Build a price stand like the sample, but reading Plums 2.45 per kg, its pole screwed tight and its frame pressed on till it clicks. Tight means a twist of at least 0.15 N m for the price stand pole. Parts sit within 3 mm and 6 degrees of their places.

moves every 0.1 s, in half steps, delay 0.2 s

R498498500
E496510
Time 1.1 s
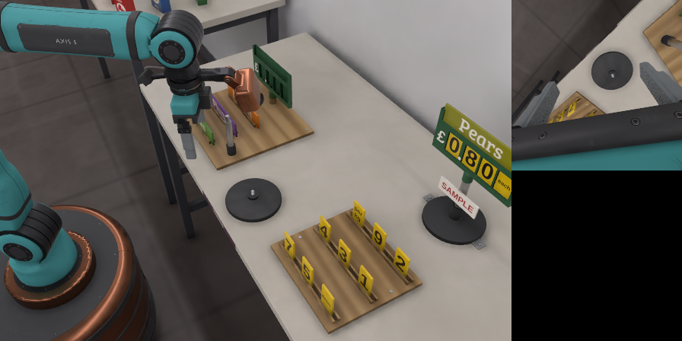C544 R455671449500600500507500600110

E488535
E476569
E464602
E456623
E455626
E461611
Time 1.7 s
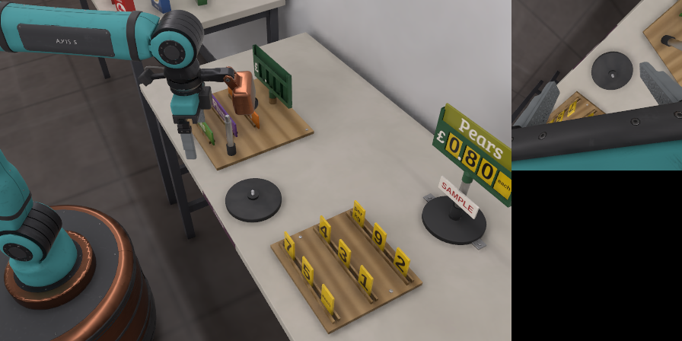C544 R455671449500600500507500600110

E472579
hold
hold
hold
hold
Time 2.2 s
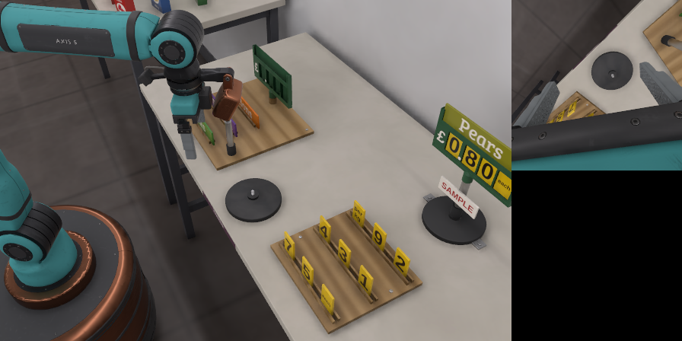C544 R455671449500600500507500600110

hold
hold
R498498504500500500460
R504504522500494500460
R509514543500488500460
R517526573500480500463
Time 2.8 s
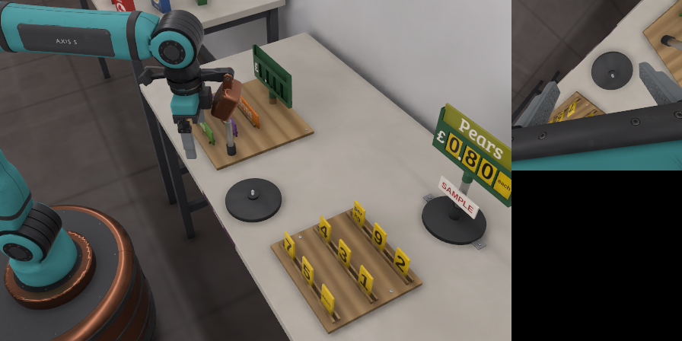C544 R455671449500600500507500600097

R523534597500474500500
R526538612500472500500
R528540619500470500500
R529540620502470498500
R530542620502468498500
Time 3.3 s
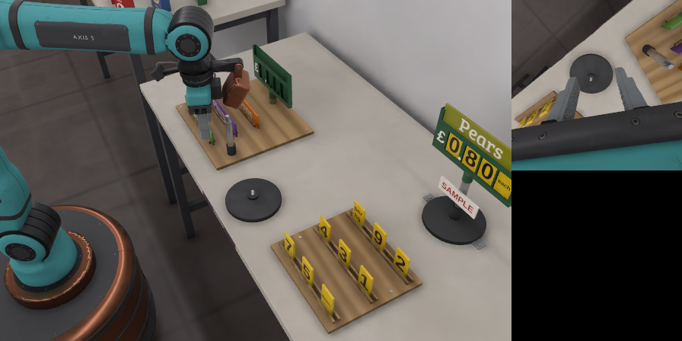C544 R459677465500600499492501600049

R529540619502468498500
R527540615502470500500
R524534600502474500500
R518526578502480501500
R510514547
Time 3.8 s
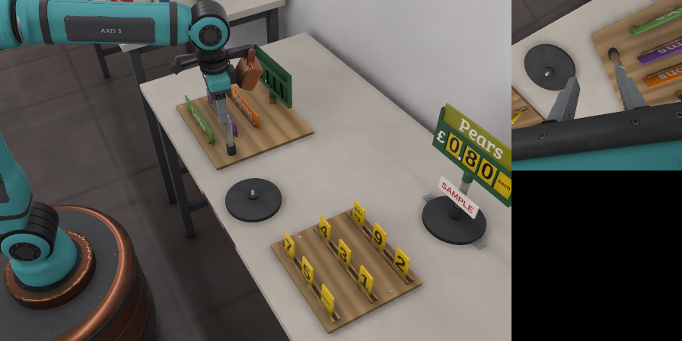C544 R466686489500600499471500596049

R505506523501494498500
hold
R497498501
hold
hold
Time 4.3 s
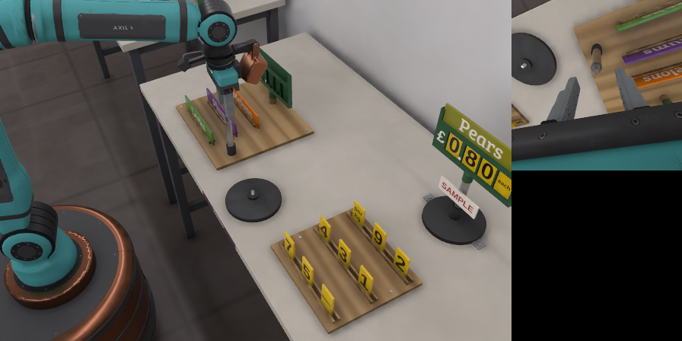C544 R468689497500600500464500593049

hold
hold
R496496499
R497494497
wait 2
R498498499
hold
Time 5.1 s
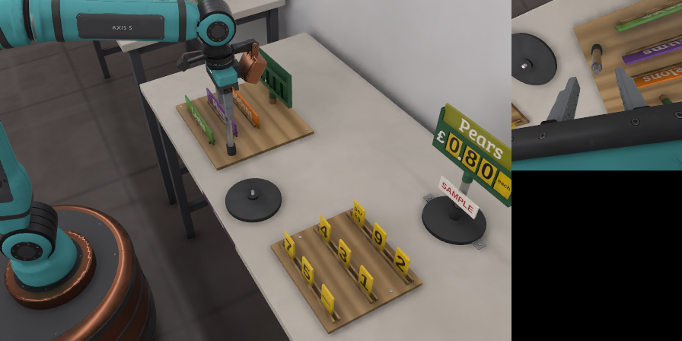C544 R467688496500600500464500593049

hold
R498522499
R498546499
R498574499
R500584500
R498584499
R498572499
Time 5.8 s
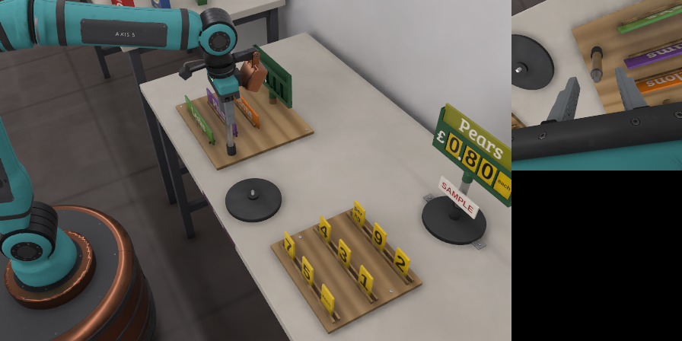C544 R468696497500600500464500593049

R498548499
hold
hold
R498500499500500500460
R498498499500500500460
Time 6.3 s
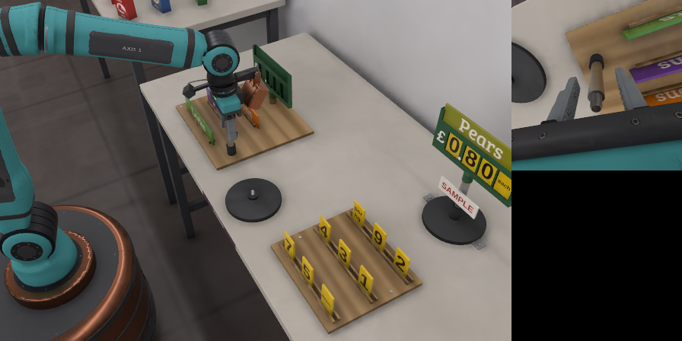C544 R468708497500600500464500593049

R498498499500500500460
R498498499500500500476
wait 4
R498478499500498500500
R499456497500494500500
R503436486500490500500
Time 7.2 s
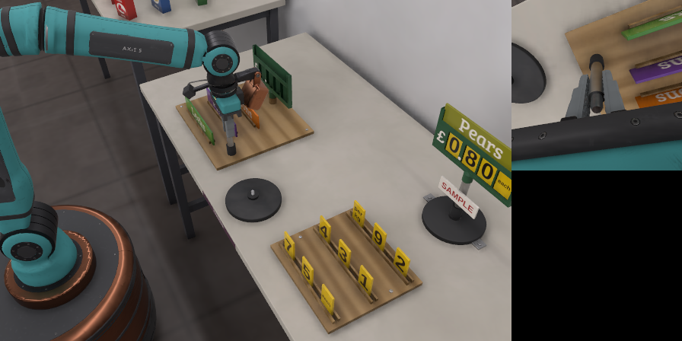C544 R468708497500600500464500593017

R509428467500488500500
R521436433500486500500
R532446401500484500500
R541464376500482500500
R546480364500480500500
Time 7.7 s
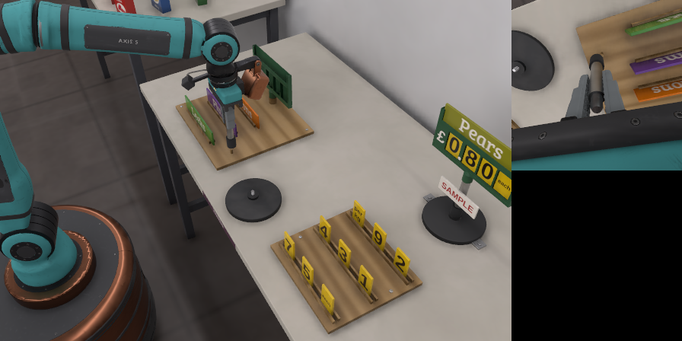C544 R469698493500600500459500591017

R545492359500478500500
R545500360498480499500
R537502378498482499500
R530502403498486499500
R519500438
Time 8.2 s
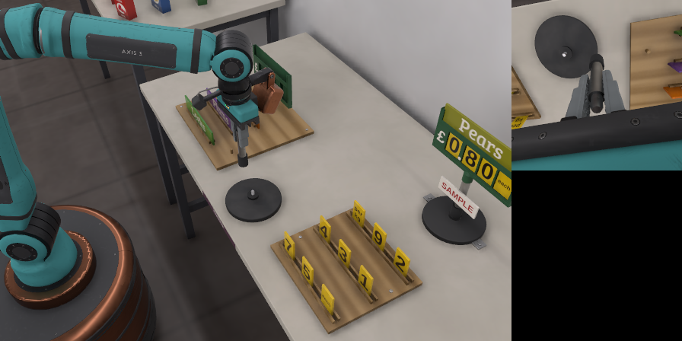C544 R478694467500600501447499585017

hold
hold
hold
hold
hold
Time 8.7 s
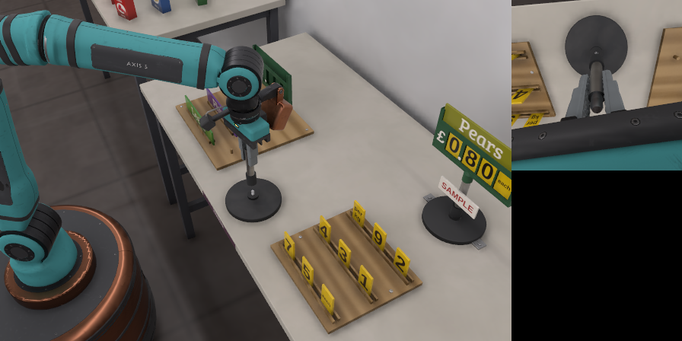C544 R482694454500600500441500581017

hold
R499498502
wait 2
R497516500
R497532500
R497542500
R499540502
R497532500
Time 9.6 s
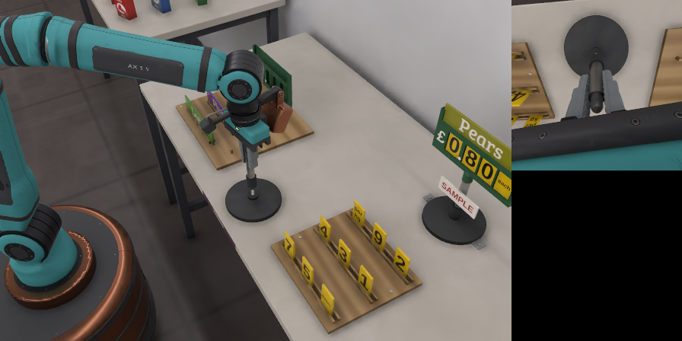C544 R482697454500600500442500581017

R498524499
R498516499
R497508500500506500500
R499502502500544500500
R499502502500588500500
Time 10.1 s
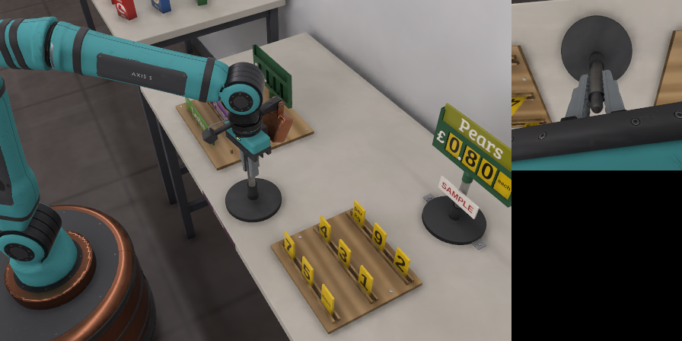C544 R482703454500600500442500581017

R499504502500624500500
R497504501500640500500
R498504501500646500500
R498502502500648500500
R498502502500648500500
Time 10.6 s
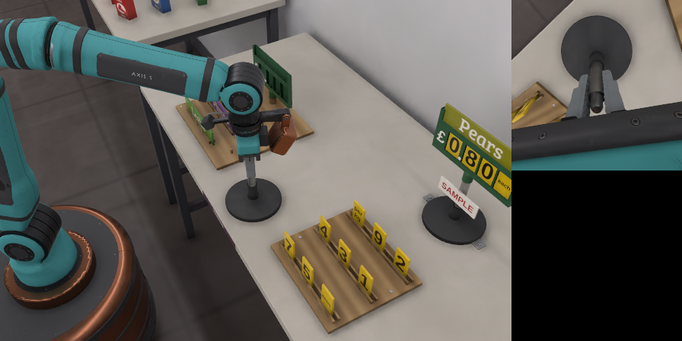C544 R482703454500600500503500600017

R499502503500648500500
R498502501500646500500
R499504501500646500500
R499504502500646500500
R499504502500648500500
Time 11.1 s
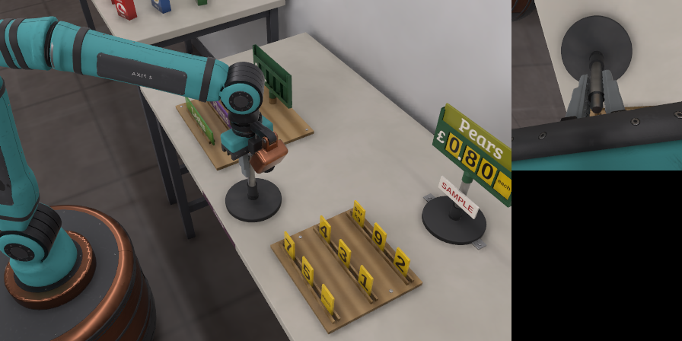C544 R482703454500600500586500551017

R498504501500648500500
R498504502500648500500
R498504502500648500500
R499502503500648500500
R498502501500648500500
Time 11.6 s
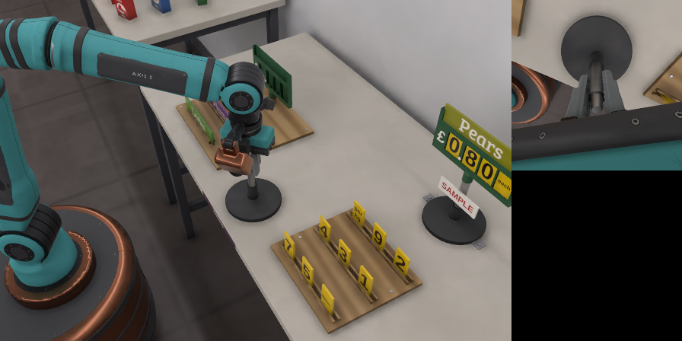C544 R482703454500600500589500454017

R499502501500640500500
R499502502500602500500
R499502502500558500500
hold
hold
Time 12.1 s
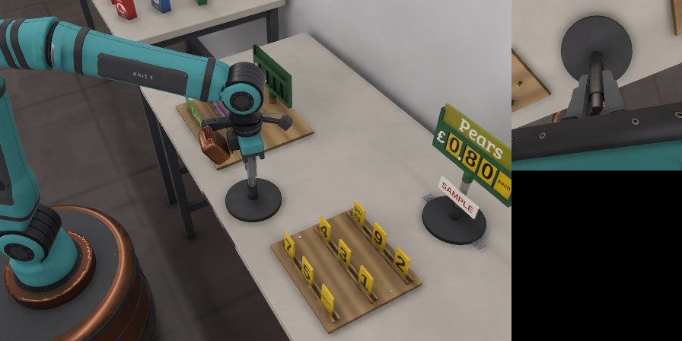C544 R482703454500600500519500402017

hold
hold
R498504502500502500513
hold
R498502502
hold
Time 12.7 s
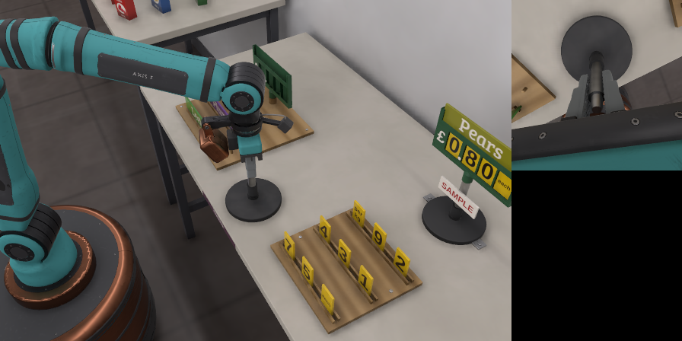C544 R483703454500600500514500401025

R498494500500474498500
R498496500500430500500
R498496500500388500500
R498498500500362500500
R497498501500352500500
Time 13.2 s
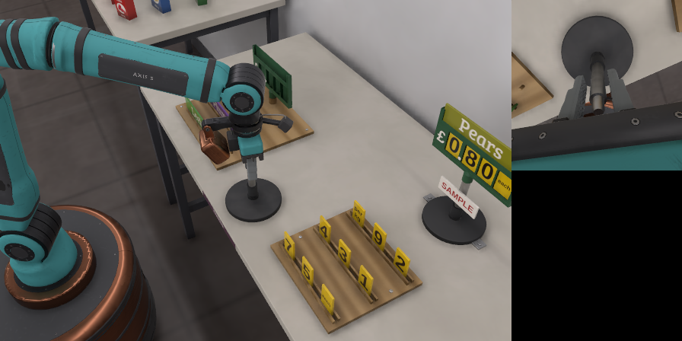C544 R483704454500600500524500403030

R497498500500350500500
R497496500500350500500
R498496501500350500500
R498496501500350500500
R498498500500350500500
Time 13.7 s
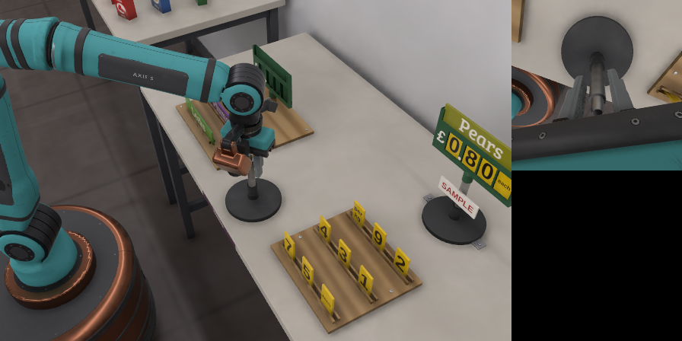C544 R482704454500600500594500467030

R498498500500350500500
R498498499501348498500
R498496499501348498500
R498496499501348498500
R497496500500350500500
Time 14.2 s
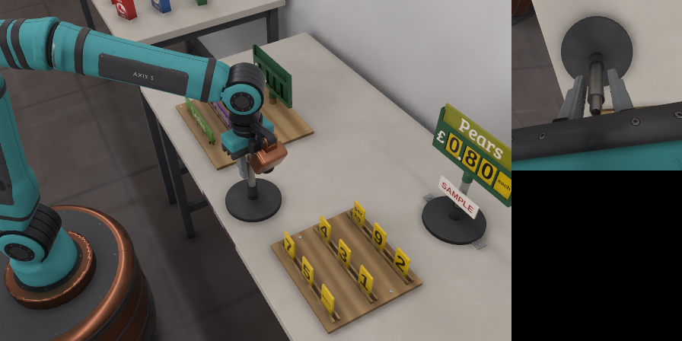C544 R482704454500600500576501565030

R498498501500350500500
R498498500500350500500
R498498500500350500500
R498496500500350500500
R498496499500350500500
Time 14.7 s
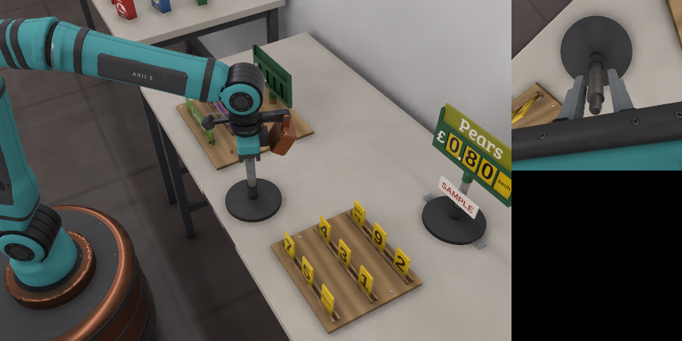C544 R482704454500600500483500598030

R500496500500350500500
R500498500501350501500
R498498501501350502500
R498498501500348500500
R498496500500348500500
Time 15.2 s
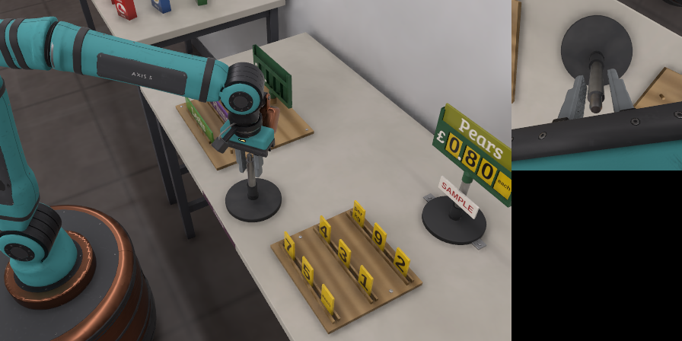C544 R482703454500600500406500535030

R498496500500348500500
R498496499500350500500
R498498499500350500500
R497498500500376500500
R498498501500418500500
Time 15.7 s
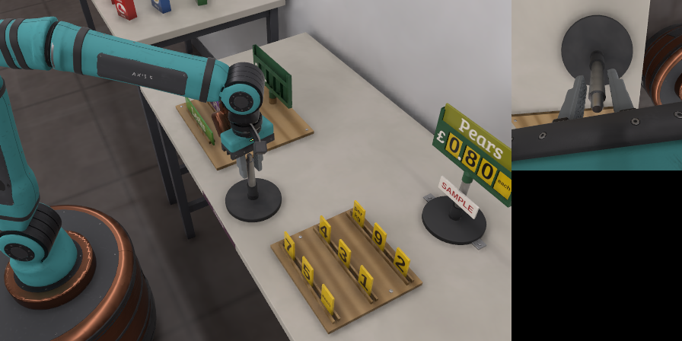C544 R482703454500600500423500436030

R498498501
hold
R498498501500498500470
hold
R498498501
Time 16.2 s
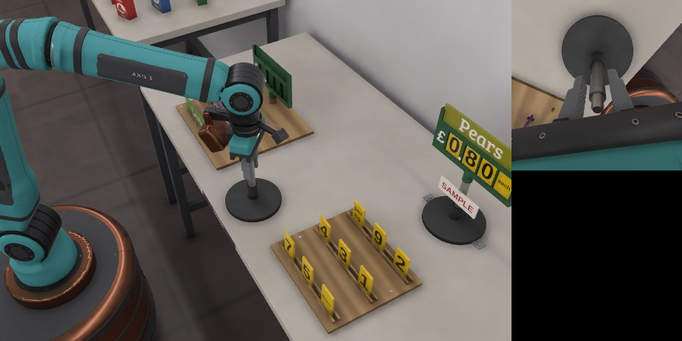C544 R482703454500600500469500405030

hold
R498498501500526500500
R498498501500570500500
R498498501500612500500
R498498501500638500500
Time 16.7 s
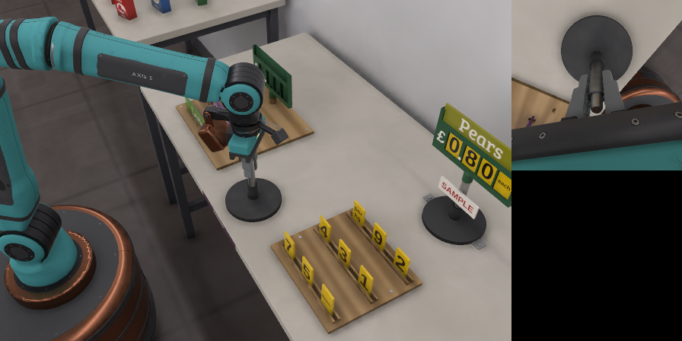C544 R482703454500600500463500407017

R498498501500646500500
R497498500500650500500
R497498501500650500500
R498498499500650500500
R498498500500650500500
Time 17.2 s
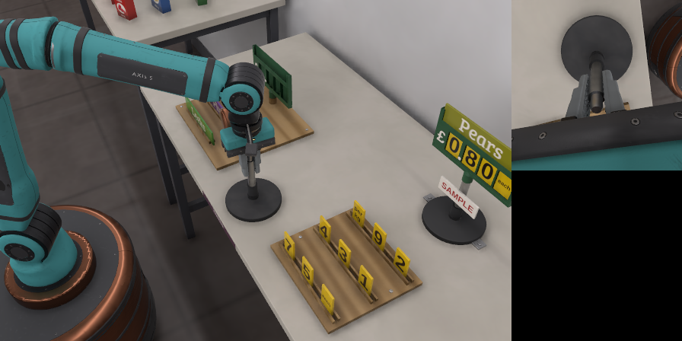C544 R482703454500600500403500475017

R498498500500652500500
R498498501500652500500
R498498501500652500500
R497498500500650500500
R497498500500650500500
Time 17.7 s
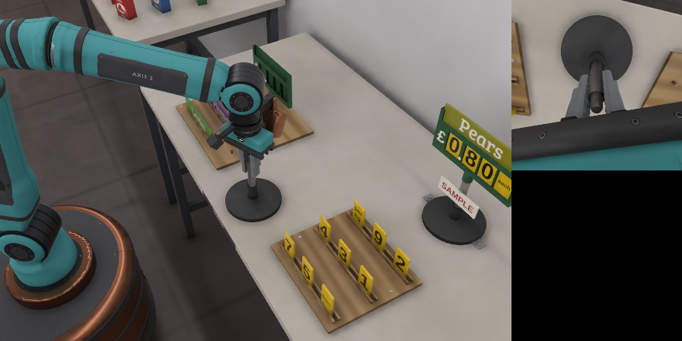C544 R483704454500600500429500571017

R497498501500650500500
R498498501500650500500
R498498500500652500500
R498498500500652500500
R498498501500652500500
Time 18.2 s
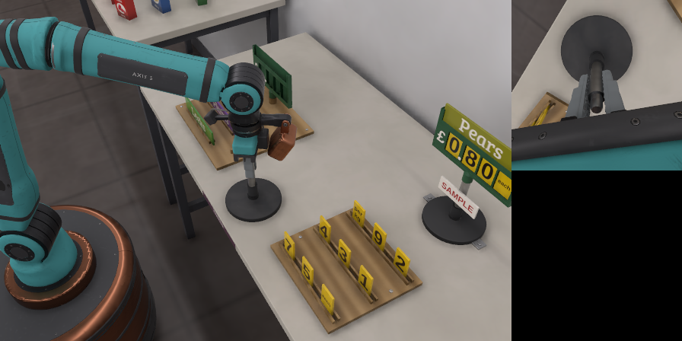C544 R483704454500600500525500597017

R498498501500650500500
R497498500500650500500
R497498501500650500500
R497498501500650500500
R498498502500652500500
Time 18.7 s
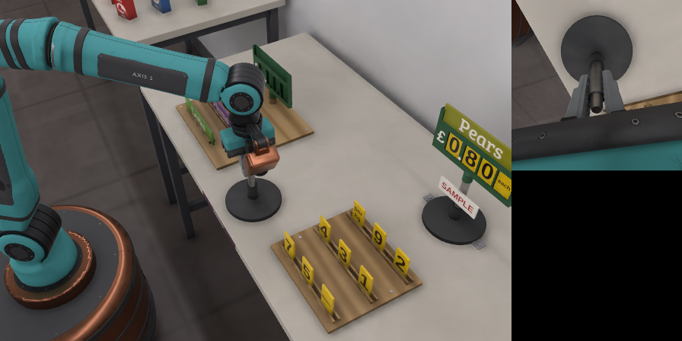C544 R482704454500600500596500527017

R498498502500652500500
R498498500500652500500
R498498501500650500500
R498498501500650500500
R499498502500626500500
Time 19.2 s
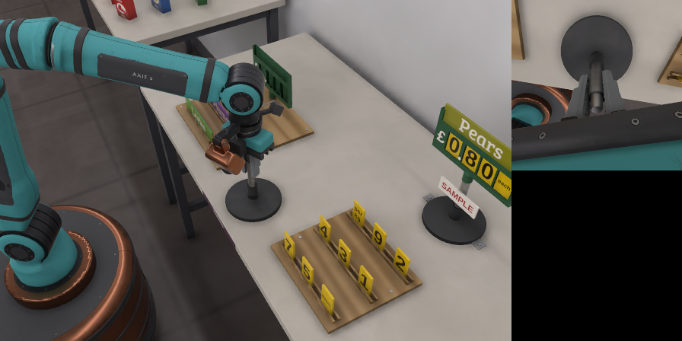C544 R482704454500600500571500430017

R497498501500582500500
hold
hold
hold
hold
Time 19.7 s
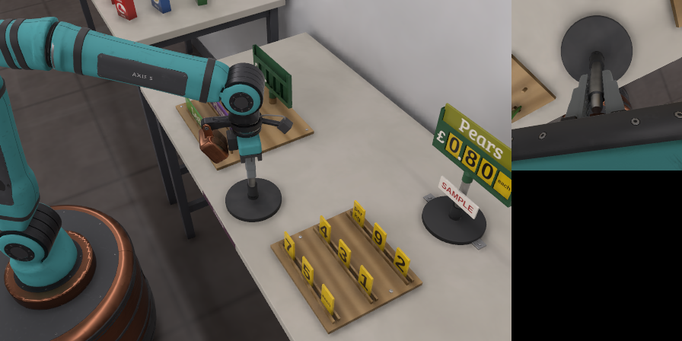C544 R482704454500600500513500401017

R498498500500500500513
hold
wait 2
R500496500500494500500
R498496502500458500500
R498498502500414500500
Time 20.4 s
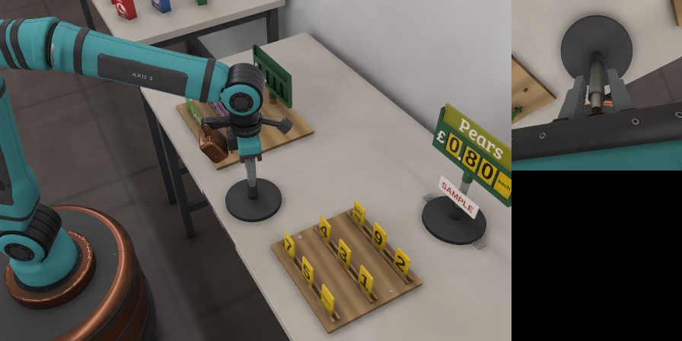C544 R482704454500600500513500401030

R498498502500380500500
R498498499500364500500
R498498499500362500500
R498498499500360500500
R498498501500360500500
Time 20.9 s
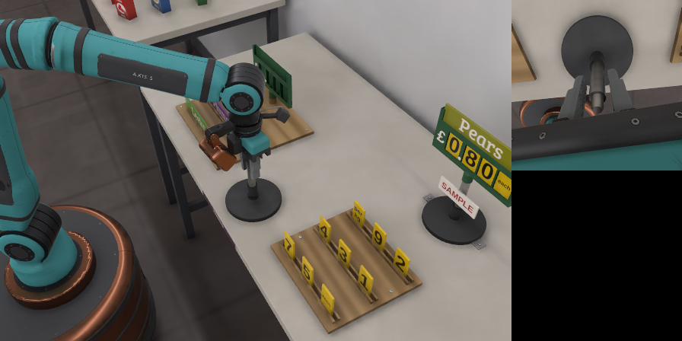C544 R482704454500600500562500422030

R498498501500358500500
R498496501499358498500
R498496500500360498500
R498496500500360498500
R498498499500360500500
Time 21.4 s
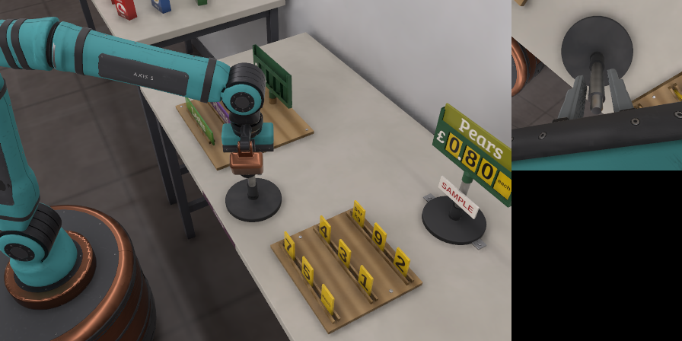C544 R482704454499600500600501507030

R498498499500360500500
R498498499500360500500
R497498500500360500500
R498498501500358500500
R498498501500358500500
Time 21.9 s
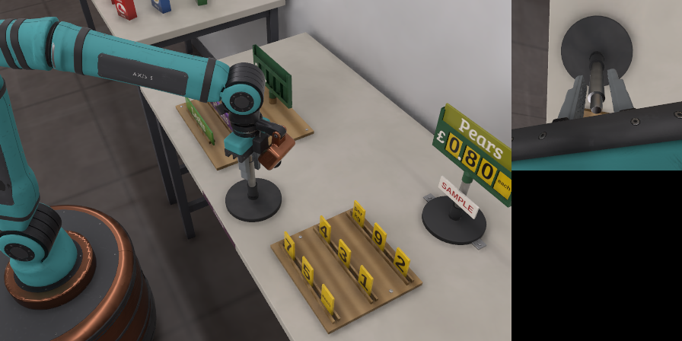C544 R482704454500600500550500586030

R498498500502358500500
R498498500502360500500
R498498499502360501500
R498496499500360500500
R500496500500360500500
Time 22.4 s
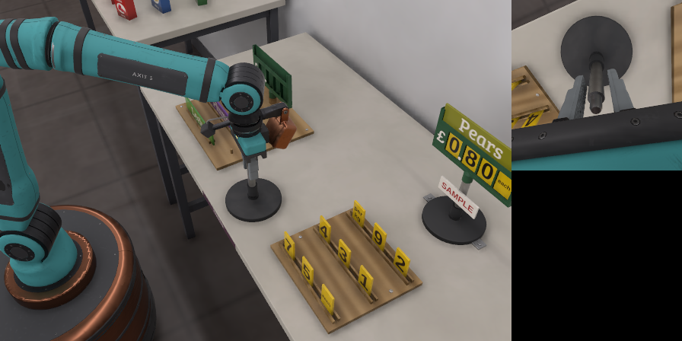C544 R482704454500600500456500590030

R499496501500360500500
R498498501500360500500
R498498501500360500500
R498498500500358500500
R498498500500358500500
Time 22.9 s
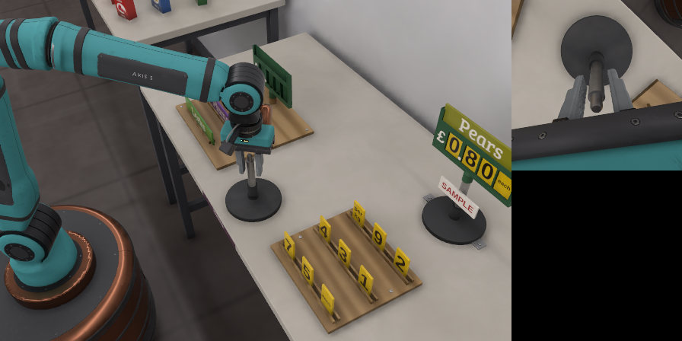C544 R482704454500600500401500515030

R498498500500358500500
R498498499500360500500
R498498499500368500500
R499498501500404500500
R498498501500444500500
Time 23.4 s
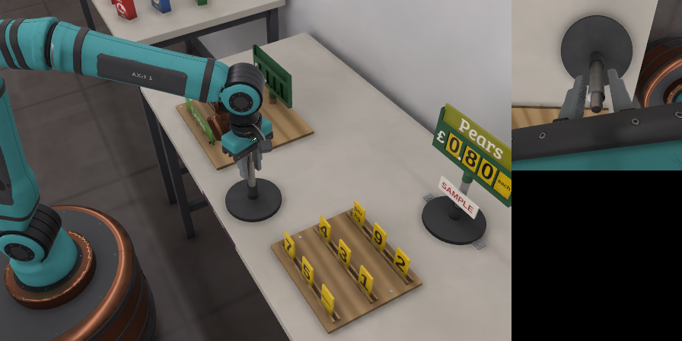C544 R482704454500600500432500426030

hold
R498498501500494500470
hold
hold
hold
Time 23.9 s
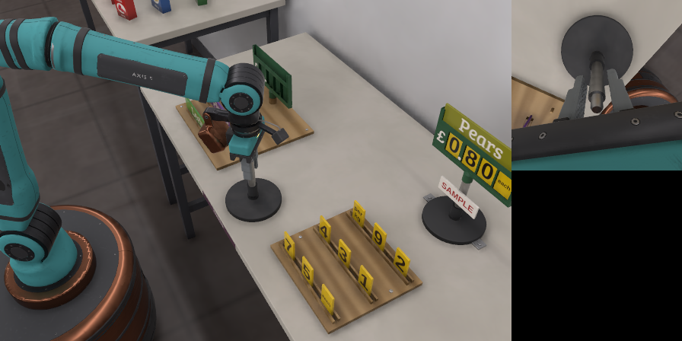C544 R482704454500600500469500405019

R498498501500508500500
R498498501500546500500
R498498501500592500500
R498498501500628500500
R498498501500644500500
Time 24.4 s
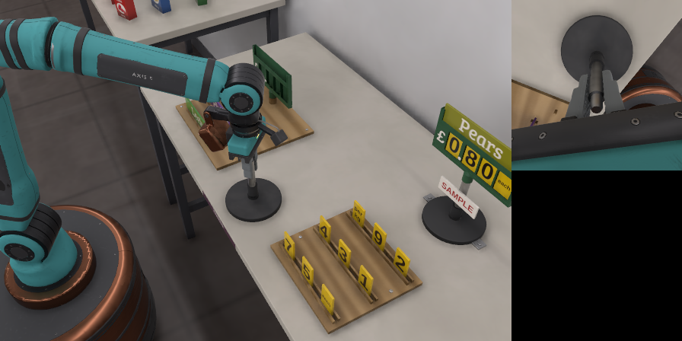C544 R482704454500600500459500409017

R499498498500650500500
R498498499500650500500
R498498499500652500500
R498498499500650500500
R498498500500650500500
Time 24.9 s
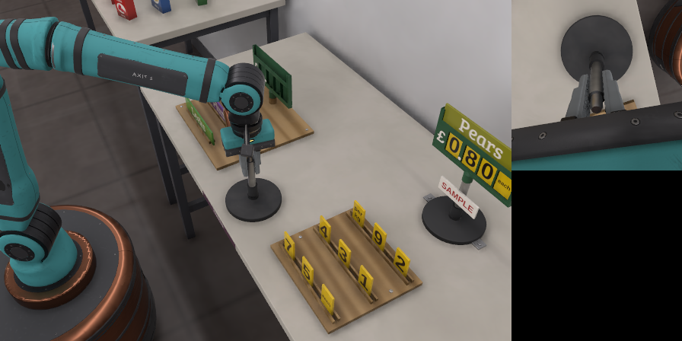C544 R482704454500600500401500485017

R498498500500650500500
R498498501500652500500
R497498499500652500500
R497498500500652500500
R497498501500650500500
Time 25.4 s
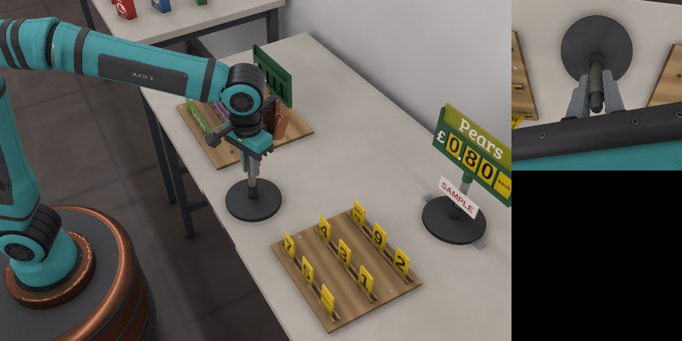C544 R483704454500600500437500578017

R497498501500650500500
R496498499500650500500
R496498500500652500500
R496498501500652500500
R498498501500650500500
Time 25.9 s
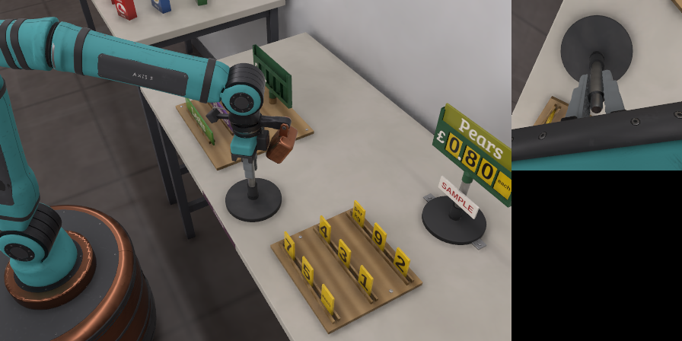C544 R483704454500600500535500594017

R498498501500650500500
R497498500500650500500
R497498501500652500500
R498498501500652500500
R498498502500650500500
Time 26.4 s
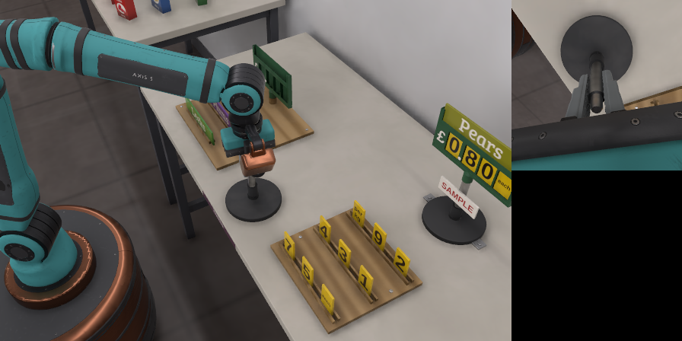C544 R482704454500600500599500517017

R498498502500650500500
R498498501500650500500
R498498501500652500500
R499498501500644500500
R499498502500604500500
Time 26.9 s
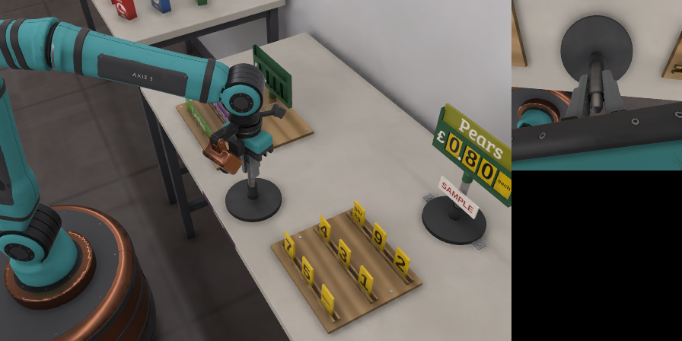C544 R482704454500600500564500423017

R499498502500560500500
hold
hold
hold
hold
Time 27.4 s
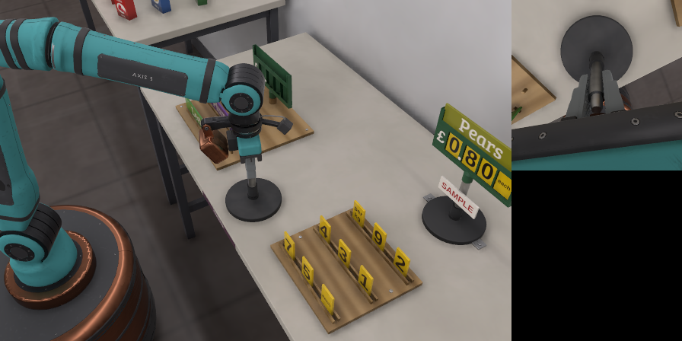C544 R482704454500600500512500401017

R498498500500498500513
hold
hold
R498496500
R498496500500476500500
R498496500500436500500
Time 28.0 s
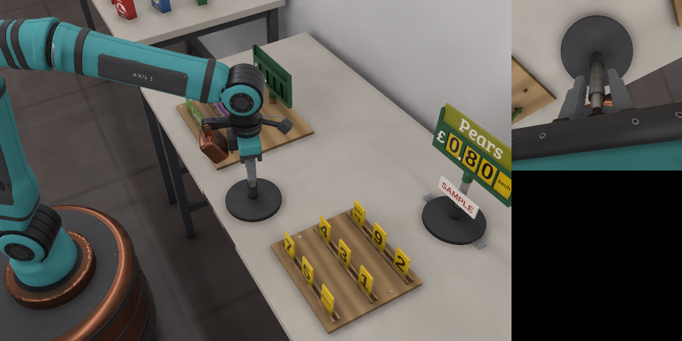C544 R482704454500600500513500401030

R498498500500396500500
R498498500500372500500
R497498501500362500500
R499498502500360500500
R499498501500358500500
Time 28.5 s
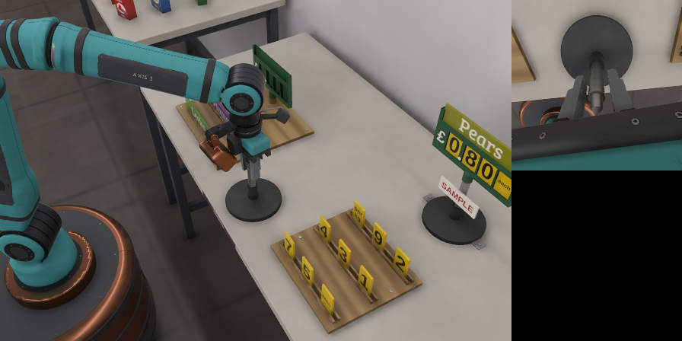C544 R482704454500600500562500421030

R498498501500358500500
R497498499500358500500
R498496500500360498500
R498496500500360498500
R498496500500360498500
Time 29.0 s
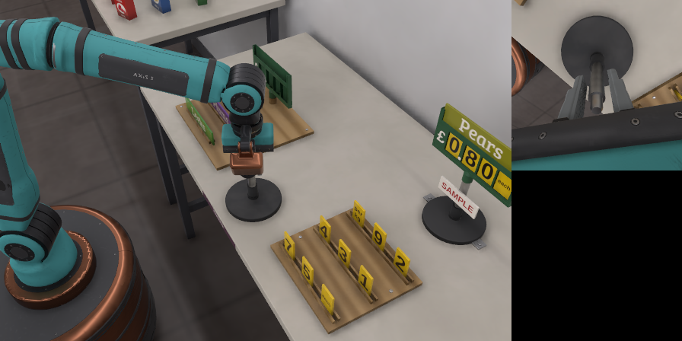C544 R482704454499600500600501508030

R498498499500358500500
R498498499500358500500
R499498501500360500500
R498498501500360500500
R498498501500360500500
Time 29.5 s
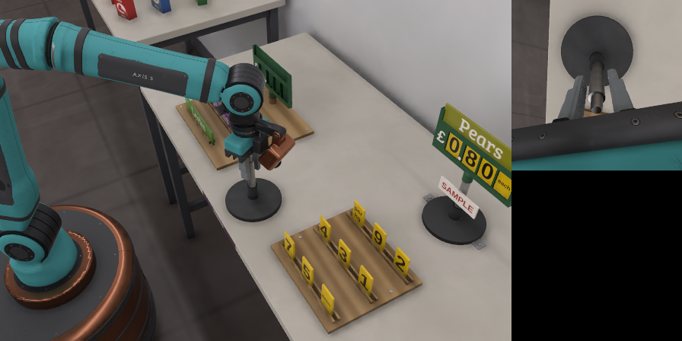C544 R482704454500600500550500587030

R498498499500358500500
R498498500502358500500
R498498500502360500500
R498498499500360500500
R498498499500360500500
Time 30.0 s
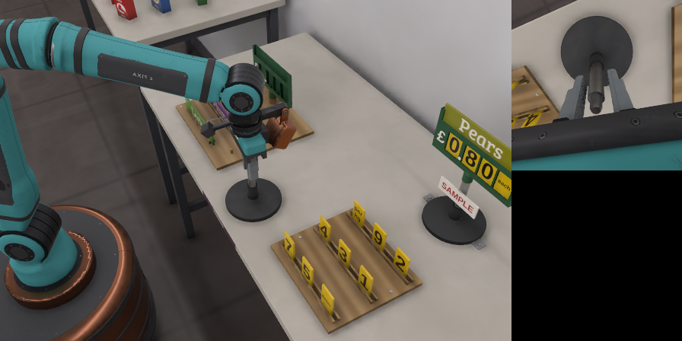C544 R482704454500600500456500590030

R497496500500358500500
R498496501500358500500
R500496500500360500500
R500498500500360500500
R500498500500360500500
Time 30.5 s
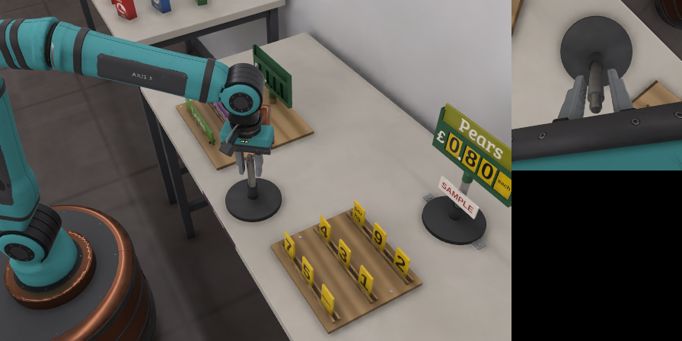C544 R482704454500600500401500514030

R498498500500360500500
R497498501500360500500
R497498501500358500500
R497498500499382501500
R497498500498424501500
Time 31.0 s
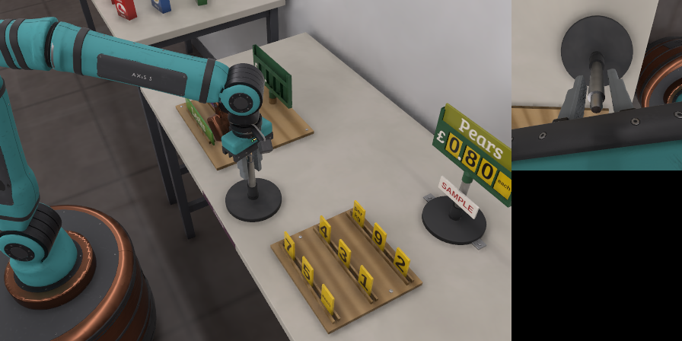C544 R482704454500600500432500426030

R498498501500464500500
hold
R500498500500498500470
hold
hold
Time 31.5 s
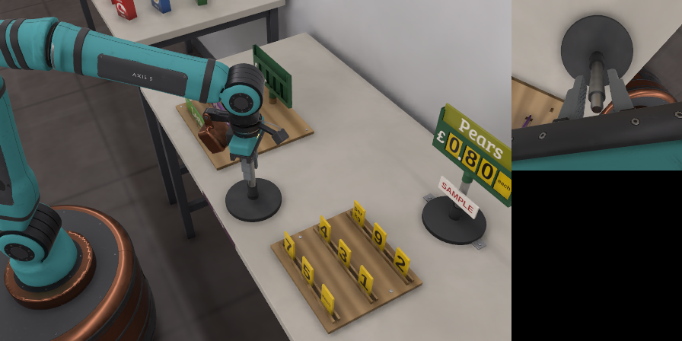C544 R482704454500600500470500405030

hold
R498498501500524500500
R498498501500570500500
R498498501500612500500
R498498501500638500500
R497498499500646500500
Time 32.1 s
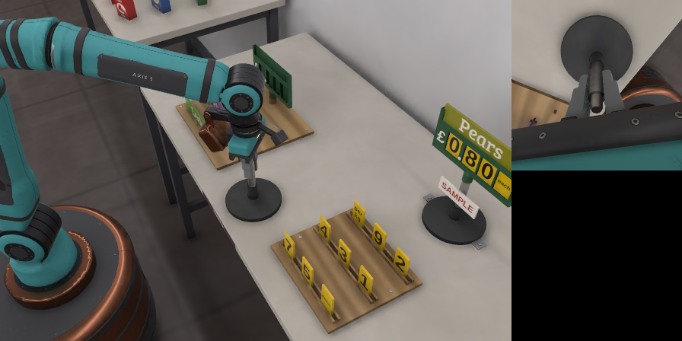C544 R482704454500600500459500409017

R497498500500650500500
R498498499500652500500
R498498499500652500500
R498498500500650500500
R498498500500650500500
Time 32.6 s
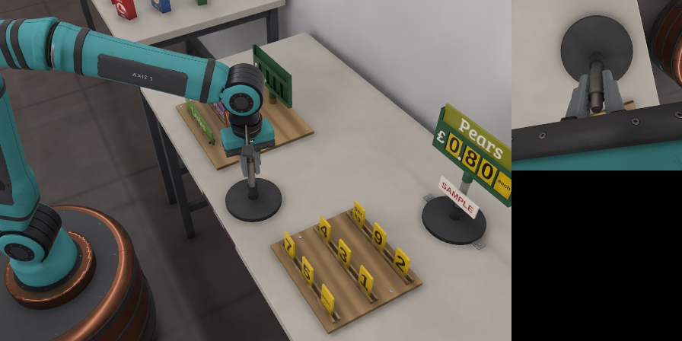C544 R482704454500600500401500484017

R498498501500650500500
R497498499500652500500
R497498500500652500500
R497498500500652500500
R497498501500650500500
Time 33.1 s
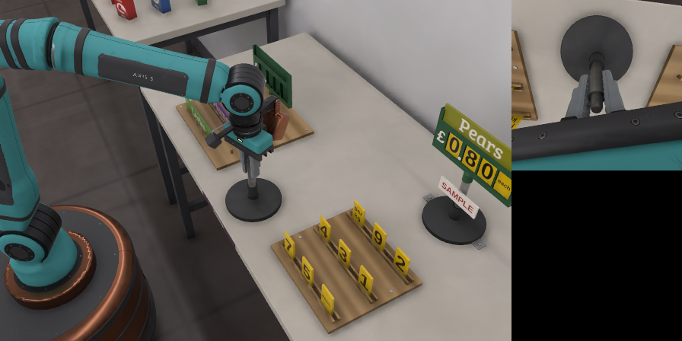C544 R483704454500600500436500577017

R498498501500650500500
R498498500500650500500
R498498500500650500500
R498498501500652500500
R498498501500652500500
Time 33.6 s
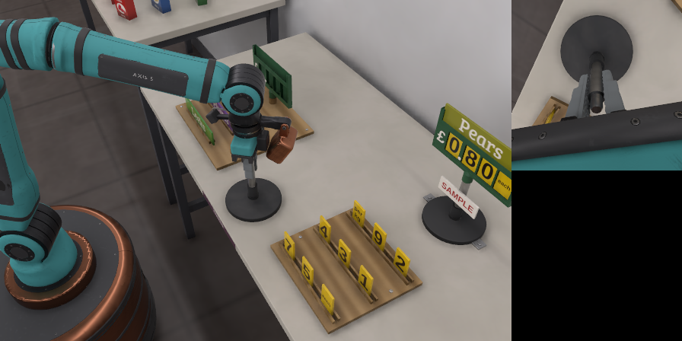C544 R483704454500600500534500594017

R497498500500652500500
R497498501500650500500
R497498501500650500500
R498498502500650500500
R498498502500650500500
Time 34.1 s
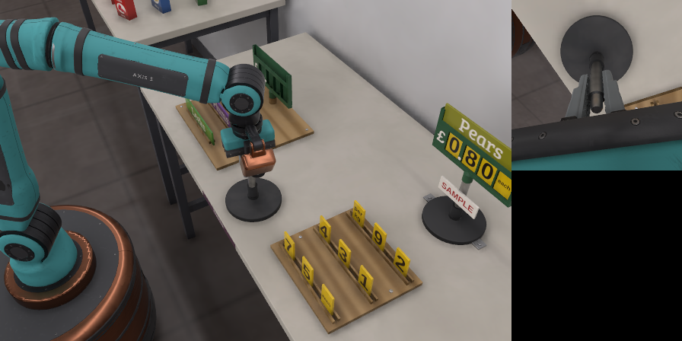C544 R482704454500600500598500517017

R498498500500650500500
R498498501500652500500
R498498501500652500500
R499498502500626500500
R497498501500582500500
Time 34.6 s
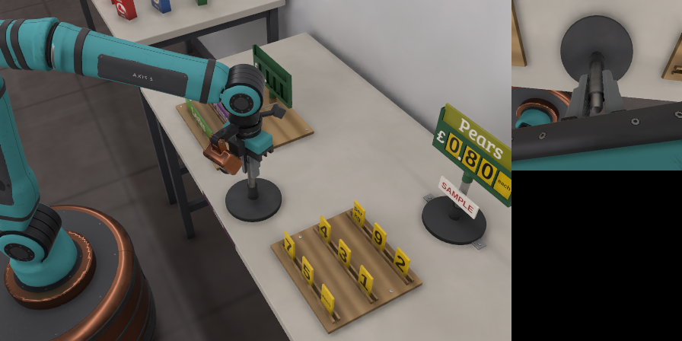C544 R482704454500600500565500424017

hold
hold
hold
hold
R498498500500500500513
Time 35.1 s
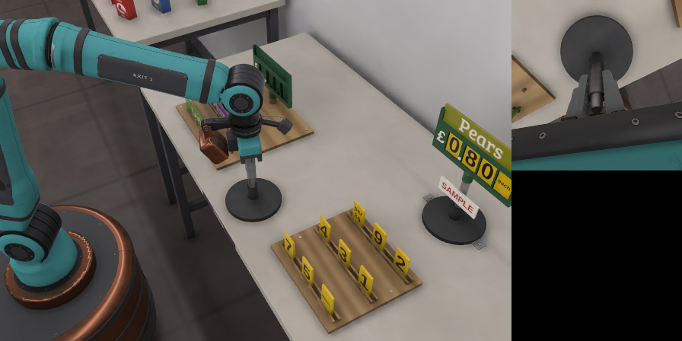C544 R482704454500600500514500401017

hold
hold
hold
R500496500500492500500
R500496500500454500500
R498496502500408500500
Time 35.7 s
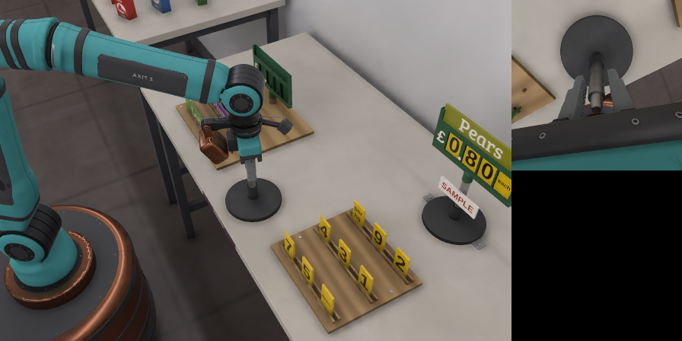C544 R482704454500600500514500401030

R498498502500372500500
R497498501500356500500
R498498499500352500500
R498498499500350500500
R497498500500350500500
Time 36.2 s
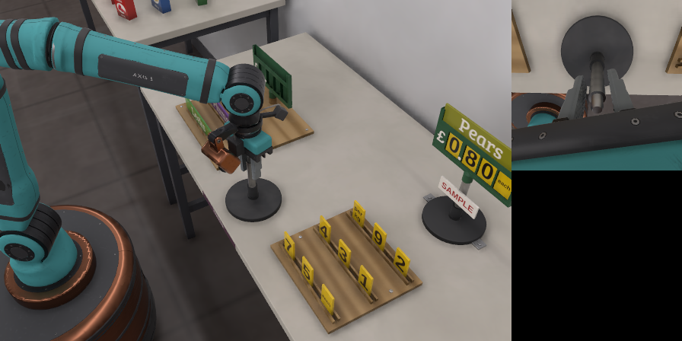C544 R482704454500600500573500432030

R498498501499348498500
R498498500500350498500
R498496500500350498500
R498496500500350500500
R498498499500350500500
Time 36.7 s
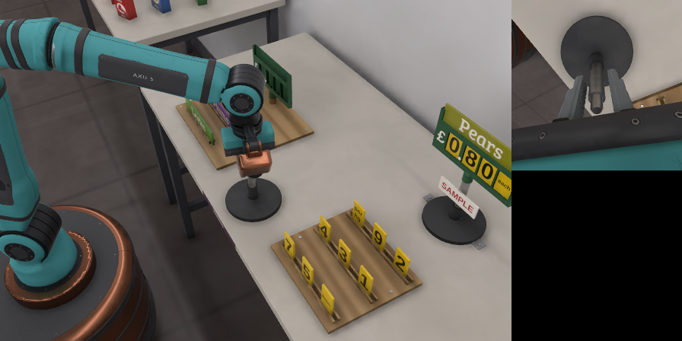C544 R482704454500600500596500529030

R497498501500348500500
R499498501500348500500
R498498501500348500500
R498498501500350500500
R498498500502350500500
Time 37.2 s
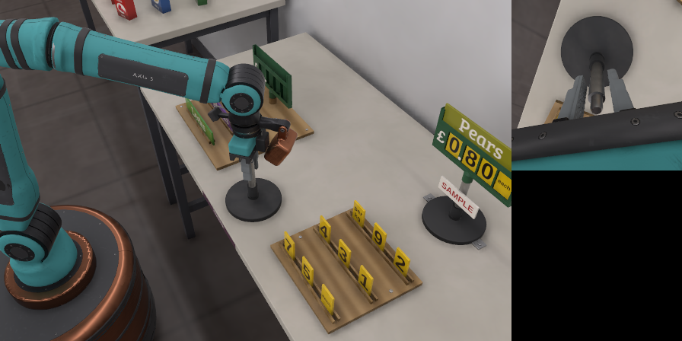C544 R482704454500600500523500597030

R498496500502350500500
R498496499502350501500
R498498499500350500500
R498498499500350500500
R499498498500350500500
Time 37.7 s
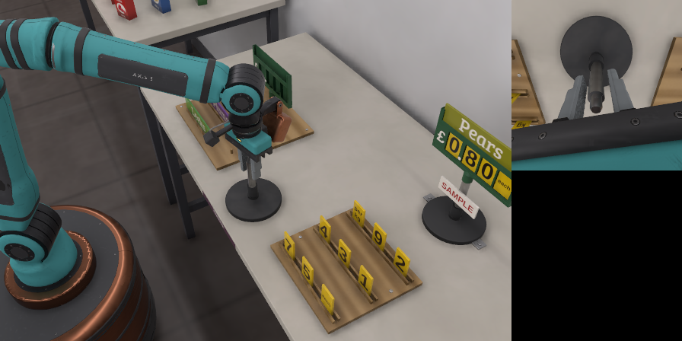C544 R482704454500600500428500569030

R498498501500350500500
R498498500500350500500
R498498502500348500500
R498496500500348500500
R500498500500350500500
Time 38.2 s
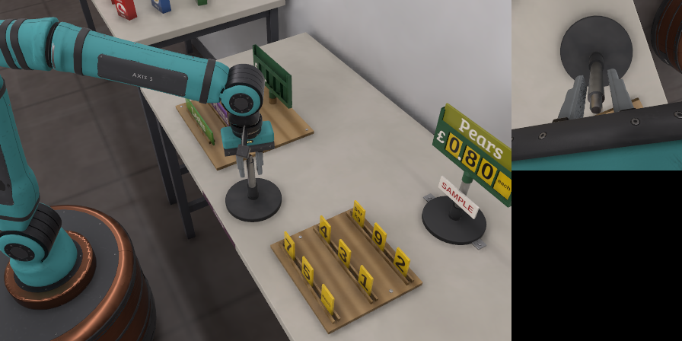C544 R482704454500600500404500473030

R498498499500358500500
R500498500500396500500
R498498501500440500500
hold
R498498501500494500470
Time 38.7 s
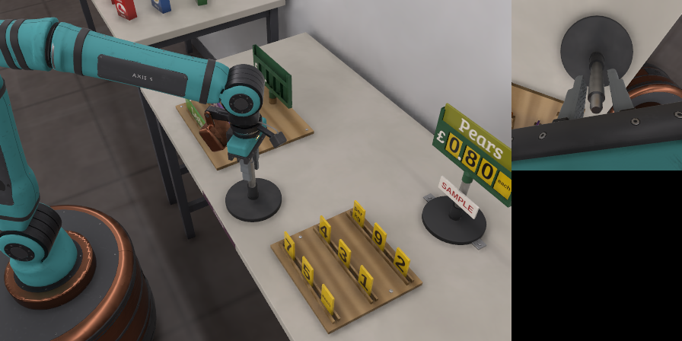C544 R482704454500600500464500407030

hold
hold
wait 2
R498504501
R498508501500508500500
R498510501500546500500
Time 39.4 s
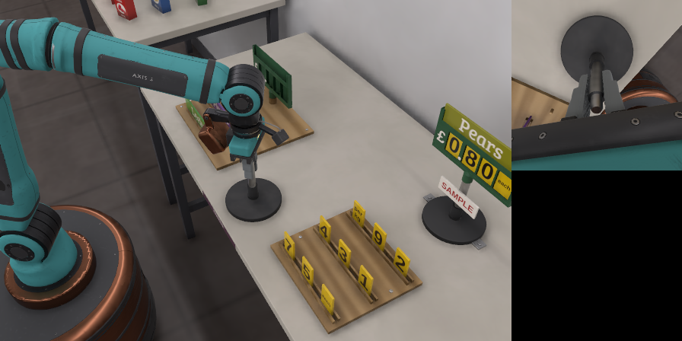C544 R482704454500600500469500405017

R498510501500590500500
R498510501500626500500
R498512501500642500500
R497512500500648500500
R497512500500650500500
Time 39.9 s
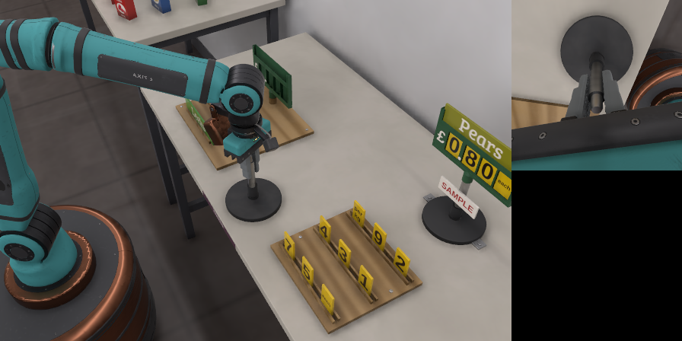C544 R482704454500600500430500429017

R498512499500650500500
R498512499500650500500
R498512500500650500500
R498512500500650500500
R498514501500650500500
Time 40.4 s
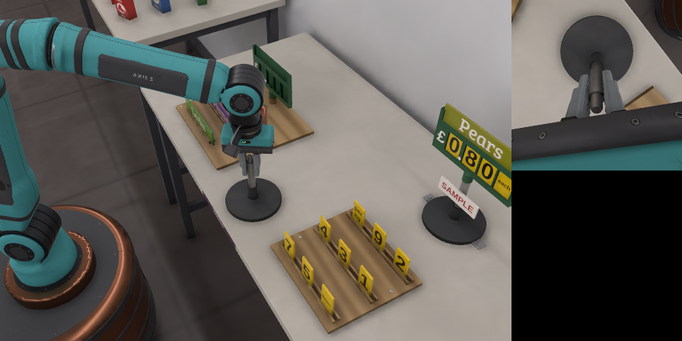C544 R483704454500600500403500523017

R497514499500650500500
R497514500500650500500
R497514500500652500500
R497514501500650500500
R498514500500650500500
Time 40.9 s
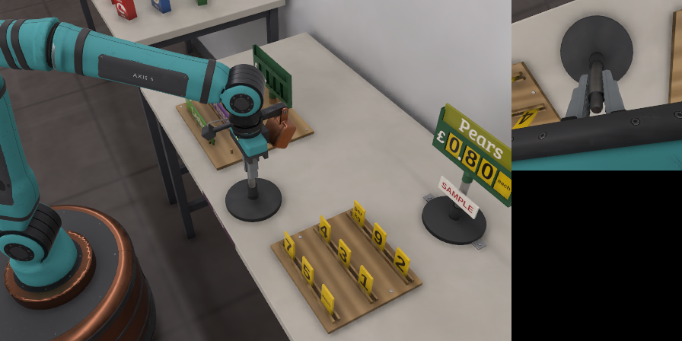C544 R483704454500600500469500595017

R498514500500650500500
R498514500500650500500
R498516501500650500500
R497516500500650500500
R497516500500652500500
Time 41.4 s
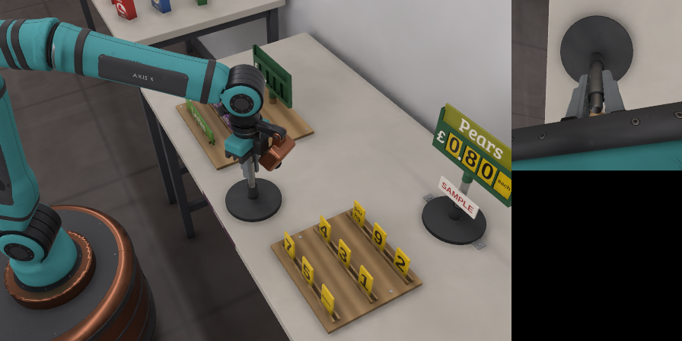C544 R483705454500600500566500575017

R497516501500652500500
R497514501500652500500
R498514500500644502500
R496512500500606500500
R498510499500562500500
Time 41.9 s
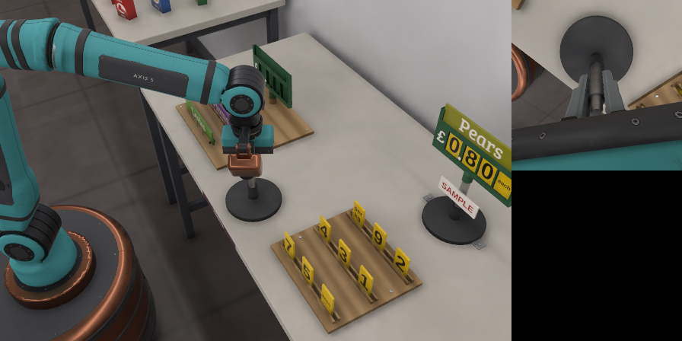C544 R483705454500600500599500483017

hold
hold
hold
hold
R497504499500502500527
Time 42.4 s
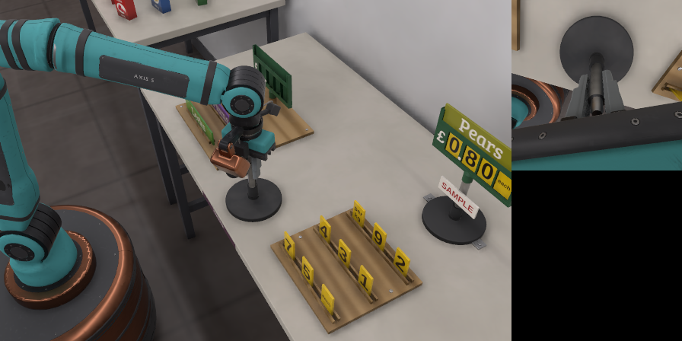C544 R483706454500600500587500450017

R497500499
R497498499
hold
hold
hold
hold
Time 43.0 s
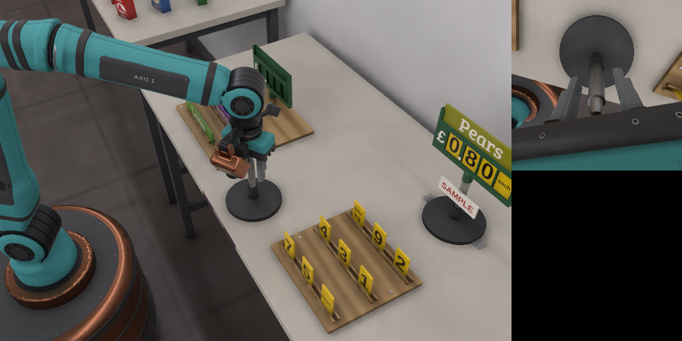C544 R482706454500600500586500449044

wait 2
R498472501
R499444503500500500505
R507420519500492500500
R517414541500480500500
R528424576498468501500
R532438605498462501500
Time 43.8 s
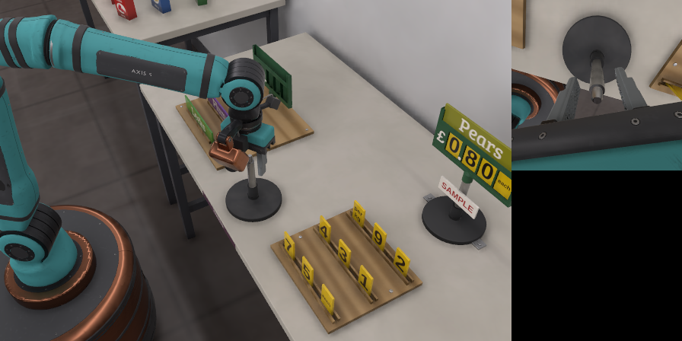C544 R483699455500600500586500450049

R525456630499458503500
R518468642499456503500
R508478648501456502500
R499484650500456500500
R490488650500456500500
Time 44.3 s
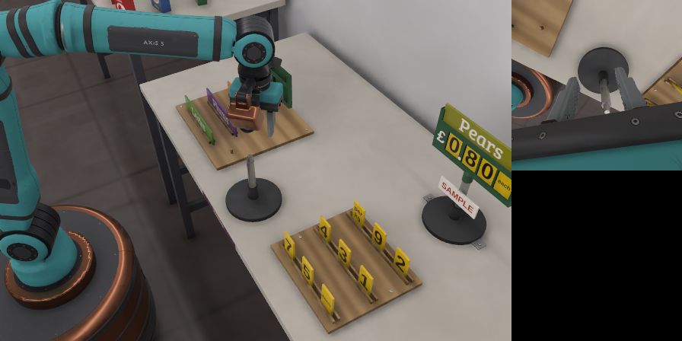C544 R488688475499600498596501472049

R485490648500456500500
R480490649500456500500
R479492649500456502500
R478494649500456502500
R479494649500456502500
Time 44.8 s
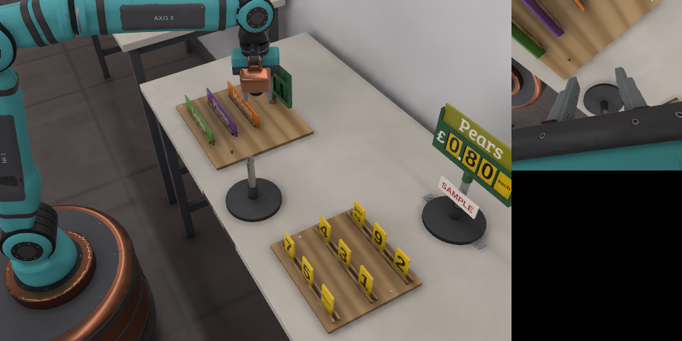C544 R487685504499600497600501503049

R484490649500456500500
R486488644500458500500
R492488626500462500500
R495490600500470500500
R499492562
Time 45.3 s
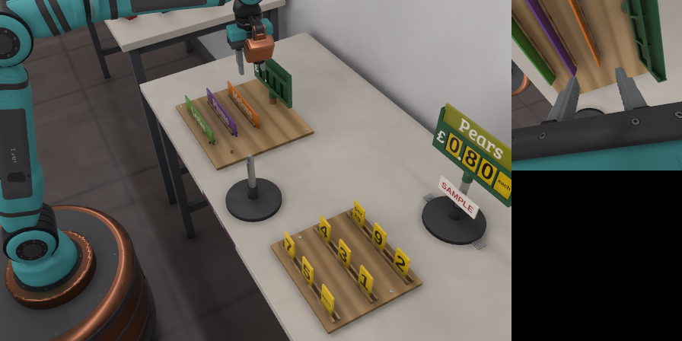C544 R484684534500600495595502532049

hold
hold
R497496501500498500500
hold
hold
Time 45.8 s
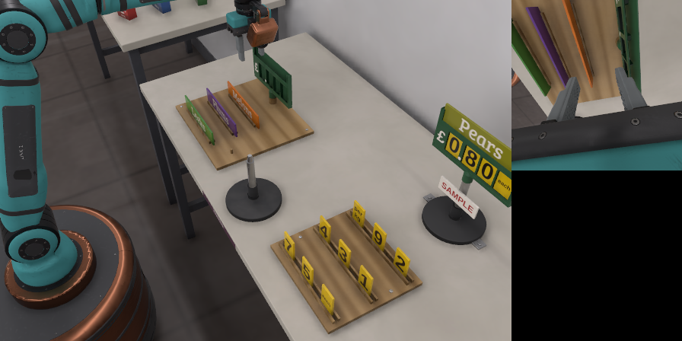C544 R484683548500600495589502545049

hold
hold
hold
R498496495
hold
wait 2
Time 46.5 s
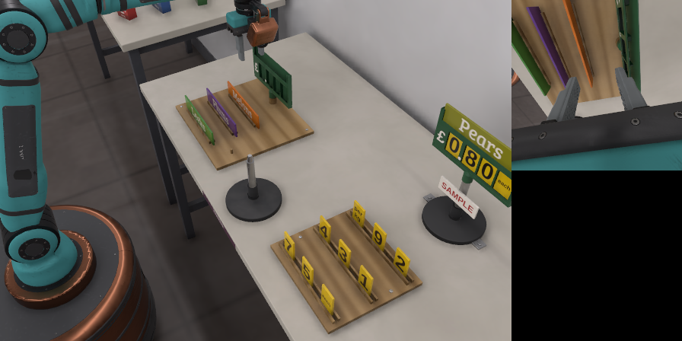C544 R484683548500600495589503545049

hold
R519502507
R542510519
R566524529503500499500
R575536534
R560552524
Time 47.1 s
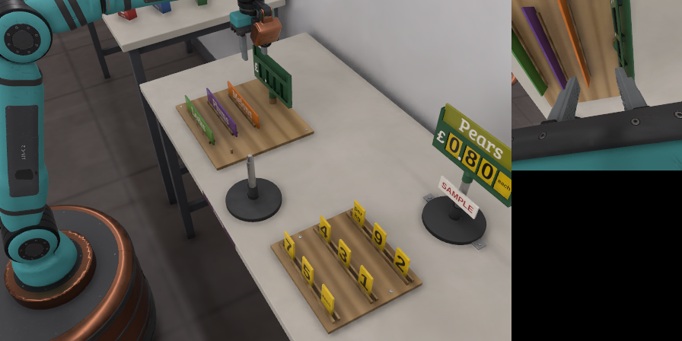C544 R487684549500600495589502545049

R537566512
R514572503
R502566496
R499544497
R499522497
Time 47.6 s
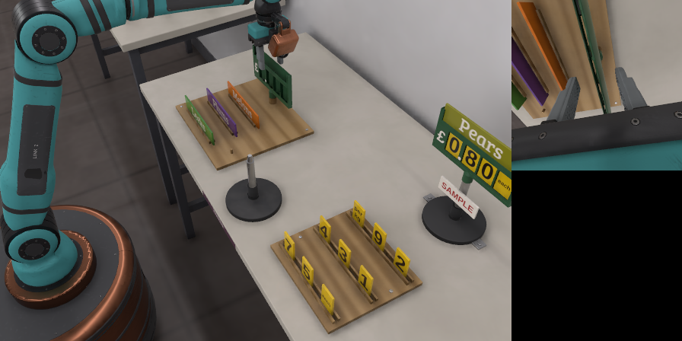C544 R497696553500600496589502545049

hold
R498498499500500500460
R498498499500500500460
R498498499500500500460
R499498497500500500477
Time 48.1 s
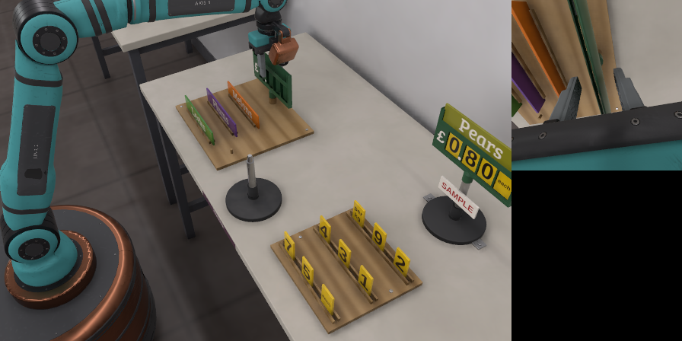C544 R497700553500600496589502545034

hold
hold
hold
hold
R498472499
R497448496
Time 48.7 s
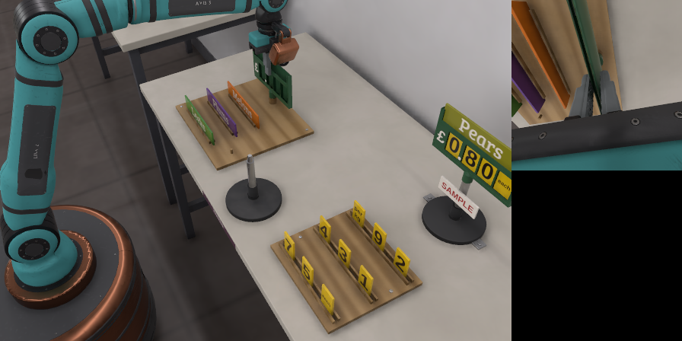C544 R497700553500600496589502545011

R494422481
R490412457
R485414423
R482422394503502499500
R478434376
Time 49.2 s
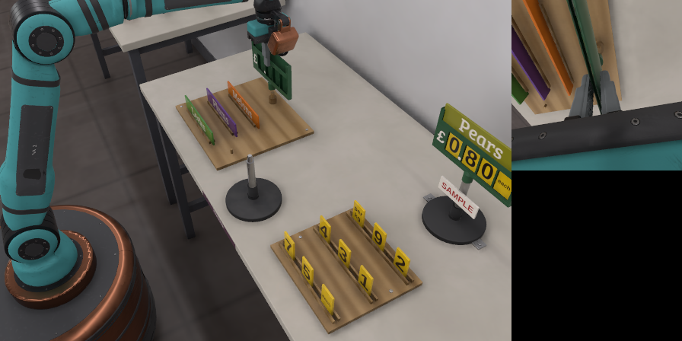C544 R497689549500600496589502545011

R477444368
R479450364
R479456362502502501500
R477460361
R478462360
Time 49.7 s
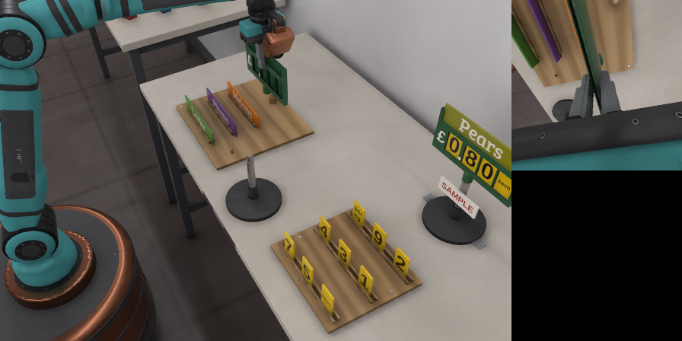C544 R493678525500600497590501545011

R477464360
R478466358500502500500
R476466357
R476468357
R475470357500500500500
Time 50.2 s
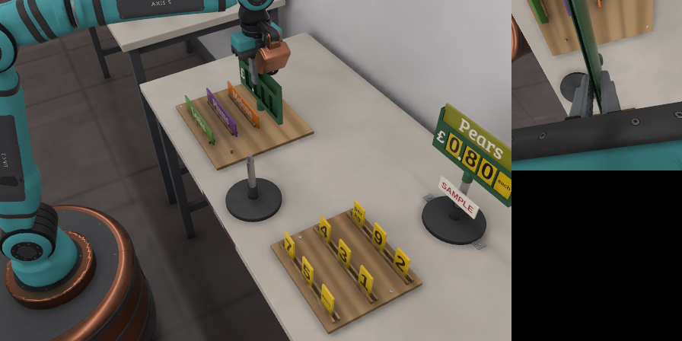C544 R489671498500600498590501543011

R477470358
R479470359503502499500
R479470363
R482474380
R485480405
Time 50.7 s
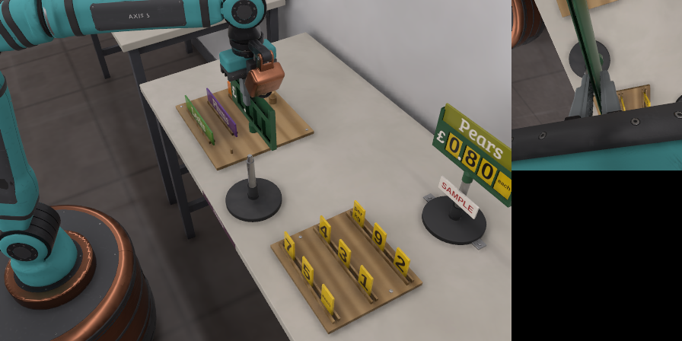C544 R485666469500600500590500543011

R490488440
hold
hold
hold
R497496501
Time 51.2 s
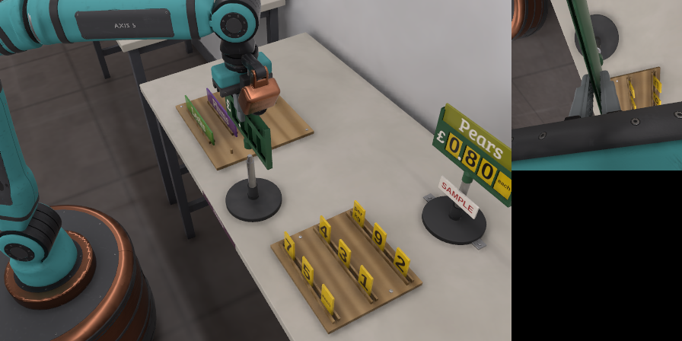C544 R483663454500600500591500542011

hold
hold
hold
R498498504
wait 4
R498514499
R496530498
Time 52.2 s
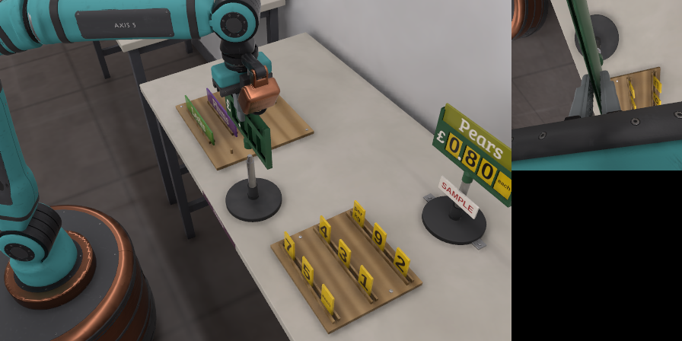C544 R483663455500600500591500542011

R496540498
R496538500
R497534501
R497532501
R498530499
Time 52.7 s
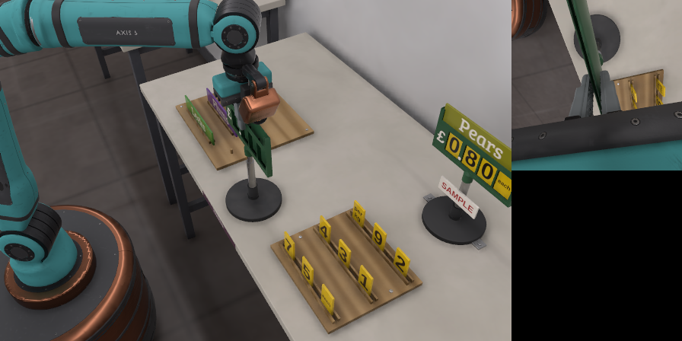C544 R482669454500600500591500542011

R498528499
R498524499
R497522501
hold
R498522499
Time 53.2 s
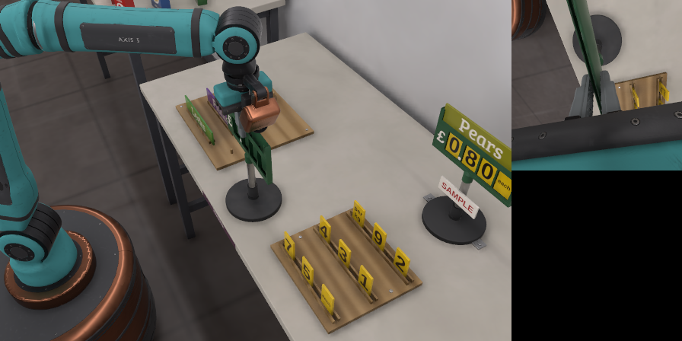C544 R482674454500600500591500542011

hold
hold
R498514499
R498508499
R497500501
R497494501
R497492501
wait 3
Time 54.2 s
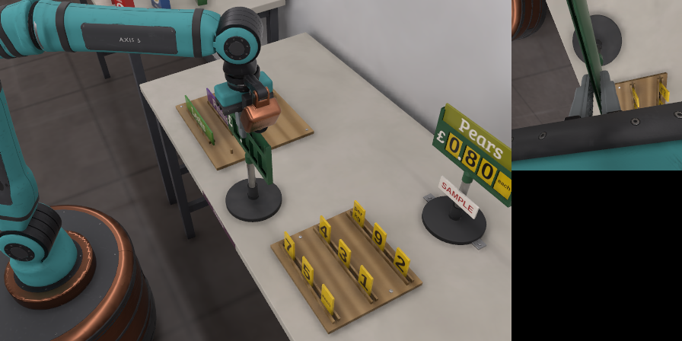C544 R482674454500600500591500542011

R496496500500500500538
hold
R498498499
hold
R500500500
hold
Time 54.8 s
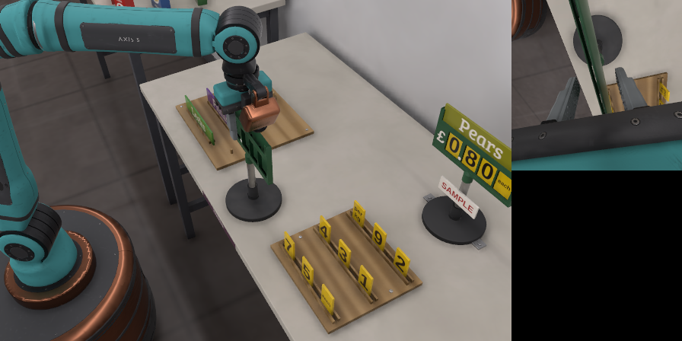C544 R482674454499600500591500542049

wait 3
R498474499
R498452499501500498506
R499438497497494496500
R502440490494488495500
R510446474487478494500
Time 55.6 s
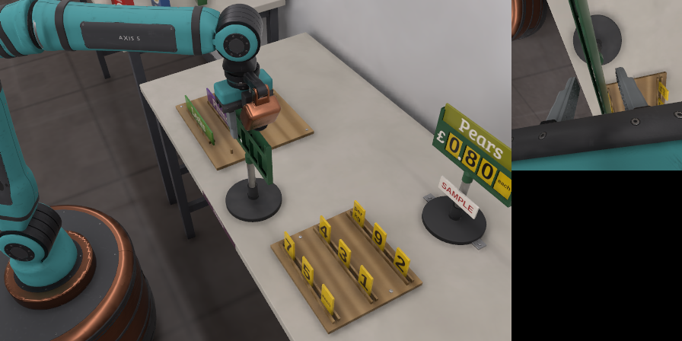C544 R482671454499600500591500542055

R522450455482468491500
R531460437480460487500
R537468429479456485500
R541480424478456483500
R544488423479456481500
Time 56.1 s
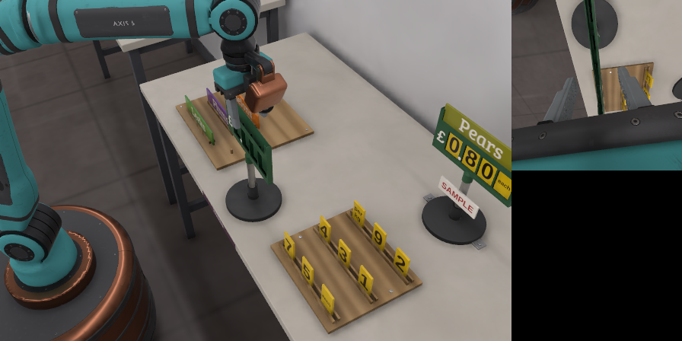C544 R485661449505600492583500556055

R544498422482456479500
R545506423483454478500
R541514423484454476500
R539522426483456475500
R533530429486456476500
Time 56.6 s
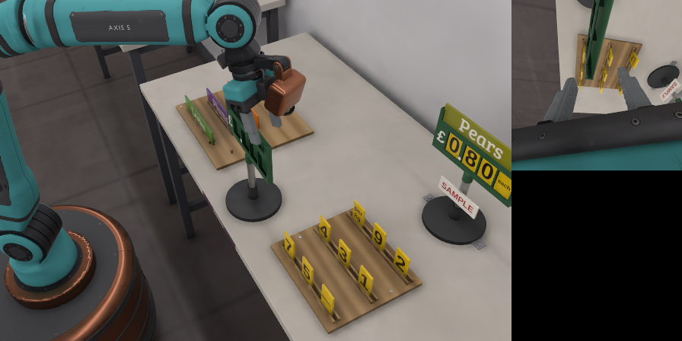C544 R494659434521596484562500579055

R530536433486456473500
R525542435489456474500
R520546436492456471500
R516548439494456472500
R511550440496456472500
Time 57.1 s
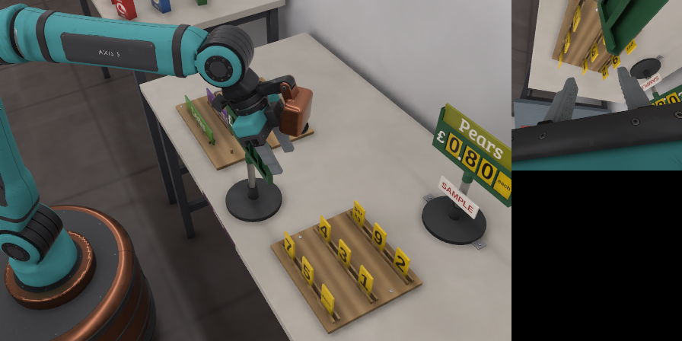C544 R502665419541590484535500594055

R507550443496456472500
R504552442497456472500
R500552444499456472500
R498550444501456472500
R495550446502456472500
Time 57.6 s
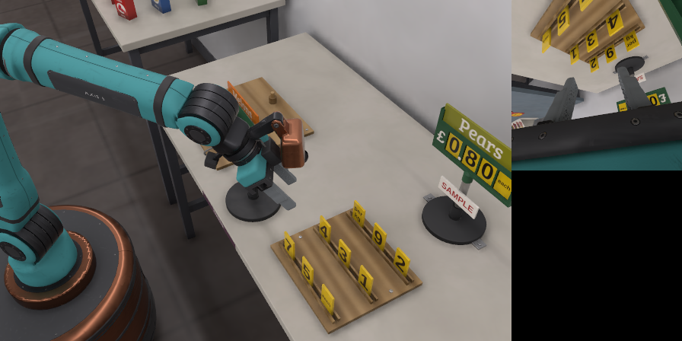C544 R504676408560580498504500600055

R492548447504456472500
R491548448506456473500
R490546447508456473500
R492536454507462475500
R491528463506468481500
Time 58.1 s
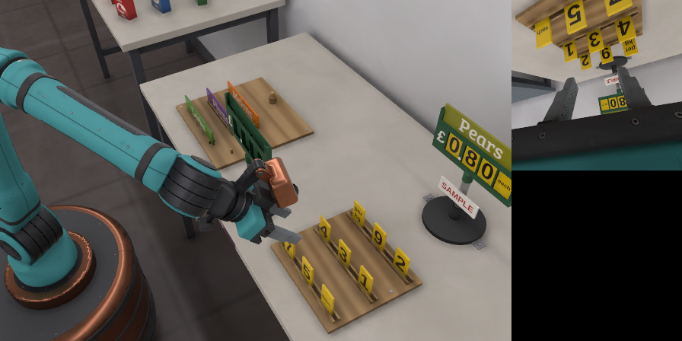C544 R504686397571567519474500597055

R493516480505480487500
hold
R498500499
hold
hold
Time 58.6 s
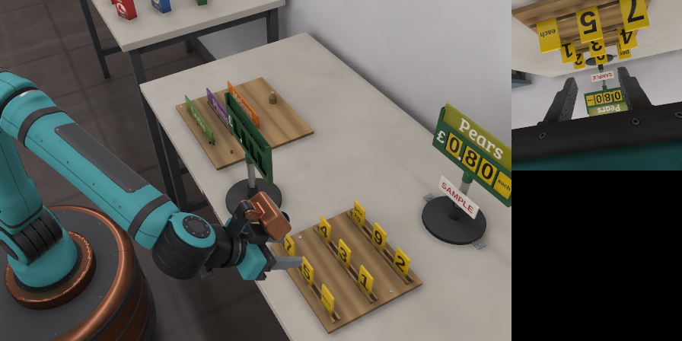C544 R503692389573557537455500589055

R508514506
R519532512
R531556518
R538568521
R534572521
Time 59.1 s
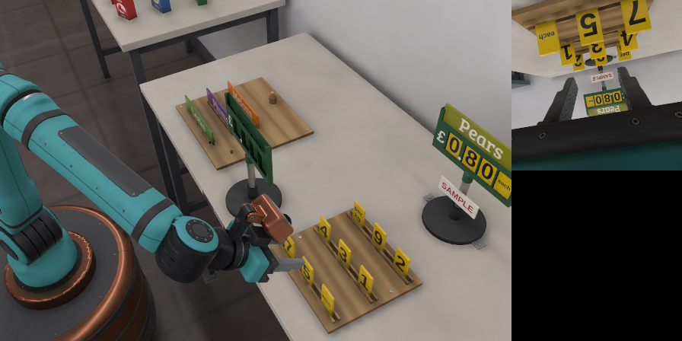C544 R504695390573557537455500589055

R525570517
R513562511
R505552507
R500534504
hold
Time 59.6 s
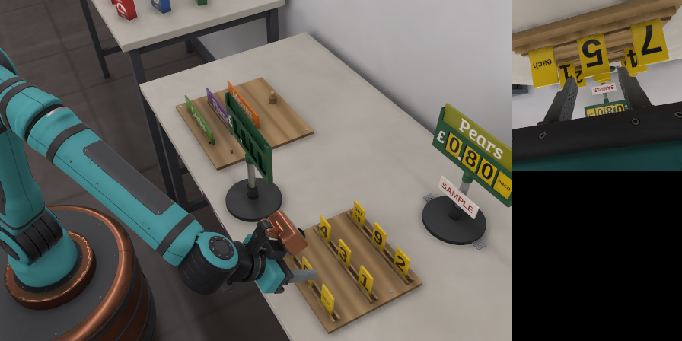C544 R510710393573557537455500589055

hold
R499498502499500502496
hold
R499496502500500500496
hold
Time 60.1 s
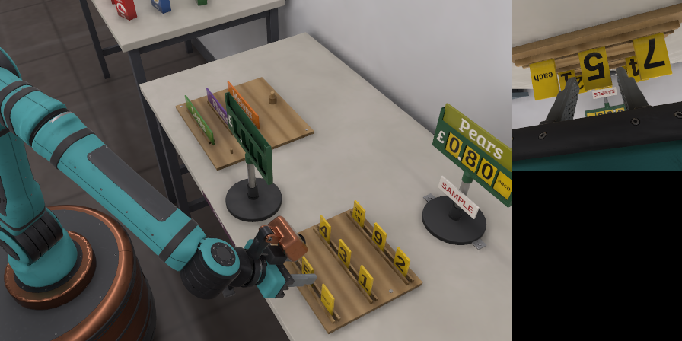C544 R510713393573557537455500589051

R497496501500500500496
hold
R499498502500500500496
R499498502
R499498502500500500496
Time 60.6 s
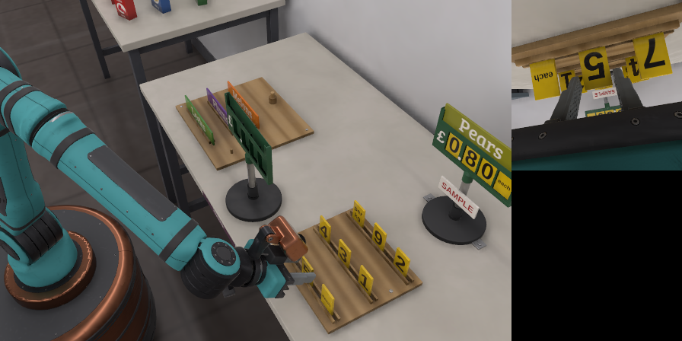C544 R510713393573557537455500589039

hold
R497496501498500499496
hold
R499496502500500500496
R499498502500500500500
hold
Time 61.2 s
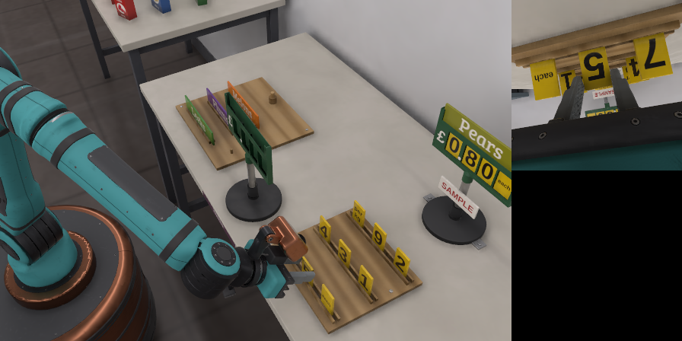C544 R510713393573557537455500589037

hold
hold
R498470504
R497442505
R493404514
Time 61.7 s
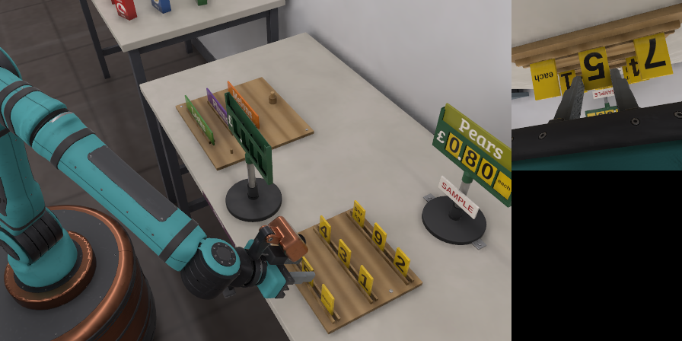C544 R510713393573557537455500589037

R487382527
R480370539
R476364548500502500500
R473366554
R471368557
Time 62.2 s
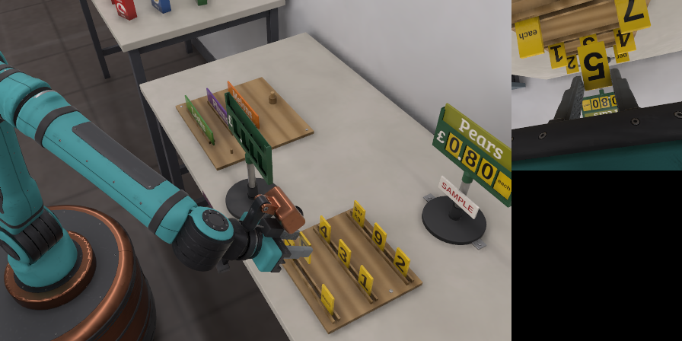C544 R508694397573557537455500589037

R470370561
R468372567
R463376571
R461380575
R458386582501502498500
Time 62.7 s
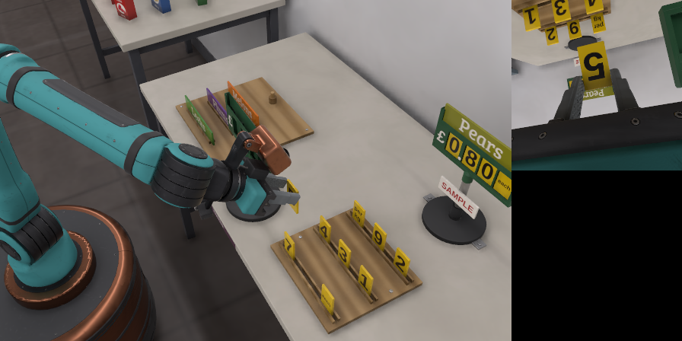C544 R503668409573558536456500590037

R457392588
R452406599
R448420608
R445452616500500500500
R443484615
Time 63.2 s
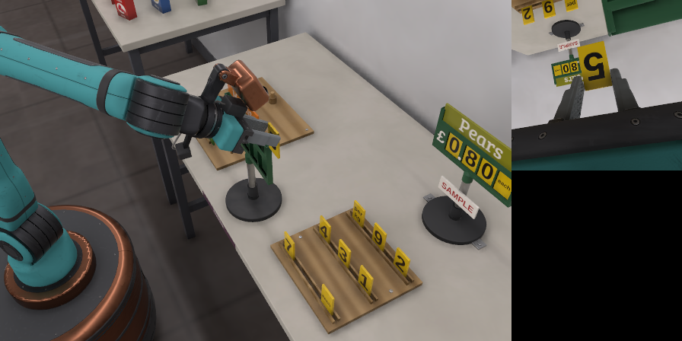C544 R495647426574557535457500590037

R456516594
R468536564500500500500
R484532534
hold
R496506505
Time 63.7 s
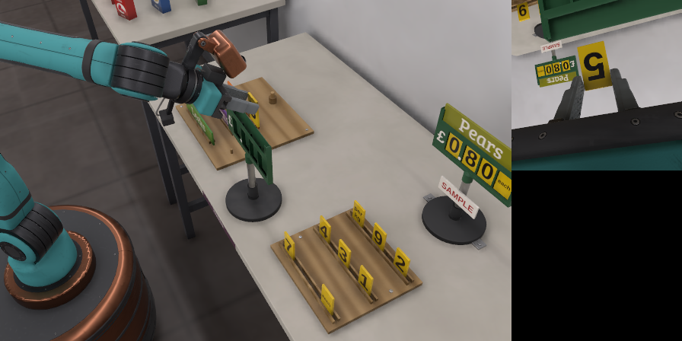C544 R486647444574557535457500590037

hold
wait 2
R497508501500502500509
R497522501
R497536501501502498500
R497546501
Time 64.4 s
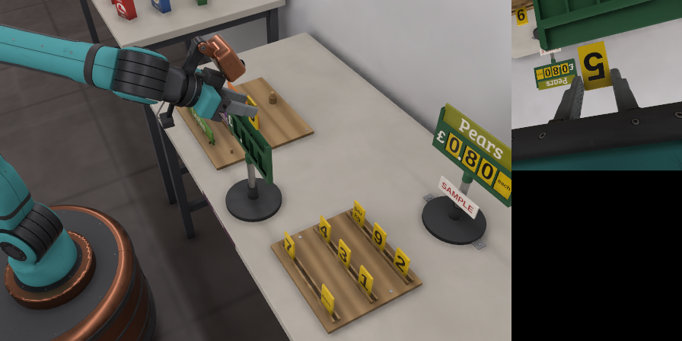C544 R486649445574557535457500591037

R497550501
R497552501501500498500
R497554501
R497552501502500496500
R497550501502500496500
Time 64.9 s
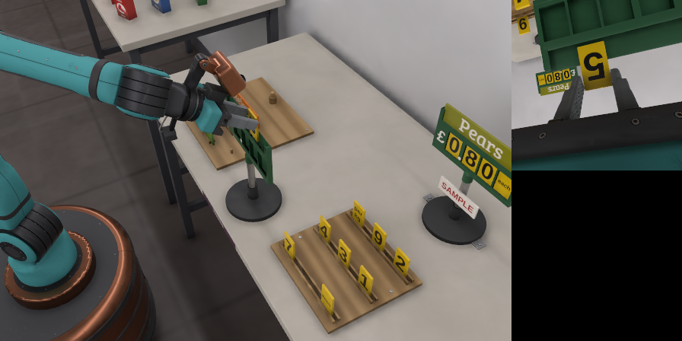C544 R486658445575556535458500591037

R497544501502500496500
R498532499
hold
hold
hold
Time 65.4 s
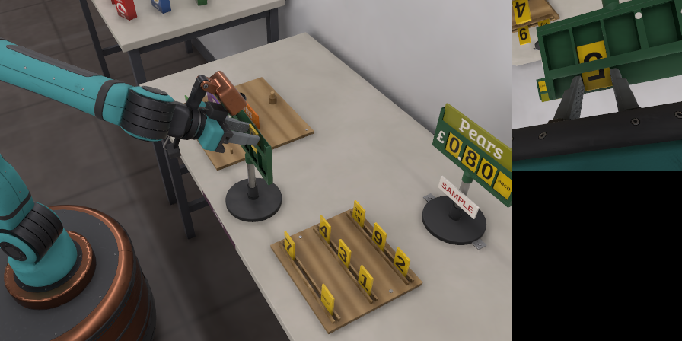C544 R486668445576554535458500591037

hold
R497496501500500500511
hold
hold
hold
hold
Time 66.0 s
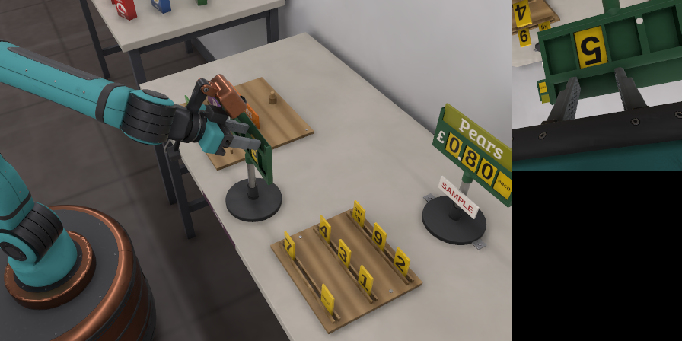C544 R486669445576554535458500591048

hold
R481486493500500500507
R468472483
R472450465
R495438449499498502500
R538440436498498504500
R575454429
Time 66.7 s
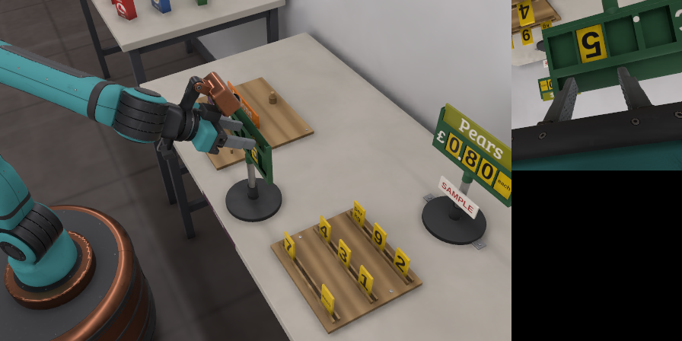C544 R482665443576554535458500591055

R602476428498498504500
R616500431498500504500
R619524435496500503500
R618542439
R614556441497498501500
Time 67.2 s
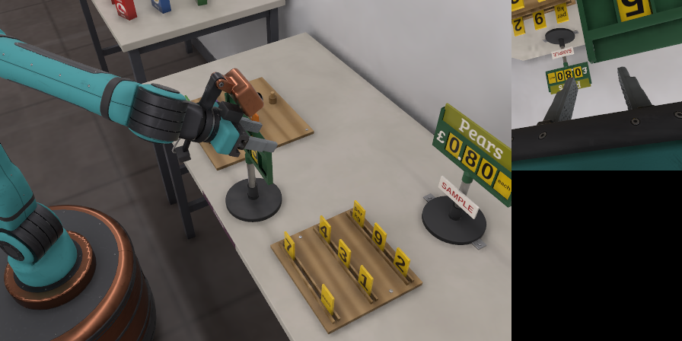C544 R496658430574557536457499590055

R609566443499498502500
R606576444498498504500
R602580445
R599584444498500504500
R597586443
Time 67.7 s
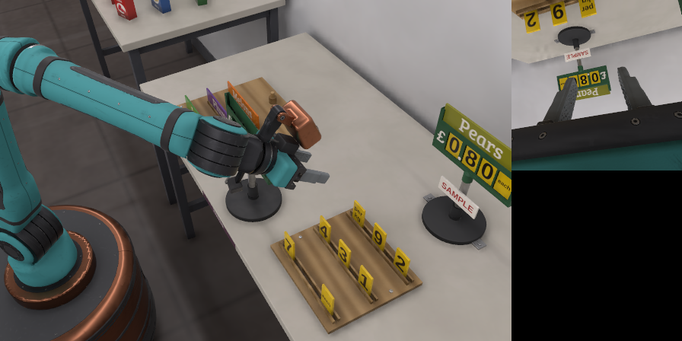C544 R519669417572559536456500590055

R595588442496500503500
R594588441
R591588438496500503500
R587586438
R575574443499498502500
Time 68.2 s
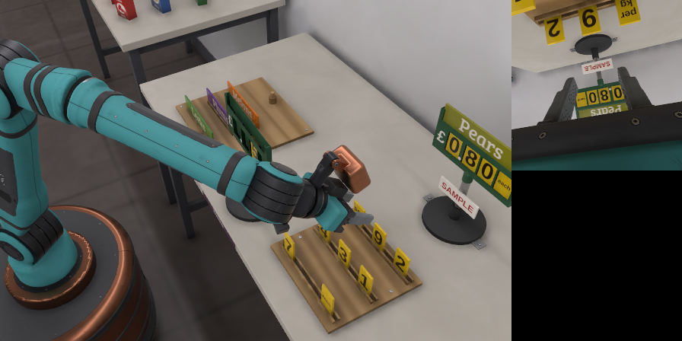C544 R539687406571561535455500590055

R560558456499498502500
R536532473
R517514488
hold
R500498500
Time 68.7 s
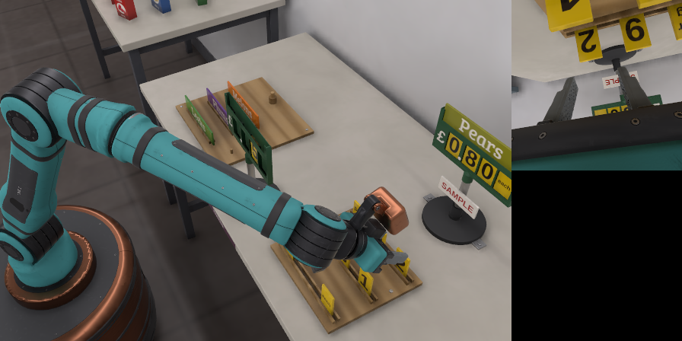C544 R554701395569563536454499589055

hold
hold
R510508507499500502500
R521520513498500504500
R526538515497500505500
R524546514496500504500
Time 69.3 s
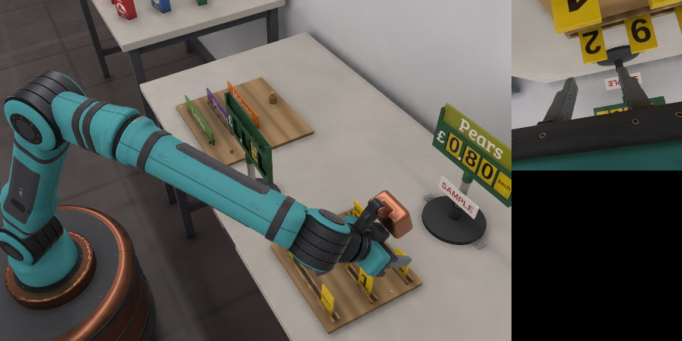C544 R555702395569563535455500589055

R513546509
R505542507
R501530503
hold
hold
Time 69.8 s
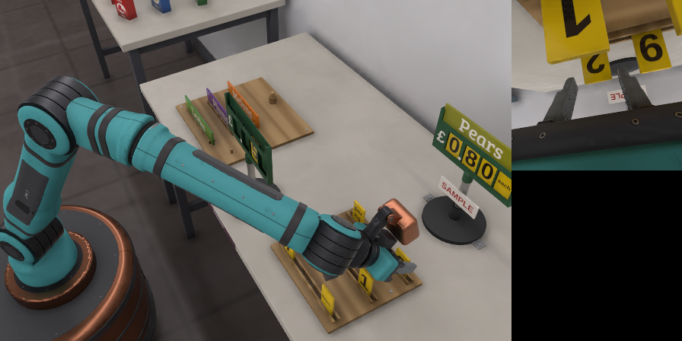C544 R559712397567566534455500589055

R496496503500500500496
R496496503
R498496504500500500496
R499496502
R499496502500500500496
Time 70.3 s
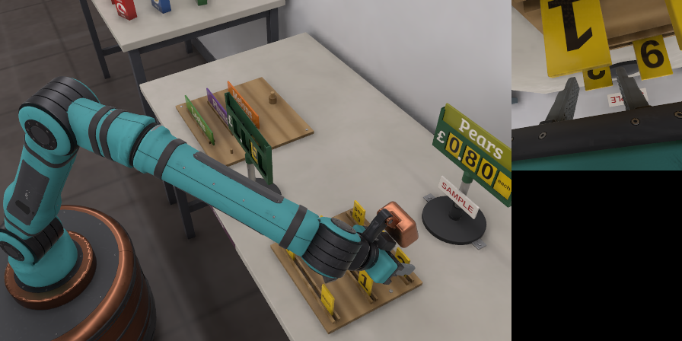C544 R559713397567566534455500589048

hold
R497496501500500500496
hold
R499498502500500500496
hold
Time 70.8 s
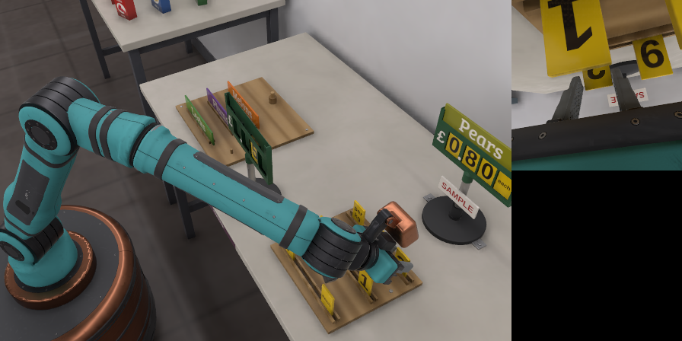C544 R559713397567566534455500589040

R499498502500500500496
hold
R499498502500500500496
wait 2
R498472504
R495446506
R477414520
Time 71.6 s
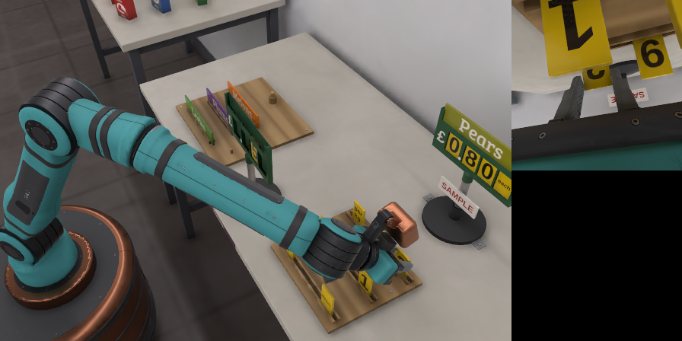C544 R559713397567566534455500589037

R457398536498502499500
R434398554
R421402568
R412410573
R409414576
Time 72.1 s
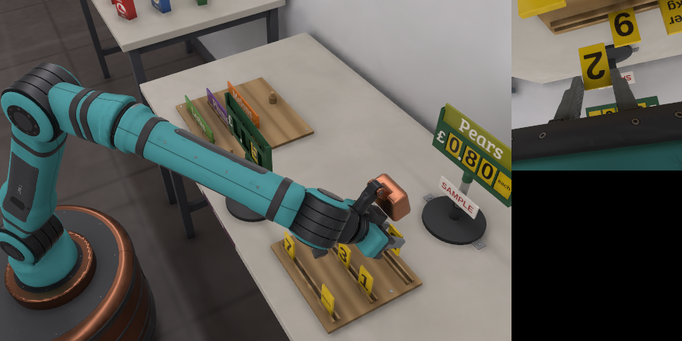C544 R552697402568565533455500590037

R406416578
R405418580
R405418580
R405420580
R405420580502502501500
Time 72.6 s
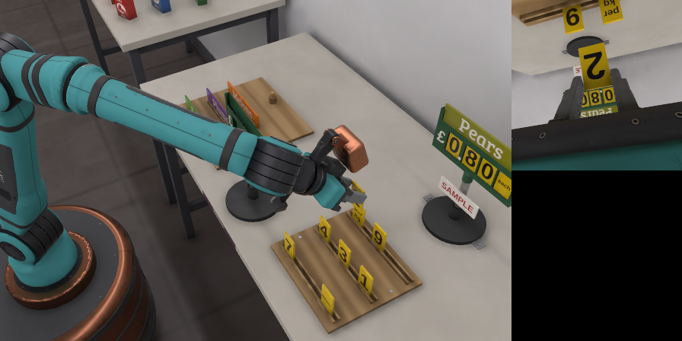C544 R534680417568565533456501590037

R405420580
R405418580
R405420578
R402422579
R404422580500500500500
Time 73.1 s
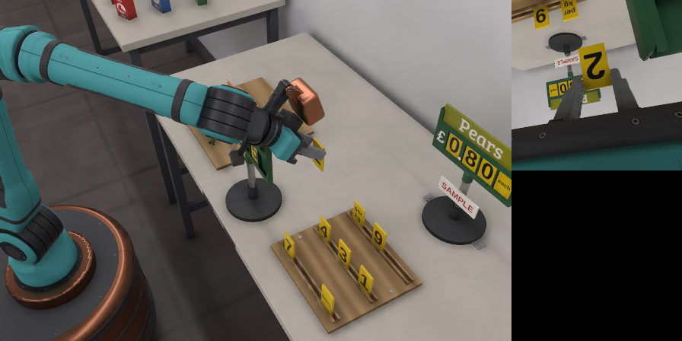C544 R516665433568565533457500590037

R401424581
R401426581
R399432582
R398440584500500500500
R397460586
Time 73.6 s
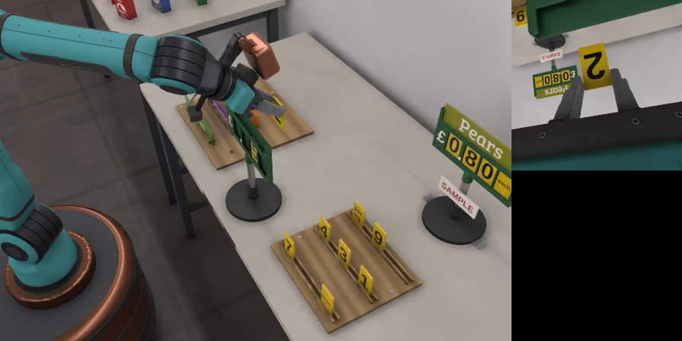C544 R497650449568565533457500590037

R401480582500502500500
R421510564
R446528543
R472530522
hold
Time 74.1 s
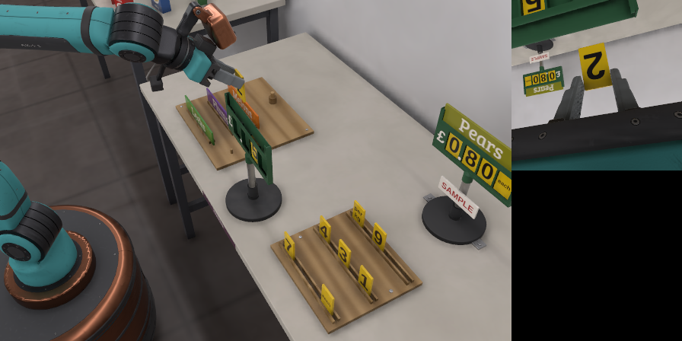C544 R478645464569565532458500591037

hold
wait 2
R498510499500500500509
R497524501
R497538501
R497548501501500498500
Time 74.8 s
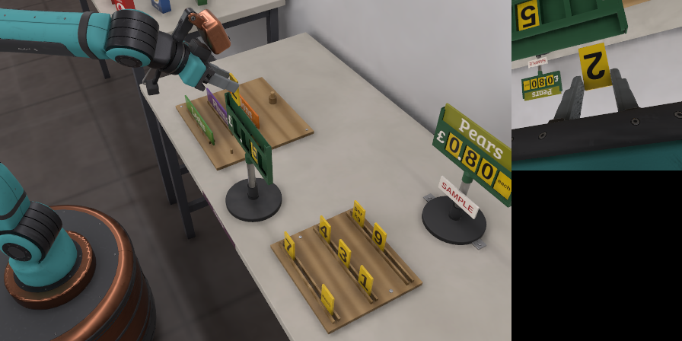C544 R476649466569565532458500591037

R497552501
R498554499
R498554499501500498500
R498554499502500496500
R497554501
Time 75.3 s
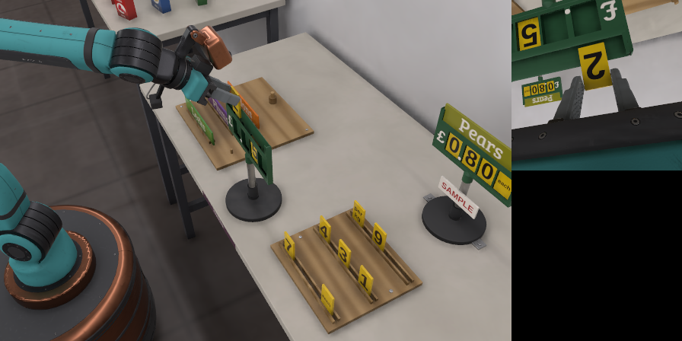C544 R476658466569565532458500591037

R497548501502500496500
R497532501
hold
R498504499
hold
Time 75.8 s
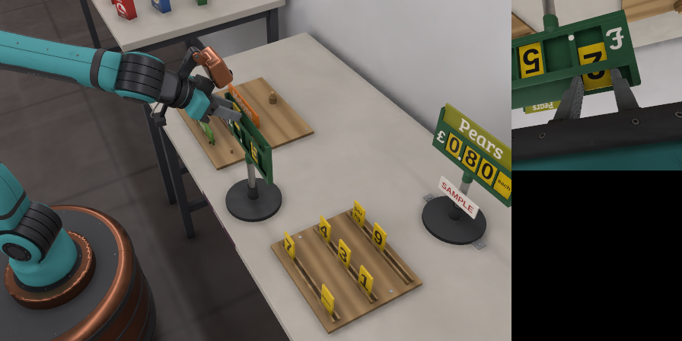C544 R476668466570563533458500591037

hold
R497498501
R497498501501500498511
hold
hold
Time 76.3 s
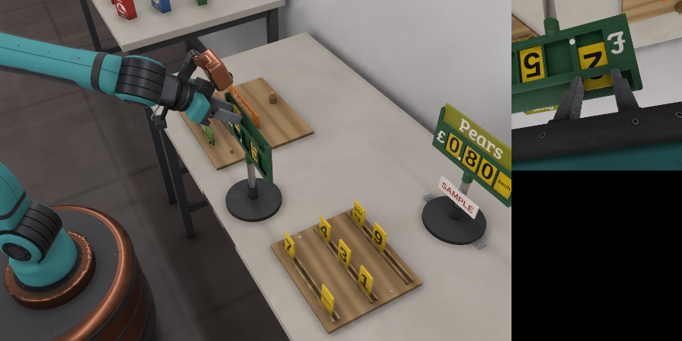C544 R476669466570563533458500591039

hold
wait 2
R482482492500500500507
R467470480
R460462457
R469470435501498498500
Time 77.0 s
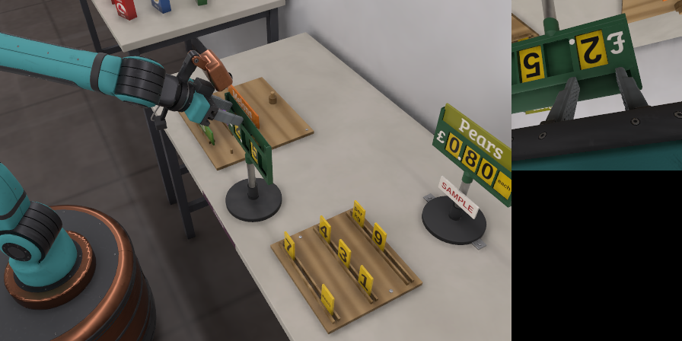C544 R476669466571562533458500591055

R490488407
R511506388501498498500
R526520375
R535530375502500496500
R545540379
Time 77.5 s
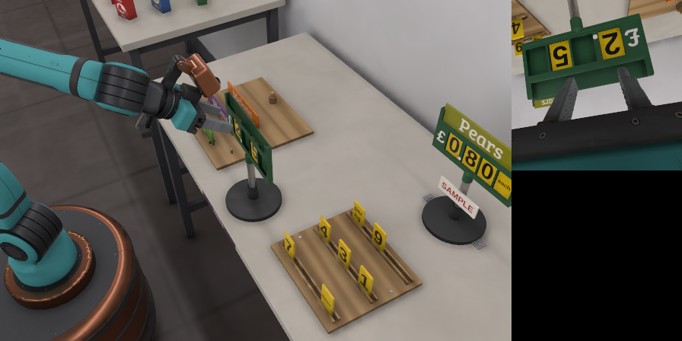C544 R471665453571562534457499590055

R553548386500500496500
R566556396
R574564407499498497500
R585570426
R593574441501500498500
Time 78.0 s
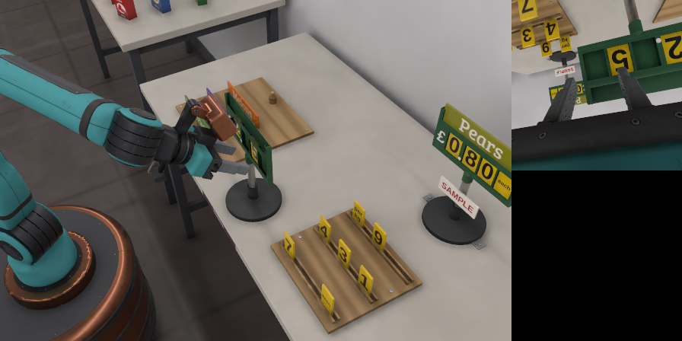C544 R481673429572560535456500590055

R600578460502500496500
R604580476
R605580492
R604578502500500496500
R589566509
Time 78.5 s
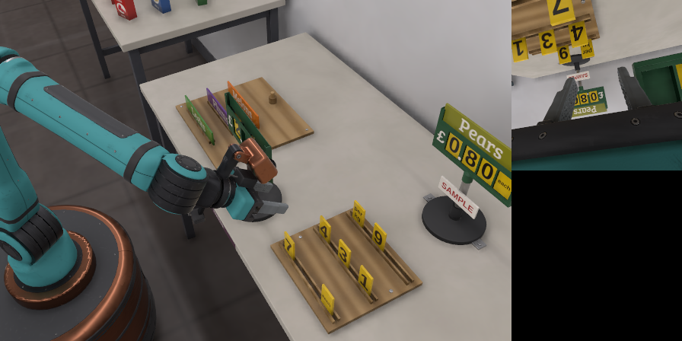C544 R499688417572559536455499589055

R571552511
R542530510501500498500
hold
hold
hold
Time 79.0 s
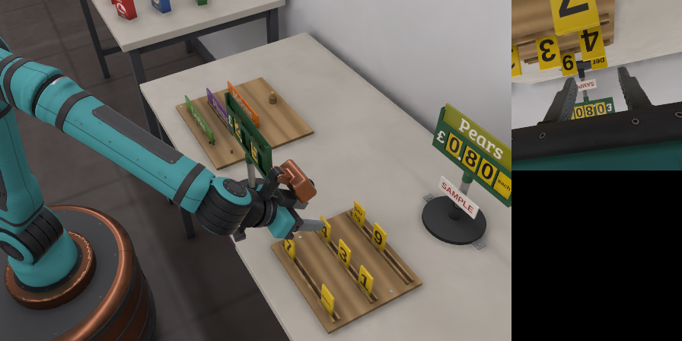C544 R517701418573558537455500589055

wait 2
R512510508
R521522513
R526538515
R521546515
R513546511
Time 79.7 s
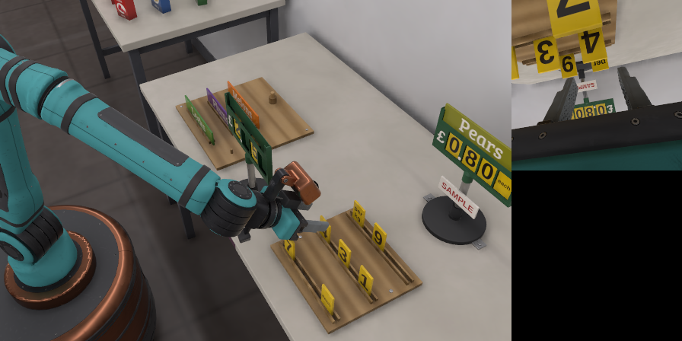C544 R519703418573557537455500589055

R505544507
R501530503
hold
hold
R499498502500500500496
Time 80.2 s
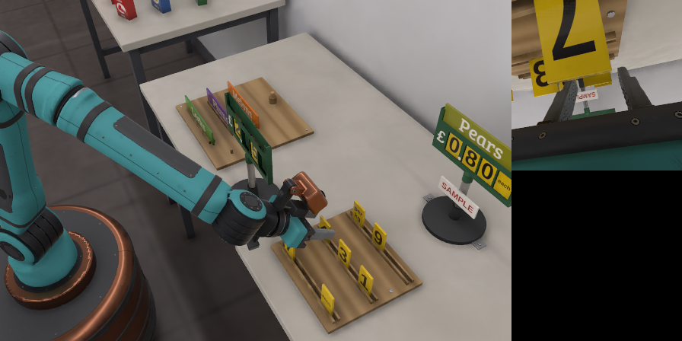C544 R522712420573557537455500589055

hold
hold
R497498501500500500496
hold
R497498501498500499496
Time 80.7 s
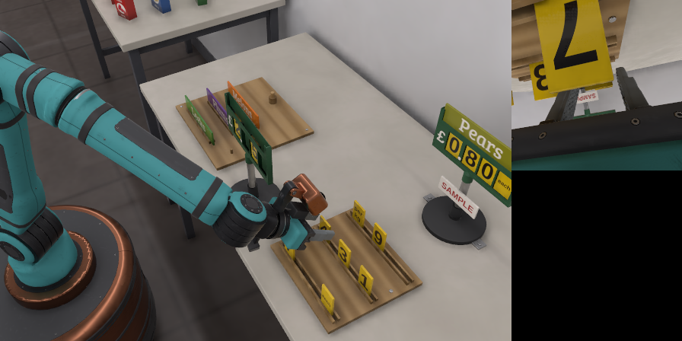C544 R522713420573557537455500589051

hold
R499496502500500500496
hold
R499496502500500500496
hold
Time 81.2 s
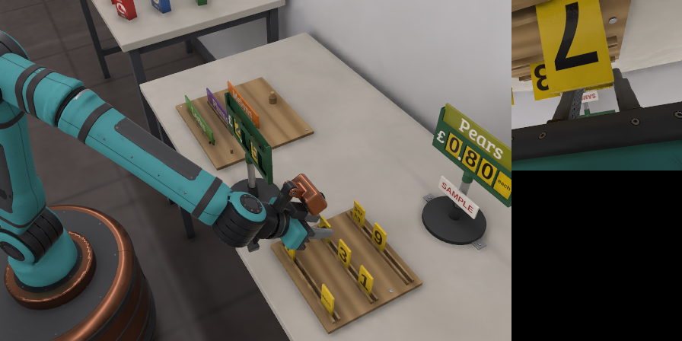C544 R522713420573557537455500589039

R499498502500500500496
hold
R497498501500500500496
hold
hold
hold
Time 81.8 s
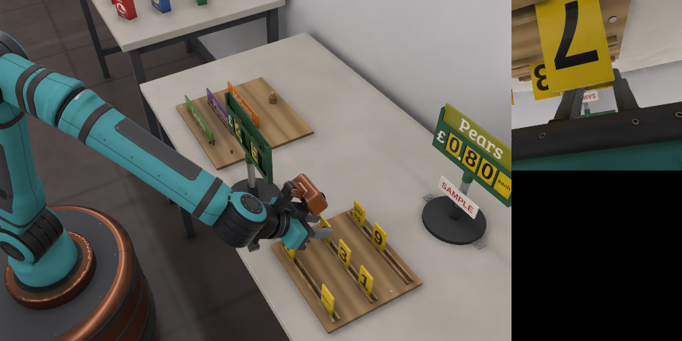C544 R522713420573557537455500589037

hold
R499470502
R499442502
R496402500
R491376500
R482362500
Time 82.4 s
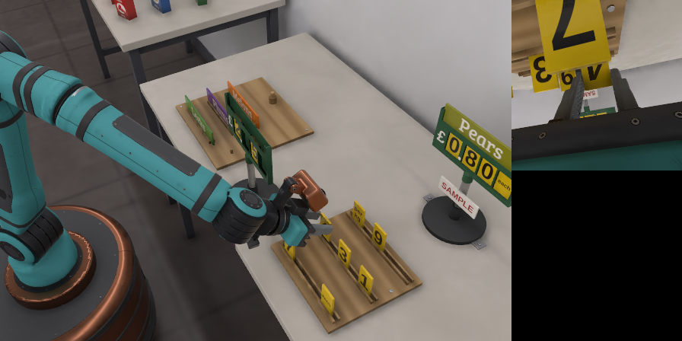C544 R522709420573557537455500589037

R474358503
R462360510
R452364516501502498500
R443368530
R437374540500502500500
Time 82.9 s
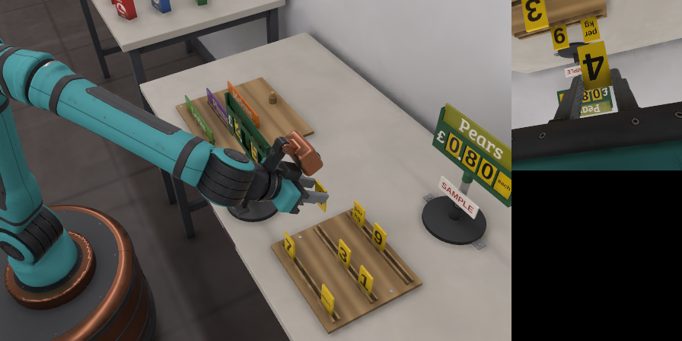C544 R518682420573557537455500589037

R431382553
R429390563
R425396572
R424404579500502500500
R420416588
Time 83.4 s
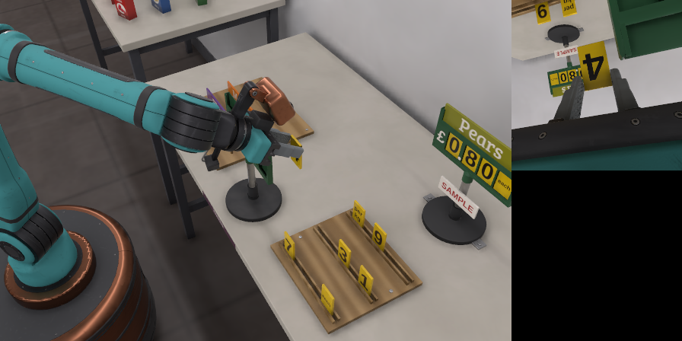C544 R505659429574557536456500590037

R415430592
R412454598
R414478594
R431508576
R451530552500500500500
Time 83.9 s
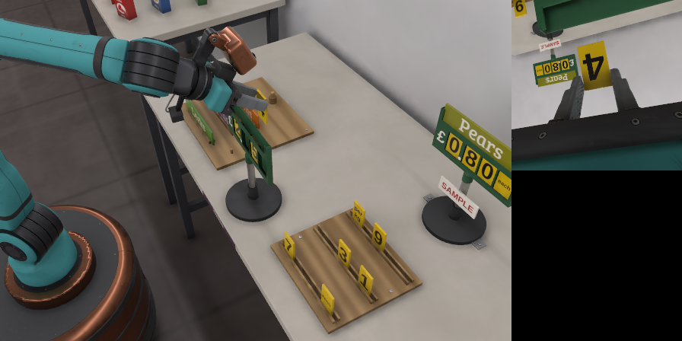C544 R489645447574557535457500590037

R472530527
R486518511
hold
hold
hold
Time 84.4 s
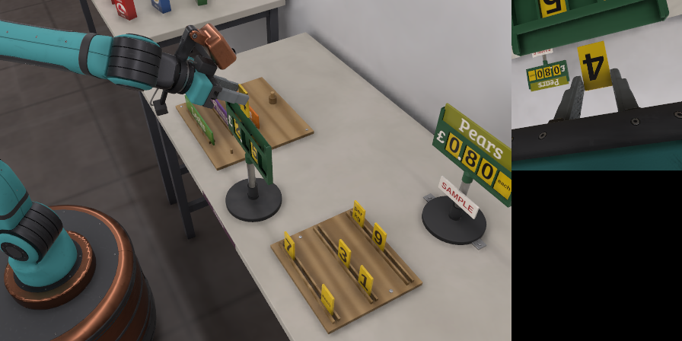C544 R481648455574557535457500590037

hold
R499510502500500500509
R499522502
R499538502501502498500
R497546501
R497550501
R497552501501500498500
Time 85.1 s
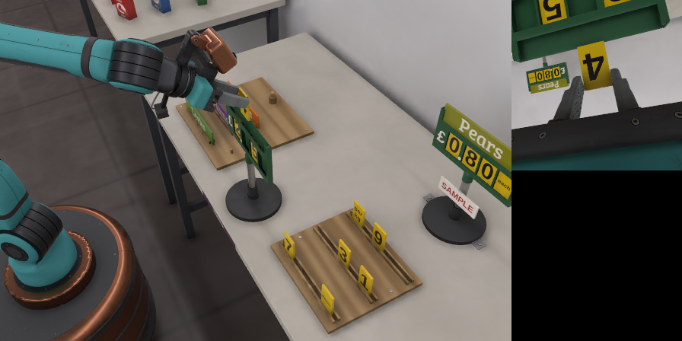C544 R481652455574557535457500590037

R498552499
R498554499502500496500
R498550499502500496500
R497546501502500496500
R497530501
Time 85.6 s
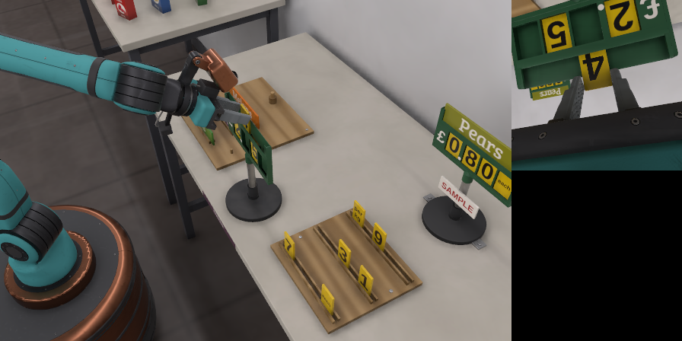C544 R481662455575556535458500591037

hold
hold
hold
hold
R497498501500500500511
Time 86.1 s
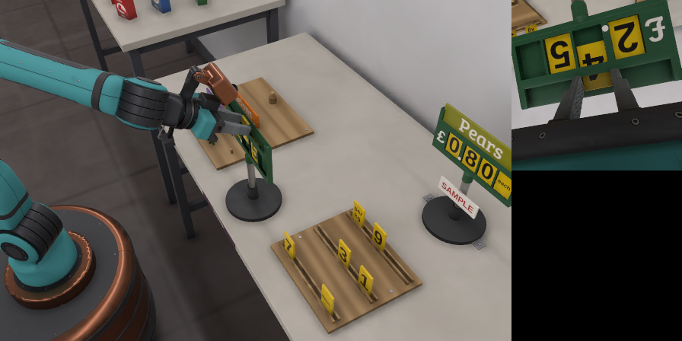C544 R481669455576555535458500591037

hold
hold
R498498499
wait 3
R479484493500500500507
R467470480
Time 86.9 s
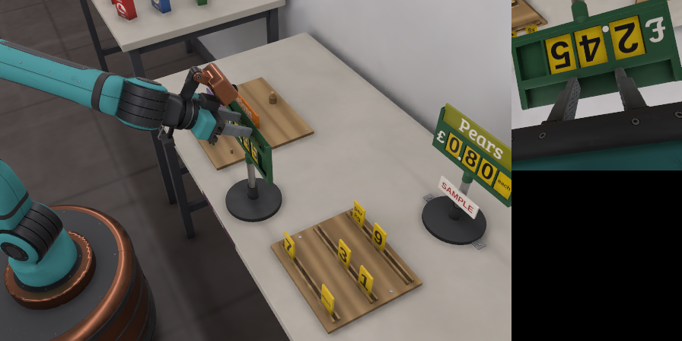C544 R481669455576555535458500591048

R472452461
R497446444
R541448431500498500500
R581458425
R611472428499498502500
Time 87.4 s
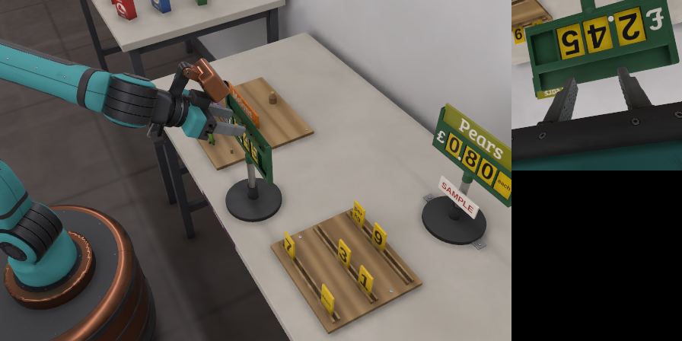C544 R478662449576555535458500591055

R626486434
R633502444
R634516451498500499500
R633534459
R629550467498498499500
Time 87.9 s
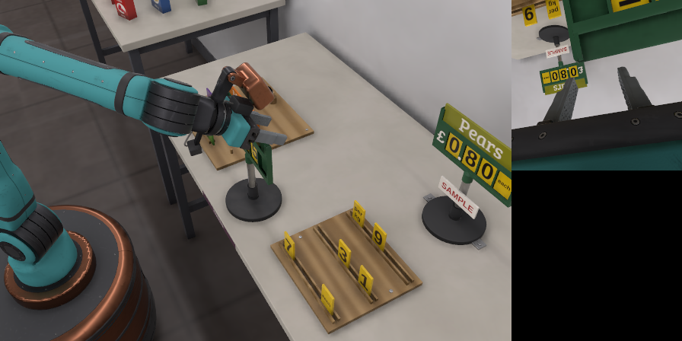C544 R501658436575556536457499590055

R623568475
R615584482500498500500
R601598489
R588610494500500500500
R568624498
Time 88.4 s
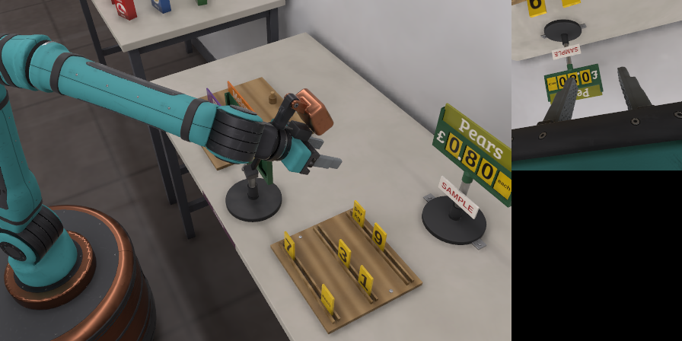C544 R526671429574557537455500590055

R553628502499500502500
R534618503
R520594505
R508560506
hold
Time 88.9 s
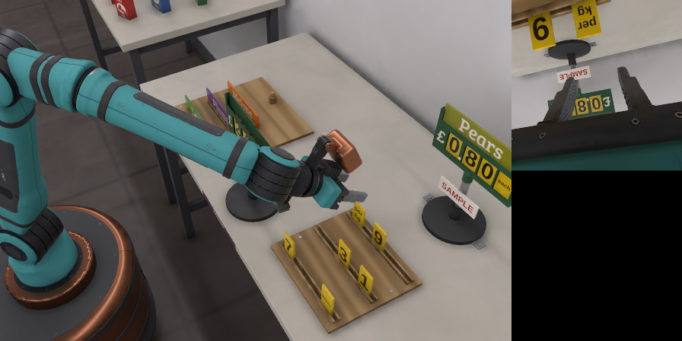C544 R539695429573557537455500589055

R499508502
hold
hold
R512514508
R526530515500498500500
R530546517
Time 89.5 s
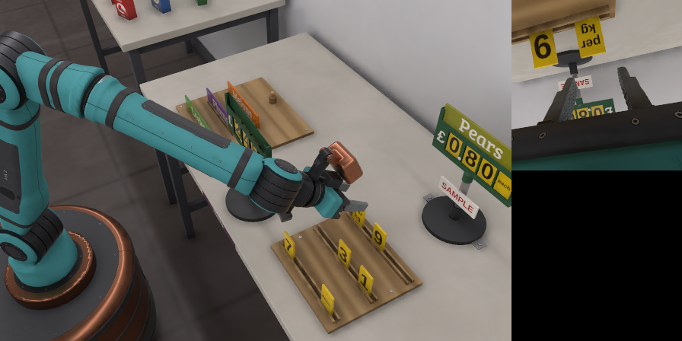C544 R540701429573557537455500589055

R522548513
R508534506
hold
R499504502
R499500502498500499496
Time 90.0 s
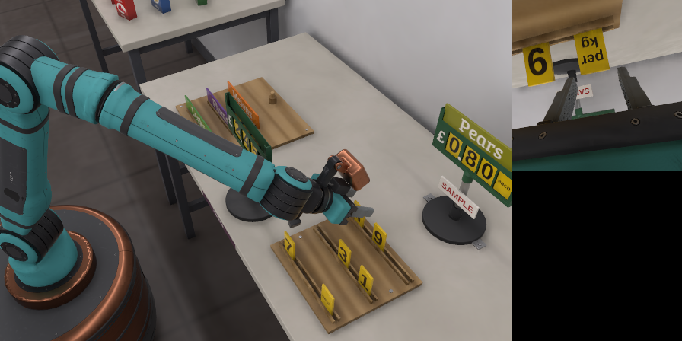C544 R544709431573557537455500589055

hold
R499498502500500500496
R497496501500500500500
R497496501500500500496
hold
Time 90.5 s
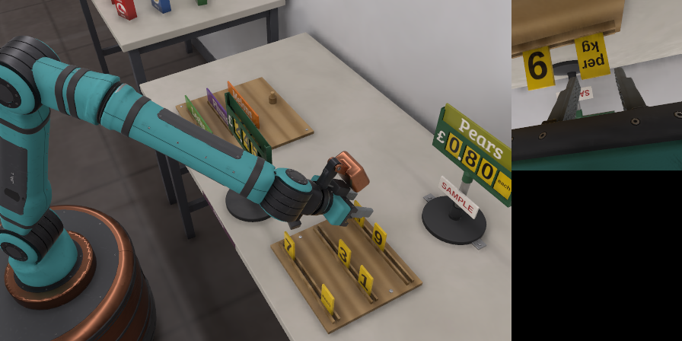C544 R544709431573557537455500589047

R497498501500500500496
R499498502
R499498502500500500496
hold
R497496501500500500496
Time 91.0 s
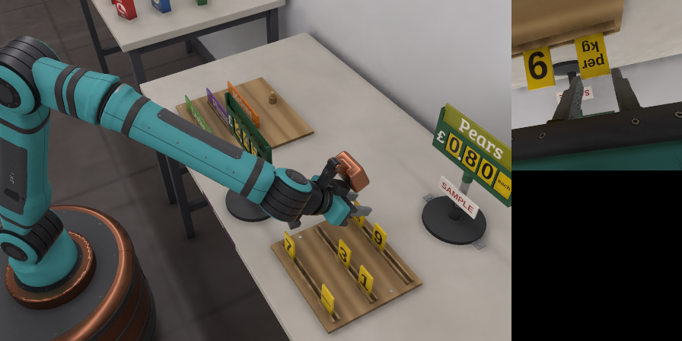C544 R544709431573557537455500589039

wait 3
R499470502
R495438502
R483398503
R466374501498502499500
R451362500
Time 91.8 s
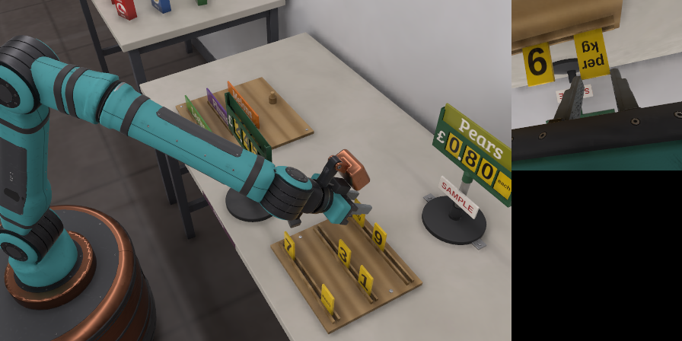C544 R544706431573557537455500589037

R439362501
R430362501500502500500
R425366503
R420370505
R414372507
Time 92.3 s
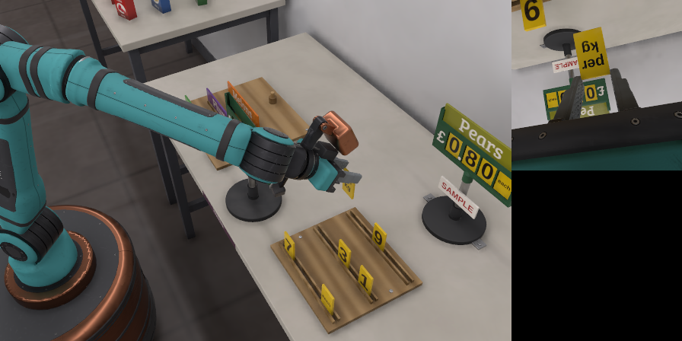C544 R535681431573557536455500590037

R411376510500502500500
R406380510
R398386513
R393396515
R384418520
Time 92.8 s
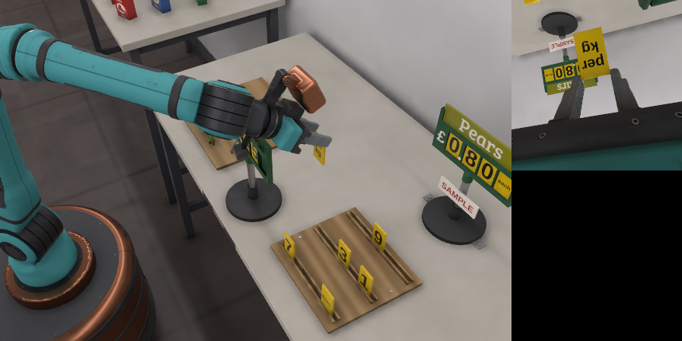C544 R518656432574557536457500590037

R385446523500502500500
R404486521
R431518514
R463526509
hold
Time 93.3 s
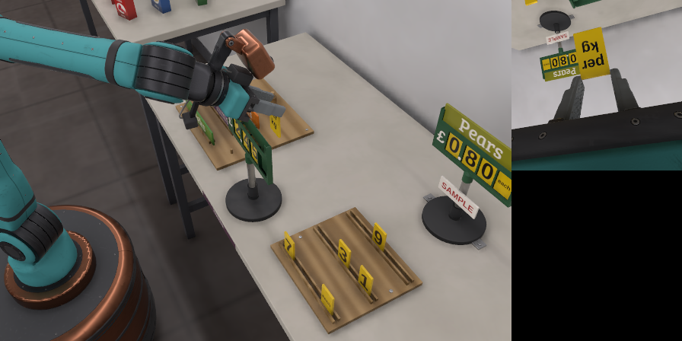C544 R497641436575557535458500591037

hold
hold
hold
R497510501500500500509
R497522501
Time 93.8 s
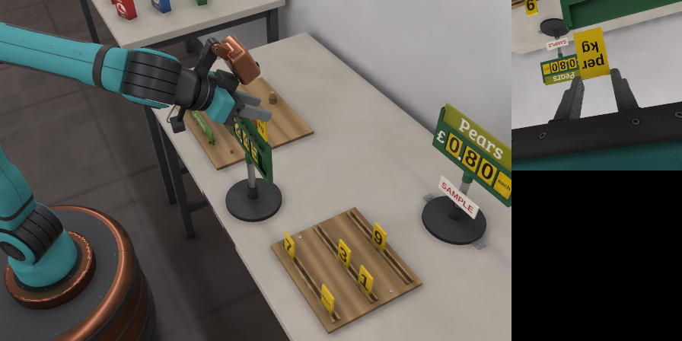C544 R492645437574557535458500591037

R497538501
R497546501
R497550501501500498500
R497552501
R498550499502500496500
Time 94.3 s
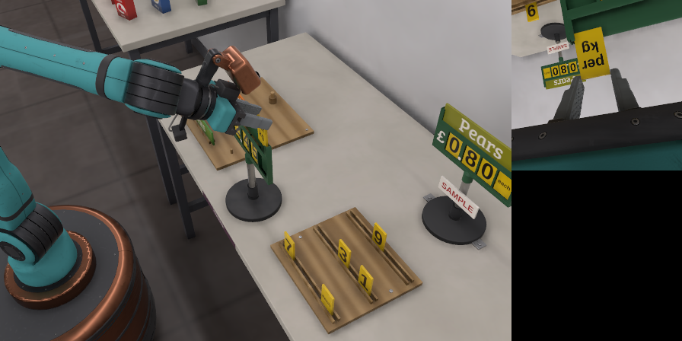C544 R492651437574557535458500591037

R497546501503500495500
R497532501
hold
hold
hold
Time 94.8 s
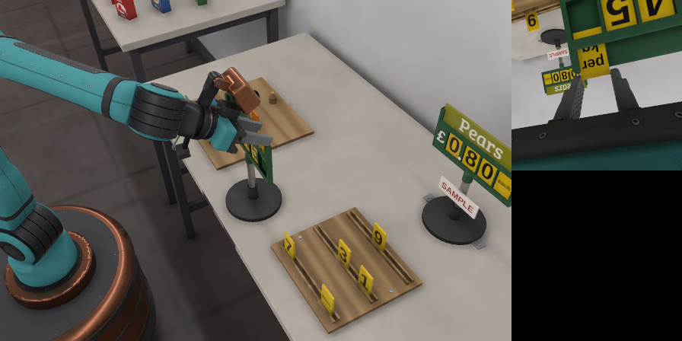C544 R492660437576555536458500591037

R497498501
hold
R497498501500500500511
hold
hold
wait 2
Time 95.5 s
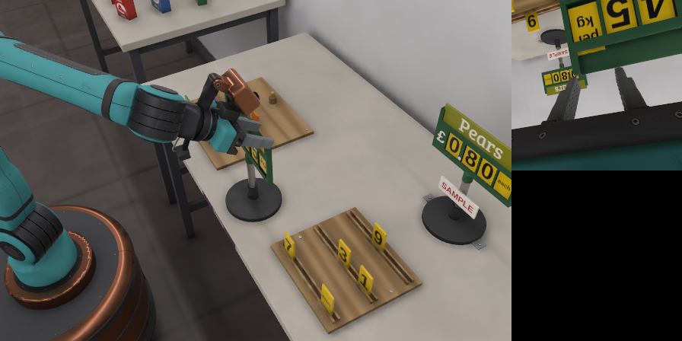C544 R492661437576555536458500591048

hold
R496478509498490504497
R490460522496482509496
R481448549490470515500
R470448577488464519497
R462462600486458522500
R457476613484456521497
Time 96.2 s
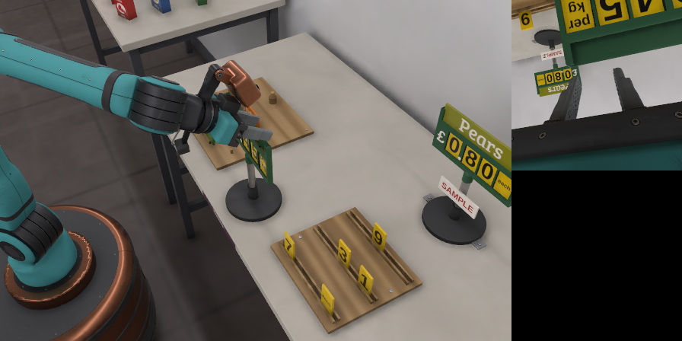C544 R491657439571558540451500587044

R456494616482456522500
R454508617481456520500
R454520615480456519500
R455530614480454517500
R455540610479454515500
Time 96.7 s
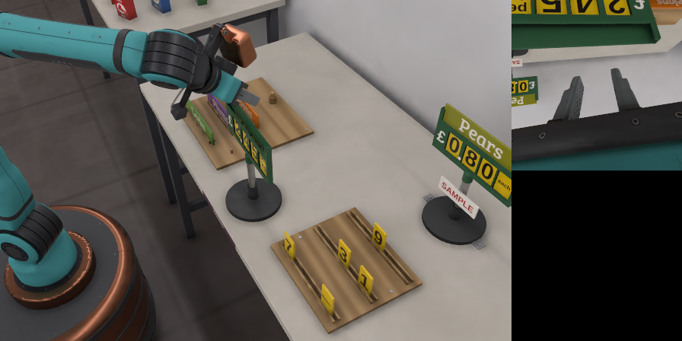C544 R484652460548572550428500570038

R456546607478454514500
R456552604476456514500
R457556601476456514500
R457560598474456511500
R459562593475456508500
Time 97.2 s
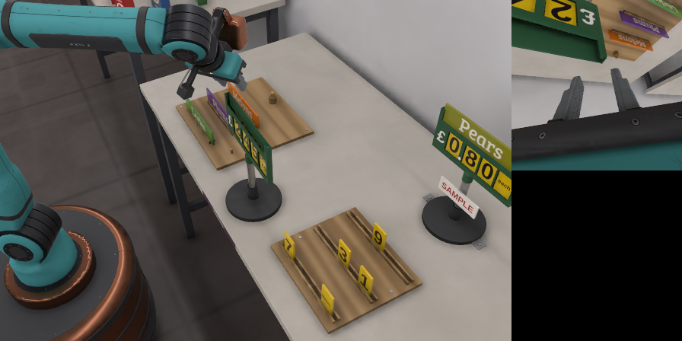C544 R475660482525584549411501545038

R460566591475456507500
R461566588474456505500
R462570586474456504500
R463570585474456502500
R464572582474456501500
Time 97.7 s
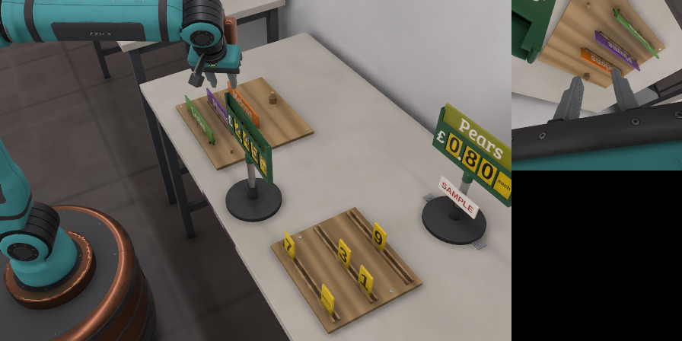C544 R468673500507593537401501516038

R465572581474456499500
R466574579474456497500
R467572579474456496500
R466574578473456494500
R469572577475458493500
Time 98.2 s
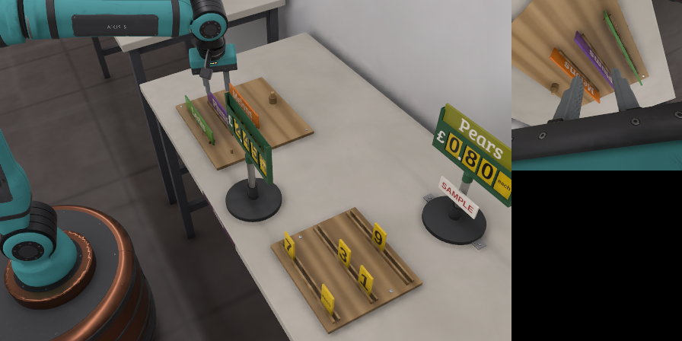C544 R461688517498598520401501485038

R473562567479462492500
R477550554483470494500
R487528532
R493514516495490498500
hold
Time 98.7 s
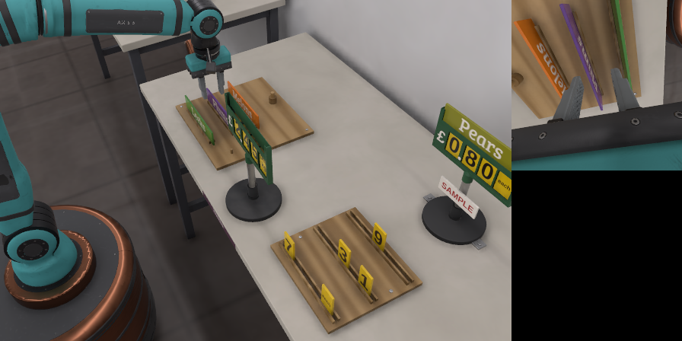C544 R455702532499600502409500458038

hold
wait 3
R497496496
R498496495
hold
hold
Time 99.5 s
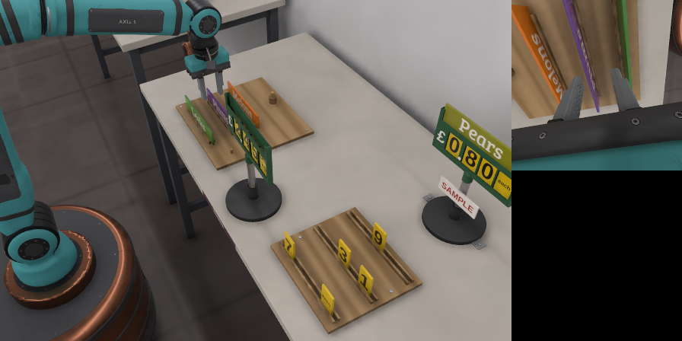C544 R455704534500600500411500454038

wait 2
R508512502
R515526505
R522544509
R524554510
R517552506
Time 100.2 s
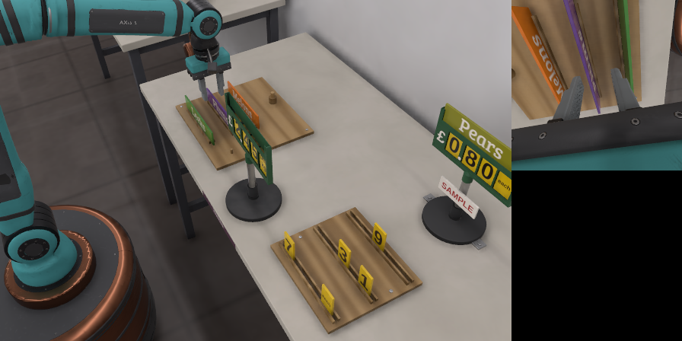C544 R456706534500600500411500455038

R509546505
R502528501
hold
hold
R498500499502500501461
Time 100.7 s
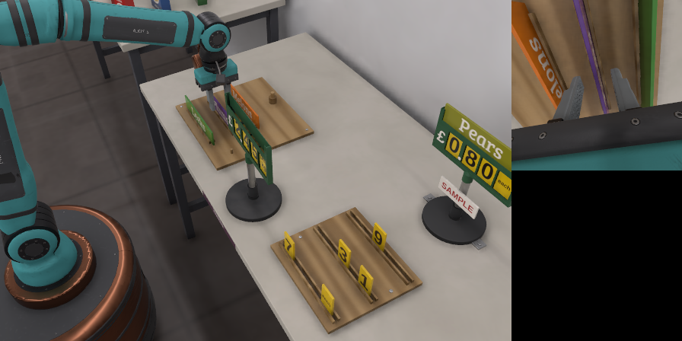C544 R459716536500600500411500455038

hold
hold
hold
hold
hold
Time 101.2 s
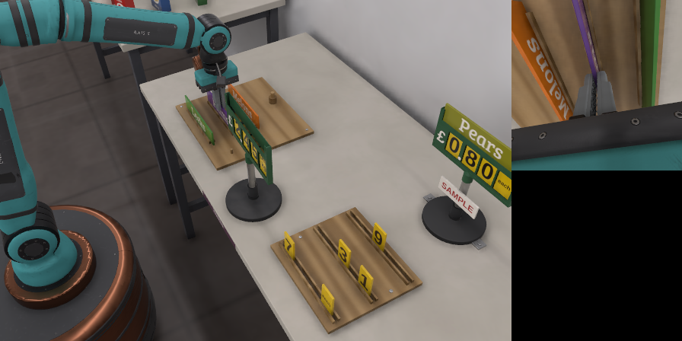C544 R459716536500600500411500455004

R497470496
R500442491501502498500
R508408471
R518392446
R528388422
R532392409
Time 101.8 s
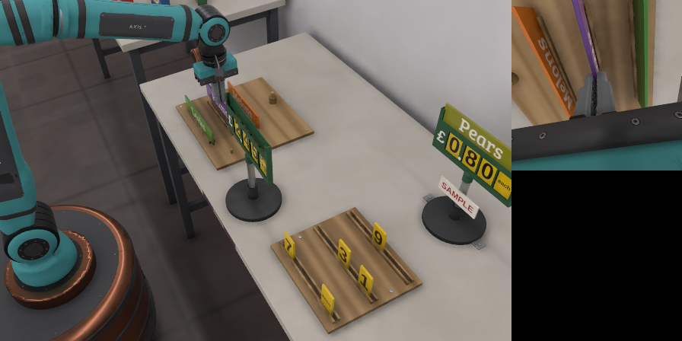C544 R460708534500600501411500455003

R535396399
R537398395
R537400391497502501500
R537400391
R537402391
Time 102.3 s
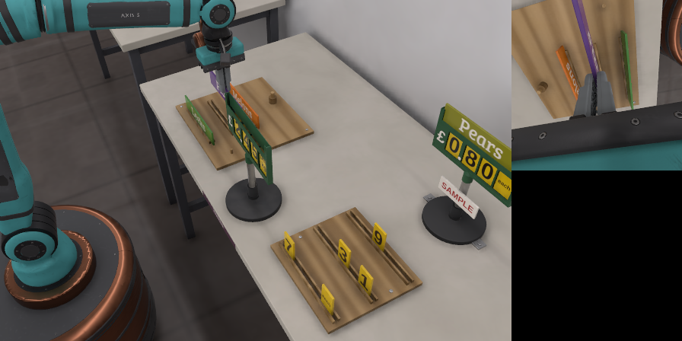C544 R467687515500600501411501455003

R535402392
R533402392500502500500
R533402392
R532402389
R530404388
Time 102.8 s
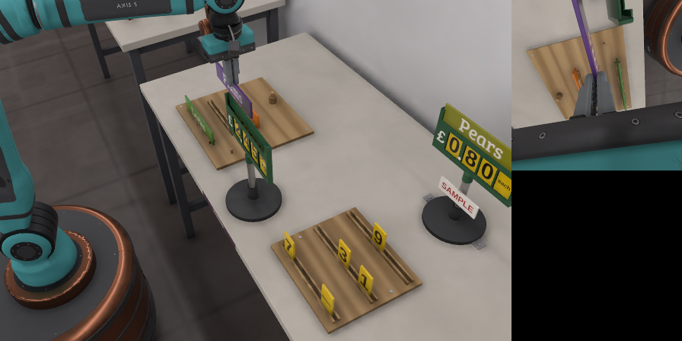C544 R474668494499600501410500456003

R528410382
R525418379498502499500
R523440374
R518464375
R513500398
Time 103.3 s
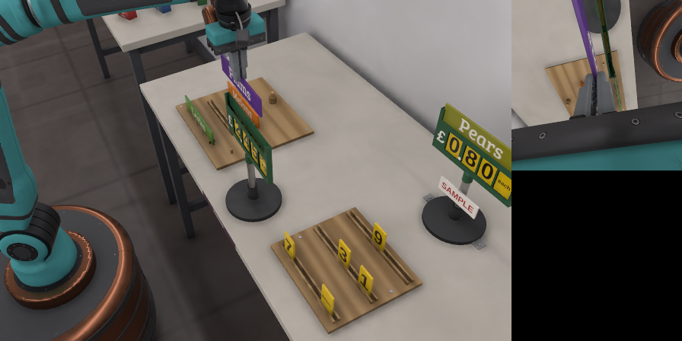C544 R480650471500600501410500457003

R506526426
R501530461
R500520482
hold
hold
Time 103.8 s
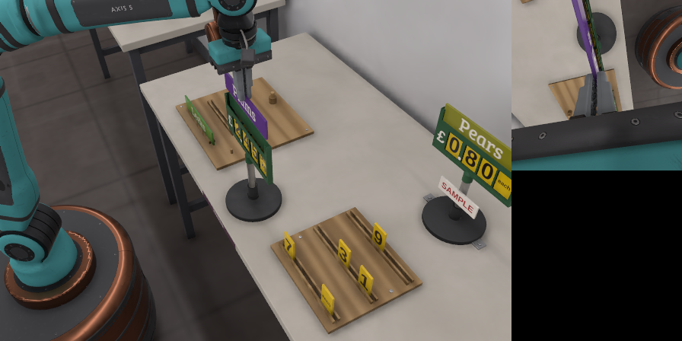C544 R483651454500600501410500457003

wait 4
R496496503
hold
hold
R497498501
hold
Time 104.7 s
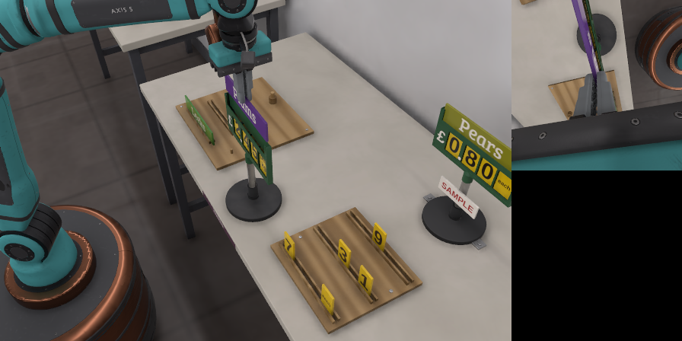C544 R483651454500600501410500457003

hold
R499508502
R499518502
R499528502
R498530499
R498534499
R498538499
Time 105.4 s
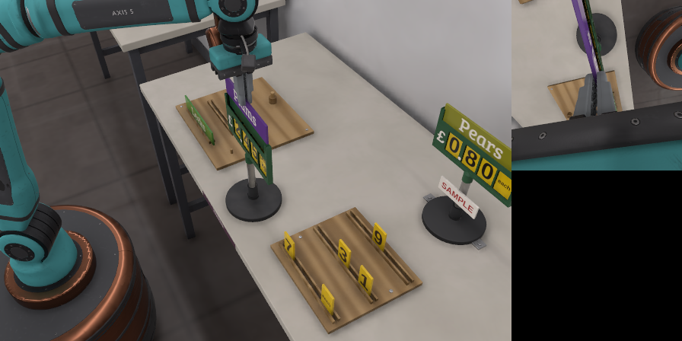C544 R483654455500600501410500457003

R497538501
R497534501
hold
hold
R498502499
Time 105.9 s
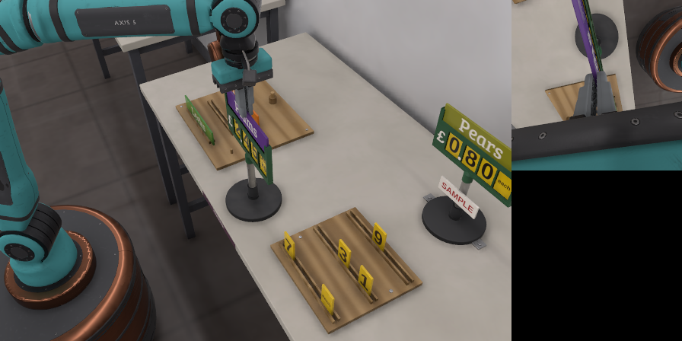C544 R483661455500600501409500457003

hold
hold
R498500499500500500529
hold
hold
R497498501
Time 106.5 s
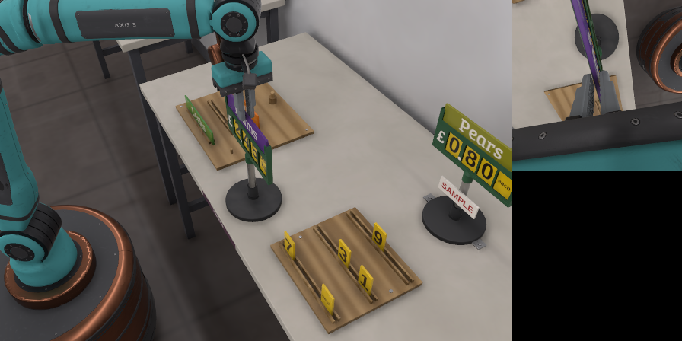C544 R483663454500600500410500457021

hold
hold
R499480502500500500517
R497464501502502501500
R496456500505510503500
R493462501511520505500
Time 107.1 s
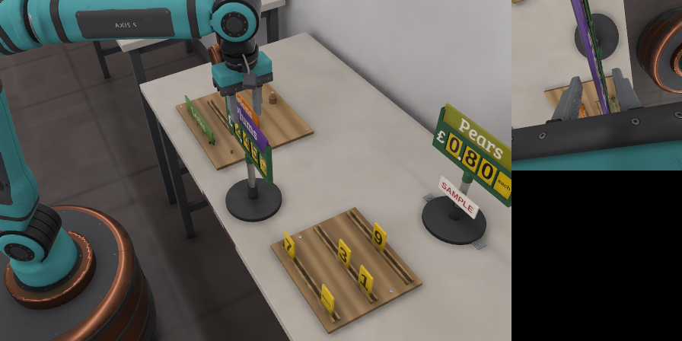C544 R483662455500600500410500457049

R489468500517530506500
R483472499521536507500
R478474496523540506500
R475476494524542505500
R472480495524542504500
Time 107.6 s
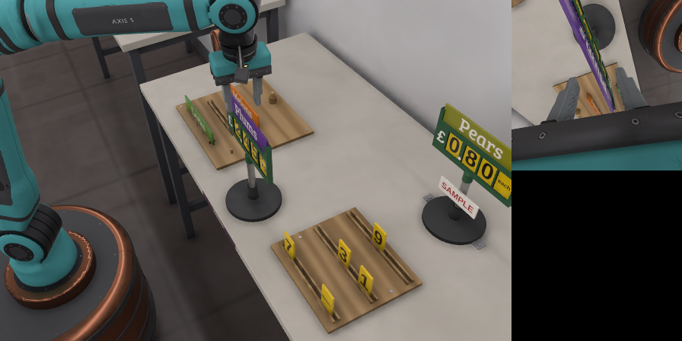C544 R481655455497599510404500473049

R471484492526542503500
R470488494526542501500
R470490492526544498500
R472492494526544496500
R472494491526544495500
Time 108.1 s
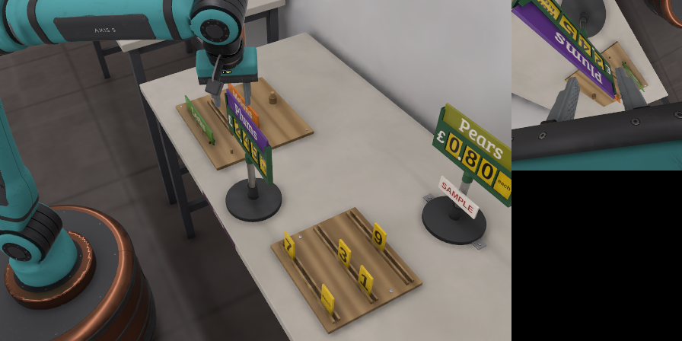C544 R476652453500596528400500502049

R471496491526542495500
R472498491523542494500
R473498490523542493500
R474498489522542491500
R474498488524542489500
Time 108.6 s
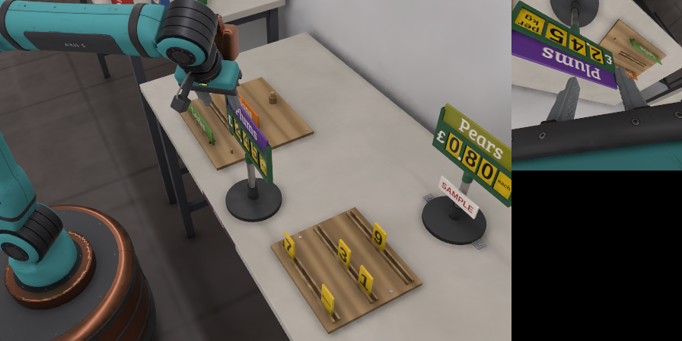C544 R471652452514590542405500531049

R476500489522542486500
R476500488521544485500
R477502488520544483500
R477500487521544484500
R476502485518542484500
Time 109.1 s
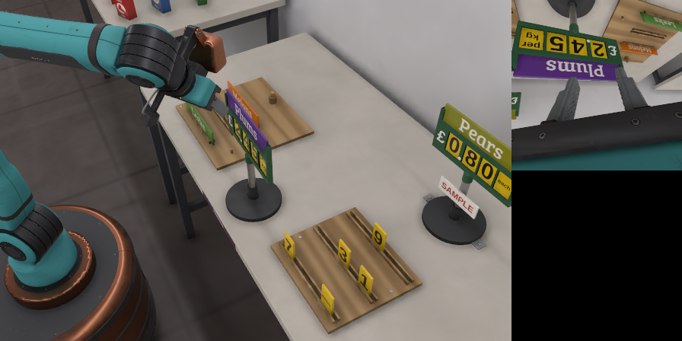C544 R466652449534581548418500558049

R476502484517542483500
R476502484515542480500
R475502483515544478500
R476502482512542479500
R479500485511538481500
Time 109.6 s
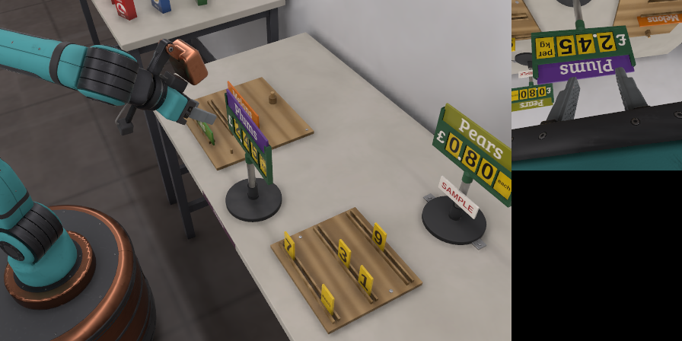C544 R462653446557569544439500579049

R483500489508530484500
R488500493
hold
R496498498
hold
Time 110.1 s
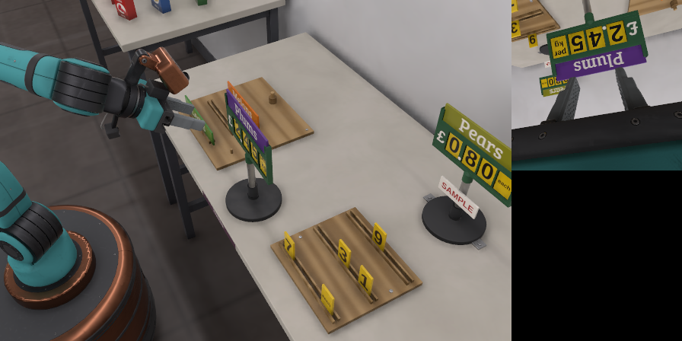C544 R459653443573559535457500590049

hold
hold
hold
hold
hold
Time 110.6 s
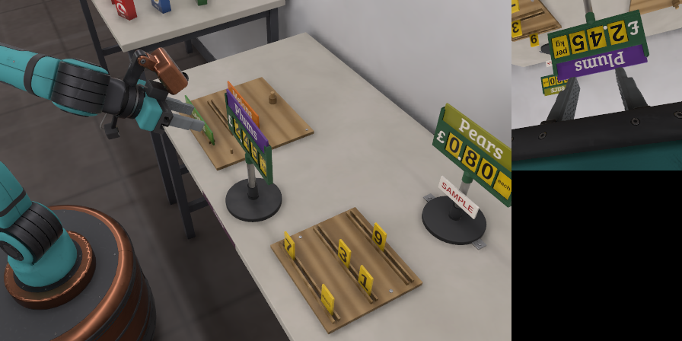C544 R459653443573559534458500591049

hold
hold
hold
hold
hold
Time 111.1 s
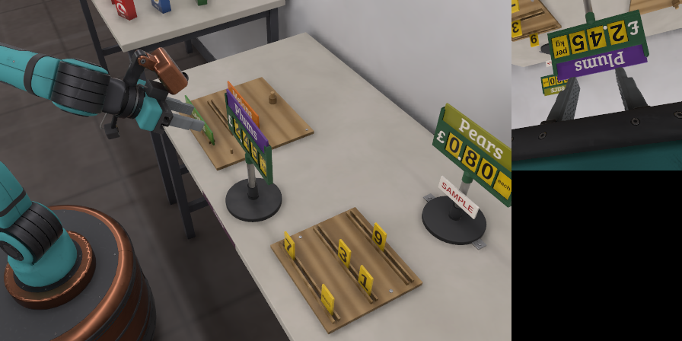C544 R459653443573559534458500591049

done
